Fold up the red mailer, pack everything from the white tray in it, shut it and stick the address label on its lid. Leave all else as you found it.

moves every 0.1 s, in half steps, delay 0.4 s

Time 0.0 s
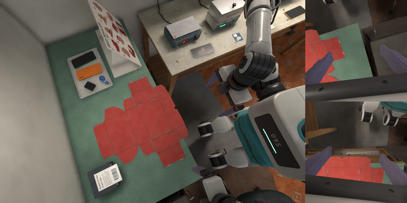C572 R566648299500600500528500404128e593595367 L545652214500600500528500404128e608598176

hold
R500496500 L500496500
R500486500e500486500 L500486500e500486500
R500472500e500470500 L500472500e500470500
R500460500e500460500 L500460500e500460500
R500452500e502456498 L500452500e500458502
R500450500e502456498 L500450500e501458504
R500456500e500460500 L500456500e500460502
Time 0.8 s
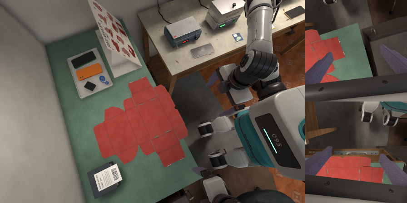C572 R566646299500600500528500404128e593594367 L544649214500600500528500404128e608597176

R500460500e500462500 L500460500e500462500
R500464500e500462500 L500464500e500462498
R500462500e500460500 L500462500e500460500
R500460500e500460500 L500462500e500460500
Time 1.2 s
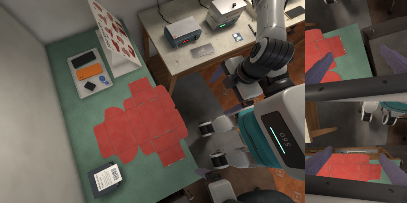C572 R566635299500600500528500404128e594584367 L545639214500600500528500404128e608588177

R500460500e500460500 L500460500e500460500
R500462500e500460500 L500462500e500460498
R500462500e500460500 L500460500e500460500
R500462500e500462500 L500462500e500462500
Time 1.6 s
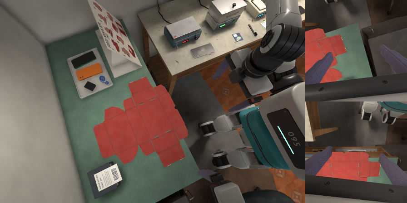C572 R566627299500600500528500404128e594576367 L545630214500600500528500404128e608579177

R500470500e498464502 L500470500e500464498
R500482500e497474505 L500484500e499472496
hold
hold
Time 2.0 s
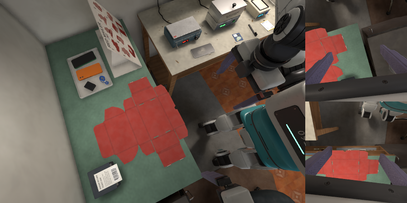C572 R566618299500600500528500404128e594567367 L545621214500600500528500404128e608570177

hold
hold
hold
hold
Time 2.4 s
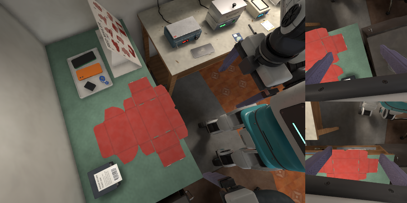C572 R566615299500600500528500404128e593561367 L545618214500600500528500404128e608564176

R498500502500502500500
R495500507498506500500
R493500511498510502500e512502511
R490500516496514503500e518502514
R487498520494518503500e519506520
R485498526494522503500e519510524
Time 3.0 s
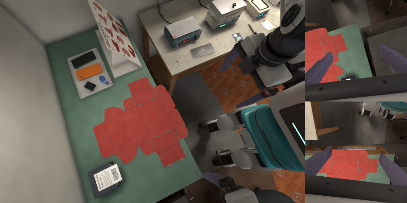C572 R566615299500600500527500404128e593561368 L545618214500600500528500404128e608565176

R484500529492526503500e524512525
R480502533490530503500e526518529
R481504535490532501500e528520530
R481506537488534500500e529522532
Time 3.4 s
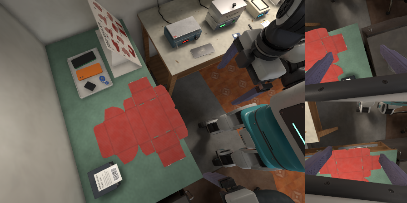C572 R564614302498600497517497402128e596562371 L545618214500600500528500404128e608564176

R481508539486536500500e531528534
R481512539486536500500e531534536
R483516537484538498500e527538535
R483520535481538497500e525544535
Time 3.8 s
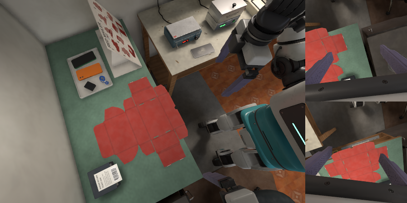C572 R560615309495599490495490401128e602566377 L545618214500600500528500404128e608565176

R484526530479538495500e523550533
R485530524479536491500e516552530
R486532516478534489500e510554527
R487536506478532489500e503556522
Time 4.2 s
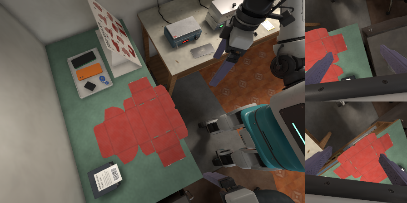C572 R556618318492598480467478408128e608574386 L545618214500600500528500404128e608564176

R488540498480528487500e499558520
R488540488480526485500e490558516
R489540477479524483500e484560512
R491540467481520482500e477558507
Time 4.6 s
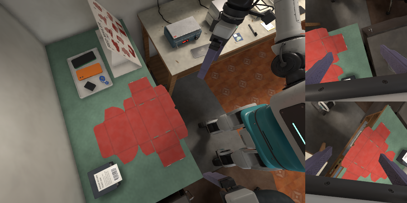C572 R552624323490593465441466427128e612587393 L545618214500600500528500404128e608564176

R494540458483516482500e470554502
R497538450485512482500e464550499
R498534446487510482500e459542494
R502530441491508481500e456536488 L500500500
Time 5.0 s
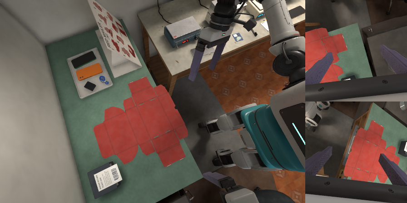C572 R549633320492587451423464447128e610600396 L545618214500600500528500404128e608564176

R506528439494506483500e451530485
R510526438496504484500e453520482 Le500496500
R512526440500502486500e455510480 Le500500502
R512522442502502488500e451504479
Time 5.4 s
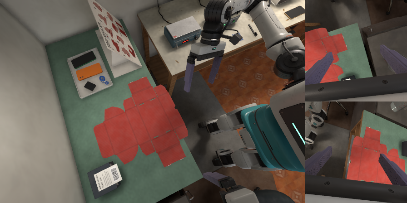C572 R548641310499581442414470459128e602611396 L545618214500600500528500404128e608565176

R515524447505502489500e455498478
R516524453507502489500e460490477 Le500498500
R515522460509502491500e462486477 Le500500502
R513520466509502495500e466484476 Le500502502
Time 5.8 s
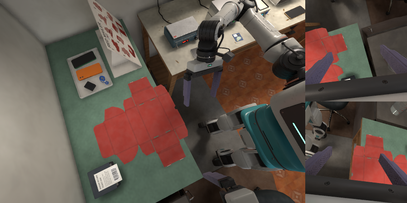C572 R550647296507579440409480463128e591616392 L545618214500600500528500404128e608564176

R514518472512502496500e471480478
R513518478512502496500e473478478
R510518482510502497500e479480483
R506516487510502499500e482482484
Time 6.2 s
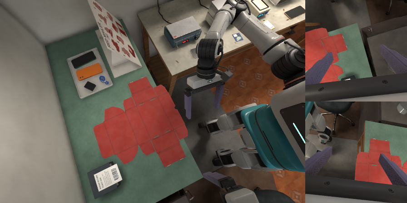C572 R554653285513582444407490464128e582614386 L545618214500600500528500404128e608564176

R505514491510502499500e484480484
R505512493508504499500e488482486
R503510495506504499500e493486491
R504508499506502499500e495484493
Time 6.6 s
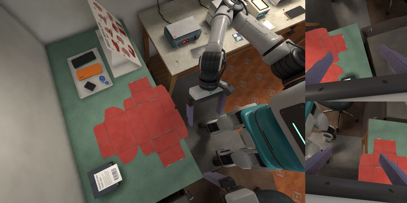C572 R556657280515586451407496464128e575610381 L545618214500600500528500404128e608564176

R502506500504500501500
R500504498502500502500
R500502500
hold
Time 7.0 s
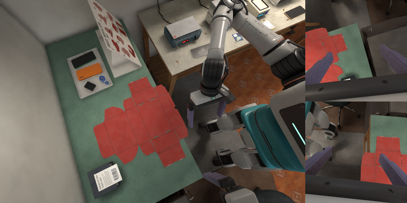C572 R557660278515589456406500467128e572606378 L545618214500600500528500404128e608564176

hold
hold
B500500498
B500500492
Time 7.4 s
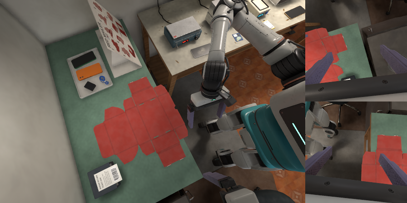C572 R558661278514590458406500467128e572605377 L545618214500600500528500404128e608564176

B500500484
B500500476
L500500502 B500500468
B500500461
R500500502 L498500502 B500500455
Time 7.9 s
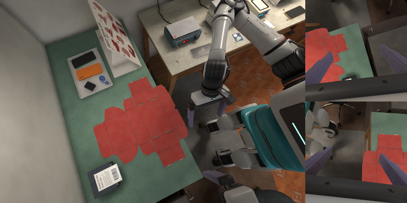C572 R558661280514590458405500468128e573605378 L544618215500600500526500404128e608564177

B500500449
B500500442
B500500437
L501500502 B500500432
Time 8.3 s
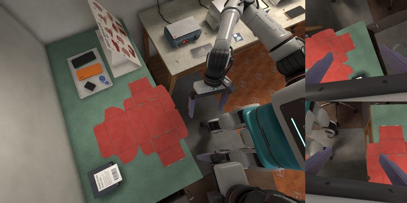C572 R560661290509590457402500479128e584605386 L539618228500600500516500401128e599564182

B500500428
B500500425
B500500423
B500500421
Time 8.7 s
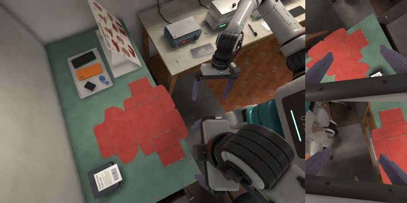C572 R565661307501590456400500497128e606605396 L533618250500600500497500400128e585564193

R501500502 B500500420
B500500420
B500500420
B500500421
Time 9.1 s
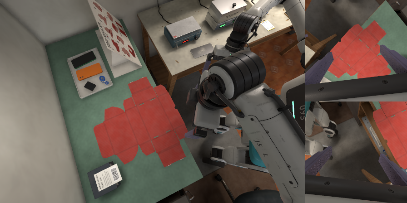C572 R577661327490590457402500521128e637605404 L533618279500600500474500403128e569564211

B500500424
B500500427
B500500430
B500500434
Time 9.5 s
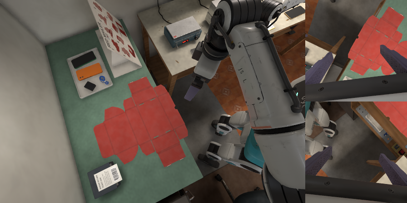C572 R595661344480590461410500545128e672605404 L539618309500600500451500413128e558564234

B500500439
R498500499 B500500445
B500500452
B500500458
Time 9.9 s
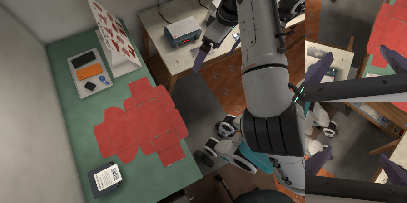C572 R614661356472590466423500564128e703605396 L552618333500600500432500426128e553564257

L499500498 B500500465
B500500472
B500500479
R498500500 L498500500 B500500487
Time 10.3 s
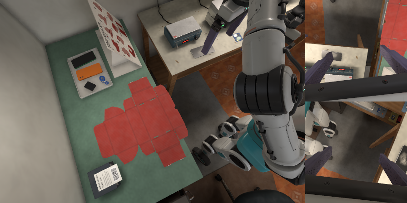C572 R628661361466590471434500575128e724605385 L564618349500600500421500438128e553564275

hold
B507500500
B519500501
B532500500
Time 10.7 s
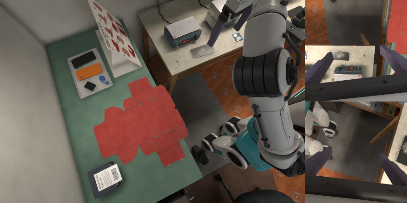C572 R636661363464590474440500580128e735605378 L571618356500600500417500445128e554564284

B544500500
B553500500
B558500500
B560500500
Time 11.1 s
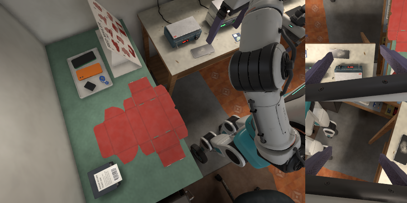C572 R633661367464590475441499581128e733605381 L568618360500600501416500445128e552564287

B560500500
B556500500
B549500500
B540500500
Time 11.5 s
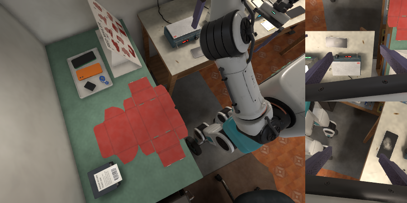C572 R620661387464590474441500581128e721605400 L554618381500600500416500445128e539564306

B530500500
B517500500
B505500501
B500500506
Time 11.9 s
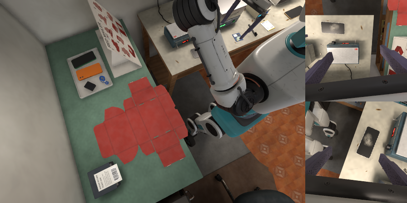C572 R606661408465590474441500580128e707605421 L541618401500600500416500445128e525564327

R501498496 B500500513
B502500520
L496502501 B503500527
B504500535
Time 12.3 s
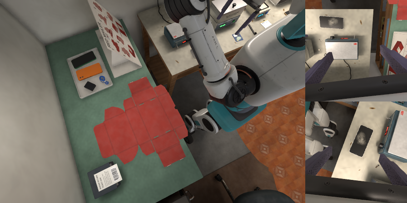C572 R603661413465590474440500580128e702605428 L537618406500600500417500445128e521564334

B505500542
R498500500 B506500547
L498500499 B506500553
B506501559
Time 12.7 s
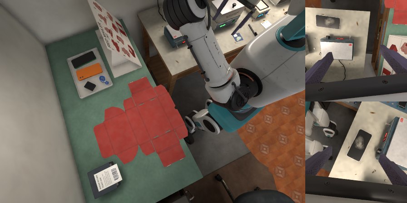C572 R596661412466590472435500576128e695605433 L531618400500600500421500439128e520564329

B506501564
B507500568
B508500572
R500500500 B508501575
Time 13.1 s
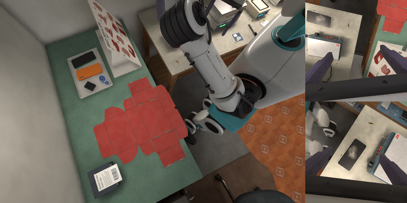C572 R580661409471590467424500565128e676605445 L517618387500600500431500427128e517564315

B508501577
L500500497 B508500579
B508500581
R500500500500500500500 L500500500 B508501581
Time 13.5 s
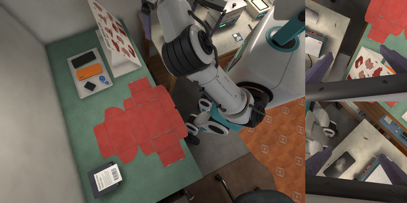C572 R559661400479590461412500547128e646605456 L503618366500600500448500414128e518564296

B508501580
B508501580
B508500578
B508500576
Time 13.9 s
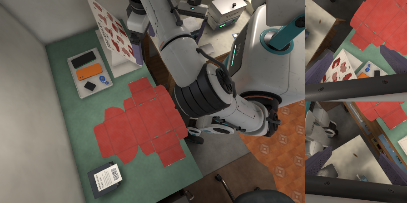C572 R538661385490590457403500523128e608605460 L492618338500600500471500404128e524564274

B508501573
B507501569
R500500500 B507500565
B506500561
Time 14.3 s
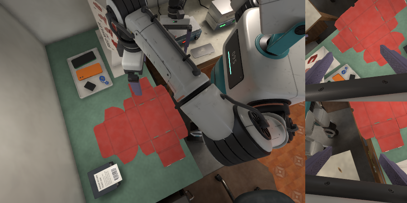C572 R522661365501590456400500499128e571605455 L489618308500600500496500400128e536564254

B506500555
L500500502 B505500549
B504500543
R500500502 B504501537
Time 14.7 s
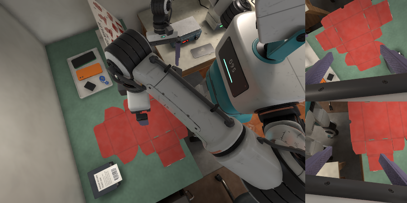C572 R512661345510590457403500478128e540605444 L492618282500600500517500401128e549564239

B503500530
B502500523
R500500502 B502500515
L500500502 B501500508
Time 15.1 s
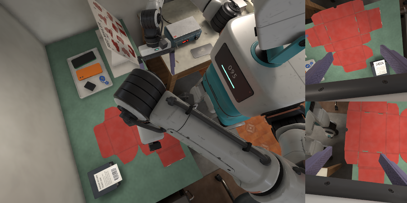C572 R507661331516590459407500463128e520605431 L497618266500600500531500405128e561564231

hold
R500500502
hold
hold
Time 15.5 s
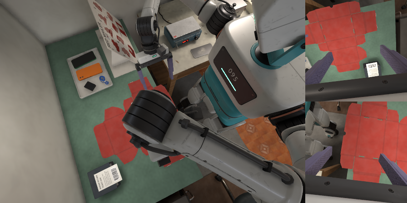C572 R506661324518590460409500458128e511605424 L500618259500600500537500407128e567564228

hold
E509507
E532526
E561551
E582568
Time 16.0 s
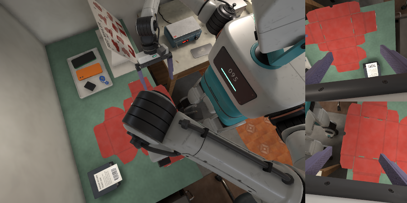C572 R506661324519590460409500458128e511605424 L500618259500600500537500407128e567564228

E584569
E563552
hold
hold
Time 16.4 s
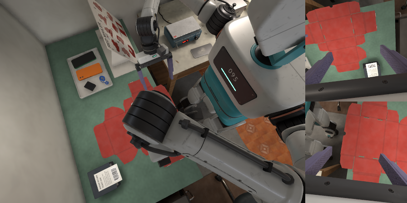C572 R506661324519590460409500458128e511605424 L500618259500600500537500407128e567564228

hold
hold
hold
hold
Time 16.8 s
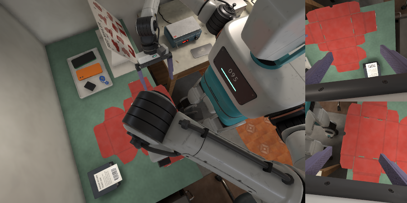C572 R506661324519590460409500458128e511605424 L500618259500600500537500407128e567564228

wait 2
L500504500500504500500
L500512500502508501500
L500518500504512502500
L498524499504516502500
L499532502504522502500
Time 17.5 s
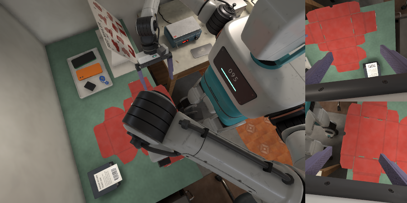C572 R506661324519590460409500458128e511605424 L500618259500600500537500407128e567564228

L500538504506528502500e502514479
L503544503507532503500e505516476
L507550505509536504500e506522470
L509556510510540506500e506526466
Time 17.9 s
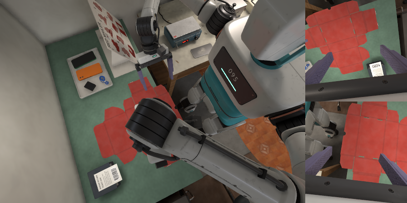C572 R506661324519590460409500458128e511605424 L500623259499600502527502404128e567566225

L512558514510546508500e507530462
L516562518511550509500e510534461
L521564524514552512500e515536459
L527564529515556515500e518540458
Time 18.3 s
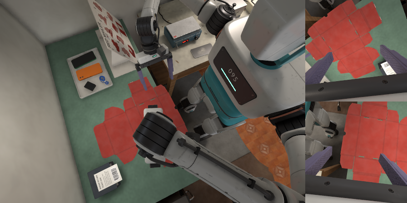C572 R506661324519590460409500458128e511605424 L501633260498600509500509400128e568570219

L523558533517558522500e520542456
L484532532511554541500e522536462
L427486526506542563500e522522472
L388438521500532578500
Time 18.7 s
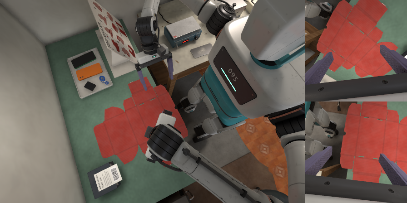C572 R506661324519590460409500458128e511605424 L505648265495598520460516410128e570578211

L379398521499530586500
L391368528497532590500
L413344538493534595500e522498488
L443326550493538596500e524496488
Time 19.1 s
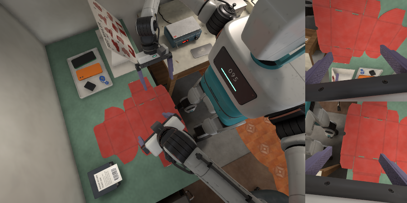C572 R506661324519590460409500458128e511605424 L496650271469590531427498432128e575585203

L479312561490542598500e525500487
L517312568485544600500e522504488
L548328572478546599500e520506489
L555374566471542592500e508510492
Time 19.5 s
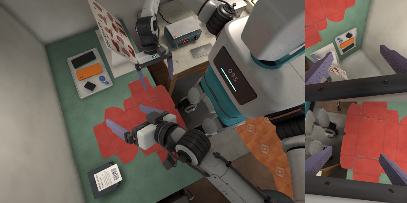C572 R506661324519590460409500458128e511605424 L474620279427553543432444454128e579586200

L538430550461532583500
L519476543453524576500
L514506540451522571500e471516507
L520526541451524566500e472520506
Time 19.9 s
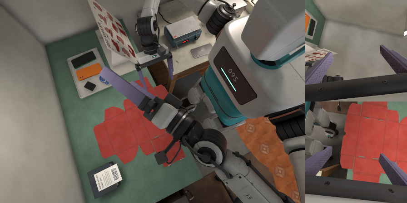C572 R506661324519590460409500458128e511605424 L480582294425504566480404483128e584586197

L531540539455528557500e475516507
L546550536461532542500e484508506
L558560533463536528500e490504504
L561574521462536514500e492502503
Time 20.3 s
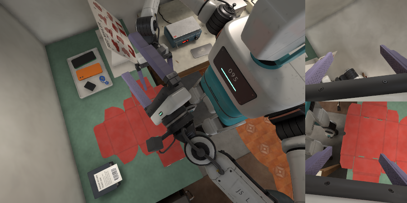C572 R506661324518590460409500458128e511605424 L485578304442492581537408517128e580588198

L559590505458534507500e497498503
L550602488454530502500e496496505
L541608474451524499500e494500504
L532610459450520496500e494498504
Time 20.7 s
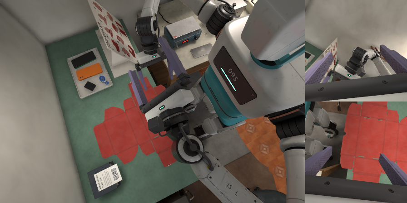C572 R506661324519590460409500458128e511605424 L496590312466505594567431528128e576591199

L525610445448516494500e493496506
L518604432447510493500e496496505
L509596421447506493500e496496505
L503586415449502492500e494498504
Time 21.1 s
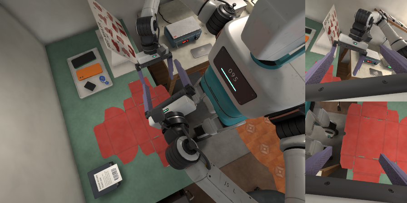C572 R506661324519590460409500458128e511605424 L507613308486538591575444535128e576591199

L501574409451498493500e494498504
L497562408453496493500e497496503
L496552410457494495500e496496505
L495542413458492496500e496496505
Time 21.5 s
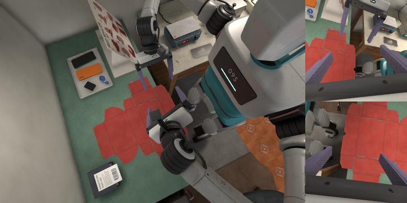C572 R506661324519590460409500458128e511605424 L510636292494571570575457550128e575591200

L494532420463492495500e497498503
L494522426467492497500e497498503
L496518436471492497500e497498503
L497512445477492499500e497498503
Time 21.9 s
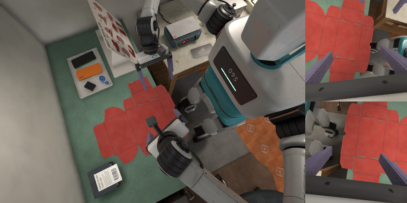C572 R506661324519590460409500458128e511605424 L510649271496591542571473565128e574591200

L498508454481492499500e499498502
L497504464486494498500e499498502
L497502475489496500500e497498503
L499502487493498501500e497500501
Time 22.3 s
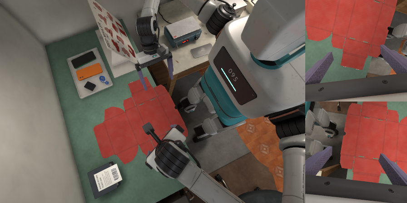C572 R506661324519590460409500458128e511605424 L509654255496598519566488575128e574591201

hold
L501500498498500499500
hold
hold
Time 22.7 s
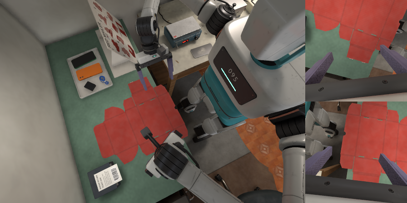C572 R506661324519590460409500458128e511605424 L508655248496600509562496578128e574590201

R472522473500500500482 L471528486499478497460
R442546448 L441554469497454497460
R428556438 L429566462497446497460
R430554439 L432564461497446497460
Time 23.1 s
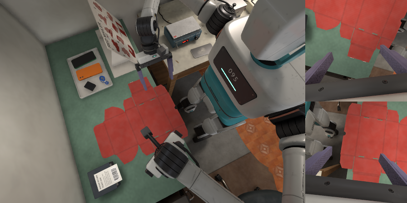C572 R506661324519590460409500458128e511605424 L508655248496600508562496578128e573590201

R434552440 L435562464496446498460
R432554439e466516430 L433562464496448498460
R430554439e470514425 L431564463494448498460
R432552439499502502500e475526425 L433562464494448498460
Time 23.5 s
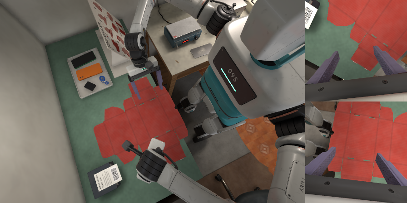C572 R494670313520590461410501457110e503606414 L496666241498600505533496594088e567594205

R438548446e480528427 L440556467496452498460
R443542450e484524433 L443550470496456500460
R457532463e492522447 L457538478496466500460
R480516481 L479518489497484501460
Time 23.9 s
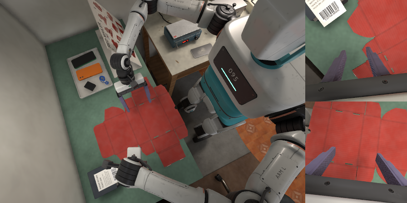C572 R479682300519590461410501457110e495610398 L481681233500600501493499600048e555602213

R495504496 L494504498499496502467
hold
hold
hold
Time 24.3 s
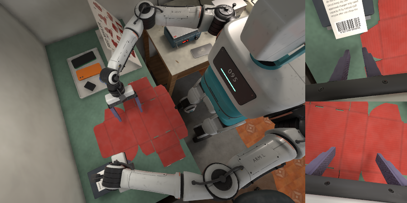C572 R469691291520590461409501458110e492616383 L471690227502600499465501594022e545612227

hold
hold
R498520499 L498514499
R498542499 L497528497
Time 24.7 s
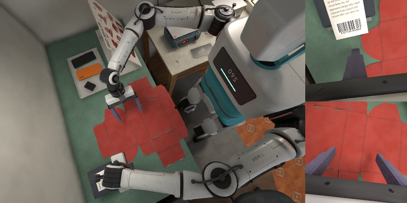C572 R469691291519590460409500458110e492617382 L471690227501600499464501593000e545613227

R498550499 L497534497
R499546497 L498532499498502499500
R499536497 L500518500
R500528500 L500506500499500502500
R499522502
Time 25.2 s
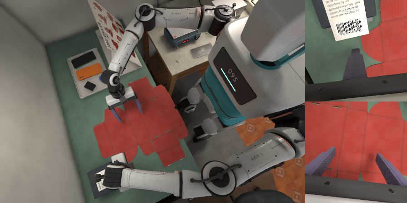C572 R469695291519590460409500458110e492619382 L471693227501600499464501593000e544615228

R501526503
R501528503
hold
hold
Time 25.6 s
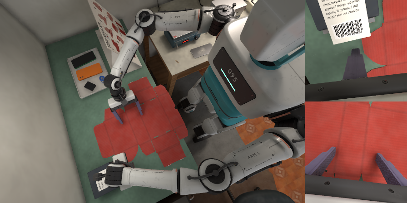C572 R468703290519590460409500458109e492623380 L470698227501600498465502594000e544617229

hold
hold
L494504500
hold
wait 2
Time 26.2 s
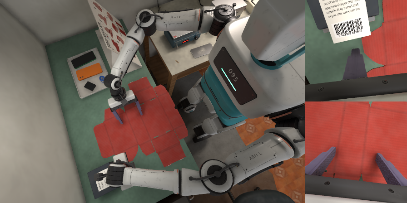C572 R468703290519589459409500458110e492624380 L471697227500600498465502594000e544617229

L496524498
L496544500
R502528501 L497542503
L494528504
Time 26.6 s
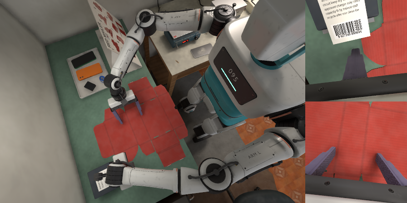C572 R468703290519589459409500458110e492624380 L470698227500600498465502594000e544618230

L493514506
L491508511
L489508517
L488506519
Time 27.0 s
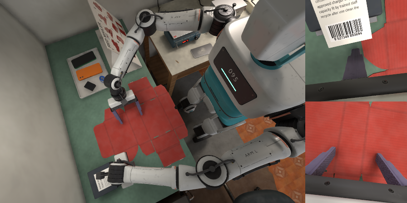C572 R468703290519589459409500458110e492624380 L470704227500600498465502594000e543622232

L492506514501500503500
L491504511500500504500
L492502510499502508500
L492502510497502512500
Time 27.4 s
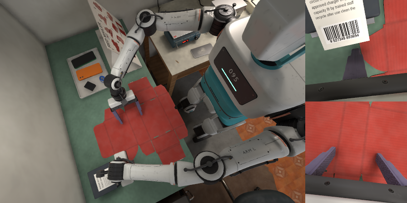C572 R468703290519590460409500458110e492624380 L469705229500600498465502593000e542623235

R502528501 L492502510498502516500
L494500510497502518500e524468453
L494500510497500518500e520470463
R502528501502500501500 L494500510500498515500e518478473
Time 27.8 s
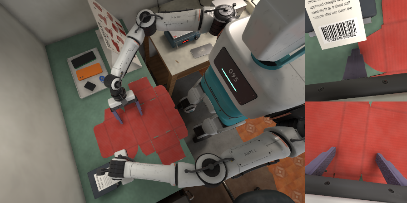C572 R468703290518590460409500458110e492624380 L469705229498600495464504593000e543621231

L497500512502486510500
L499498513507476505500
L499492513507482505500
L496484514507494505500
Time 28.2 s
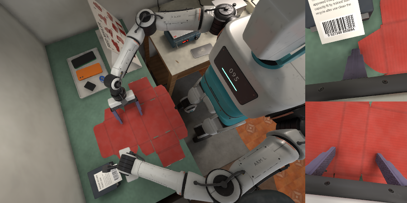C572 R468703290518590460409500458110e492623380 L469705229485598490464504593000e548615222

L496480516511500505500
L495478517517502507500
L492478520523504507500
L491482522529506508500
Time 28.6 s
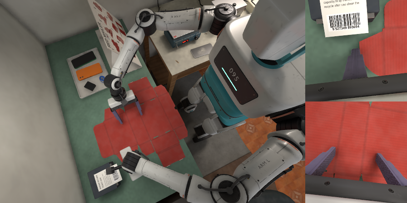C572 R468703290518590460409500458110e492623380 L469703229480597489452501588000e550612219

L490488524531506509500
L491492522531506509500
L497498507527506507500
L506506492519504506500
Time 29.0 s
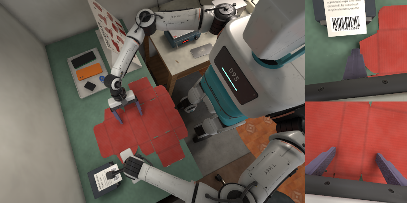C572 R468703290518590460409500458110e492623380 L468698231475597499453489587000e553611214

L513506479515502506500
L514502476513502505500
L508502482510502502500
L500504494504500500500
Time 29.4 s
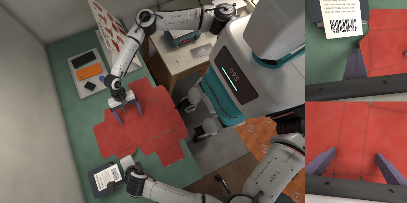C572 R468703290518590460409500458110e492623380 L467696233470593520458468585000e559615208

hold
hold
R502496501 L496504498500500500540
R508470506502502501500
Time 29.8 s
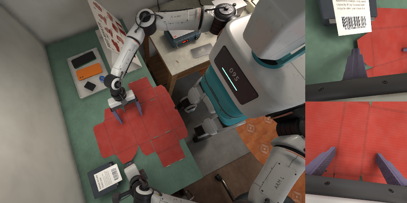C572 R468703290518590460409500458110e492623380 L470696229467590529460459582000e565619203

R537466520499514502500 L498500499
R570482540499526502500 L500496500
R586496549500530500500 L497498501
R589502548501532498500 L497504503
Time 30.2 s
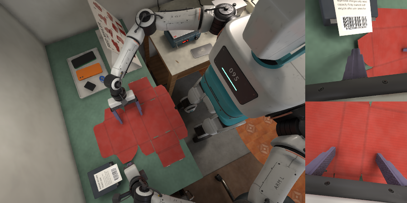C572 R468703290519590461409500458110e492623380 L470697229467590529460458582000e565619202

R589504548499532497500 L495508507504502500500
R589504546499530497500 L495508511510502502500
R580514542501528498500 L494510515511502505500
R564522533501522498500e513506527 L491510516511502505500
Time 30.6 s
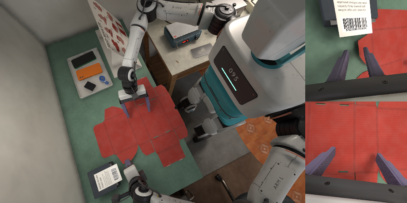C572 R481698298510590458403499474110e494616395 L469696229467590529460458582040e565619203

R535524519501512498500 L490506520515502506500
R511524505 L490502524519502506500
R502526501 L489500521521502507500
R500528500 L488502523520504508500
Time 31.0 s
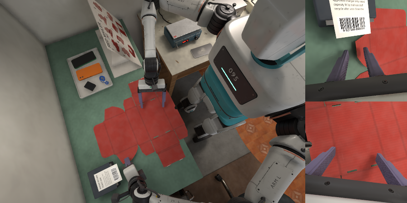C572 R500700308500590456400499497110e499614408 L468698232466587535462453580040e564622203

L488504523520504508500
L487504525519502506500
L491504516512502503500
R500528500
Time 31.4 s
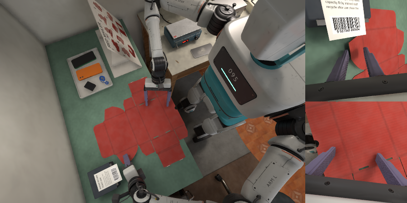C572 R505703310498590456400500503110e500616410 L466698236463580547466441573040e564628204

L497502501502500501500
hold
L498502499500500500460
hold
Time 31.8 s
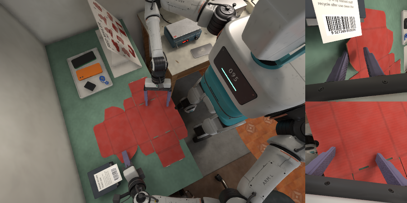C572 R505703310498590455400500503110e500616410 L464698240461572557470431566040e563633206

L496502500
hold
hold
hold
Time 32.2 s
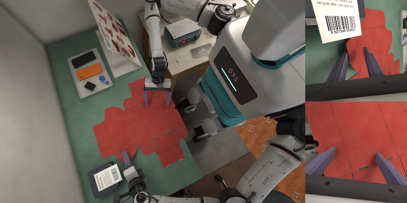C572 R505703310498590455400500503110e500616410 L464698241460571558471431566040e564633206

hold
L501494498498500506500
L504478500494500519500
L510462502491500531500
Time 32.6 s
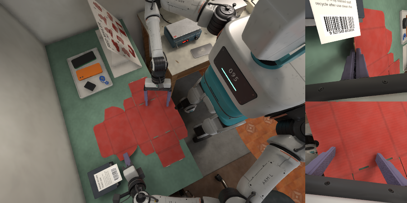C572 R505703310498590455400500503110e500616410 L464698241460571558471431566002e563633206

L516450504490502539500
L521446507491504544500e575490455
L527442509492504546500
L535442515492506546500
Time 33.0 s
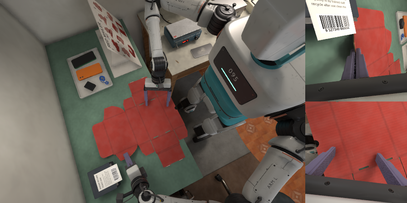C572 R505703310498590455400500503110e500616410 L465695241453569555479430568002e568632202

L542442519493510547500
R499528502 L547448522494512545500
L552456526493512543500
L556464527492514540500
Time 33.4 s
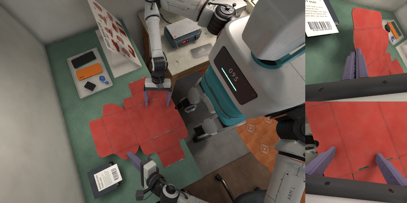C572 R505703310499589455400500503110e500616410 L471683243431553550504434575002e585630192

L557472530494516536500e574564515
L561482532494516534500e570564525
L562490534493516532500e567564532
L562498534493516527500e564564539
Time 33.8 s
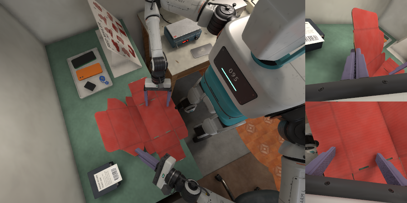C572 R505703310499589455400500502110e500616410 L482672247419529551531447579002e604636188

L563508537492516525500
L561518536493516523500
L555526534492516518500
L547534528495516513500
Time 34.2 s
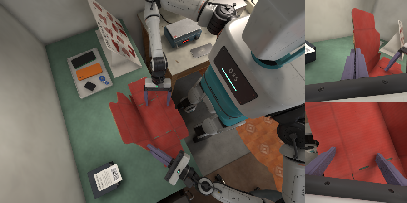C572 R505703310499589455400500501110e500615410 L495667252417509555549465580002e621651194

L536536523496512509500
L521534517497508503500
L506528511
L488518502504504486500
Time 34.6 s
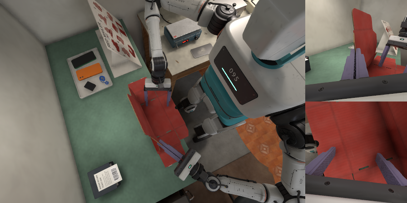C572 R505703310499589455400500501110e500615410 L507668257420495560560484578002e634664206

L464504494511502474500
L440496484516502461500
L427498478519502454500
L422506474521502450500
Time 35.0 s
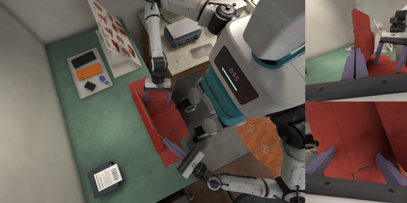C572 R505703310499589455400500501110e500615410 L511671259423492564564489576002e637668211

L424514475520502452500
L431520478518502456500
L446522484515502463500
L463518491509502473500
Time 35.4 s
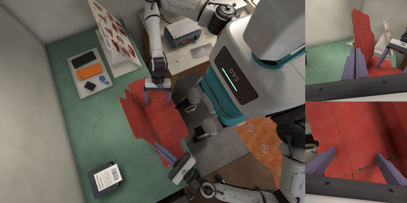C572 R505703310499590455400500502110e500615410 L499668253423504564558464573002e626659200

L481510499
hold
hold
R499512502 L497506503501502498540
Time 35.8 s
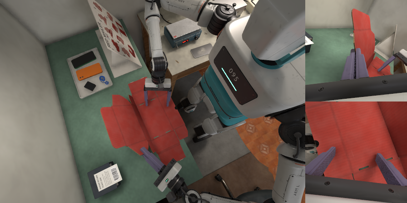C572 R505703310499589455400500503110e500616410 L485670248426518565545441567002e610651194

R499494502 L497506503501502498540
R499478502 L498504504501502498540
R500466500 L501502503501502498540
R501478498 L501502498501500498540
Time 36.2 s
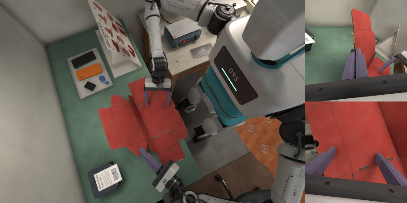C572 R505703310498589455400500503110e500616410 L484671247427520565543439567002e607650193

L501504498500500500540
R498500499
hold
hold
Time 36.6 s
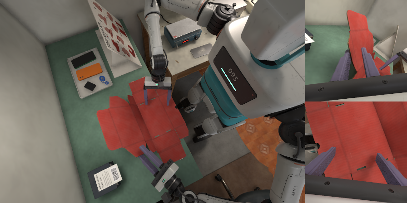C572 R505698310499590456400500503110e500614411 L484671248427520566543438566040e607650193

hold
hold
hold
hold
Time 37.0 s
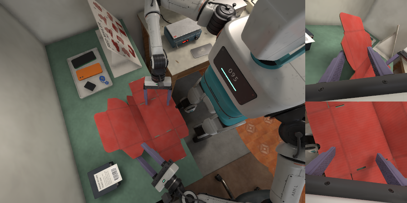C572 R505698310499590456400500503110e500613411 L484671248427520566543438566069e607650193

L502500501
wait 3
R500500500500500500460 L530494475498502499460
R500500500500500500460 L560488455494504498460
R502500501500500500460 L570492477480514492460
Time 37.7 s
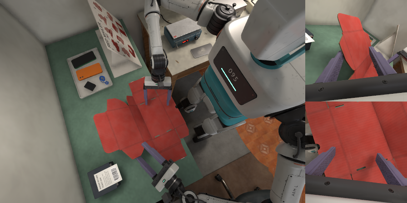C572 R505698310499590456400500503110e500613411 L484671248427520566543438566069e607650193

L567504510462526487500
L560512527455530483460
R497502497500498500460 L554516531453532483460
R486500486496488498479 L555516536453532483500
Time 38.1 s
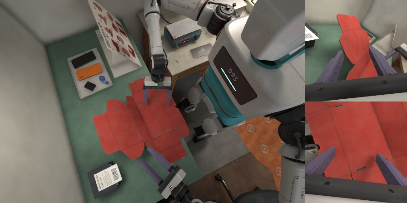C572 R505698310499590456400500503110e500613411 L493670242429524567544440567069e614647191

R474498474493476497500 L555518540453532483500
R470498468492472499500 L554520546453532483500
R471498466492472499500 L556522553453530483500
R468498467492470499500 L558524565454528485500
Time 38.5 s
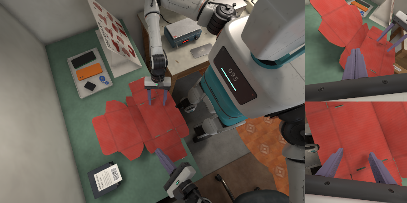C572 R504698309500590456400500501070e500613410 L506672248450554567554459573000e614635187

R467498469492470499500e486510470 L557526571456528486500
R470498468491472501500 L553528576460526486500e399494525
R473498471491474501500 L550528577467522486500
R484498482496484500500 L550528579469522487500
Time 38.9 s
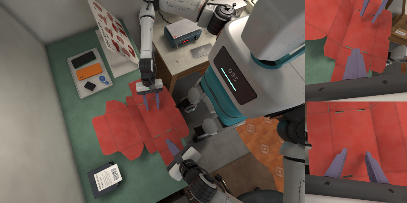C572 R498698302511587452402501479049e498614406 L519677259472581551567478571000e604631187

L551528580468522489500
L551528580468522489500
L548530578470520490500
L528544572476516490500
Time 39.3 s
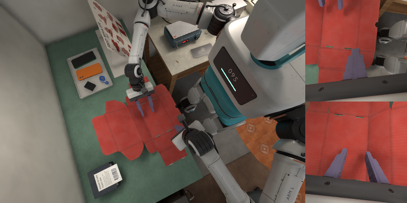C572 R491697296522584450408500460049e496618399 L530683276489595529578491562000e582630193

L513554562485510494500
L507536535494504498500
L502512512500502500500
hold
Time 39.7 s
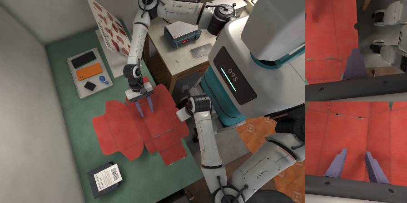C572 R491697296522584451409500459049e495618398 L541690293499600505587498550000e556630213

hold
hold
hold
R506516502498496499500 L501520503508506512500
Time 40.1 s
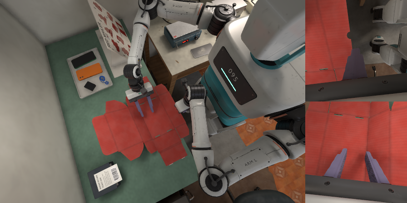C572 R491697296522584451409500459049e495618398 L542697300501600500588499547000e548633225

R510532506498494499500 L501542507515514526500
R508532506500496500500 L503548508517516531500
R504526502 L503542508516516528500
R500524500 L495524502511510515500
R500528500 L485506494
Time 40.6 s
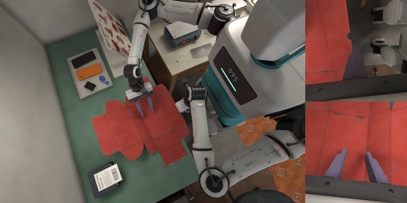C572 R492698296523584450409500458049e495619399 L542698300498600503589501545000e550635223

R500530500 L482502491500500500500
L486500492
L488494493
L489486495
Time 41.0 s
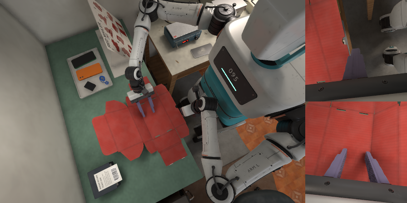C572 R493703297523584450410499457049e496622399 L542707302480597515592514536000e557640216

L489480495
L487476495
L485470494
L482466492
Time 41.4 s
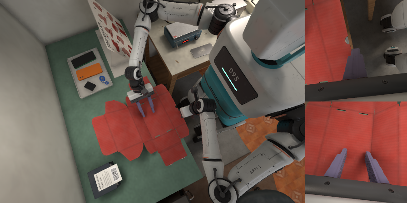C572 R493703297524583450410500457049e496622399 L540706301480597515592513536000e558640215

L478464491
L478468491
L481480494
L488492497
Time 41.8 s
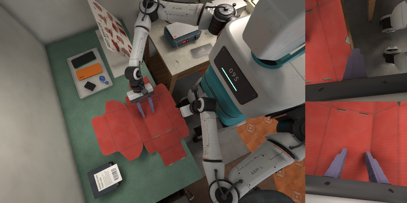C572 R492703297524583450410500457049e496622399 L540702300481597515592513536000e557637215

hold
hold
L479490487494492504500
L468482478489486506500
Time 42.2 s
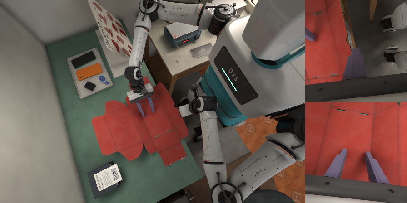C572 R492703297524583450410500457049e496622399 L537696299481597515592513536000e556633214

L464484472490488509500
L465490470492494510500e500480496
L466494462497498503500e514478478
L467498458501498492500e524486469
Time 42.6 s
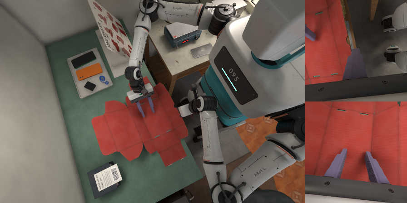C572 R492703296523583450410499457049e496622399 L536695298479597513591514538000e556632214

L470500457505498483500
L471500460508498480500
L471504460508498480500
L472508463507498483500
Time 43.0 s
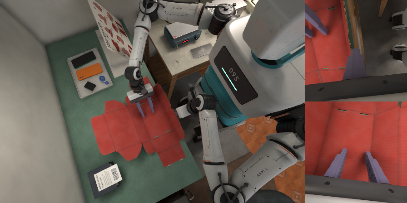C572 R492703296523583449409499458049e496622398 L530691293475596508589520541000e556628213

L474512468502498490500
L476516475
L480516481
L485516485
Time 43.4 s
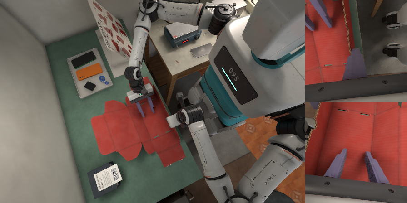C572 R492703296523583449409499458049e496622398 L525691286489598515591504542000e562627206

L489512489
L498504495
L514488502
L530474510
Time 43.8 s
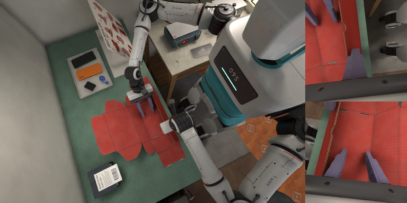C572 R492703296523583449409499458049e496622398 L520694281493598516591500542000e563628205

L542468518
R505526504 L554466522
R505502504 L568470513501500498500
R510478508506498502500 L576476495
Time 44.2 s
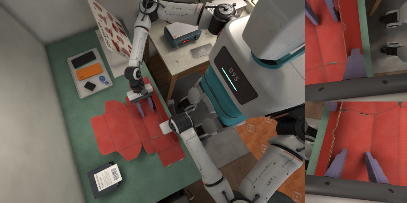C572 R492703296523583449409499458049e496622398 L521693281493598516590500543000e563628205

R532468522517500507500 L567488463502500496500
R550474536527500513500 L555500434502500494500
R534490527521500511500e498458490 L546508420503500493500
R511498509e499480493 L538510423503502493500e596494455
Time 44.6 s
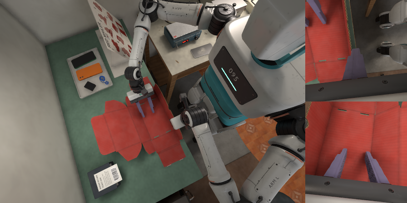C572 R492703297524583450410500457049e496622398 L533686285493598516590500543000e564626204

L521506455e557490476
L506502485499500497500
hold
hold
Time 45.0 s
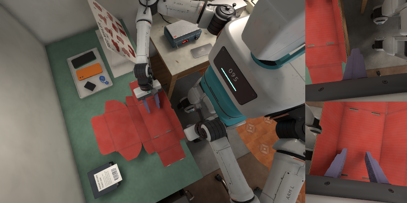C572 R500698302517591462410499457049e495612398 L546685272495598518590497543000e581625193

R500500500500500500526 L496530500
R500504500 L491558501500502500500
R498518499500502500500 L485562505500504500500
R499530497500504500500 L479554513
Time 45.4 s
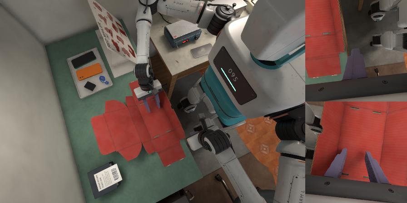C572 R500698302517591463410500457049e495612398 L549686266497598518590495542000e589624189

R499530497 L477540525
R500526500 L473526530
R499524502 L474508506
R500528500 L473498480
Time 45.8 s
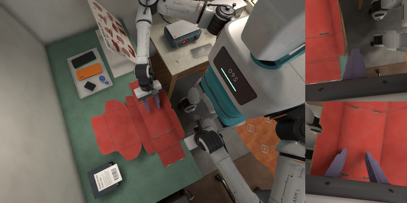C572 R500699302517591463409500458057e495613398 L547696267498598518591494541000e588629191

R502530501 L472492469
L469490465
L463486474
L459484483
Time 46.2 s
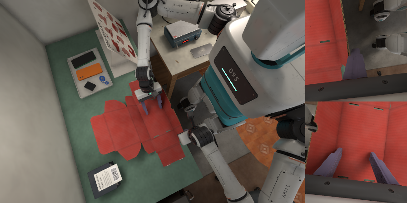C572 R500703302516591462409500459075e495615397 L542700271498598518591495541000e582632194

L459484494
L461484501
L463486511
L464486518e468486515
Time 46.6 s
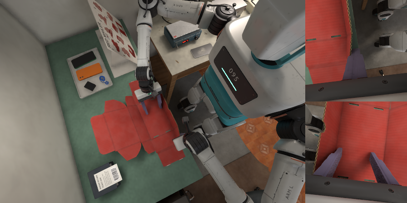C572 R500703302517591462409500459075e495615397 L536698265498598518591495541000e582630193

L470488525e467488517
L474490531
L483494536
L489498541
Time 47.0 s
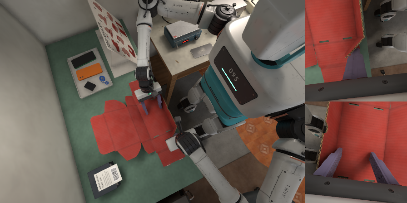C572 R500703302517591462409500459075e495615397 L528695265498598518591494541000e577629195

L495502539
L498506536
L503512536
L505510526
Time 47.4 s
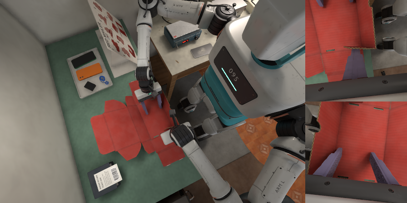C572 R500703302517591462409500459075e495615397 L523692272498598518591495541000e569627200

L494484489
L479458450502500501500
L470450425506500507500
L464456414509500510500
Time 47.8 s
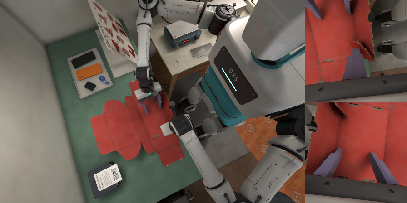C572 R500703302517591462409500459075e495615397 L523693281498598517591495541000e564629205

L456470408509500515500
L448488407508500516500
L442508409508500516500
L438520409508502518500
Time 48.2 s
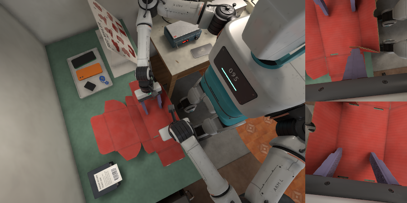C572 R500703302517591462409500459075e495615397 L520686272495598519591496541000e569625200

L438524409506502518500
L442522415506500518500
L463514448
L487506484500500504500
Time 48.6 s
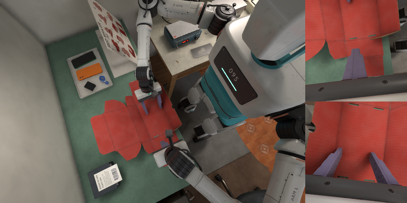C572 R500703302517591462409500459075e495615397 L509682252483595526591505541000e582625192

hold
hold
L496504498
hold
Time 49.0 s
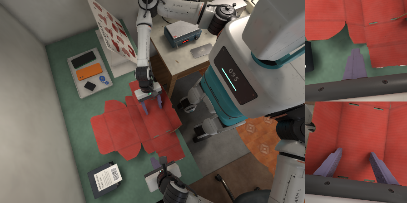C572 R500703302517591462409500459075e495615397 L499686235473591531591513540000e587628191

L482518497
L457546495
L444560500
L445554512
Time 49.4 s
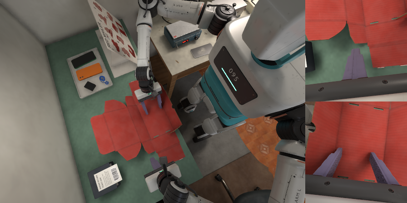C572 R500703302517591462409500459075e495615397 L498686236472591531591514540000e588628190

L456540527e457510525
L468528541
L489512543
L521504537
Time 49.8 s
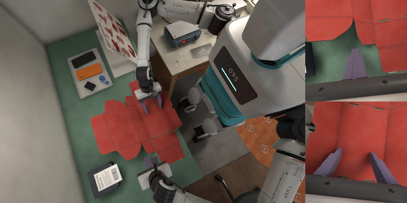C572 R500703302517591462409500459075e495615397 L490695236473591531591513540000e581632194

L540498529
L549498527
L557504530
L547496528
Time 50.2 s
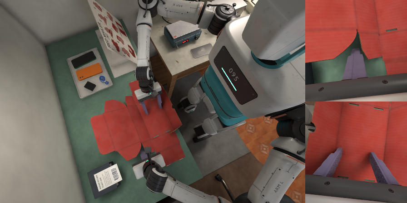C572 R500703302517591462409500459075e495615397 L486700245473591530591514540000e574634199

L538490529
L529484529
L519482532
L510482534
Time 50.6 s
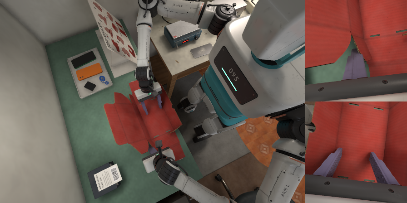C572 R500703302517591462409500459075e495615397 L496698250472591530590514540000e580633195

L498484536
L485486531
L476492527
L468498526
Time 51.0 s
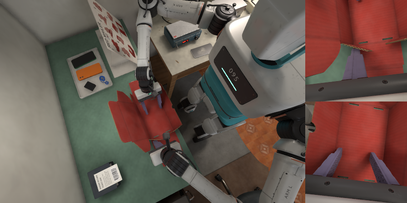C572 R500703302517591462409500459075e495615397 L502694257472591530590514540000e583632193

L463504521
L463510517
L466516514
L470518509
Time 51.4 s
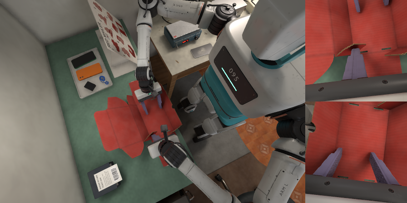C572 R500703302517591462409500459075e495615397 L499692264473591530591514540000e577632196

L489500500
L521468487500498500500
L543450470499488493500
L549454460499470480500
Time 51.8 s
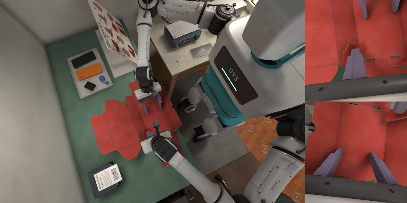C572 R500703302517591462409500459075e495615397 L492694268473591530591514540000e570633201

L545464458501456472500
L544472457499450467500
L544480456498448469500e508470490
L542488450499448471500e516472487
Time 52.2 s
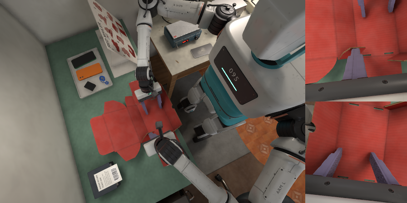C572 R500703302517591462409500459075e495615397 L498686264474592528588511546000e572630198

L542502450497446475500e523486486
L540518450495444481500
L539528447494444484500
L538534444492442488500
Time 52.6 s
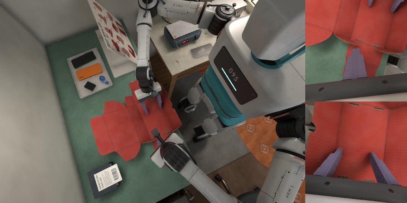C572 R500703302517591462409500459075e495615397 L508680255486597520564494576000e575624195

L538538444490442487500
L537540446490444487500
L537538446491444490500
L538538444491442490500
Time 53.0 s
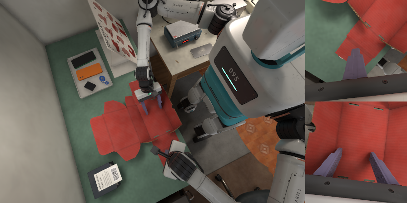C572 R500703302517591462409500459075e495615397 L518684243492599512525491596000e582622192

L528530458493456491500
L512514481498480495500
hold
hold
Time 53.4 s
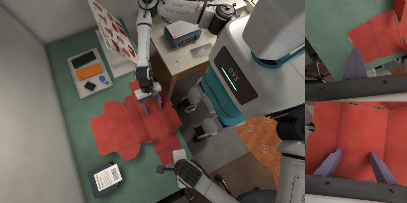C572 R500703302517591462409500459075e495615397 L527692231497600502480497598000e590624189

hold
L496502498
L494502498
L493502497
hold
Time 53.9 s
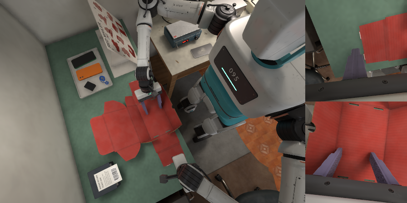C572 R500703302517591462409500459075e495615397 L530695227500600500466500594000e594625188

hold
hold
L497520501
L497536501
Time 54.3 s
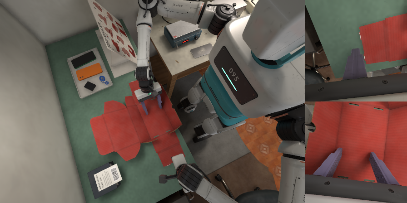C572 R500703302517591462409500459075e495615397 L529695227500600500466500594000e593625188

L499542502
L498540504
L497532503
L495524502
L495514507
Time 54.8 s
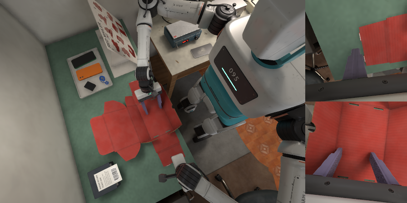C572 R500703302517591462409500459075e495615397 L529698227500600500466500594000e593626188

L492506514
L490506518
L490506518
L492506514501500503500
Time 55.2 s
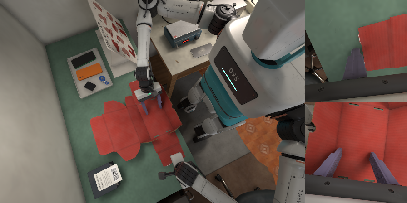C572 R500703302517591462409500459075e495615397 L529705228500600500466500594000e592629189

L493504512500502506500
L494504510501502509500
L494502510499502513500
L494502510498500514500e518494492
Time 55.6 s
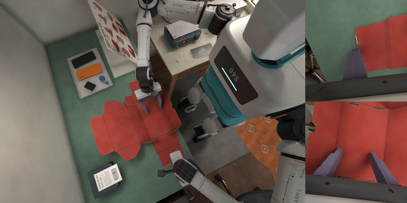C572 R500703302517591462409500459075e495615397 L528705230501600499465501594000e590630190

L494502510498500516500
L494500510497502518500
L494500510499500517500
L495498511502488510500
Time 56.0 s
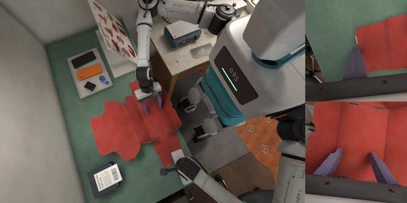C572 R500703302517591462409500459075e495615397 L528705230494600496466502594000e592630189

L495496513503476503500
L495488513503482503500
L494478515506494507500
L491472516511500509500
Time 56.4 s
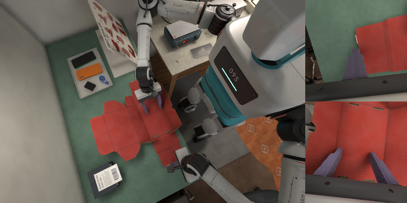C572 R500703302517591462409500459075e495615397 L528705230482598491464502593000e597629188

L490470518517502511500
L489470521522500514500
L485472526524500514500
L482478534528500516500
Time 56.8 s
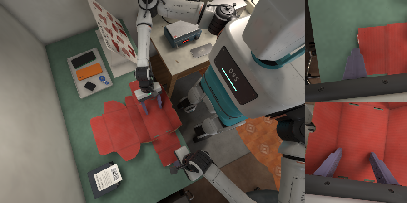C572 R500703302517591463409500459075e495615397 L528702230480597489453500588000e597629188

L478484537529500514500
L481494529518502508500
hold
hold
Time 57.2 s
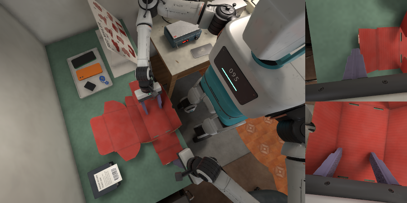C572 R500703302517591462409500459075e495615397 L527695233472596502453484587000e605626186

hold
L492496518508506506500
L488492534512512512500
L489506532511510509500
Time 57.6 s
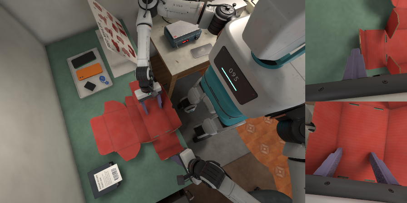C572 R500703302517591462409500459075e495615397 L524692238466593515455470584000e609626186

L488522523509504504500
L491532516
L494528508502500501500
L494508510498500499500
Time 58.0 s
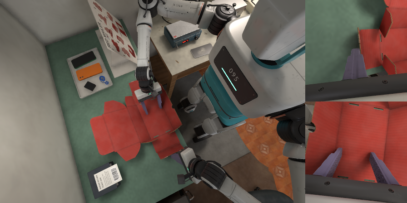C572 R500703302517591462409500459075e495615397 L523691242462590521461464585000e610626186

L492486514495500496500e471494501
L486468524495500496500e457492504
L482460534494500498500e450492505
L477460545496500498500
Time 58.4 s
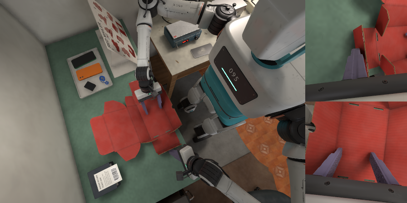C572 R500703302517591462409500459075e495615397 L522696246461588525463460584000e610629186

L475466550496500498500
L473476554
L473486554
L476494548
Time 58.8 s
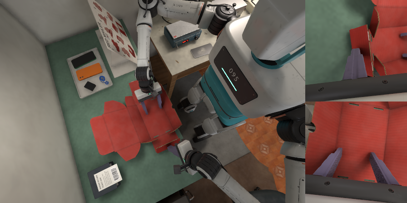C572 R500703302517591462409500459075e495615397 L520690251462590521462464585000e601628187

L481502535
L496504498
L515504459
L526510431
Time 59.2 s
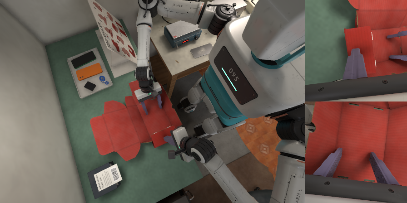C572 R500703302517591462409500459075e495615397 L515684262463591519462466586000e587628191

L531520420e593488469
L533530416e594488476
R501524503 L533528421e589490485
R501500503 L533490442e571480490
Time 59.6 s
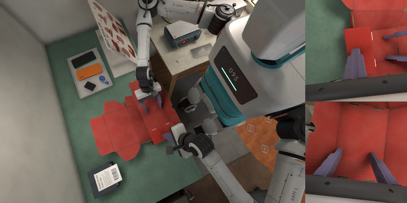C572 R500703302517591462409500459075e495615397 L515683263463591519462466586000e586628191

R500468504 L532444465
R503432519506500502500 L528426484497510501500
R508416538511500505500e512442522 L523434497495522502500
R511418552515500506500 L503460519491536505500
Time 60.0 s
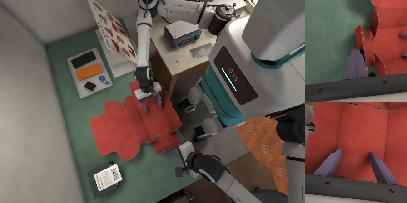C572 R500703302517591462409500459075e495615397 L522688245463591520462466586000e607626186

R513428562517500507500 L482486538490548509500
R520460578516500504500 L472496547489554511500
R527492587514500502500 L474498548491556511500
R531516593513500499500 L476498548491556511500
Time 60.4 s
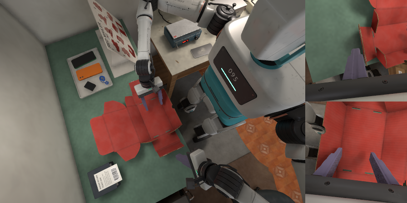C572 R501691306515593467409500459075e497607401 L529674240463591521470467589000e616620185

R531528593512500498500 L474500548489556511500
R532532591512500498500 L474500548489554511500e442498510
R530532584512498498500e541516554 L474502548489554511500e443498513
R518520551 L473506549488556512500
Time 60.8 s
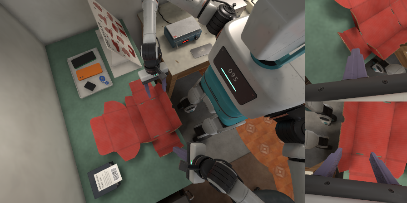C572 R505681323511597477409501459075e503601412 L524672250466590529510473596000e606621185

R506506516 L473514554491554511500
L469530559492552510500
L469546565492548510500
L471560566492542510500
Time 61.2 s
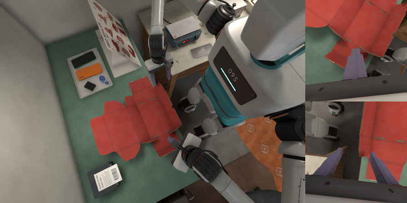C572 R512688343512598485409505459075e512606426 L518672261473590534551484584000e592622188

L473570560492536508500
L481582542495524507500
L491586522498510504500
L497554507501504503500
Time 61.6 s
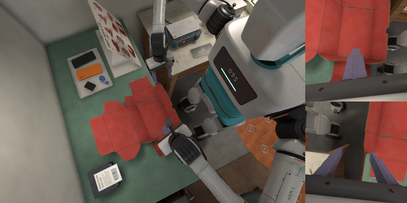C572 R513688345512598486409505459075e513606427 L512678274481591537581494558000e577626195

L500518500
L501502498499498502500
hold
L500500500
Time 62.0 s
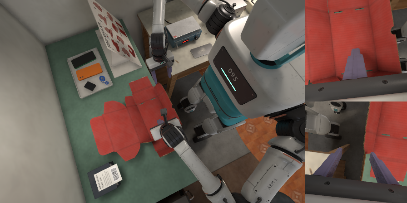C572 R513688345512598486409505459075e513606427 L507696284485592537591499541000e568634203

L500502500500500500540
L500514500500500500540
L502528501500500500540
L502530501500500500540
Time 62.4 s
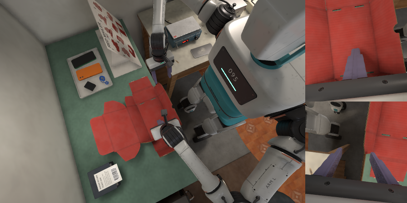C572 R513688345512598486409505459075e513606427 L507698284483591537591500541000e568635203

L500524500500500500540
L500516500500500500540
R499502497 L503514497501500498537
R504502484 L512514481
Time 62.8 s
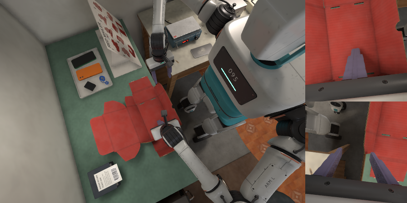C572 R513688345512598486409505459075e513606427 L508702284484591537591500541006e569637203

R510500470 L521514461
R512498462 L523516445
R510500461 L520516441496500498500
R510500461 L520516441e533488477
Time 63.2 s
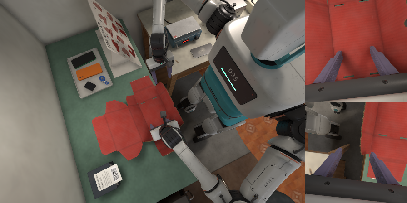C572 R513689344512598486409505459075e513606427 L507703283483591538591500541075e569638203

R510500465 L518516445
R507500477 L514516460
L508512482
L503498493
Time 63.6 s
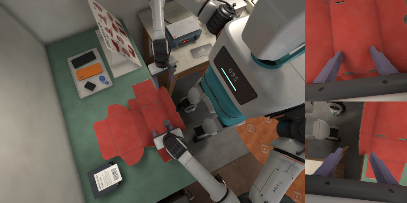C572 R515689336512598486409505459075e507604419 L510703274483590539591500541075e577637198

L502486496
L499482502
hold
hold
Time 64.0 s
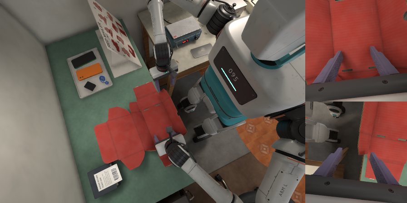C572 R517689332512598486409505459075e503603414 L512703268483591539591500540075e581635195

hold
hold
hold
L502498501
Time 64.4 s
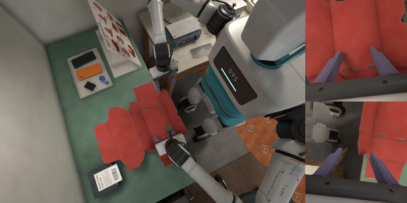C572 R517689332512598486409505459075e504603414 L512701268484591537591500541075e581634195

L504498502
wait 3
R500500500500500500460
R500500500502500501460
R500500500502500501460
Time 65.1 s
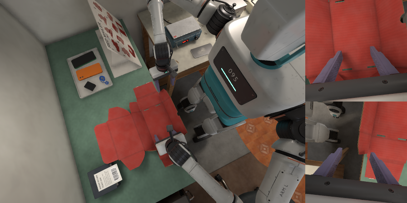C572 R517689332512598486409505459075e504603414 L513700269484591537591500540075e581634195

hold
R500500500498500499460
R500500500498500499460
R500500500500500500466
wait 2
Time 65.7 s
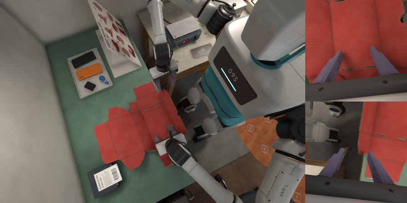C572 R517689332512598487409505459051e503603414 L513701268484591537591500541075e581634195

hold
R507508505500502500500 L502502510
R519526512500504500500 L509506532500502500500
R524544510 L510512539
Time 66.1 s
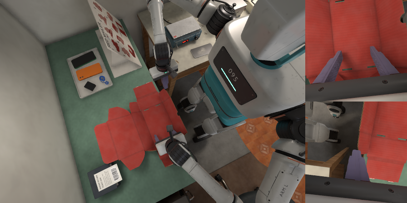C572 R517689332512598486409505459000e503603414 L513701268484591537591500541075e581634195

R517558496e485518479 L506518522500502500500
R505556476 L503522503
R502540458 L501524498
R495522459 L501528498
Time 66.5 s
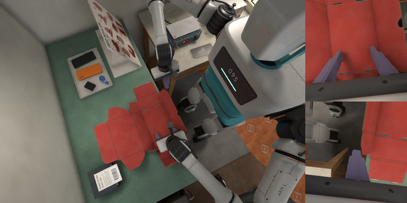C572 R519692334512598486408505461000e504605415 L514701273484591537592500540075e579634195

R477500477
R460490488
R455488494
R456486497
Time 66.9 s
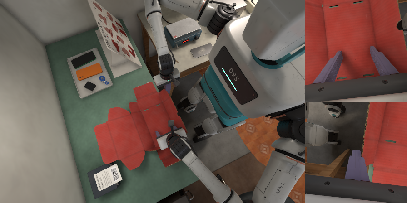C572 R522702329512598487408506461000e499608407 L514703274483591538592500539075e579636196

R457484495 L502528501
R464480483
R471478475
R478480469
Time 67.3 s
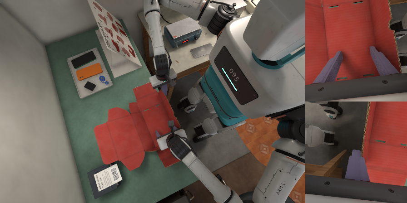C572 R515699326511598485408505460000e499607406 L514703274484591538592500539075e579636196

R486482466e490482466
R496484464
R503486462
R510490461
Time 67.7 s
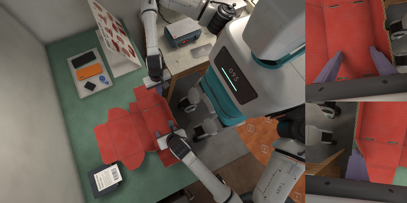C572 R508695322512598486408505461000e498606404 L514703274484591538592500539075e579636196

R517496464
R525502467
R527504470
R528510475
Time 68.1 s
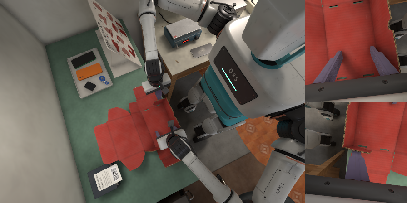C572 R508692315512598486408505461000e496603396 L514703274484591538592500539075e579636196

R525516480
R510504491
R479476509
R452456521498500499500
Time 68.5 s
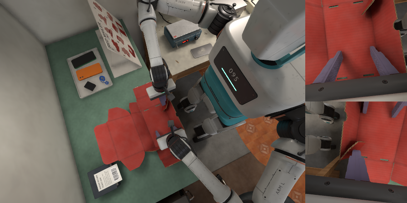C572 R514692308511598486408505461000e494603388 L514703274484591538592500539075e579636196

R435456525494500500500
R425462523490500502500
R417472524488502502500e518500557
R411486522486500503500e517508553
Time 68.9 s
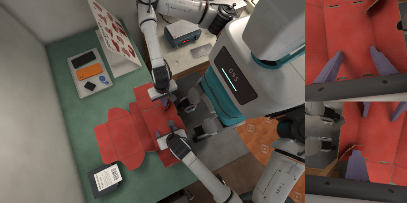C572 R513689307511598486408505461000e494602387 L514703274484591538592500539075e579636196

R408500518483500504500e515518547
R407510516484500506500
R408518514484500506500
R408520512484500506500
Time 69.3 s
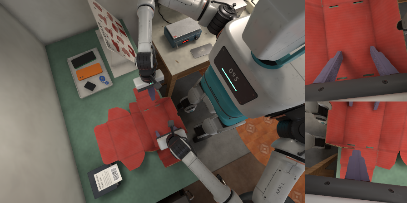C572 R497682313510597477408500461000e497601400 L514703274484591538592500539075e579636196

R408520514486498507500
R424516512489500506500
R461510505
hold
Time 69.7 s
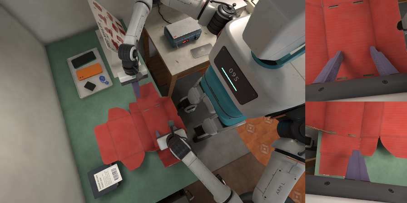C572 R477684316506594465408492461000e500606408 L514703274484591538592500539075e579636196

hold
hold
hold
hold
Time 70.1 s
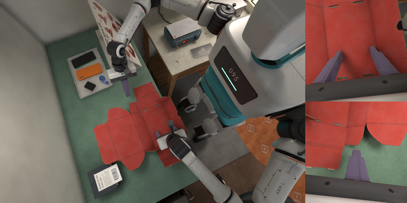C572 R464686319504591459409486462000e500611409 L514703274484591538592500539075e579636196

R496504498
hold
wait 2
R477532482498498499500
R459560463
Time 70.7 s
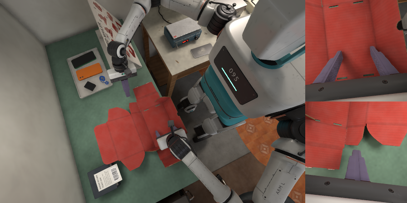C572 R464686318503591459409486462000e500611409 L514703274484591538592500539075e579636196

R465560453
R482546449
R499532450e486506455
R515520454
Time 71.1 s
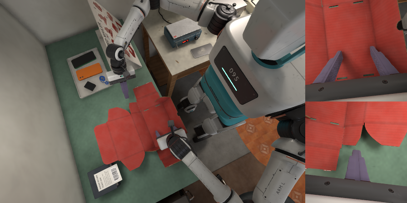C572 R461691316504591459409486461000e499612407 L514703274484591538592500539075e579636196

R531506476
R547500502
R551496517
R563504522
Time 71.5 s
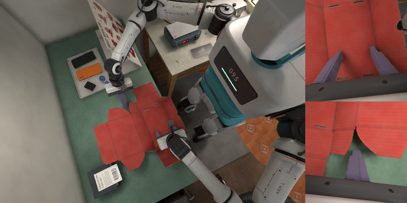C572 R459700305504591459409486461000e494617395 L514703274484591538592500539075e579636196

R563508520
R549492512
R545486506
R542482498
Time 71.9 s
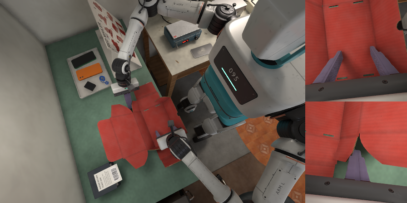C572 R468698306503591458409485462000e495615398 L514703274484591538592500539075e579636196

R535484489
R528484479
R515484469e491486475
R500486463e489484465
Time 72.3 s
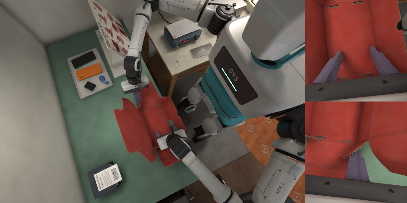C572 R480696308503591458409485461000e497613404 L514703274484591538592500539075e579636196

R493492460e487496462
R493500458e489502465
R491510459
R489516463
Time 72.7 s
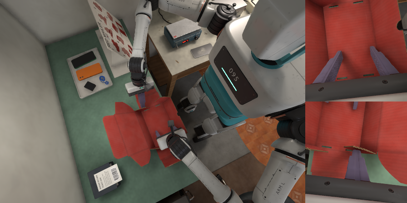C572 R485692303503591459409486461000e497610402 L514703274484591538592500539075e579636196

R487518469
R489514480
R498486510
R505454539503504499500
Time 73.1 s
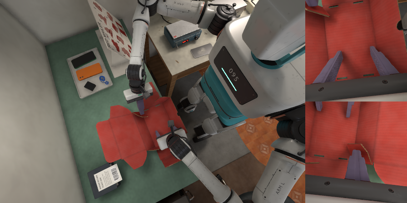C572 R484693294504591459409486461000e494610393 L514703274484591538592500539075e579636196

R509448558510522491500
R506458563518538484500
R503468566523546481500
R501474565524550479500e511464511
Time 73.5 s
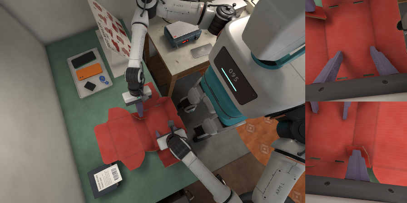C572 R483691293504591459409486461000e493610390 L514703274484591538592500539075e579636196

R499486565524552479500
R497496566522554483500
R492510566520556489500
R490522565516556494500
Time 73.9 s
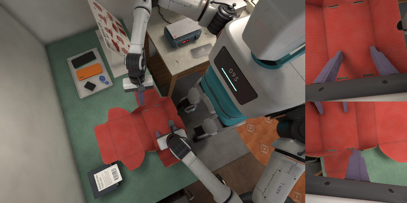C572 R484682307504595470401500489000e496603399 L514703274484591538592500539075e579636196

R486532566515556495500
R486536566514558497500
R486538566515558500500e512500524
R486538566515558500500e509500519
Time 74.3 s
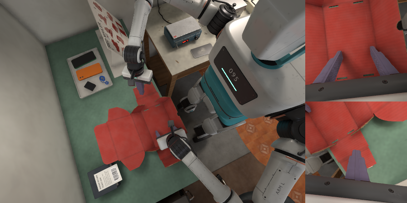C572 R484682322504598483406510532000e499598403 L514703274484591538592500539075e579636196

R486538566514558497500e509504519
R487536562512552498500e509516521
R491522537509532499500e505516515
R495508511
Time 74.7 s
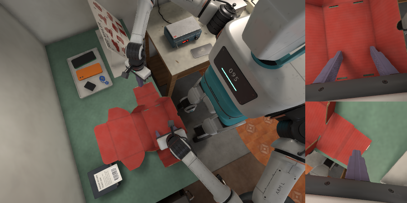C572 R481689337500600492429505570000e502599410 L514703274484591538592500539075e579636196

hold
hold
R498518499500500500500
R499534497
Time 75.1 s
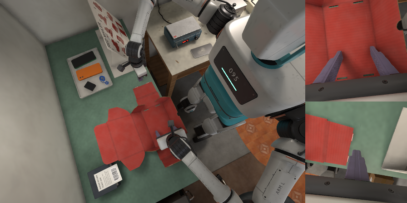C572 R480695347500600500454500589000e504602414 L514703274484591538592500539075e579636196

R500540496
R500538496
R500532496
R500524496
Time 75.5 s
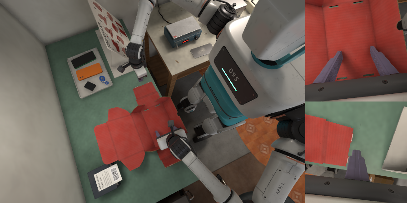C572 R480697347500600500454500589000e503602413 L514703274484591538592500539075e579636196

R502514490
R504506486
R506506481
R506506481
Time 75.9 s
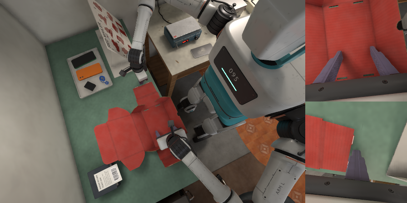C572 R480705346500600500454500589000e501605411 L514703274484591538592500539075e579636196

R504504484497500501500
R504504486495500502500
R504502486491498505500
R504502486490498509500
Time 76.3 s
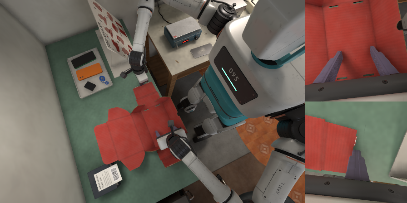C572 R481705345499600501454499589000e500606409 L514703274484591538592500539075e579636196

R503500488488498512500e513512525
R503500488488498514500e517516533
R503500488488500514500
R504500486488502512500
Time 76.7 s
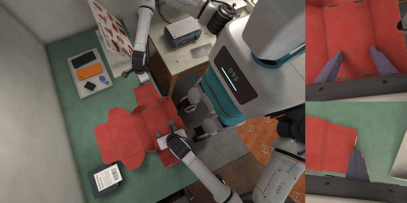C572 R481705344495600499455498589000e501606410 L514703274484591538592500539075e579636196

R505498487493512506500
R507494488496524500500
R507486488494518500500
R506478485489506500500
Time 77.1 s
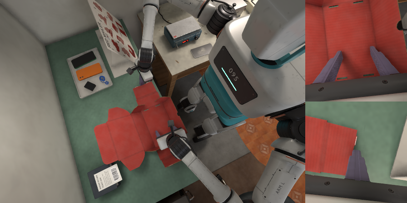C572 R481705344483598493456498590000e504608416 L514703274484591538592500539075e579636196

R507472483486500498500
R508470482480498496500
R507470477474498494500
R510472472473500491500
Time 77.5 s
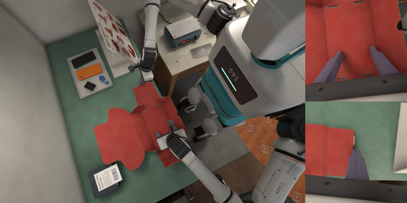C572 R481702344479597493468499595000e504608417 L514703274484591538592500539075e579636196

R513478464472500489500
R512484460470500488500
R508496471480500492500
hold
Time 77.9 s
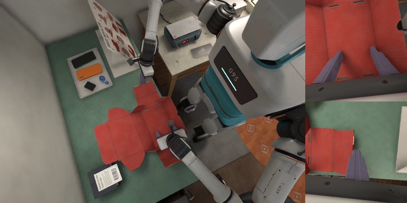C572 R482696341481596479468514594000e510608424 L514703274484591538592500539075e579636196

hold
R499500497
R500500496498498499500
R508496482492492499500
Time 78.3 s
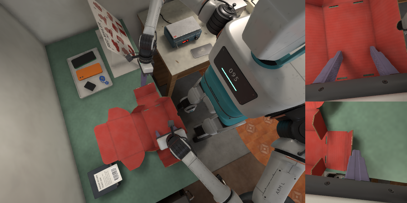C572 R484692336487593464469530590000e514610429 L514703274484591538592500539075e579636196

R517494470486488498500
R516506472486492498500
R509522478491496496500
R506532485495498496500e489504489
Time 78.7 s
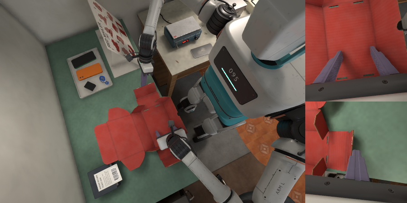C572 R484692335488592463468532589000e514610429 L514703274484591538592500539075e579636196

R502530490498500499500e489500489
R503508488502500501500
R504486484506500502500
R509468473507500503500
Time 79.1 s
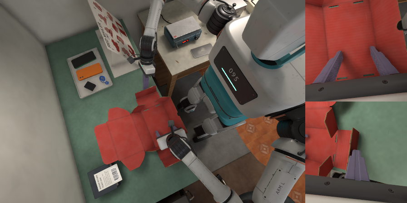C572 R488694330492589454464540584000e514612429 L514703274484591538592500539075e579636196

R515458465506500502500
R518460456504500502500
R520466447504500500500
R521476444
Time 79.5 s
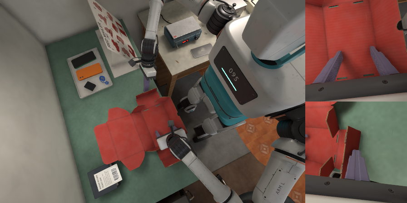C572 R489693327490589456463538585000e512611427 L514703274484591538592500539075e579636196

R520486446e470478447
R518496451
R513500462
R497502501500500500500
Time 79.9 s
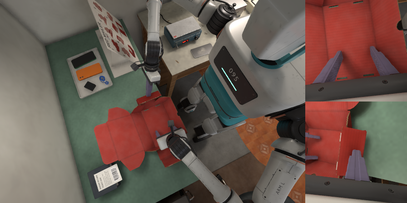C572 R493685317490591459463534586000e506606418 L514703274484591538592500539075e579636196

R479504539
R468510567
R463520580
R462532582
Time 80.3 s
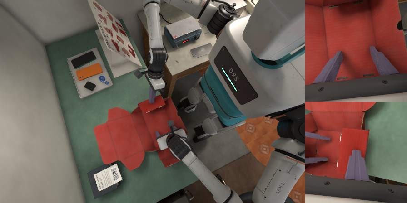C572 R497683308489591460463534586000e500603408 L514703274484591538592500539075e579636196

R465530579
R480492565
R495446550
R502426542
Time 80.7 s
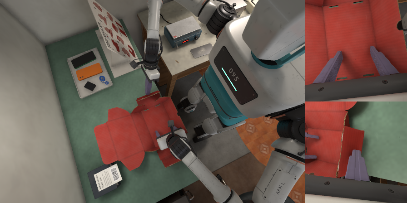C572 R491686323489591459463534586000e507606421 L514703274484591538592500539075e579636196

R504430538
R501458524
hold
hold
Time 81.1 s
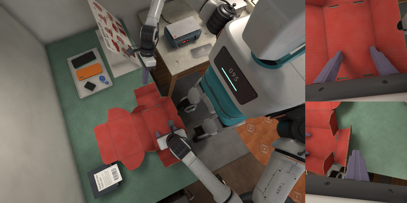C572 R488680336489591459463534586000e519610433 L514703274484591538592500539075e579636196

hold
R493502480501474503540e478482480
R488500460502448505540
R487500453504438506540
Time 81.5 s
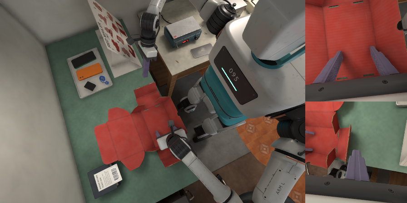C572 R488672341489591459463534586000e524610438 L514703274484591538592500539075e579636196

R489502454504438506540
R489500454503438508540
R489500454503438508540
R489500454504440506540
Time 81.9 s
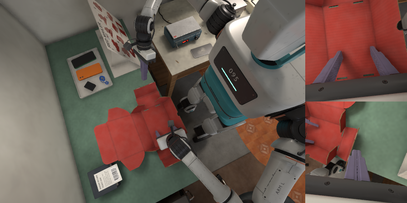C572 R487672335497591459441532574010e519607433 L514703274484591538592500539075e579636196

R489502454502440505540
R489502454501438507527e461490427
R488500456503438508500
R489502454503440508500
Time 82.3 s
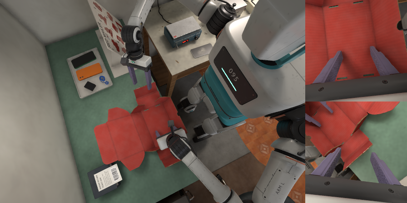C572 R485672325511593464412526539091e508603420 L514703274484591538592500539075e579636196

R489508452503442508500
R495530448502450505500
R503552447502462505500
R504560465501480503500
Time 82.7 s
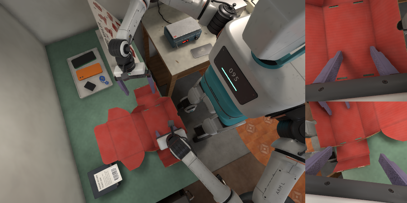C572 R483672315522594474402521494127e498601403 L514703274484591538592500539075e579636196

R504556486499496502500
R516534502498502506500
R530510510497502507500
R536496513e507486531
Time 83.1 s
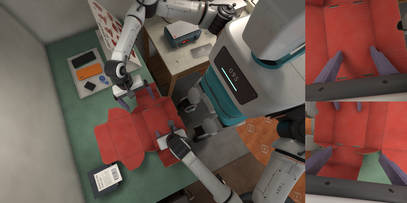C572 R484679304525595485410518461127e493604385 L514703274484591538592500539075e579636196

R537492515e507484529
R539496516e506492526
R534502516500500500500e506494522
R520512510495500511500
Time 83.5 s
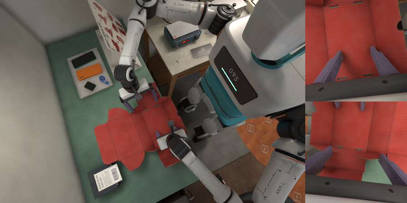C572 R488685305521596483409514461128e493607386 L514703274484591538592500539075e579636196

R507516505492498520500
R502512501494498515500
R498508499498500504500
hold
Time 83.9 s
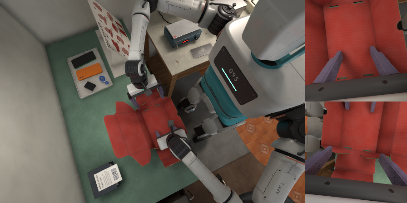C572 R496684308519597482408510461127e494604392 L514703274484591538592500539075e579636196

hold
R494512498500500500460
R493512497499500502460
R494514498499500502460
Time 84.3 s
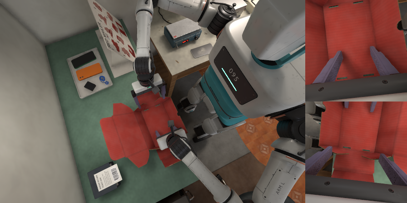C572 R497685308510597478408501461127e496603396 L514703274484591538592500539075e579636196

R496516498
R496518498
R499520497500500500460
R499520497500500500469
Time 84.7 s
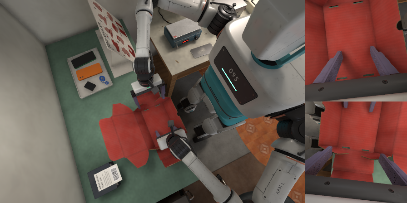C572 R497685308510597478408500461127e496603396 L514703274484591538592500539075e579636196

R497520497
R499520497
R499522497
hold
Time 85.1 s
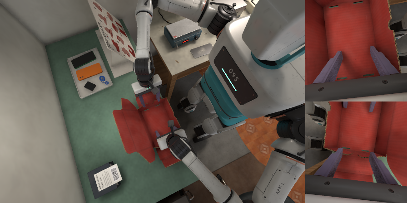C572 R497686308510597477408500461062e495604396 L514703274484591538592500539075e579636196

hold
L502494501498500499480
L503460499497504501500
L502426486491524511500
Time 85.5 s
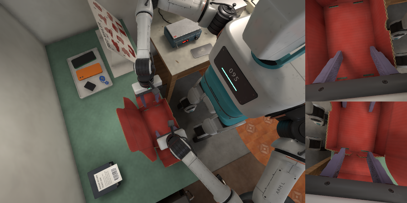C572 R496687307509597477408499461059e495604396 L514703274484591538592500539075e579636196

L508416471482544518500
L510416465477552523500
L512420462477554523500e518446483
L521436450478554521500
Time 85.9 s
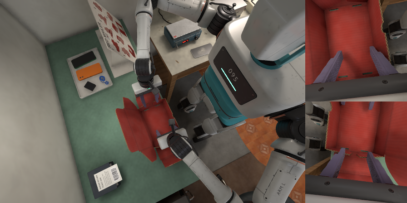C572 R496687307509597477408499461059e495604396 L515697274484592537593502536062e578634196

L530456439478554521500
L541482422478552521500
L546502409480552522500
L551510404480552522500
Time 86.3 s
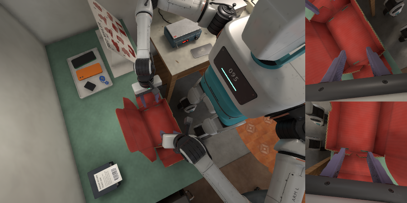C572 R496687307509597477408499461059e495604396 L518678266480594528597522495055e581623192

L552510405478550521500
L552510407478550521500
L546516411479548519500
L525538430477540523500
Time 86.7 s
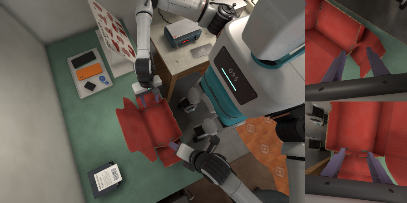C572 R496687307509597477408499461059e495604396 L528675247473594522581535453055e600619186

L498560458479530526500
L474570489484516524500
L460566514490506520500
L465536527495502511500
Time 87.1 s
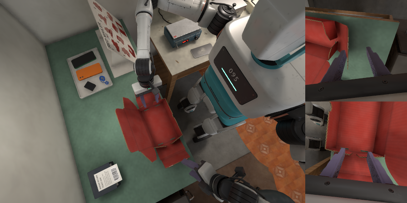C572 R496687307508597477408499461059e495604396 L538678227464591518552536422055e629617186

L478506528
L484498528
L486498529
L484490532
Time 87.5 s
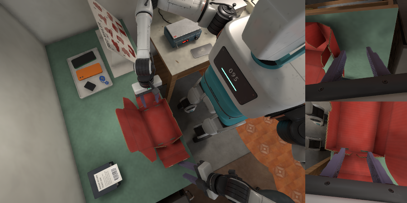C572 R496687307509597477408499461059e495604396 L533692227451586514537534414055e634618187

L482480538e459500494
L478478543e450502495
L476480547500500500500
L476488547504500502500
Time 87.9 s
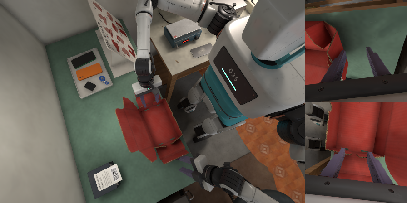C572 R496687307508597476408499461059e495604396 L530691233451586513537534414055e628621186

L476494548507500503500
L478502547507500503500
L480506544507500503500
L487508525
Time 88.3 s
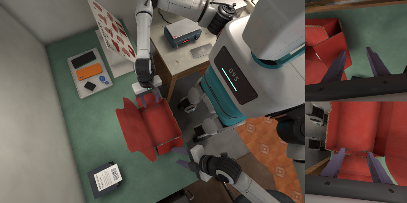C572 R496687307508597476408499461059e495604396 L526686243450586513537535414055e618622185

L495506507503500499500
hold
hold
R501522503503500497481 L499504497501500498481
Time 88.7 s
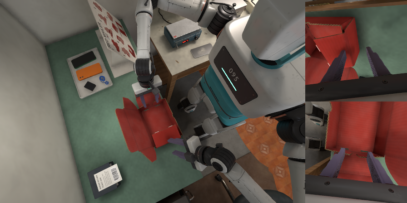C572 R496687307509597476408499461059e495604396 L522685252448583518536540416055e609625186

R501524503 L497504501498500499500
L492504514494500500500
R497520501 L489508526490498498500
L488512530483498495500
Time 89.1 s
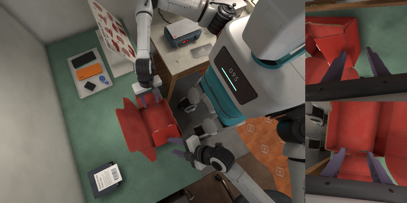C572 R496687307508597476408498461059e495604396 L522686253448583518536541416055e608626186

L489514528475500492500
R499516502 L492520520469498491500e392506535
L493524512464498492500e396508541
L496528505466500493500e412508546
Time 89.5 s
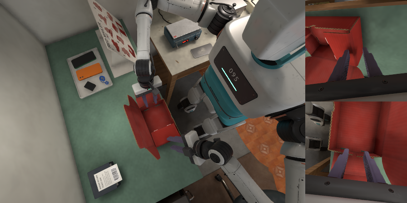C572 R496688307509597477408499461040e495604395 L520685256447584513537537415036e602627187

L498532499471500492500e433512542
L499532497481498494500
L498530499489500495500
L500520500495500496500
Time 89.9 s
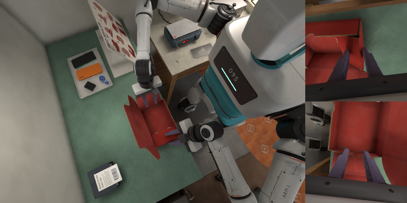C572 R496688307509597477408499461039e495605395 L519689261452587493539514409036e580630194

hold
hold
L501506492500500500472
L504510486
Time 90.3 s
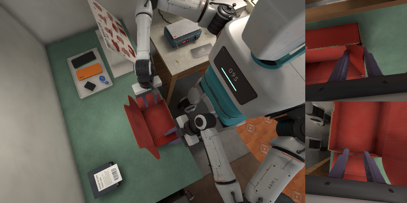C572 R496688307509597477408499461039e495604395 L519695261455587481539500408036e570633201

L504508484
L504506486
hold
L500504500
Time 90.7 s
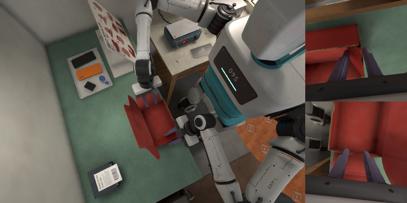C572 R496688307509597477408499461039e495604395 L519696260455587481539500408036e570633201

L500510500
L500520500
L499528502499500497497
L499534502499500497497
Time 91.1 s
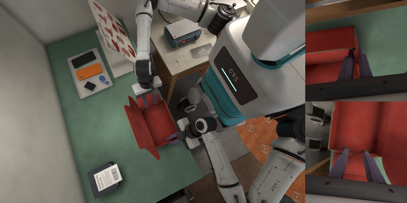C572 R497688307509597477408499460040e495605395 L520697258455587481539501408011e573633199

L498530504
L498526504
L498526504502500496500
hold
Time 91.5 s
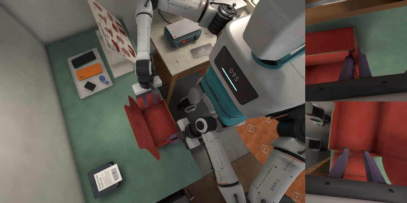C572 R497688307509597477408499461040e495605395 L520698257455587480539499408009e573634199

hold
hold
R500486494503490499460
R503458482504476502500
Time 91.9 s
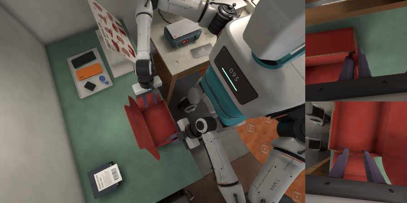C572 R497688307509597477408499461040e495605395 L520698257454587480539500408008e573634199

R507456462503462503500
R511474448505448504500
R510486444504442506500
R512488444501442507500e496490427
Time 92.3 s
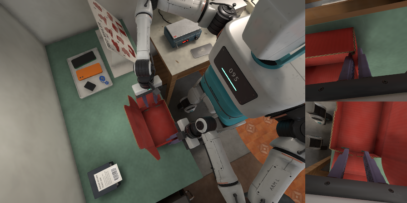C572 R497685306510597478411499455040e495604395 L520699257454587480539500408009e573634199

R512488444501442507500
R511490442502444505500
R514494439502444505500
R514498434501442507500
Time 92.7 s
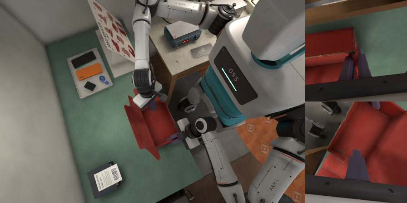C572 R500679295513598486435497424000e493602381 L520699257454587480539500408008e573634199

R516502431501442507500
R518506425501442507500
R520512420501444507500
R520518420501448507500
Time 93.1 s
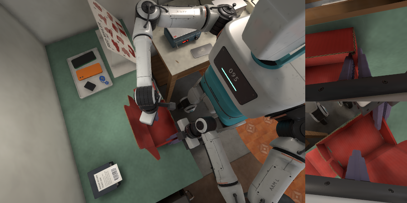C572 R504677282513599493474497403000e493601363 L520699257454587480539500408008e573634199

R516528431502456505500
R511534446500466504500
R505538472498480504500
R498538490
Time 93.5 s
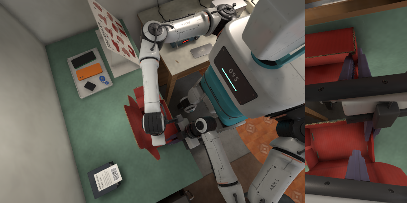C572 R508678265510600500518499402000e499604342 L520699257454587480539500408008e573634199

R496536498
R496536498
R496538498
hold
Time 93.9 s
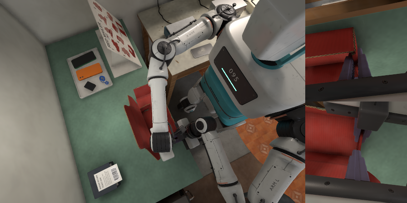C572 R511685256506600503539500408000e507609328 L520699257454587480539500408008e573634199

hold
L498518504503500497517
hold
hold
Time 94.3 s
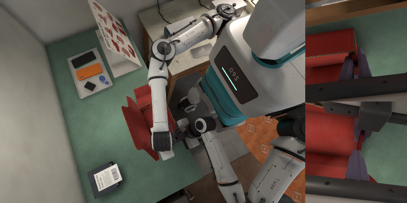C572 R511686256506600502539500408000e507610328 L520699257454587480539499408009e573634199

hold
hold
hold
hold
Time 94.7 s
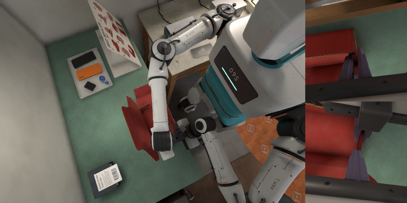C572 R511686255506600502539499408000e507610328 L520700258455587481539500408017e573634199

hold
L495502496
L493504495
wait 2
R496528505 L497502497500500500474
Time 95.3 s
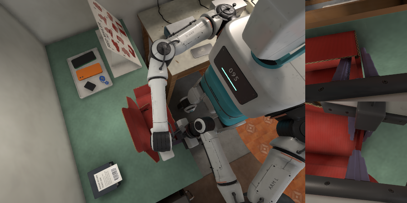C572 R511686255506600501539499408000e507610328 L520701258455587481539500408026e573635200

R496506505
R495478507
R495442513500502500500
R492422529497502501500e483448536
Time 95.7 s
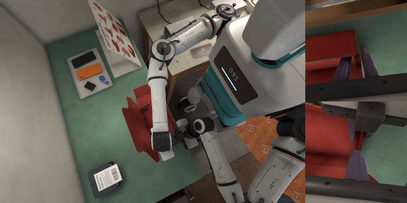C572 R511687255506600501539498408000e507610328 L520701258455587481539500408026e573635199

R486442559492502503500e463450580 L500504500
R478472589487504505500 L499506497
R478488601485504505500
R479490604485504505500 L501506498
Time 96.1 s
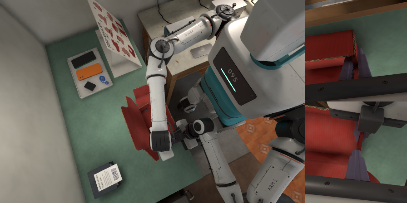C572 R510680256506600502539499408000e506607330 L519702257455587481539500408009e573635199

R479490604487504505500
R477490603487504505500
R477496603488504504500
R475500602488504504500e516510639
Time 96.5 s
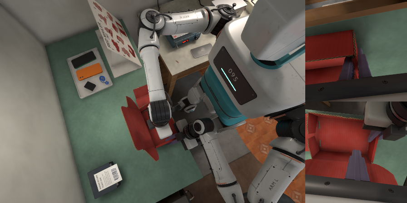C572 R506672274502600492537492407000e496598353 L519702257455587481539500408009e574635199

R475506602488504504500e529516633
R475510602488504504500e543528632
R473516601490504504500e555532624
R474520600491504505500e566536618
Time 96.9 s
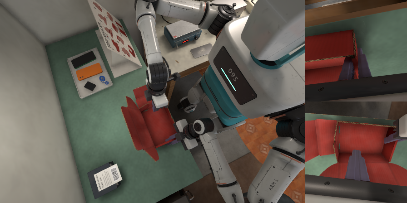C572 R502669297497598481535483408000e494598384 L519702257455587481539500408009e574635199

R475522598490502504500e580538611
R474524600490502504500e591538600
R472526599490504504500
R472524593492504503500
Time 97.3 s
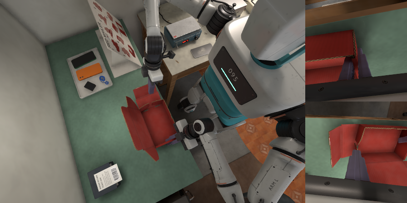C572 R496671319493595471533475409000e503604414 L519702257455587481539500408009e574635199

R485514557497502503500
R495504517
hold
hold
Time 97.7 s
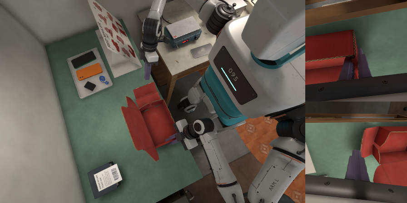C572 R490676342489592462532467411000e524612437 L519702257455587481539500408009e574635199

hold
hold
hold
R500500500
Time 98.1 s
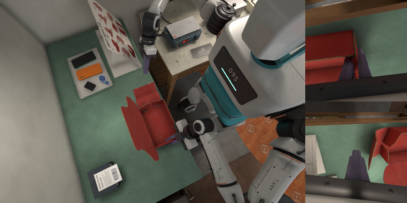C572 R488678349487591461532466411000e531614442 L519702257455587481539500408009e574635199

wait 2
R495522487497500503540
R487542475494498508540
R486548470495498513540
R487546469495500513540
R490546468495502513540
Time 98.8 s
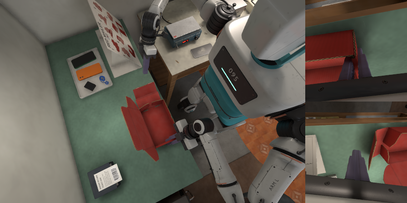C572 R488678349487591461532466411000e531614442 L519702257455587481539500408009e574635199

R492542466495502513536
R501518466
R511494468
R512490470499500502500
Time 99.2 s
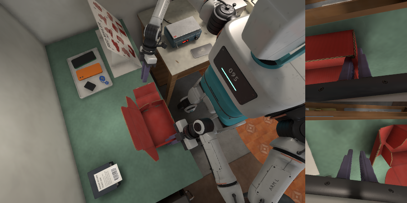C572 R485689342479588457535466413030e527616440 L519702257455587481539500408009e574635199

R511494472e475494481
R514488467
R517480459
R518478456
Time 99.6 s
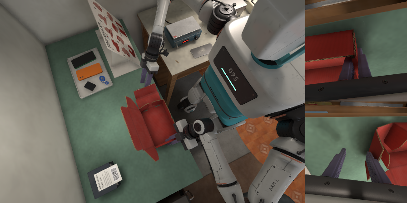C572 R486692334475586455536466413055e522617436 L519702257455587481539500408009e574635199

R519478454
R520484452497500497500
R521494450493500495500
R520502452493498497500
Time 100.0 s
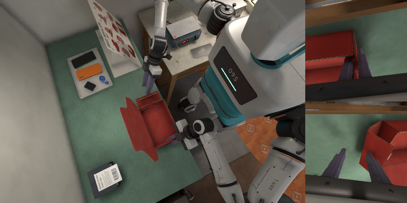C572 R489688327474586455537466414055e516616431 L519702257455587481539500408009e574635199

R518506458493498497500
R511506474
R503506493498500499500
hold
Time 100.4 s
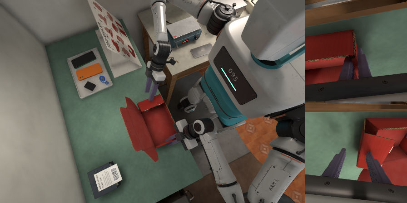C572 R494685316476585452536462415055e509615423 L519702257455587481539500408009e574635199

hold
R500504500503500499481e494492493
R505504487506500502500
R511504472508500508500
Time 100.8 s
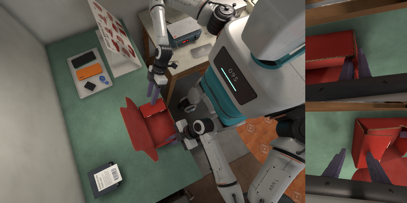C572 R496686311477583449536459416055e506616419 L519702257455587481539500408009e574635199

R513508469515502511500
R510512476523502512500
R507516483528502516500
R505522489530502521500
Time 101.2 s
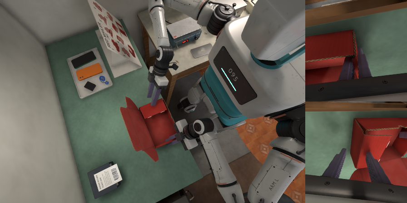C572 R497685309476583451536461416042e504615417 L519702257455587481539500408009e574635199

R502528494528500520500
R501532498524500514500
R500532500518500510500
R500530500511500505500
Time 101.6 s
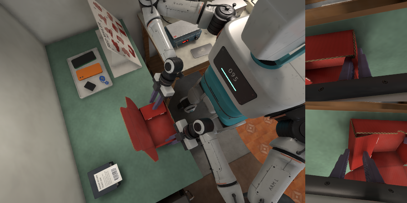C572 R499688304465587466538480410036e495614398 L519702257455587481539500408009e574635199

R499518502506500502500
hold
R498502499
hold
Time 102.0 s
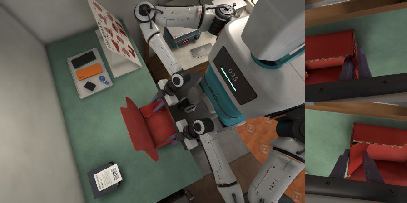C572 R499694303456587479539498408036e492615380 L519702257455587481539500408009e574635199

hold
R497504507500500500490 L500506500500502500517
R495508513500500500490
R492508514500500500472
R493506512
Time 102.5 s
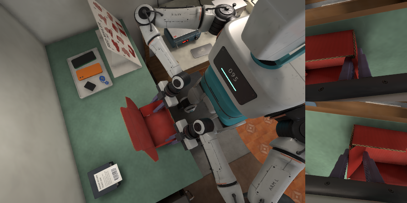C572 R499695303456587481539500408036e492617378 L519702257455587481539500408009e574635199

R497506507 L500502500500500500500
R498506504
R500512500
R500520500
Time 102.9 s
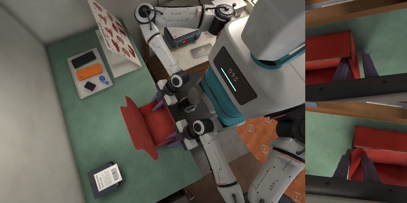C572 R498696306456587480539499408028e492617381 L519702257455587481539500408026e574635199

R500530500
R501536498
R501530498502500496497
R503520499502500496500
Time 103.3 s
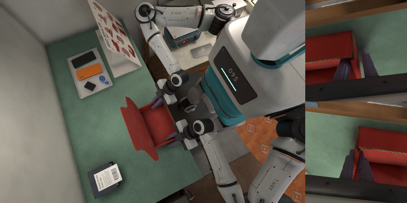C572 R498697306455587480540499408011e492617382 L519702257455587481539500408026e574635199

hold
hold
hold
hold
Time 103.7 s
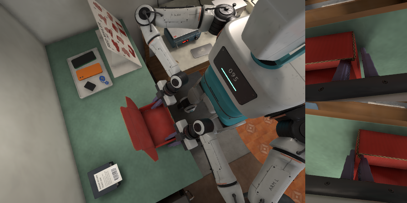C572 R498700306455587481539500408009e492619381 L519702257455588481539500408026e574635199

hold
hold
L501500503
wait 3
L506468500502500496500
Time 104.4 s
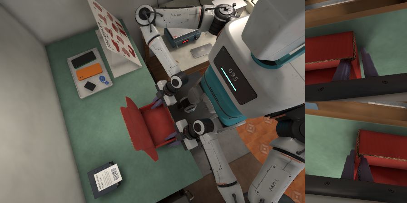C572 R498700306454587481539500408008e492619381 L519702257455587481539500408026e574635199

L513434505503500493500
L515422506503500493500
L512424507504500491500
L497432518504500486500
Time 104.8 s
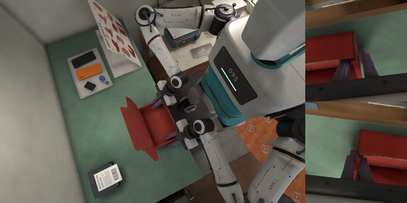C572 R498700306454587481539500408008e492619381 L520702257456588481539500408026e574635199

L475444533506500481500
L453464550510500476500
L440480562511500474500
L434488566511500474500
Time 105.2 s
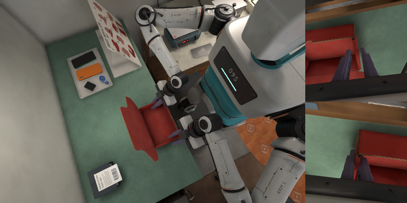C572 R498700306454587481539500408008e492619381 L523684259461591484539500408026e572627198

L436492566513500475500
L439500568512500477500
L443508570510500480500
L449514572509500484500
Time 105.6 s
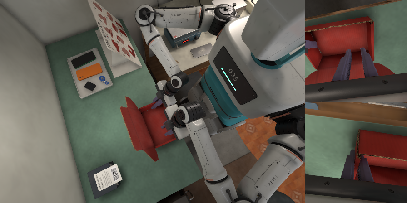C572 R498700306454587481539500408008e492619381 L512677271479597490539499408026e559621208

L454520570506500485500
L462530556505500487500
L472538541506500492500
L485542520
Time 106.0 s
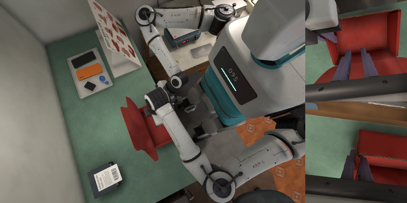C572 R498700306454587481539500408008e492619381 L500677287498600499539500408026e546620225

L494540504
L497534497
L499536497
L499538497
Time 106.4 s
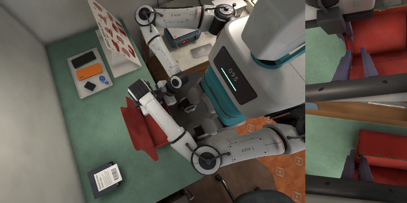C572 R498700306454587481539500408008e492619381 L493683299508600503539500408026e539622242

hold
hold
hold
R503510499501500498517
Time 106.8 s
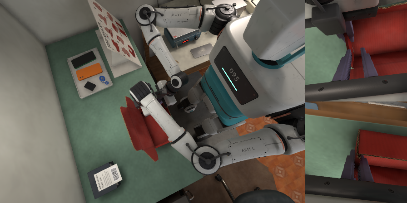C572 R498700306455587481539500408008e492619381 L492686299505600504538502408025e540624242

hold
hold
hold
R501508498
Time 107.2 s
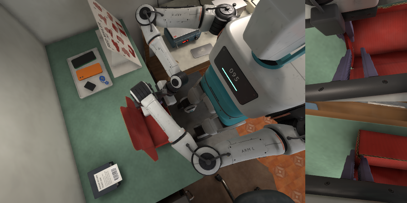C572 R498700306455587480539500408008e492619382 L492686299505600504538502408025e540625241

hold
L501530492
hold
hold
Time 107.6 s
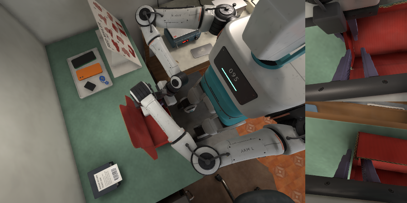C572 R498702306455587481539500408025e492620382 L492687299505600505538503408025e540625242

hold
hold
R496502500
R494502500
hold
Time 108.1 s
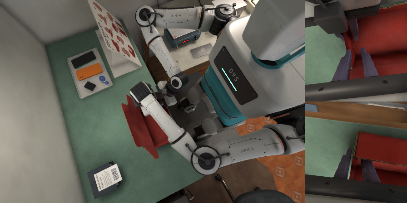C572 R498701306455587481539500408025e492620381 L492687299505600505538503408025e540625242

hold
L501506492
L502482490495496496500
L508458480496486498500
L523448466496474500500
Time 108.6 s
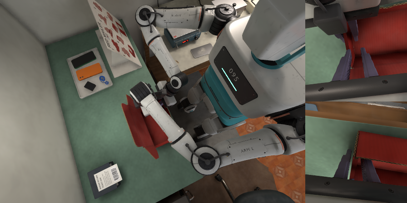C572 R498701306455587481539500408025e492620381 L492687299505600505538503408025e540625242

L532468448496458500500
L539492436497446501500
L542502431497442501500
R502496501 L544504430496442498500
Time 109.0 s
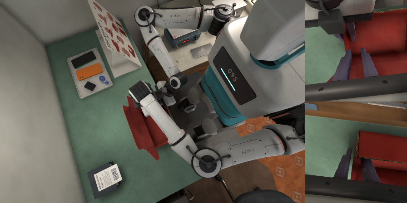C572 R497702306455587481539500408025e492620381 L494680296506600503545500411026e540623240

R507468503502500496500 L546504430496442498500e545518434
R513436505503500493500e500450506 L544504431497442501500e548516437
R517422507504500491500 L544504431497442501500
R516424509504502491500 L544504431496442500500
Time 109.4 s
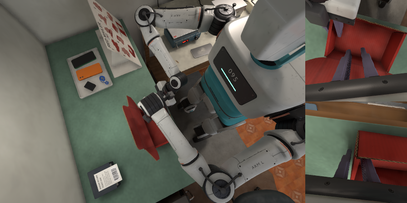C572 R498701306455587481539500408025e492620381 L502678282503600503577500436026e546622225

R507438514499518482500 L540510434496444498500
R499452519494534474500 L535518441498450499500
R492468520491544470500 L521532465498470499500
R487482521489546469500 L508544490
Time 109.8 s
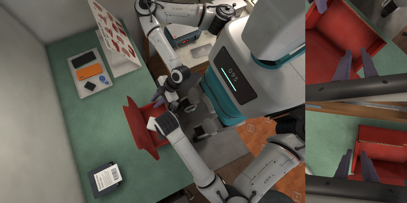C572 R500687308460590482539499408025e492611383 L512679266500600502597500477026e557625210

R486490522489548469500 L500544500
R486490522489548469500 L500536500500500500500
R487492521488546471500 L501530498
R483494519488546471500 L501528498
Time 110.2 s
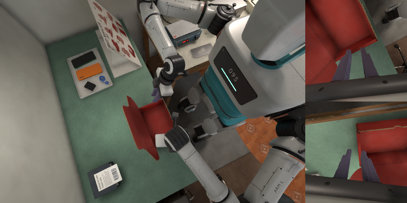C572 R500677312474596486512489401025e494606391 L519684256500600500600500506026e568627201

R483492521489548469500 L501510498
R485492522489548469500 L502488494501500498500
R485492520488548471500e522506541 L511470479511496505500
R487490521488546471500e523504540 L522456462524492510500
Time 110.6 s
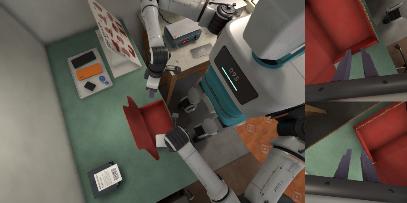C572 R498675317491598483473481406025e497609402 L519686257499600501600501506025e569629201

R489488521488546471500e525510543 L529458451530490510500
R490490520488544471500e526510541 L530462449532490511500
R490496513494526482500e516502524 L530462449532490511500
R497500503498508495500e504500506 L528464453528490510500e604488474
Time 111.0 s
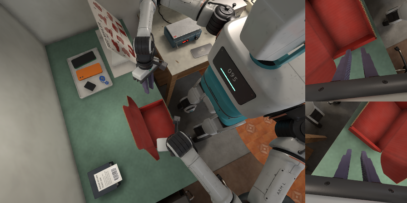C572 R494673322507596474436484425025e501611412 L520682253498600507600502509026e572628198

R501500498 L517478470517494505500
hold
hold
hold
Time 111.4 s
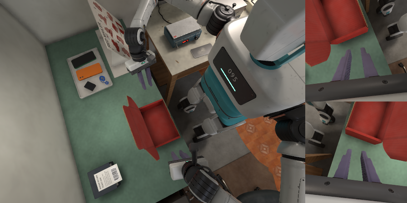C572 R492672325515593465417492444025e506613419 L527673242487595530598508518026e597627187

R500500500
hold
R502500501 L500502500
L503502499
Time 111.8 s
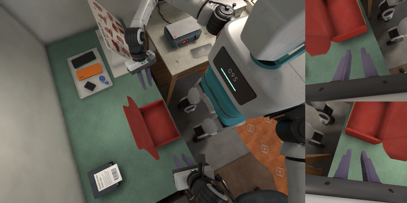C572 R492672325515592465417492444025e506613420 L528671240486593534598508520026e605625186

R502498501 L503502499502500501500
hold
hold
hold
R464502504505524498540
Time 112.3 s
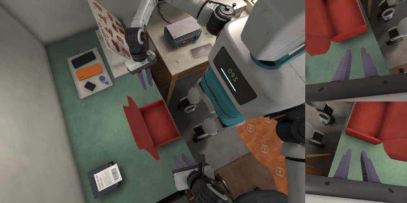C572 R492671325515593465417492444025e506613420 L528671240486593534598508520026e605625186

R426504506511548494540
R414506508514556493540
R412508509513556495540
R412510509513556495540
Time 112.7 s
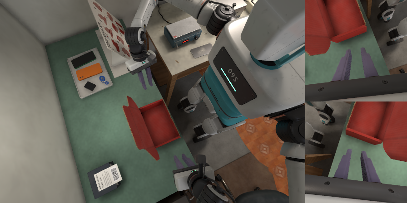C572 R493671325515593465417492444025e506613420 L529671240485593535598508520026e605625186

R414512508513556495536
R419516508513556495500
R426518506512554496500e479492457
R436518504512554496500e483488458
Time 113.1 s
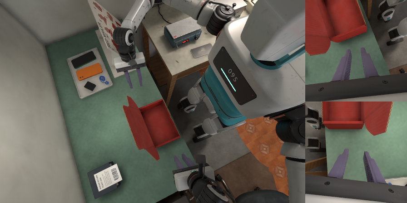C572 R475672327507595470402501480051e503612415 L529671240485593535598508520026e605625186

R443518502512556496500
R450518501513556495500
R454518501513554495500
R456518501513554495500
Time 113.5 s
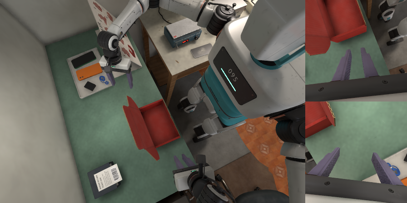C572 R457676329501598478403506524087e498611406 L529671240485593535598508520026e605625186

R458518502513556495500
R459518500513556495500
R461516499512550496500
R476510501509530499500
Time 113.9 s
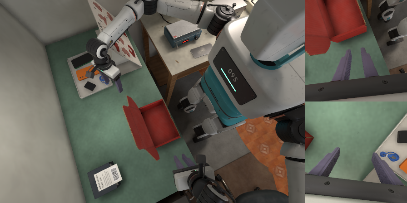C572 R445680329498599488422506563087e494610394 L529671240485593535598508520026e605625186

hold
hold
hold
R500500500500500500500
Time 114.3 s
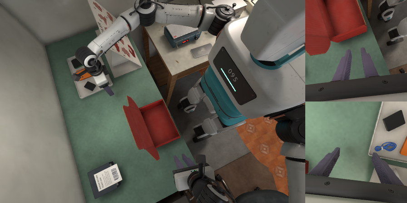C572 R436684329501600499455501589087e492611380 L529671240485593535598508520026e605625186

R501500503 L500500500 B501500501
R505500504 B502500502
R508500506 L501500498 B504500503
R511500509500502500500 L503500497 B506500504
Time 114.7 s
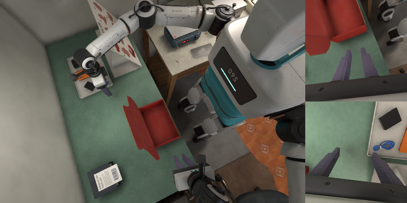C572 R435684329500600500459500591087e492612378 L529671240485593535598508520026e605625186

R513500514 L503500497500498500500 B508500505
R517500516 B509500506
R520500519500502500500 L503500497 B511500508
R523500523 B512500509
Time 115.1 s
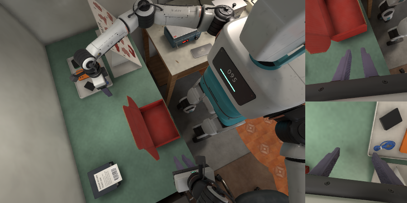C572 R435684329500600500458500591087e491611379 L528671238485593535598508521026e605625185

R524500526500502500500 L502500496501498498500 B513500509
R526500529499504497500 B514500510
R529500533499504497500 L503500499 B514500511
R530500534500504500500 B515500511
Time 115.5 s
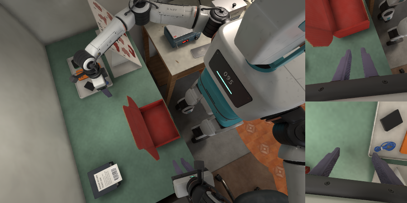C572 R435684328500600500458500591087e486611382 L527671235484593534597508524026e605625184

R530500534500504500500 L503500499 B516500511
R529500536501504498500 B516501511
R530502538501504498500 B516501511
R531500536501504498500 L501500498 B515500511
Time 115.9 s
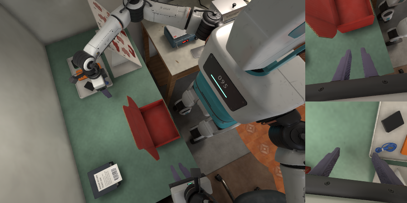C572 R435684327500600500457500590087e481610386 L524671229483593534596507528026e605625182

R530500538501504498500 L500500500 B515500511
R528500537500504500500 B515500511
R525500534500504500500e519494540 B514500510
R524500532501504498500 B512500509
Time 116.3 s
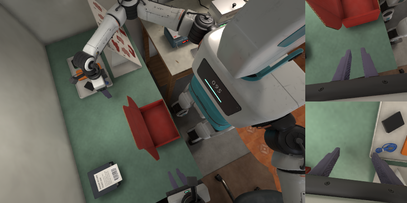C572 R435684326500600500457500590087e475610390 L521671224482593533595507531026e603625179

R523500532501504498500 L499500502 B511500509
R522500529500504500500 B511500508
R518500525500504500500 L497500501 B510500507
R514500523 L496500502 B508500505
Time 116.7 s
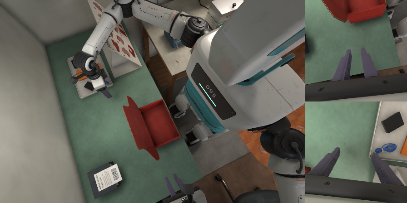C572 R435684326499600500457500590087e471610392 L518671219481593533594507534026e602625176

R512498519501502498500 L496500502499502502500 B506500504
R510498515 L496498502 B504500503
R505500510500502500500 L496500502
R502500508 L496500502
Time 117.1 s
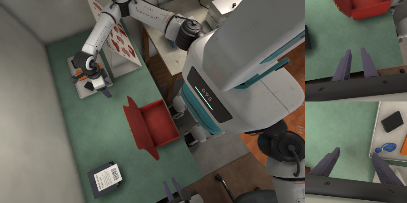C572 R435684327500600500457500590087e468610394 L516671215480593532593507536026e601625175

R501500506
R501500503 L499500502500502500500
hold
hold
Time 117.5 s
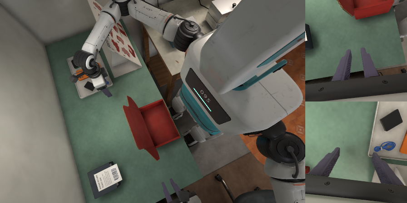C572 R435684328500600500458500591087e468610396 L515671214480593532593508536026e600625174

R495502504
R468506529
R439514557
R428518568
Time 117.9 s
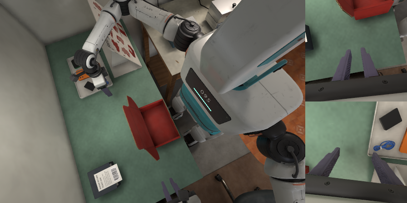C572 R435684329500600500458500591087e468611396 L515671215480593532593508535026e599625174

R427518570
R427514570
R427516570
R426516567
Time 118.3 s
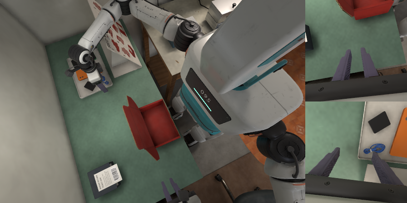C572 R426686337500600500458500591087e469612398 L515671215480593532593508535026e599625174

R427518565
R437522557e487502476
R449528549501502503500
R470518526
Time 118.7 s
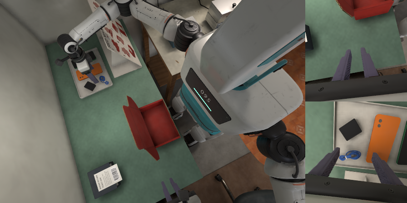C572 R410690353501600500458500591087e469613398 L515671215480593532593508535026e599625174

hold
hold
hold
hold
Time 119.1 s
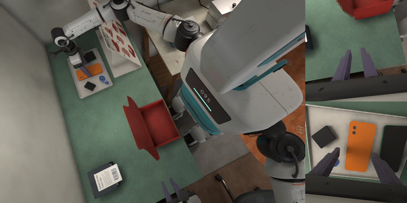C572 R397695365500600500459500591087e466615393 L515671215480593532593508535026e599625174

Re499488494
R498500499e497482493
Re495476490
Re495474490
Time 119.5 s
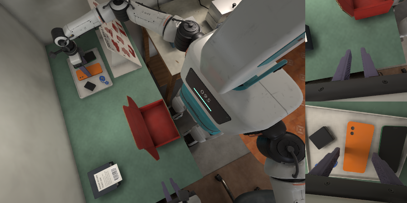C572 R397695365500600500459500591087e466615393 L515671215480593532593508535026e599625174

Re497480493
Re498476492
Re496476488
Re496480488
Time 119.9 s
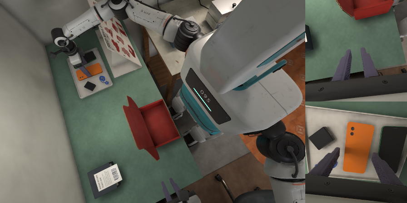C572 R397695365500600500459500591087e465612392 L515672215480593532593508535026e599626174

Re497476486
Re498476487
hold
hold
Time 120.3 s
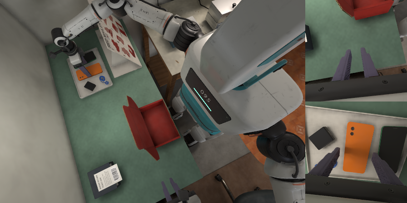C572 R397695365500600500459500591087e465606389 L515672215480593532593508535026e599625174

R499522502
R499540502499500497500e491530492
R499542502e493534496
R499532502e499526502
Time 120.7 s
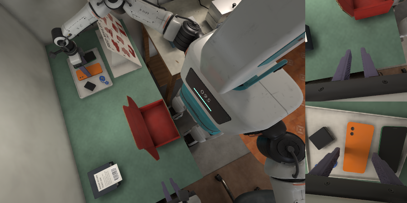C572 R397695365499600500459500591087e464602387 L515671215480593532593508535026e599625174

R502516501e501514506
hold
R500500500
hold
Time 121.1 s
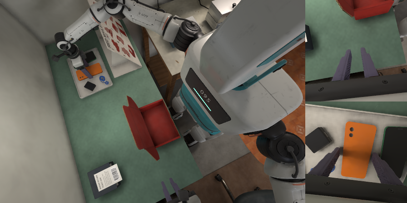C572 R396703365501600500459501591087e463607386 L514671215480593532593508535026e599625174

R500500500500498500497
R500500500
R500500500500500500500
hold
R500500500500500500497
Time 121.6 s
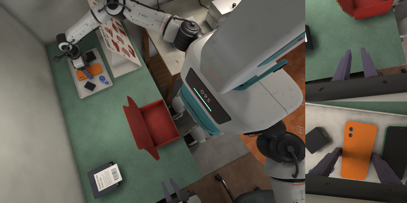C572 R397704365501600500459501591087e463609387 L515671215480593532593508535026e599625174

hold
R500500500500500500497
hold
R500500500500500500497
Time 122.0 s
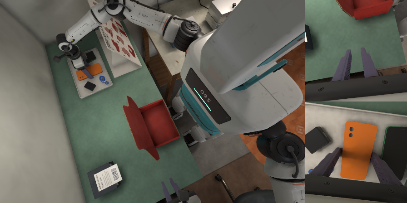C572 R397704365501600500458501591084e463609387 L515671215480593532593508535026e599625174

hold
R500500500500500500497
hold
R500498500
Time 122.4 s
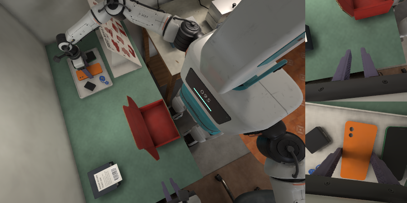C572 R397704365501600500458501591078e463609387 L515671215480593532593508535026e599625174

R500486500
R500470500e506498513
R500456500e507498516
R499452502e508496514
R500468500
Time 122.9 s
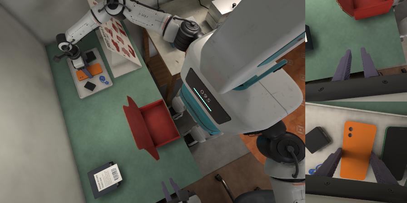C572 R397703365501600500458501591074e463609387 L515671215480593532593508535026e599625174

hold
R500500500
hold
R507496497500498500500
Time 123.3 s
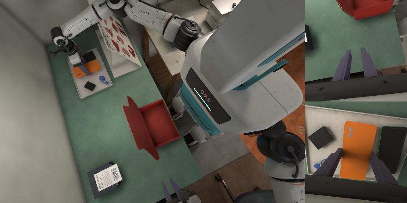C572 R396694365500600500458501591074e465608390 L515671215480593532593508535026e599625174

R535476482500486500500e518498532
R564454464500472500500
R576442457500466500500
R579442455500466500500
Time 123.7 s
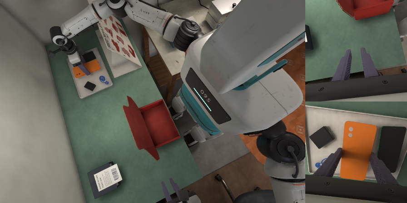C572 R397694365501600500458501591074e465608390 L515671215480593532593508535026e599625174

R581444456498466499500
R581444456499466497500
R580444458499466497500
R581442456499466497500
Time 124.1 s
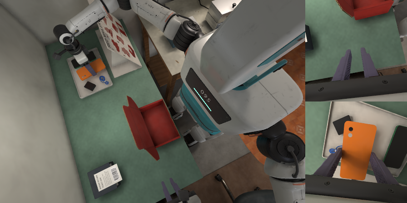C572 R410683358500600500440500580074e471606399 L515671215480593532593508535026e599625174

R581444456499464497500
R581446456500464496500
R582448454500466496500e499478494
R585450454499466497500e498474492
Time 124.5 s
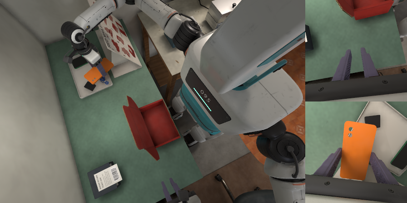C572 R428671348499600500421499562074e476605406 L515671215480593532593508535026e599625174

R589458454499464497500e496474488
R592466453499464497500
R594474450499466497500
R594482450499466497500
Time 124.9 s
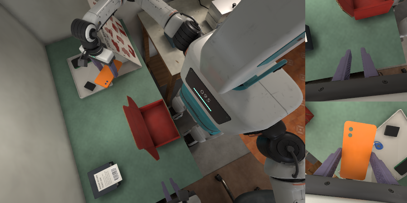C572 R446659338500600500408500539074e477603406 L515671215480593532593508535026e599625174

R592492446499466497500
R591504441499468497500e478456444
R585518435499470497500e476452429
R576530429499472497500
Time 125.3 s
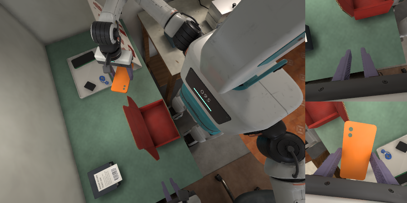C572 R466652328499600500401499513074e475597403 L515671215480593532593508535026e599625174

R566542423500476496500
R555552421498480496500
R551556421498482496500e476490389
R551558421498482496500e484496380
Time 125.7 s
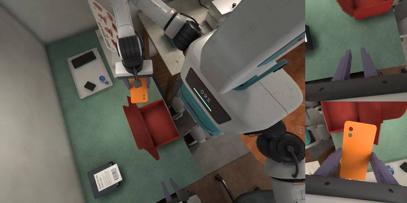C572 R485654315499600500401499488074e471587390 L515671215480593532593508535026e599625174

R549558420498482499500e489506381
R547560423498484499500e496516385
R539568437497486498500e499528403
R528574454497490498500e499534425
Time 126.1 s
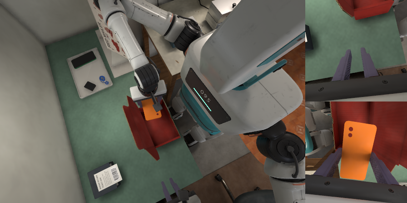C572 R497665298500600501404500473074e464582366 L515671215480593532593508535026e599625174

R516576474
R506578490
R504574498
R503566499
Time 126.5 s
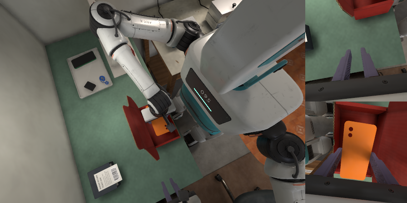C572 R506680283500600501408500462074e463585341 L515671215480593532593508535026e599625174

R500550500
R500534500
R500518500
hold
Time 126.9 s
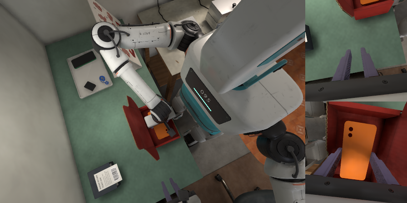C572 R507696281501600500408501461074e462594332 L515671215480593532593508535026e599625174

hold
hold
R500500500500498500511
hold
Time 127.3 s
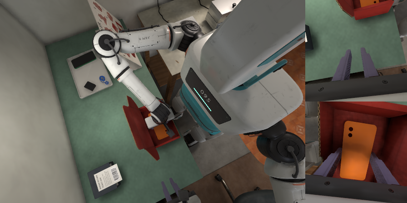C572 R507703281501600500408501461074e461600329 L515671215480593532593508535026e599625174

hold
hold
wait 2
R500488500
R500468500
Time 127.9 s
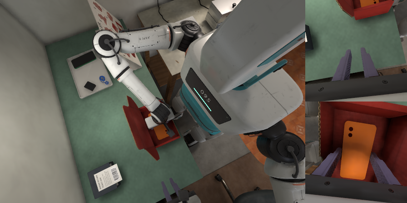C572 R507703281501600500408501460086e461600329 L515671215480593532593508535026e599625174

R500446500e505462515
R497430501
R498422499
R500422500
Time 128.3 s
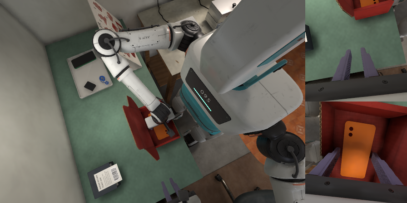C572 R507701281501600500408500460085e461599330 L515671215480593532593508535026e599625174

R502440501
R502474501
R500496500
hold
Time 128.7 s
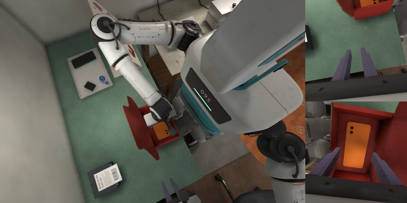C572 R507685281501600499408500460085e462590335 L515671215480593532593508535026e599625174

hold
R485472533500516500460
R468444567499530502460
R461436579497534501460e506470624
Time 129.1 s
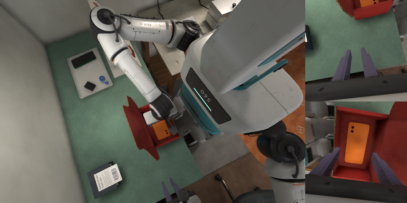C572 R507679281501600500408500460085e463586337 L515671215480593532593508535026e599625174

R461438579500536500500e512480625
R455442580502538501468e520494625
R447450578500538500500e525508623
R437462576500542500500
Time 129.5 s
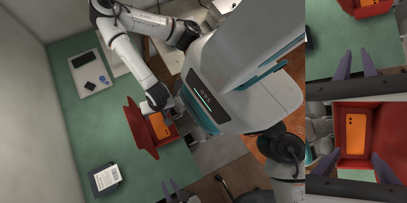C572 R503671291500600498403500474079e463583348 L515671215480593532593508535026e599625174

R428474575502544501500
R418490569502544501500
R412502563500544500500
R407510560501544503500
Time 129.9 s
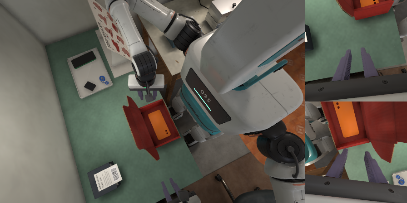C572 R492659308500600496400500503038e467582377 L515671215480593532593508535026e599625174

R406514557501544503500
R405516555501542503500
R404518556501542503500
R406520557501540503500e517522522
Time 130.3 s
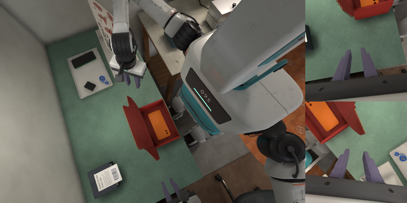C572 R474657322499600496407501536036e473593399 L515671215480593532593508535026e599625174

R409524559500536500500e516514519
R409524559499532502500e510518513
R410526562501528503500e506516509
R414532564501524503500
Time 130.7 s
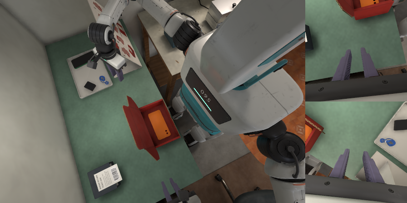C572 R453661335497600496423501564036e478603408 L515671215480593532593508535026e599625174

R416534564501520503500
R420536566501514503500
R420538566501510503500
R422542569
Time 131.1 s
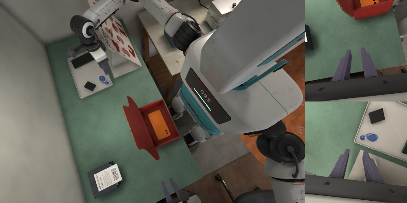C572 R434666348496600495440502580036e481606411 L515672215480593532593508535026e599625174

R424544571503504502500
R425544569
R425546569501500503500
R427546570
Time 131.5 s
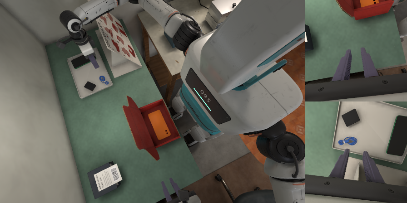C572 R416675362496600495448502585036e480608410 L515671215480593532593508535026e599625174

R428546568
R435548561
R446548549
R469530528
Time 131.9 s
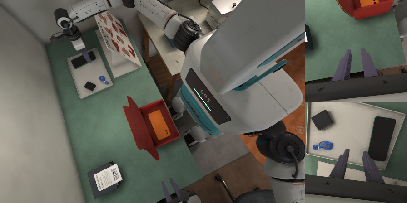C572 R400684377496600495449502586036e475608405 L515671215480593532593508535026e599625174

R488510509
hold
hold
hold
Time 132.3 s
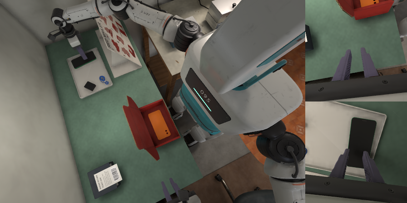C572 R388694389496600495449502586036e466613392 L515671215480593532593508535026e599625174

Re499494497
Re497486493
hold
Re497490493
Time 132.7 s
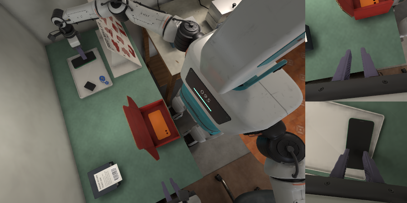C572 R387695389495600496449501586036e465614391 L515671215480593532593508535026e599625174

Re498484492
hold
R500500500
hold
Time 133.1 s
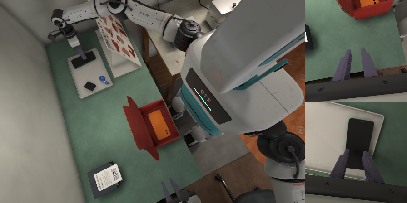C572 R387695390495600496449501586036e464612390 L515671215480593532593508535026e599625174

hold
R500504500
R500520500
R500534500502500501500
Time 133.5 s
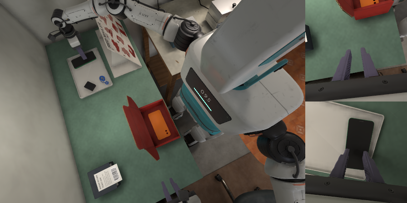C572 R387695390495600496449501586036e464610389 L515671215480593532593508535026e599625174

R500534500
R503526499
R504514493
R507506488e509500515
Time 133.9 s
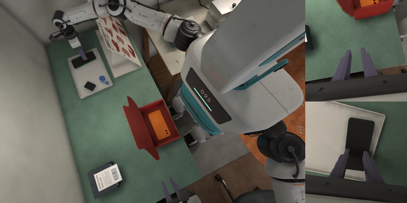C572 R387698390495600496449500586036e464611388 L515671215480593532593508535026e599625174

R509504485e507504519
R508502486
R505494491
R503482499
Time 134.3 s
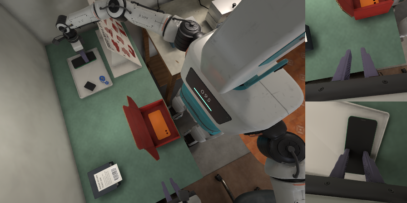C572 R388702389494600497449500586036e464613389 L515671215480593532593508535026e599625174

R504472505e507496516
R506470506e512502522
R504482505e507498511
hold
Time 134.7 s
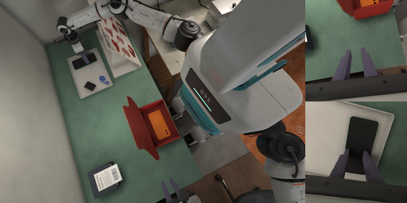C572 R389701386494600497449500586036e465613392 L515671215480593532593508535026e599625174

hold
hold
R502500501500500500540
R500500500500500500540
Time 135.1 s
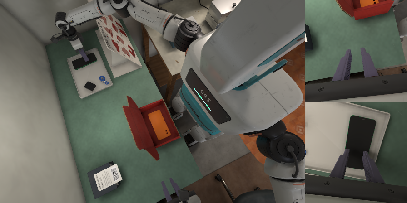C572 R390696387494600497449500586036e467612395 L515671215480593532593508535026e599625174

R499500502500500500540
R500500500500500500540
R500500500500500500540
R500500500500500500528
hold
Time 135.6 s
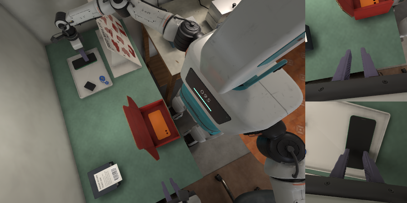C572 R390696387494600497449500586036e467612395 L515671215480593532593508535026e599625174

hold
R500502500
R495516497501506498500
R491532495501510498500
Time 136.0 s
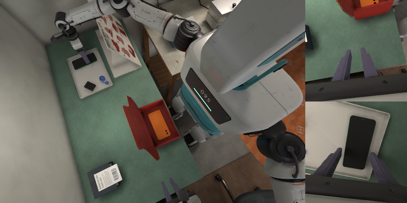C572 R390696387494600497449500586078e467612395 L515671215480593532593508535026e599625174

R493534496
R498528499
R500516500500500500500
hold
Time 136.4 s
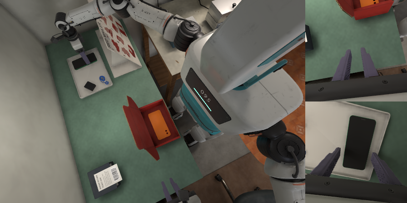C572 R390697387495600497450500587084e466613393 L515671215480593532593508535026e599625174

hold
hold
R500500500500500500496
hold
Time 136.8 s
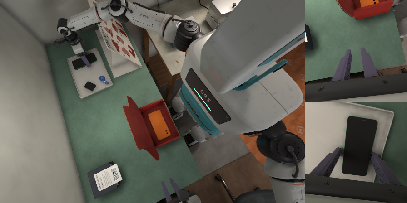C572 R389704387495600498452500588084e464616390 L515671215480593532593508535026e599625174

hold
R502500501500500500496
hold
R500500500500500500496
hold
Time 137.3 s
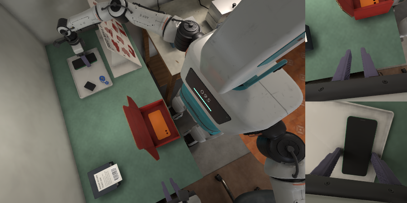C572 R389704387495600498453500588080e464616390 L515671215480593532593508535026e599625174

R500500500500500500496
hold
R500500500500500500496
R500492500
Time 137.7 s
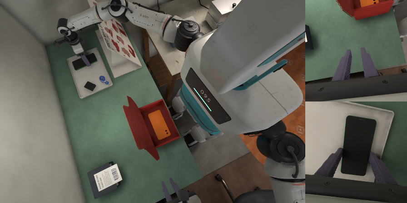C572 R389704387495600498452500588073e465616391 L515671215480593532593508535026e599625174

R500478500
R500462500
R500448500
R500456500
R500480500
R500496500
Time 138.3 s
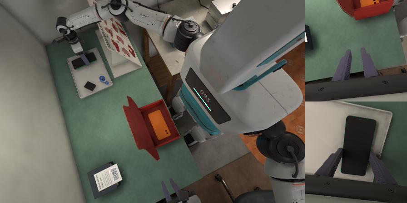C572 R389700387495600498453500588072e465615391 L514671215480593532593508535026e599625174

hold
hold
R526478474500494500500
R552458450500486500500
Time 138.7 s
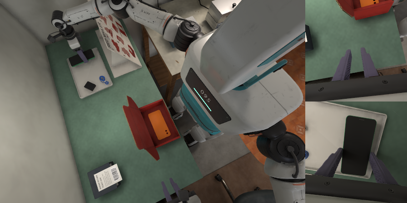C572 R389694387495600498452500588072e466612393 L515671215480593532593508535026e599625174

R564446441500482500500
R568446439498482499500
R568448436499484497500
R568446436499484497500
R569446437499482497500
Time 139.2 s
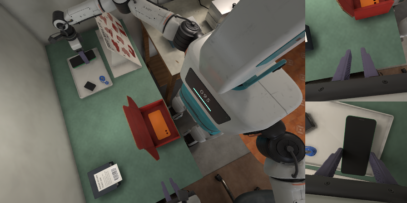C572 R394689381495600498448499585072e470609399 L514671215480593532593508535026e599625174

R568446439499482497500
R568446439499482497500
R569448437499482497500
R571450438498480499500
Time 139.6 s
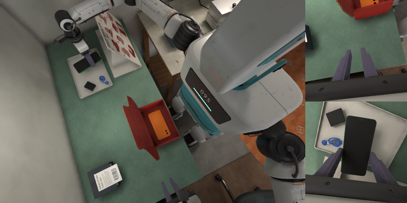C572 R409677367495600497437499578072e477607408 L515671215480593532593508535026e599625174

R574452437498476499500
R579456440499472497500
R585462446499468497500
R590468450499464497500
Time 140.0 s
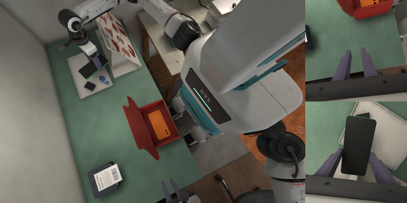C572 R424666354496600497427499568072e479607409 L515671215480593532593508535026e599625174

R591474451499462497500
R594480454499458497500e496476491
R597486456499454497500e494476487
R598494455501454498500e486476480
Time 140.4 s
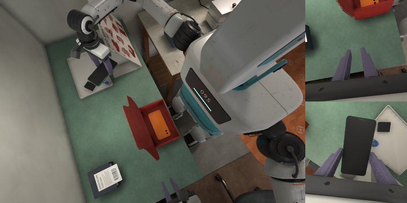C572 R442656341496600496414499552072e479604409 L515671215480593532593508535026e599625174

R594504450499456497500e481472470
R589514442499458497500e473466455
R585522437499462497500e468462438
R575532431499468497500e463462426
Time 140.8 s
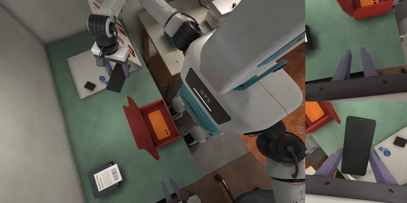C572 R462652331498600495402499522072e478600406 L515671215480593532593508535026e599625174

R567542426499474497500e461466408
R559550423499478497500e461472399
R551554421497480498500
R548556422497482498500
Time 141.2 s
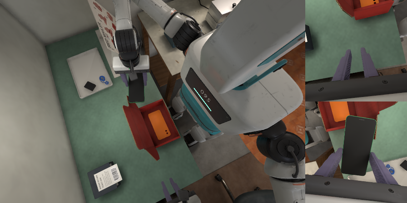C572 R482655319499600495400499491072e472592396 L515671215480593532593508535026e599625174

R548556422498484499500
R543560426498486499500
R538566434498488499500
R526572457498492499500e494530426
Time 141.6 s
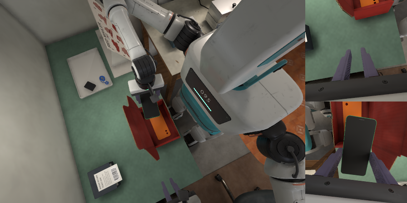C572 R495665302501600496404500473072e464586373 L515671215480593532593508535026e599625174

R512574481497496498500e496534457
R504572493
R501568498
R501554498
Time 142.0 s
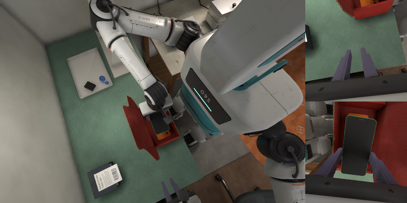C572 R504679287501600496407500463072e461589347 L515671215480593532593508535026e599625174

R501536498500500500500
R500518500
R500506500
hold
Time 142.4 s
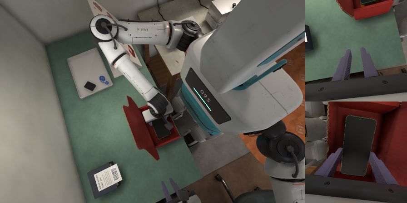C572 R506695285502600495408500461072e459597340 L515671215480593532593508535026e599625174

hold
R500500500500500500511
hold
hold
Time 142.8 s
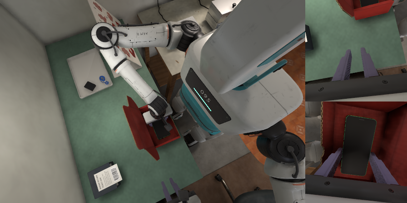C572 R506700284502600495408500461072e459601338 L515671215480593532593508535026e599625174

hold
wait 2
R500488500
R500458500
R502426501
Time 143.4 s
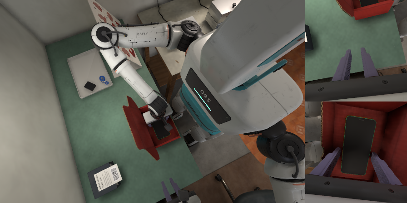C572 R506701284502600495408500461083e459601338 L515671215480593532593508535026e599625174

R502406501e511442528
R500416500e513448524
R500456500
R500488500
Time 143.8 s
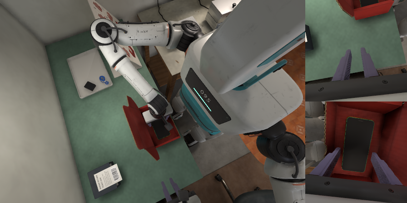C572 R506694284502600495408500461083e459598339 L515671215480593532593508535026e599625174

R500500500
hold
hold
R484478534501510498491
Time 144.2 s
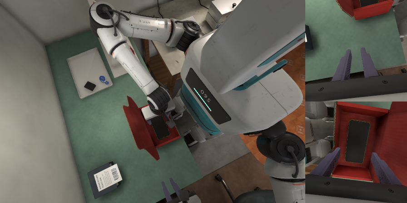C572 R506680284502600495408500461083e461589344 L515671215480593532593508535026e599625174

R466456571503522499500
R462450585502526501500
R463452583502524501500
R455456580504526500500e524504618
R447464578504528500500e531512613
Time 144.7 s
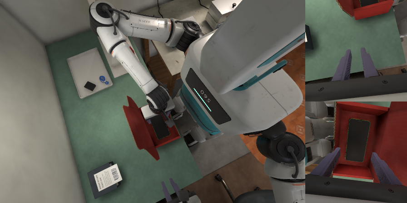C572 R504678287502600495407500464083e461588349 L515672215480593532593508535026e599625174

R436478573504526500500e532528604
R426492567504526500500e532540590
R415508558504526500500e528542569
R410518548504524500500
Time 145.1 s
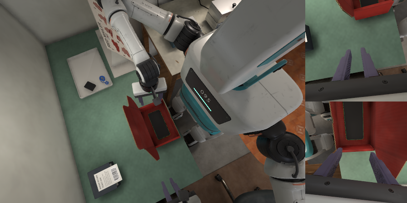C572 R495667306501600495401500483074e464587376 L515671215480593532593508535026e599625174

R408526539503522502500
R406532534503520502500
R404536530503518502500
R403534527502518501500
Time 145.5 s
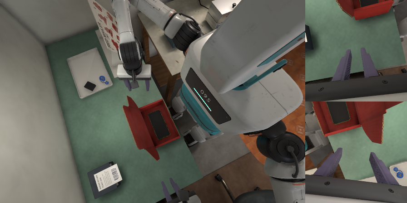C572 R480665320501600497400501503074e472596397 L515671215480593532593508535026e599625174

R404534526502516501500
R403536525502514504500e490500487
R400536521502512504500
R400534518501510503500
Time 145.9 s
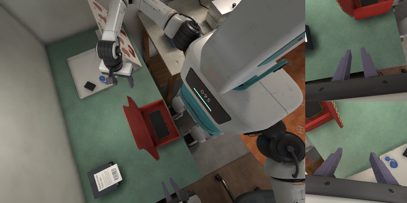C572 R459672328501600498402501518074e474603403 L515671215480593532593508535026e599625174

R402534517501510503500
R402534517501510503500
R402534515501510503500
R403536516501508503500
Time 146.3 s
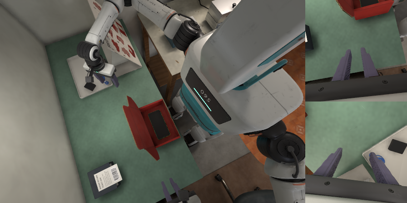C572 R438679333501600499404501529074e472604400 L515671215480593532593508535026e599625174

R413540515501508503500
R430542511501506503500
R462526505501504503500
R486508501
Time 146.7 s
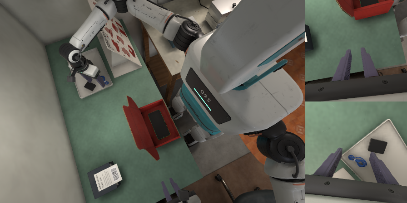C572 R417687337501600499407501537074e466605392 L515671215480593532593508535026e599625174

hold
hold
R496522500502496501503
R494542499502494501500
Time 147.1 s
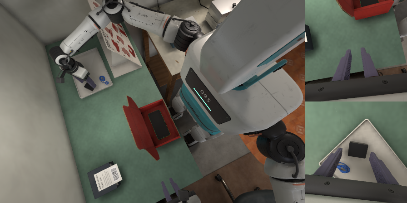C572 R403694340501600500409501541074e461609383 L514672215480593532593508535026e599625174

R494544499e495508485
R496532500e496504488
R499516497500500500503e499506494
hold
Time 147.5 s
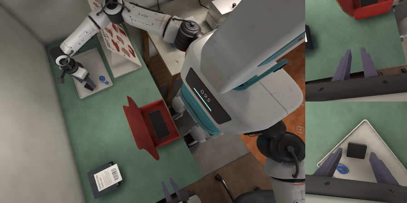C572 R402696340500600500409500540074e461609382 L515671215480593532593508535026e599625174

hold
hold
hold
hold
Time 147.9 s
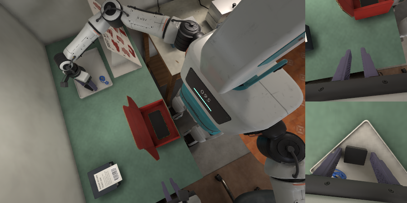C572 R401703339500600500408500539077e460612379 L515672215480593532593508535026e599625174

R499500502500500500497
hold
hold
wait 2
R500500500500500500497
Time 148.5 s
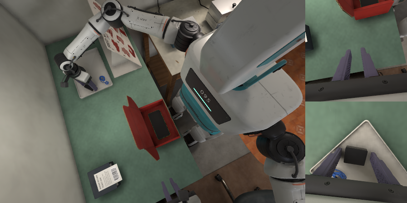C572 R401703339500600500408500539077e460612379 L515671215480593532593508535026e599626174

hold
R500500500500500500497
hold
R500500500500500500497
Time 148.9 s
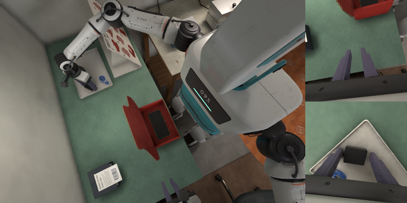C572 R401703339500600500408500539074e460612379 L515671215480593532593508535026e599626174

hold
R500500500500500500497
hold
R500500500500500500497
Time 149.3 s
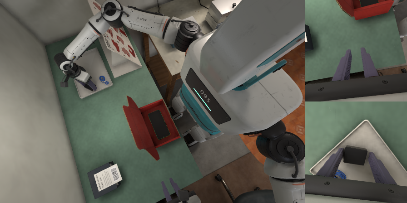C572 R401703339500600500408500539068e460612379 L515671215480593532593508535026e599626174

hold
R500500500500500500497
hold
R500500500500500500497
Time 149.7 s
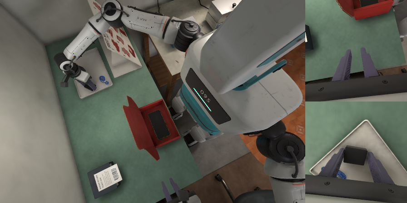C572 R401703339500600500408500539062e460612379 L515671215480593532593508535026e599626174

hold
hold
R501492498
R501478498
R500462500
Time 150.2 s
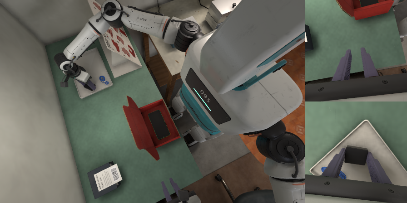C572 R401703339500600500408500539056e460612379 L515671215480593532593508535026e599626174

R500450500
R500458500
hold
R500496500
hold
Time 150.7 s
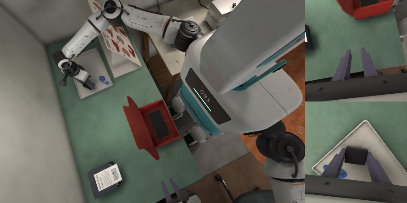C572 R401699339500600500408500539055e460610380 L515671215480593532593508535026e599626174

hold
R536474487500490500500
R571450476500482500500
R582438473500480500500
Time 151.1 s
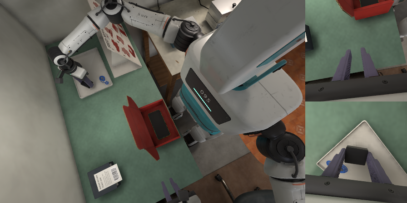C572 R401693339500600500408500539055e461608381 L515671215480593532593508535026e599626174

R582440473500480500500
R580442474501480498500
R582442473499480497500
R582440473499480497500e514478516
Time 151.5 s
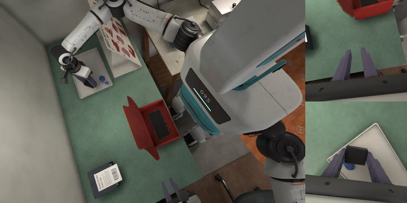C572 R411686336500600500405499531055e463605386 L515671215480593532593508535026e599626174

R582440473501480498500e513472510
R583442471501480498500e509478505
R584446470499480497500e506482499
R586452466499480497500e502478492
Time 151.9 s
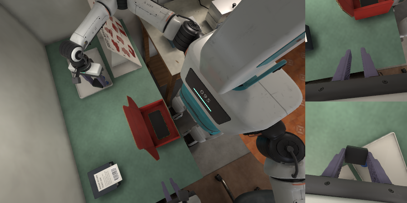C572 R429673330499600500401499516055e468601394 L515671215480593532593508535026e599626174

R589456463501478498500e499472483
R591462459501480498500
R593470456499480497500
R590478452499480497500
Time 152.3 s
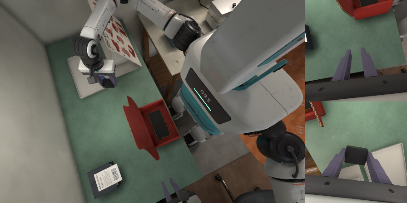C572 R447660323499600500400499500055e470596395 L515672215480593532593508535026e599625174

R590488450499482497500
R588500444499484497500e489462434
R584514439499484497500e489460423
R578530435499486497500
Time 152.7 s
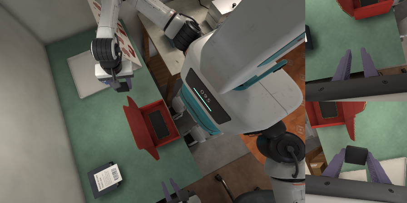C572 R467653314499600500401499484055e469590390 L515671215480593532593508535026e599625174

R570542432499490497500
R561552432499492497500
R556558431498492499500
R555562433498492499500e501506395
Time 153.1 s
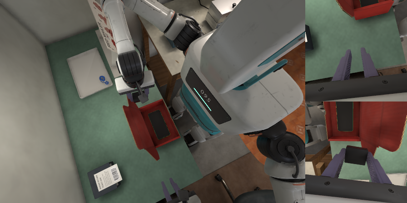C572 R486654302499600501404499472055e467581376 L515671215480593532593508535026e599625174

R554562432498492499500e506512395
R550562434497494498500e511518401
R547566439497494498500e512528409
R532572459498496499500e509536428
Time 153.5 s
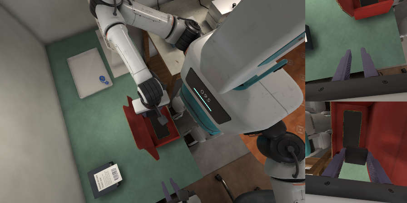C572 R499666287499600501406499466055e464580353 L515671215480593532593508535026e599625174

R516576477
R506572490
R502564497
R500548500
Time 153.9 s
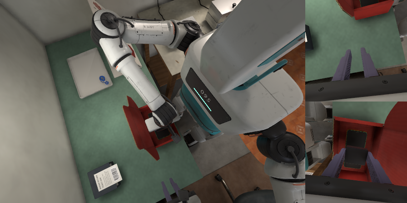C572 R510680274499600501408500461055e467583330 L515671215480593532593508535026e599625174

R500532500
R500516500
R500506500
hold
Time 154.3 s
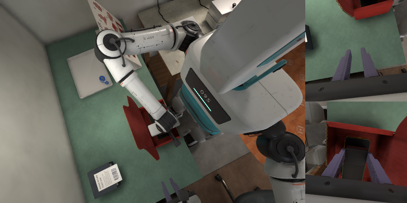C572 R511695272500600501408500461055e467592321 L515671215480593532593508535026e599625174

hold
R500498500500498500511
hold
R500500500500500500500
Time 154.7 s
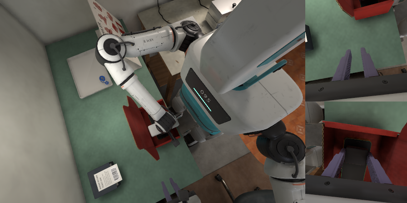C572 R511699272500600500408500461055e467594320 L515671215480593532593508535026e599625174

hold
hold
hold
R500496500
R500472500
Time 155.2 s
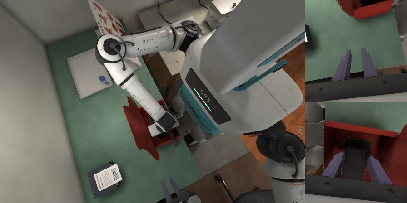C572 R511698272500600500408500460059e467594320 L515671215480593532593508535026e599625174

R500444500
R500424500
R500418500
R500448500e507468516
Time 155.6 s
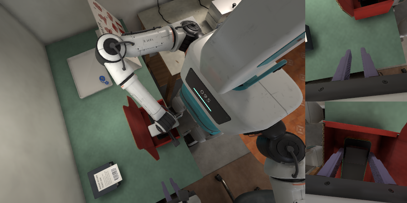C572 R511697272500600501408500460066e467594320 L515671215480593532593508535026e599625174

R500484500
hold
hold
R478476531502502501485
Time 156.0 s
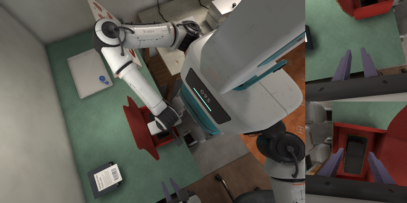C572 R511681272500600500408500460066e467587326 L515671215480593532593508535026e599625174

R454450563
R446440577502500501500
R447440575504500500500
R448440574506502501500
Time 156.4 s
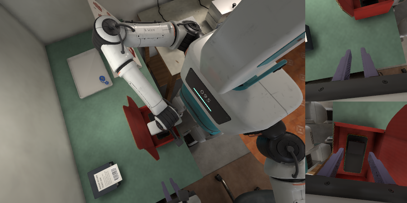C572 R511680273500600501408500461066e468585326 L515672215480593532593508535026e599625174

R446442572506502501500e506488600
R441448574506502501500
R433454571508502502500
R421468564510502504500
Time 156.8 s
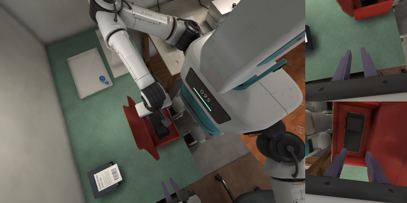C572 R499667289499600502408500461051e464580349 L515671215480593532593508535026e599625174

R412482556511502505500
R403500546511504505500e504518535
R399516539511504505500e500518519
R397528533511504505500e495522509
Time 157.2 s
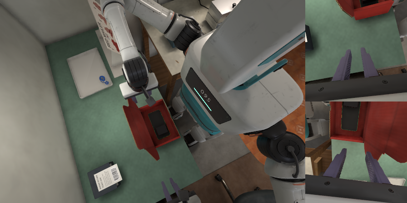C572 R485656305498600505407500463051e466581372 L515671215480593532593508535026e599625174

R402536534510504506500e492524505
R407544541509502505500e494526510
R414550548507502504500
R422556555
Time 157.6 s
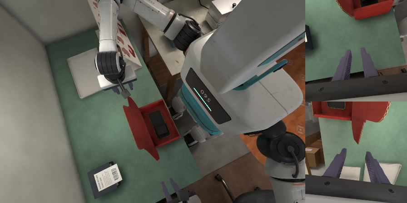C572 R464657315496599512406501465051e467586381 L515671215480593532593508535026e599625174

R428562559502500504500
R435564563502500504500
R440564564
R441566565502500501500e507526523
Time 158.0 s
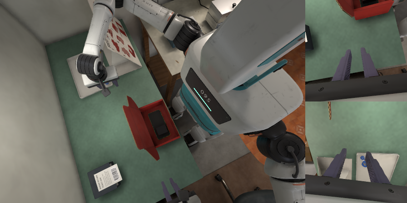C572 R444666324495598518405501467051e466592384 L515671215480593532593508535026e599625174

R442566563e506522518
R449564556501500503500e504530517
R460560546e502534513
R477538526e500520504
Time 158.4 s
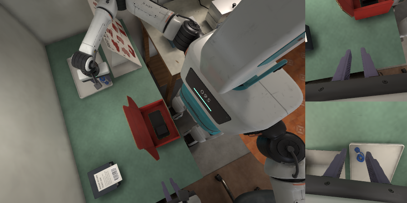C572 R430681338494598519405500468051e467600391 L515671215480593532593508535026e599625174

Re501508503
hold
hold
R496520507500496500500
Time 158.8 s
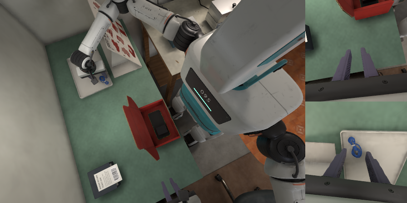C572 R420694350494598520405501468051e467606394 L515671215480593532593508535026e599625174

R493538512500492500500
R496540510500494500500
R501530503
R500518500
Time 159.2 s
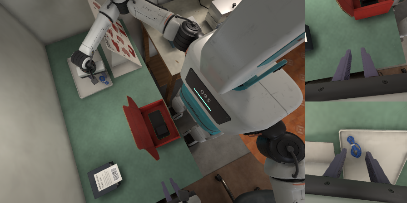C572 R420695350493598520406500467051e467607395 L515671215480593532593508535026e599625174

hold
hold
hold
R500500500500500500497
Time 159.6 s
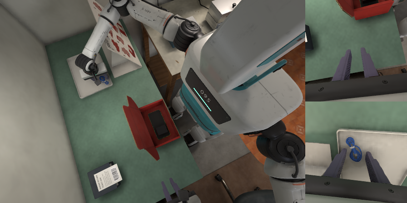C572 R419703352492598520407500464051e467610394 L515671215480593532593508535026e599625174

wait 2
R500500500500500500497
R501500498500500500497
R501500498500500500497
R500500500500500500497
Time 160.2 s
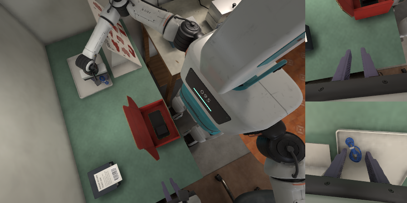C572 R419703352492598520407500464048e467610394 L515671215480593532593508535026e599625174

R500500500500500500497
R500500500500500500497
R500500500500500500497
R500500500500500500497
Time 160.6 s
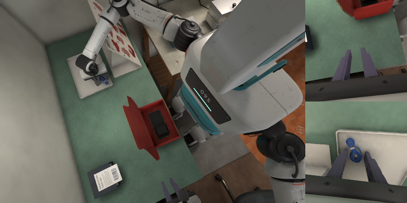C572 R419703351492598520407500464042e467610394 L515671215480593532593508535026e599625174

R500500500500500500497
hold
R500500500500500500497
hold
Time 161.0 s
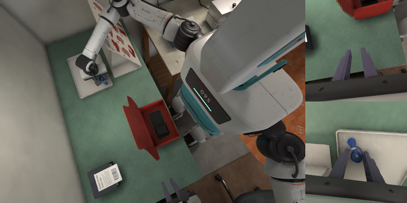C572 R419703351492598520407500464037e467610394 L515671215480593532593508535026e599625174

hold
R500492500
R500478500
R500462500
R500450500
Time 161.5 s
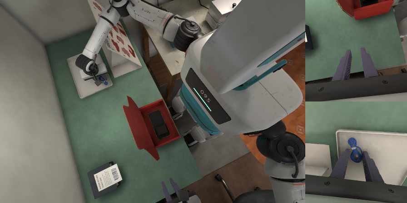C572 R419703351492598520407500464035e467610394 L515671215480593532593508535026e599625174

R500460500
R500482500
hold
hold
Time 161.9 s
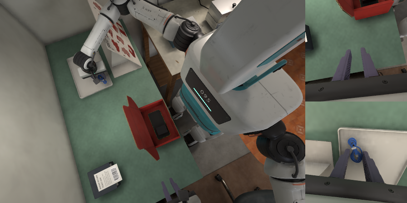C572 R419697351492598519407500464035e468609395 L515671215480593532593508535026e599625174

R518468474
R540436447
R546424437e494466482
R545426438501498498500e491466476
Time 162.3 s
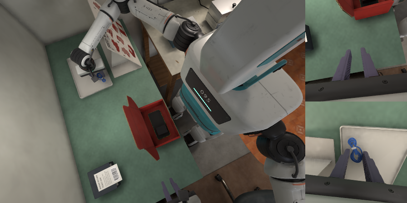C572 R419693352492598519407500464035e468608396 L515671215480593532593508535026e599625174

R547428439e490466470
R550430442e491466469
R556432443e494464468
R561436446
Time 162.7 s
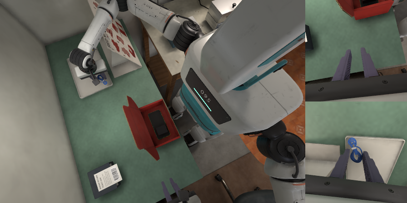C572 R427680340492598519407499464035e468604394 L515671215480593532593508535026e599625174

R570442451500498500500
R578448454
R584454458
R590462461
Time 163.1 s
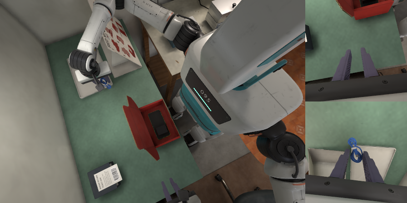C572 R439664328492598520407500463035e466596387 L515672215480593532593508535026e599625174

R595474464499498497500e503464464
R596486465e505462458
R595506460
R591526455
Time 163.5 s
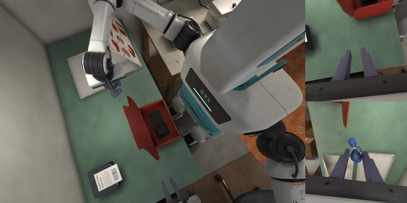C572 R457653318491598520408499462035e465589380 L515671215480593532593508535026e599625174

R580546453
R572562452
R563574454
R558578456e498512412
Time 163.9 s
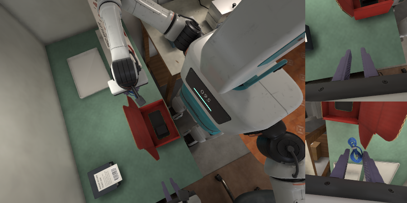C572 R478652309491598520408499461035e466581371 L515671215480593532593508535026e599625174

R553580455e502520409
R548582459
R533582473
R516580486
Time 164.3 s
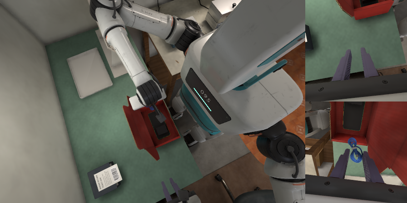C572 R493666299491598520408500461035e464581352 L515671215480593532593508535026e599625174

R506574494
R502566497
R501550498
R500534500
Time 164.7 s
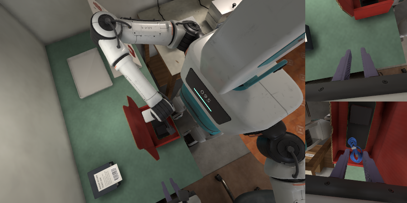C572 R502684292492598520408500461035e464587333 L515671215480593532593508535026e599625174

R498518499
hold
hold
hold
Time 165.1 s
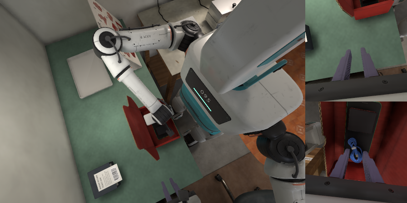C572 R503697292492598520408500461035e463596328 L515671215480593532593508535026e599625174

R500498500500500500516
hold
R500500500
hold
R500490500
R500468500e506474506
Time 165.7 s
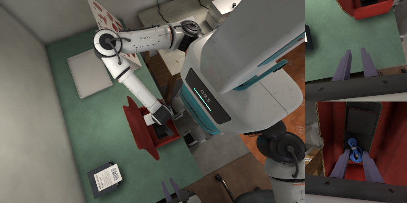C572 R503698292492598519408500461035e463597327 L515671215480593532593508535026e599625174

R500448500
R500434500
R500426500
R500422500
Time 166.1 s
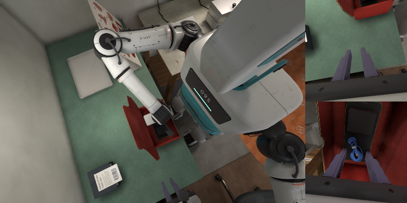C572 R503697292492598519408500461051e463597328 L515671215480593532593508535026e599625174

R502440501
R502474501
hold
hold
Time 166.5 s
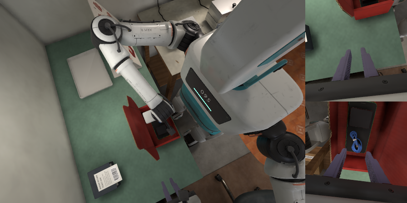C572 R502683292492598519408500461051e464588332 L515671215480593532593508535026e599625174

hold
hold
B496500499
B487500495
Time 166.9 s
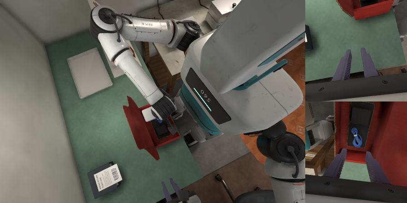C572 R503675292492598519408500461051e465584335 L515671215480593532593508535026e599625174

B473500490
B460501485
B449501481
B443501479
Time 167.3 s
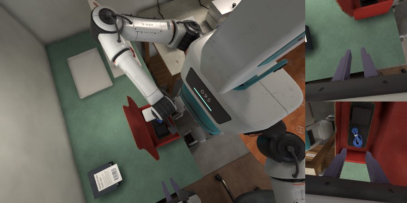C572 R503676292492598520408500461051e465584335 L515672215480593532593508535026e599625174

B441501478
L499500502 B443501479
B448501480
R498500499 L499500497 B456501483
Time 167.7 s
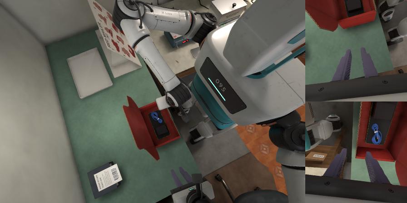C572 R519676305493598520406500466051e481584348 L527672228482593533595508530026e607625181

B467501488
B481500493
hold
hold
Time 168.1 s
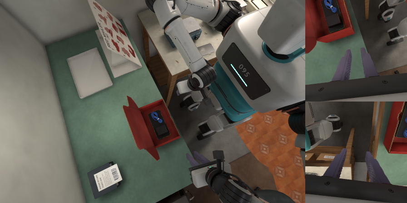C572 R541675321494598520404500472051e506584367 L544671244484593534597508524026e621625192

hold
L502500501
hold
hold
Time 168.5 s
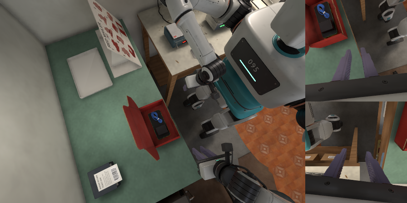C572 R548675326495598520403500474051e516584373 L549671248484593534597508522026e627625196

hold
R460494496490498498484 L464494482505486489509
R418488492481496494500 L427490463507470479500
R400490493477494492500 L412488461508464473500
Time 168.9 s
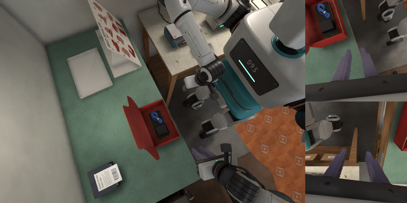C572 R547675325495598520403500474051e515584373 L549671248484593534597508522026e626625196

R403490492478494495500 L412484461508460471500
R408486490477496497500 L414482462508462473500
R408486490478496495500e504522561 L412484466506466476500
R407488492478494495500e505520548 L412484472504472480500
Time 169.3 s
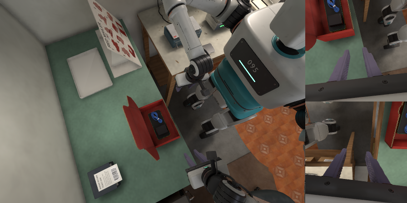C572 R536674324498599511404501472051e514586383 L538670242489593536593497536035e618626197

R412488492478494495500 L416484476504478486500
R412488492480496496500 L446490485501486494500
R408488490477496497500 L479496493
R408486490477496497500
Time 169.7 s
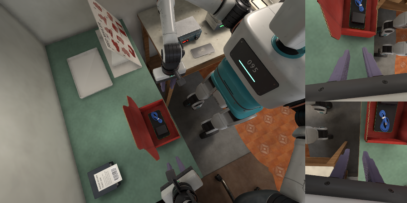C572 R515671322503600494405500468035e514593400 L519666235498591541577475558035e596623205

R407486492478494495500
R407488492478494495500
R408490490478496495500 L500500500
R440492491484498497500
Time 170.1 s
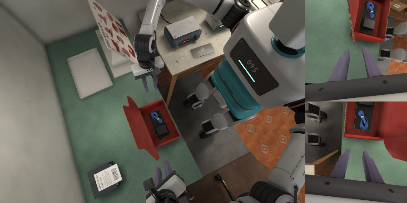C572 R494668320508597477406499465035e514599406 L510664232499591542571471564035e583619213

R479496497
R498498499
hold
hold
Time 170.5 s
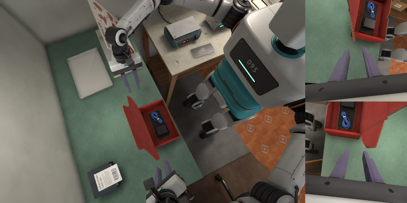C572 R474666319514592462408498462035e512605404 L510664232499591542571471564035e583619213

hold
hold
R499500497 L498498499
hold
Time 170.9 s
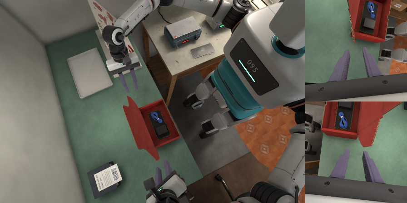C572 R473665318513591461408497461035e512606403 L510664232499591542571471564035e583619213

hold
hold
L491506516
L481514529
L477516533
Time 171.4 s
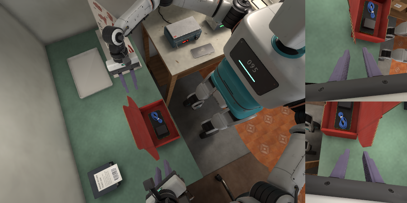C572 R473665318513591461408497461035e511606403 L509664232499591542571471564035e583618213

L480514531
L489510519
hold
hold
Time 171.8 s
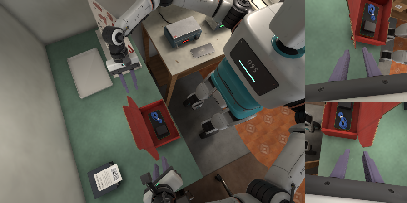C572 R473665318513591461408497461035e511606403 L507666236499591542571471564035e581619215

hold
L500500500500500500497
hold
hold
hold
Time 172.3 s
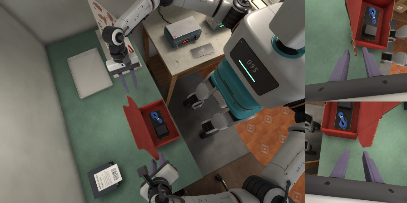C572 R473665318513591461408497461035e511606403 L505668239499591542571471564035e579620217

hold
L500498500500500500497
hold
L500500500500500500497
hold
L500500500500500500497
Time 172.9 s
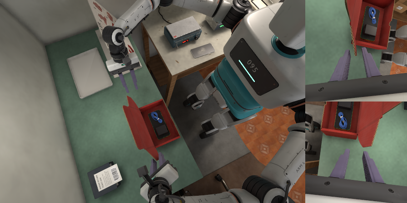C572 R473665318513591461408497461035e511606403 L505668239499591542571471564028e579620217

hold
L500500500500500500497
hold
L500500500500500500497
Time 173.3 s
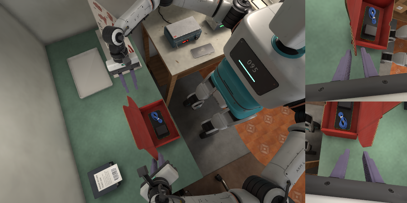C572 R473665318513591461408497461035e511606403 L505667239499591542571471564022e579620217

hold
L500500500500500500497
hold
L500500500500500500497
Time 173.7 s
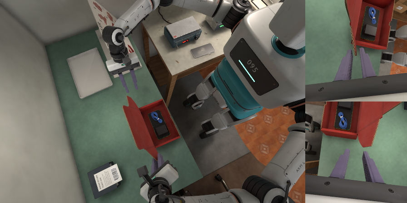C572 R473665318513591461408497461035e511606403 L505667239499591542571471564016e579620217

hold
L500500500500500500497
hold
L500500500500500500497
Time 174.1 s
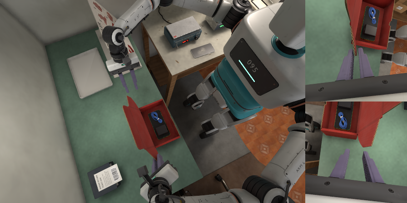C572 R473665318513591461408497461035e511606403 L505667239499591542571471564010e579620217

hold
L499500502
L499500502500500500500
hold
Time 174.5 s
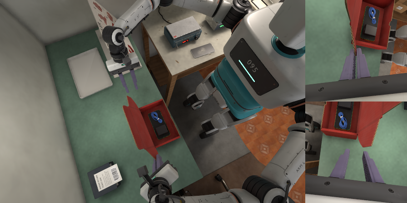C572 R473665318513591461408497461035e511606403 L505667239499591542571472564002e579620217

L502500501499498502507
L509500504494492508500
L517500510489488519500
L525502513486484527500
L527502514486480527500
L525504513489480526500
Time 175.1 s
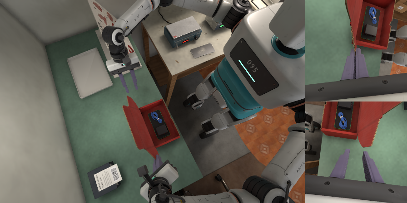C572 R473665318513591461408497461035e511606403 L505667239498591541571473565002e580620216

R501502498 L520504513490484522500
R506504485e498494490 L512504507495492511500
R513508471e497494483
R514510463499498502500e494496478 L500500500500500500500
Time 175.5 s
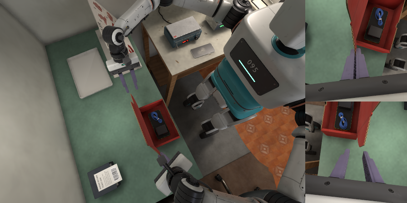C572 R473665318513591461408497461035e511606403 L509667242476593529565493576002e596624205

R515512467e495498481
R509506480e497500488
R502500495500500500500e498502495
hold
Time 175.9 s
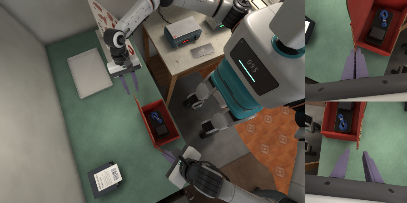C572 R475666315513591461408497461035e511605401 L512668244465591523560503580002e604625201

R500500500
R500500500500500500497
hold
hold
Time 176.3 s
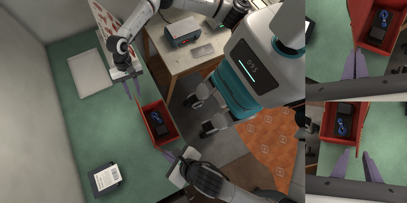C572 R477668310513591461408496461035e510605398 L512668244465591523559503580002e604625201

hold
R500500500500500500497
hold
R500500500500500500497
hold
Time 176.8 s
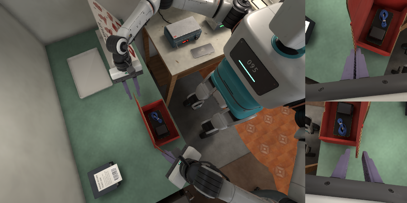C572 R477668310513591461408496461032e510605398 L512668244465591523560503580002e604625201

R500500500500500500497
hold
R500500500500500500497
hold
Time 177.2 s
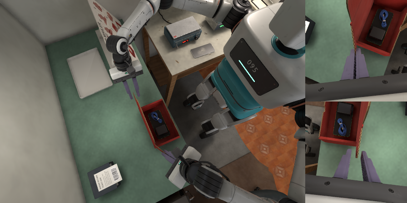C572 R477668310513591461408496461026e510605398 L512668244465591523560503580002e604625201

R500500500500500500497
hold
R500500500500500500497
hold
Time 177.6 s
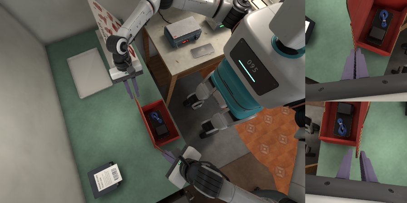C572 R477668310513591461408496461020e510605398 L512668244465591523560503580002e604625201

R500500500500500500497
hold
R500500500500500500497
hold
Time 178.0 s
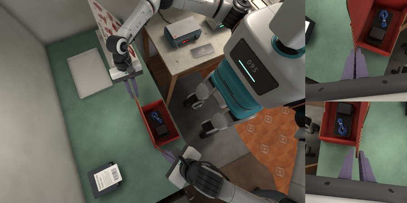C572 R477668310513591461408496461014e510605398 L512668244465591523560503580002e604625201

R500500500500500500497
hold
hold
hold
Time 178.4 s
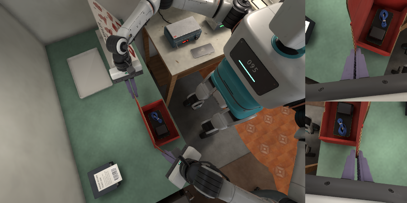C572 R477668310513591461408496461007e510605398 L512668244465591523560503580002e604625201

R502500501500504500500 L499500502500496500500
R514502504499528502500 L505500509499482502500
R525502507497552503500 L509502515500466504500
R533504506497560503500 L511502520500458504500
R534504502496562500500 L511502520501456503500
R534504497496564500500 L508502521501458503500
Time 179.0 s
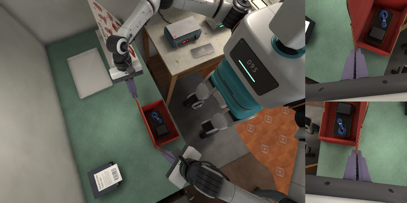C572 R477668310513591461408497462002e511605399 L512668244464591523559503581002e604625201

R533504495496564500500 L508502521501458503500e485496504
R530504491494562499500 L506502522503458503500
R529504489494562499500 L504502521503460503500
R529506484494564499500 L501504522503460503500
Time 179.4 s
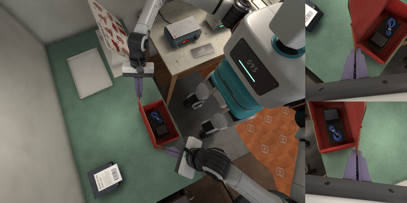C572 R483668311492590457400494505002e515601410 L515668248456589511532505595002e606626200

R526506481494564499500e487476440 L499504522503458503500
R523504477492562499500e487478424 L499502522503458503500
R520504478492558499500e489486421 L498502519503462503500
R515504480494540499500 L497502516502476505500
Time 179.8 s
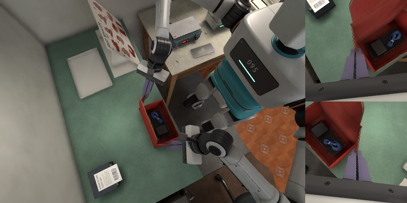C572 R490669310470588462415494552002e515596409 L516669252451587496500504600002e601626203

R511506485497520503500 L500504511499490506500
R513512495494508513500 L505510509494498515500
R516518503490500522500 L511516509490502524500
R517522505489498526500 L515520511488504527500
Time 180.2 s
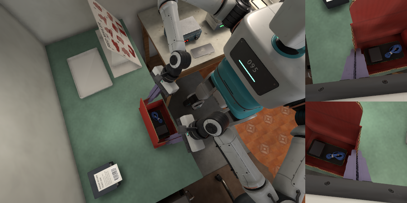C572 R495669305454585475449498586002e513591393 L516670257452586482468501595002e591627208

R516522503489498526500 L515520511488504527500
R514522502491498526500 L511520509489502526500
R513522501491498525500e494528464 L509520509490502524500e505520502
R511520500492498518500e496524470 L509516509490504517500e496492500
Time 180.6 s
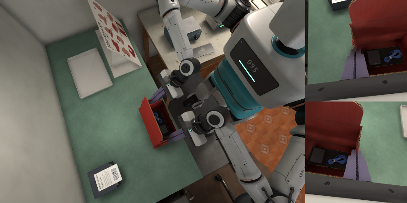C572 R497671304443578475459499591002e512593387 L517672258443578476462501593002e591630209

R508514501494498513500 L507512514492506514500e472442503
R506512501497498512500 L504510511495504511500e457404509
R504510500 L502506505e469426510
R503506497 L501502503e491472505
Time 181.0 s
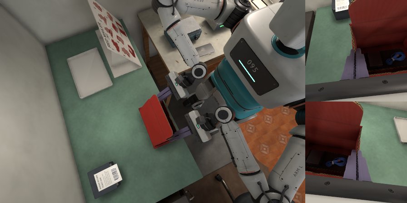C572 R500676305428562469459498591002e510599381 L519676259428562470462501592002e593636209

L501500503499502497500e499492497
Le498494499
hold
L498500504499504497514
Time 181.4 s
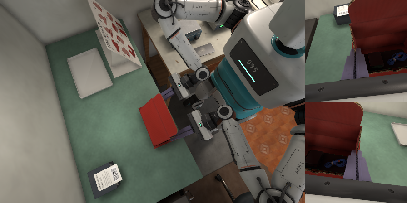C572 R501678306423554466459498591002e510603376 L520678260422554468462501593002e587622211

hold
hold
hold
hold
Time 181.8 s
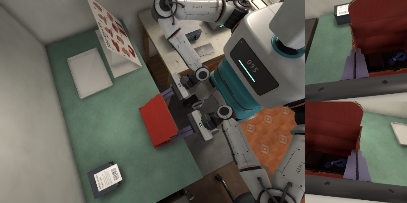C572 R501678306423554467459498591002e510603376 L521678260423554467462501593002e586621211

L500500500500500500500
L506500501502500496500
L530500511508502477500
L549494513510510458500
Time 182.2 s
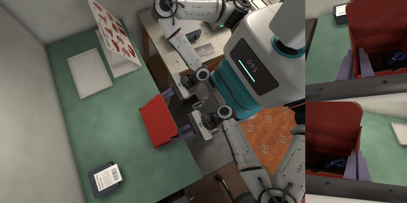C572 R501678305423554466459498591002e510603376 L520678260422555468463502593016e587621211

L538476493502528457500
L518460469492544464500
L508452458490550467500
L502448457490552469500
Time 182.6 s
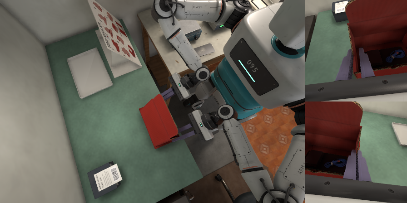C572 R501678305423554466458498591002e510603376 L523678261427561470464502593016e588619210

L492448468490554469500
L486448478490554469500
L477446492487554470500
L472446503487554470500
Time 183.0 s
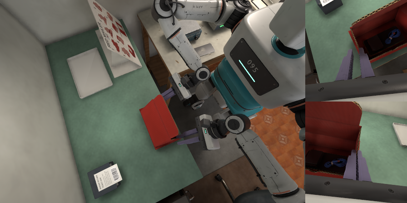C572 R502678305423554465458498591002e510603376 L529670256442580486494513599016e605607201

L467446511488554468500
L461446520487554470500e420460552
L455454533489554471500e408462569
L449464547488550473500
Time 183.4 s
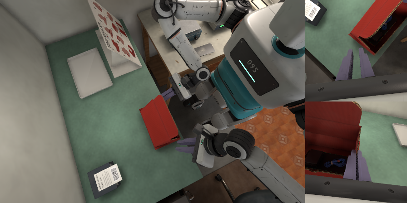C572 R502678305423554466458498591002e510603376 L526658251458591500538517591016e609599201

L442484566490540478500
L441502579494530484500
L440512583494524489500
L445514576495520491500
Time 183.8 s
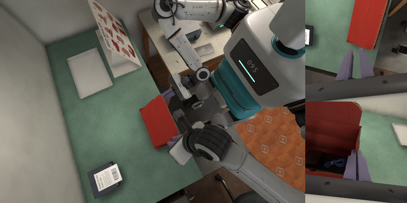C572 R502678305423554466458498591002e510603376 L517646256482598504574510566016e591591212

L467510545495512496500
L488504512
L497500497
hold
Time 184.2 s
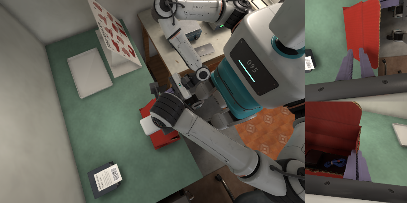C572 R502678305423554466458498591002e510603376 L505645273498600502590501544016e571589235

hold
L498500499500500500540
L500500500500500500540
L500500500500500500540
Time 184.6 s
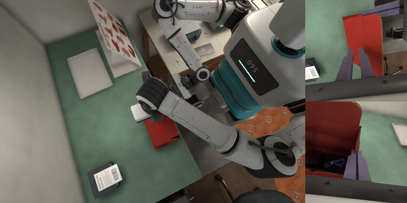C572 R502678305423554466458498591002e510603376 L501646278501600500592500539016e566590244

L498500499500500500537
hold
hold
hold
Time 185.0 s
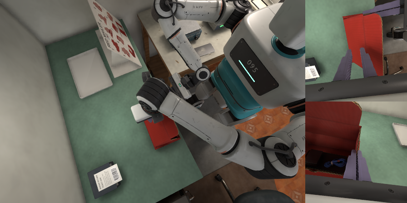C572 R502678305423554466458498591002e510603376 L501646278500600500592500539033e566590244

L511508500
L527516503
L533524504
L532530507
L528536510
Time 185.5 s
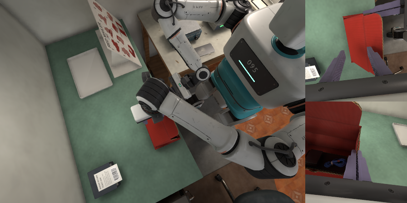C572 R502678305423554466458498591002e510603376 L501646278500600500592500539059e566590244

L525542509
L521546507
L517548505
L512538503
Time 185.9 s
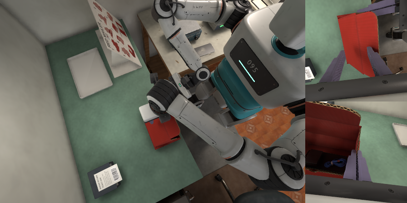C572 R502678305423554465458498591002e510603376 L507651280500600500592501539059e569591237

hold
hold
L502506501
R496496500500500500514
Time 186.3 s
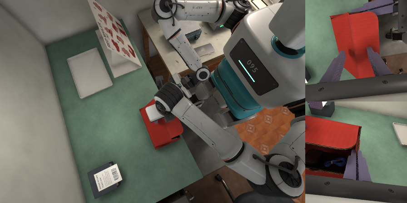C572 R502679305423554465458498591002e510604376 L511659281499600500592501539059e569595234

hold
hold
hold
hold
R514506504507502484500
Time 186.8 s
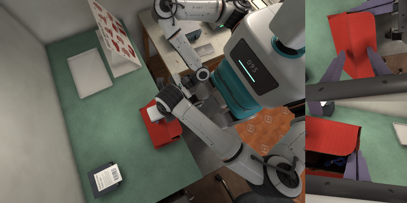C572 R502679305423554465457497590002e510604376 L512661281500600500592500539059e569596234

R541516511518502460500
R542516523520500445500
R521510538515498441500
R495502550505498439500e520480633
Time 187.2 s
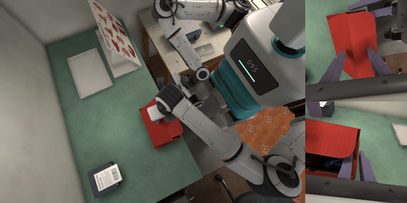C572 R502678305423554465458498591016e510603376 L512661282501600500592499539060e569596234

R477494558498498436500
R455492543495496441500
R433498518495496452500
R419506490495496463500
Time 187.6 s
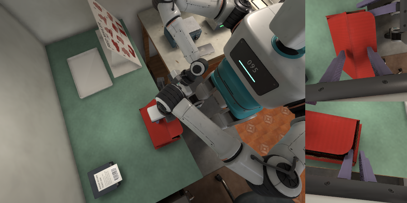C572 R508681311448582475458501591016e511598390 L512661282501600500592499539060e569596234

R410510471494494473500
R408514461495494482500
R407514457496496485500
R417516450492496483500
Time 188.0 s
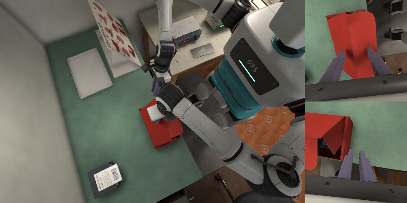C572 R499680319488595471461522589016e515600412 L512661282501600500592499539060e569596234

R434520440488496484500
R463526431481496483500
R503530423472498483500
R531532420469500486500
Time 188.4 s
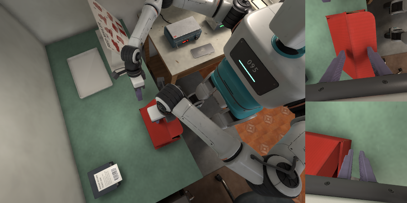C572 R478682312506594467463532587016e510607399 L512661282501600500592499539060e569596234

R542532420466500487500
R546530420466500487500
R547530422468502488500
R546524440474502491500
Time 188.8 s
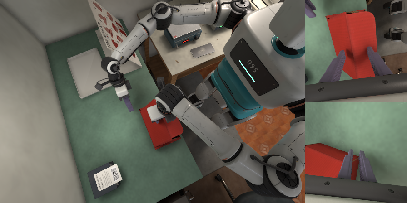C572 R471687297521586454466551579016e508619382 L512661282501600500592499539060e569596234

R543512471485500494500
R531502494
R515502500
hold
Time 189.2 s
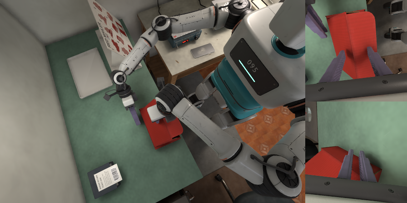C572 R481693279528570434473572564016e510632379 L512661282501600500592499539060e569596234

hold
L496518498498500504500
L498530499497500507500
L498534499496498509500
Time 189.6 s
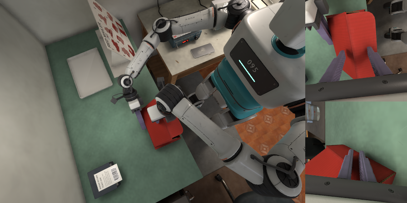C572 R487695275530564430475576559016e511635382 L512661282501600500592499539060e569596234

L496534498497498512500
L495536498495500515500
L493536497493500516500
L493534497493500516500e504496495
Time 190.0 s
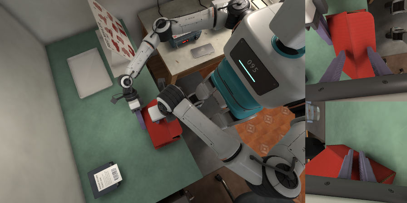C572 R487695275530564430474576559016e511635382 L512664282499600499592501538060e569597233

Re498494499 L493532497493500516500e504496495
L495530498494500515500
L498532499494500513500
L502532501
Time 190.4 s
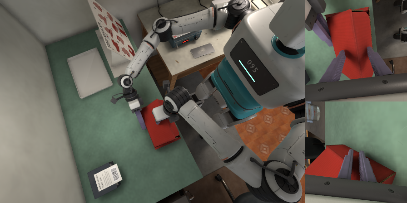C572 R487695275530564430474576559016e511635382 L512671282489599496592512539060e571598230

L505530502
L505522502
hold
L498510499
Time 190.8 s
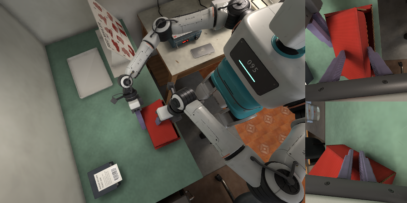C572 R487695275530564430475577559016e511634381 L512678282479597491590522538060e571598229

L498510499501500498500
hold
L498508499
L500510500503500493505
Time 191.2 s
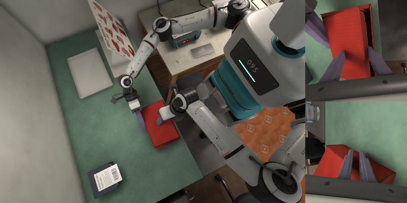C572 R487695275530564430475577559016e511634381 L513680282477597490589525538060e571599229

L505516502510500478500
L514524504514500464500
L517526505516500459500
R502502501 L515526506517500462500
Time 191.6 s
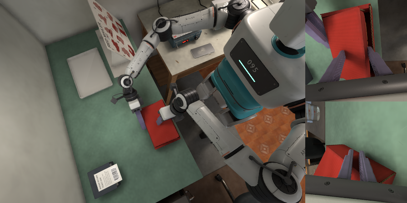C572 R487695275530564430475577559016e511634381 L513681282477597490589525538060e571599229

R500500500500500500500 L513530506515500465500
L511528505512500473500
L507518503507500484500
hold
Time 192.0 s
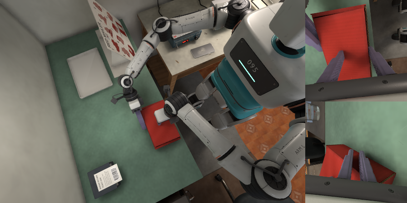C572 R487695275530564430474576559016e511634382 L515683283497600498592504539066e569604231

hold
R479480497502500501520 L504486500500500496470
R460454502507500503500 L499456493499500497500
R459440532520500509500 L471448467495500511500
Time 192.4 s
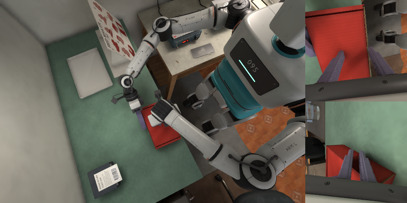C572 R488695275530564430474576559016e511634382 L516685284513599506591485539065e566609234

R470440563533500515500 L445462441491500525500
R481444577543500517500 L433478429485498533500
R497452577550500520500 L430488425484498537500
R511462570556500522500 L430494425482498540500
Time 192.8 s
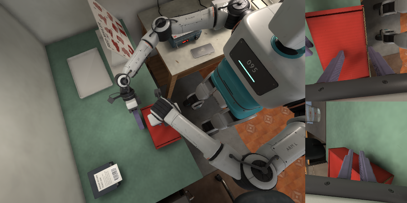C572 R483690275529566431474575561016e510631379 L516681283514599505591485539065e567607234

R520470564558500523500 L431498424481498544500
R525476557558500523500 L432504422480498546500e527492468
R525478553554500522500 L433506420477498547500
R517488531534500513500 L434508423478498545500
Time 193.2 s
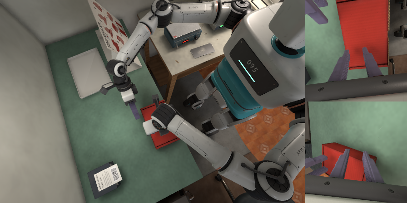C572 R479678291519587455466549580036e508612383 L503675268491600496591510540035e571602229

R507498510 L432512426481500542500
L430516425483500538500
L431516424485498535500
R501500498 L433516424485498533500
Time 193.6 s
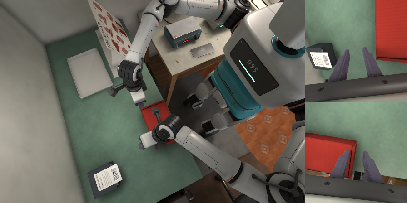C572 R484671304502600495461505592036e511596376 L487676251459589480581546537035e576601222

L437516431486500531500
R500500500502500501500 L461512459491500520500
hold
L498498499
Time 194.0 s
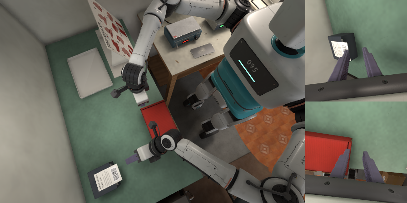C572 R484671305500600500461500592036e512594375 L472679234436570469563572529035e577607219

L500500500
L496504498
L485510494
L473518488
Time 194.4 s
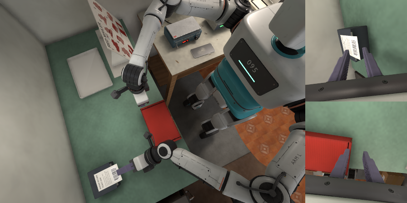C572 R484671305500600501461499592036e512594374 L464681224426558465552582524035e577614219

L467524485502500501500
L469522486
L483512490
hold
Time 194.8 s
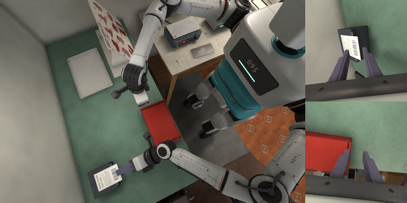C572 R484671305500600501461499592036e512594374 L462682223426557464552582524035e576615220

hold
hold
L500500500500500500465
hold
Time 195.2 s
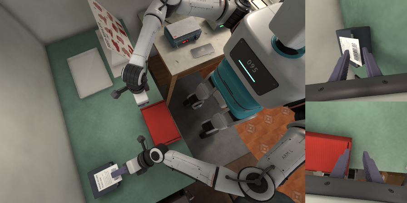C572 R484671305500600501461499592036e512594374 L456686221426558465552582525035e573619224

hold
hold
hold
hold
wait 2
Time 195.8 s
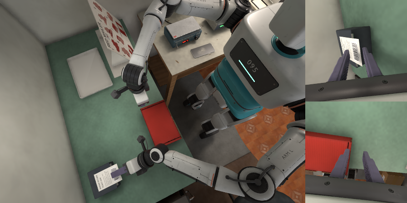C572 R484671305500600501461499592036e512594374 L456686221426557465552582525025e573619224

L500520500
L500506500e497490503
Re502494501 L500486500e500476500
L500462500
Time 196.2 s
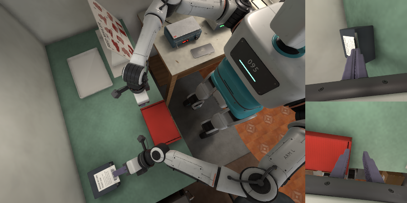C572 R485671305500600500461499592036e512594374 L456683221425555464550583524000e573618224

L500438500
L502434501
L500430500
L500430500
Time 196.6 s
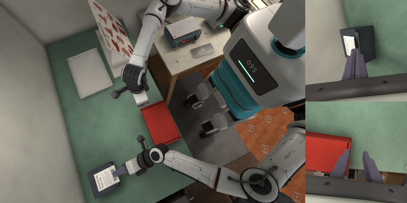C572 R484671305500600501461499592036e512594374 L456681221426557465551582525000e573616224

L500434500
L501460498
L500488500
hold
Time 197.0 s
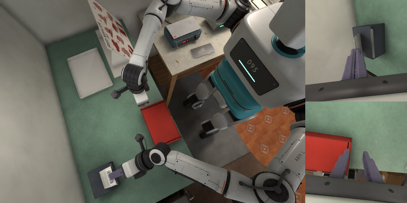C572 R484671305500600501461499592036e512594374 L456666221426557465552582525000e575608222

hold
L529498533
L560500566e520476485
L573498578500502500500
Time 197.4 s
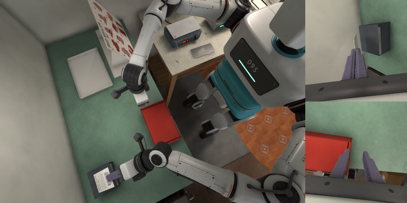C572 R484671305500600501461499592036e512594374 L456659221426558465552582525000e576604222

L573498578
L571500577500502500500
L571500577
L571500577e496484509
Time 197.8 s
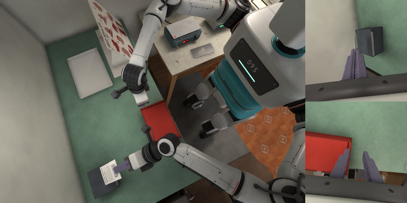C572 R484671305500600501461499592036e512594374 L465658230426557465552582525000e578601220

L570500579501502498500e491482516
L570500579e487484519
L573500578
L573500578498502499500
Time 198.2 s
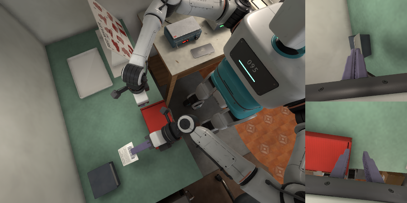C572 R484671305500600501461499592036e512594374 L481658248425557466552582524000e581598218

L570502579
L565510575
L560522566501500498500
L542544543e469518536
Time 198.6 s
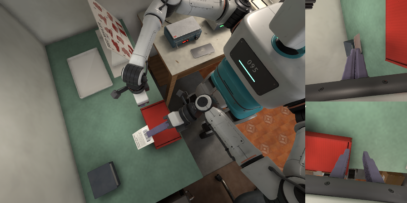C572 R484671305500600501461499592036e512594374 L497658265425557468552582523000e578595222

L522562519
L516558509
L516546507
L518536508499502502500
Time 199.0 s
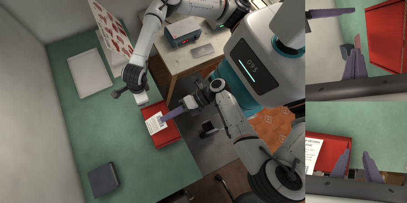C572 R484671305500600501461499592036e512594374 L511661280424557468553582522000e571595231

L516532507498502504500
L513530506498500505500
L509530504497500507500e484512530
L507530503497500507500e484502537
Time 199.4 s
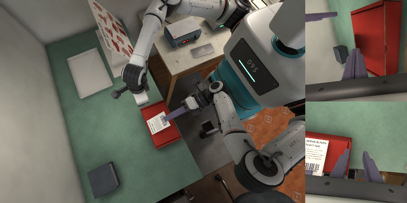C572 R484671305500600501461499592036e512594374 L514673282424557468553582522000e567602235

L505528502497500507500e485508533
L504518502e492510518
hold
L500500500
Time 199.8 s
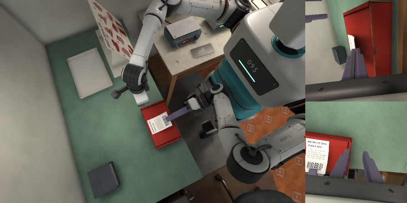C572 R484671305500600501461499592036e512594374 L517680284421553467549585520000e563607240

hold
R502502495
R516510468
R531520439
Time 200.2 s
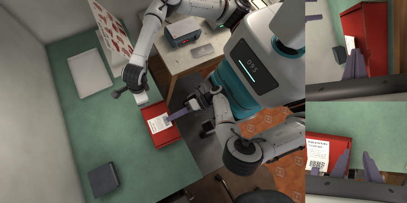C572 R484671305500600501461499592036e512594374 L518683284420550467546587519000e561608244

R538524425
R536522424
R538522425
R536524428497500501500
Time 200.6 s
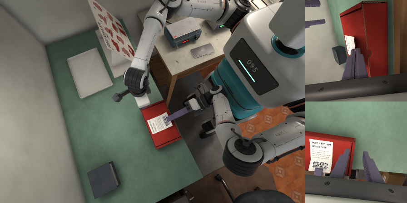C572 R487673300500600501461500592036e512594371 L518683284420550467547586519000e562608244

R528530442
R518536460
R510540478
R503536493
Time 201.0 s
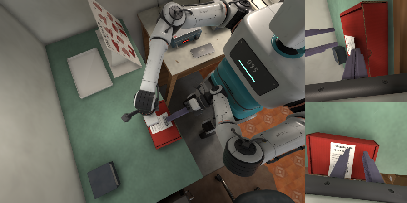C572 R495678283500600501461499592036e515598356 L518683284420550467547586519000e562608244

R500522500
hold
hold
L500498500499500502512
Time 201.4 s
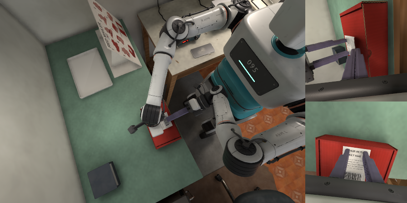C572 R499686276500600500461500592036e518604347 L518683284420550467547586519000e562608244

L500498500
hold
hold
hold
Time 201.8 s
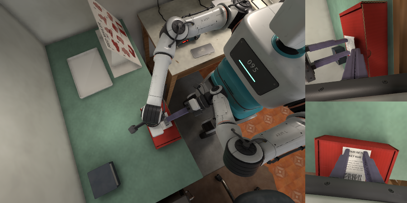C572 R499686276499600500461500592036e518604347 L518683284420551467547586519000e562608244

hold
hold
hold
hold
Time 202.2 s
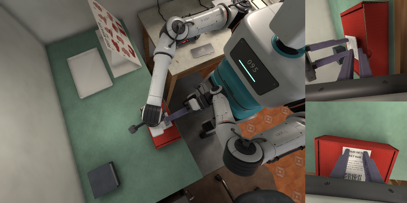C572 R499686276499600500461500592036e518604347 L517683284420550467546587519012e562608244

hold
hold
L498502499
L497502497
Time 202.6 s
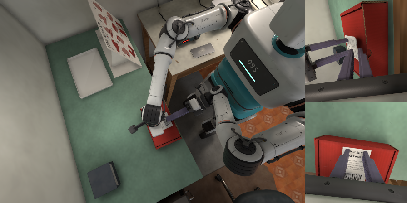C572 R499686276499600500461500592036e518604347 L518683284420550467546587519012e561608244

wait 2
L498502499
hold
L508498501503498493500
L527488508512498479500
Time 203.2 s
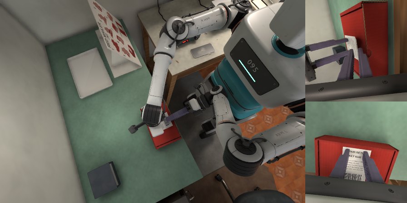C572 R499686276499600500461500592036e518604347 L518683284420550467546587519012e562608244

R505502502 L537480495523494473500
R513486506 L533474464536484477500
R524480510 L528472442547478482500
R535490515 L525472433548476484500
R531508514 L524474432548474484500
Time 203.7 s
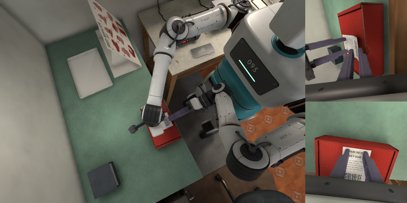C572 R499686276499600499461500592036e518604347 L522681285426560469554580525012e563606241

R512522507 L523474434548474484500e633498406
R502524501 L524474432548474484500e639504423
L524474432548474484500e635514442
R504500502 L524476432548474484500e628520458
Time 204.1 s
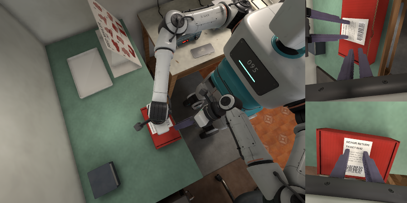C572 R505684278499600500461500592036e517601351 L528675272440578482557557559012e581602216

R507484503 L522474431548474484500e617520473
R516478507 L516478448538480488500
R531488514 L510490478518492495500
R529510513e499490508
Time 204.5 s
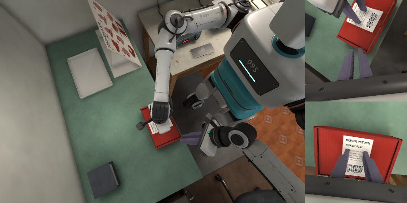C572 R506686279499600499461500592036e516602351 L534669257452587504547523585012e612603199

R513524506e501500498
R504522500
R500512500 L500500500
R505498502
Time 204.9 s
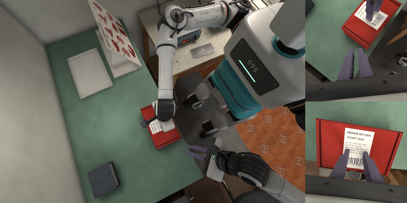C572 R511684281499600500461500592036e516599354 L537665248456588519538499592012e629607195

R515484506
R525478509
R536490514
R529508513
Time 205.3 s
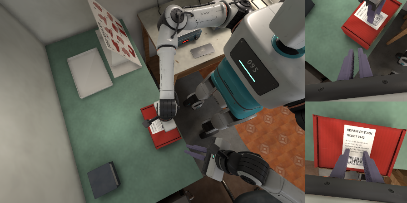C572 R512687281499600500461500592036e516599354 L537665248456588518538500592012e629606195

R513522506
R504524502
hold
R500496500
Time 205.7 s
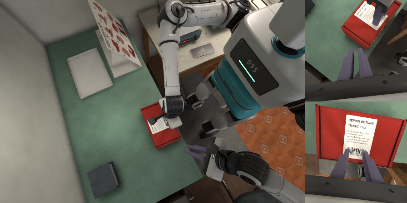C572 R518684284499600499461500592036e516596356 L537665248456588518538500592012e629606195

R500476500
R500470500
R502484501
R500496500
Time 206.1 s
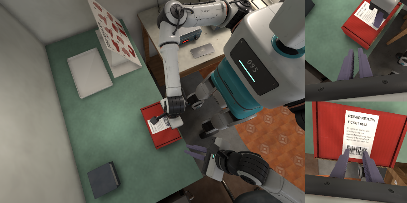C572 R519687284499600500461500592036e516597356 L537665248456588518538500592012e629606195

hold
hold
hold
hold
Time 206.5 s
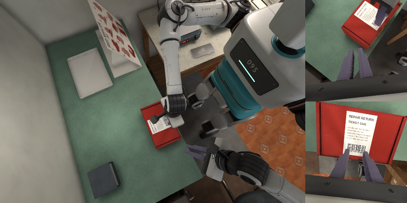C572 R519683284500600500461500592036e516595357 L537665248456588518538500592012e629606195

hold
L502500501
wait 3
R500472504500500500540 L500500500500500500540
R498444514500500500540 L500500500500500500540
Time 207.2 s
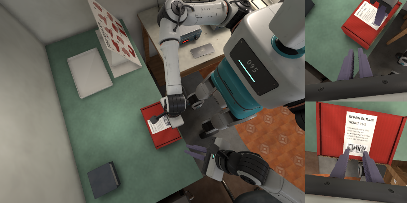C572 R519683284500600500461500592036e516595357 L537665248457588518538500592012e629606195

R490442542500500500540 L500500500500500500540
R484456567500500500540 L500500500500500500540
R482464580501500498540 L500500500500500500540
R482466580501500498540 L500500500500500500540
R482464580503500499540 L500500500500500500540
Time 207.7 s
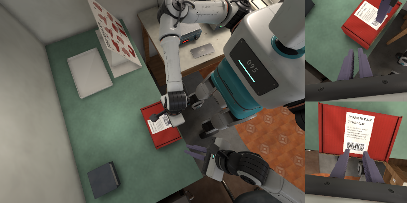C572 R518676286500600500461500592036e516591359 L537665248456588518538500592012e629606195

R482464581503500499540 L500500500500500500540
R482466581500500500540e510484581 L500500500500500500540
R484468576500500500535 L500500500500500500540
R491480546 L500500500500500500534
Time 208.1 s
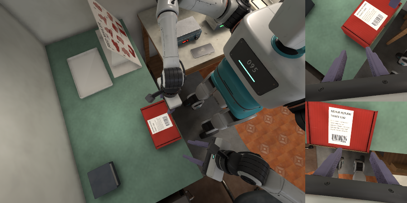C572 R515667302500600499461501592076e514586377 L537665248456588518538500592052e630607195

R498496514503500499500
hold
hold
R500500500
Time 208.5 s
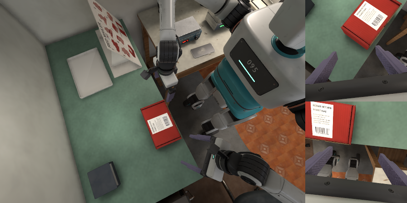C572 R511660320500600499461501592128e516583395 L537665248456588518538500592115e630607195

hold
hold
L499500502
hold
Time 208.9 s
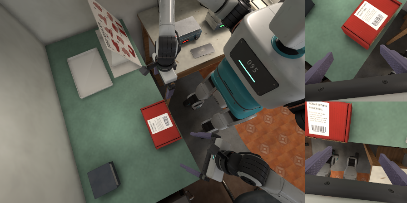C572 R510659322500600500461500592128e517583396 L537665248456588518538500592127e630607195

hold
hold
hold
hold
hold
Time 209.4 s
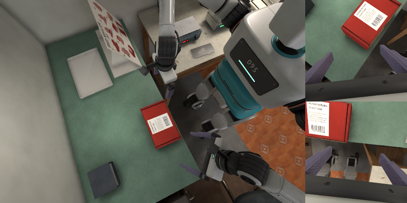C572 R510659322500600500461500592128e517583396 L537665248456588518538500592127e629606195

hold
hold
hold
hold
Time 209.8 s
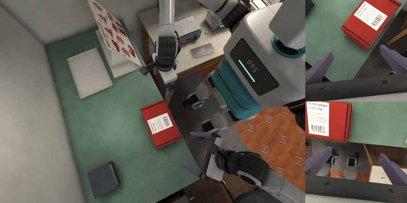C572 R510659322500600500461500592128e517583396 L537665248456588518538500592127e629606195

hold
hold
hold
hold
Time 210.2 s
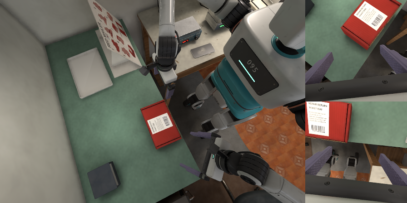C572 R510659322500600500461500592128e517583396 L537665248456588518538500592127e629606195

done
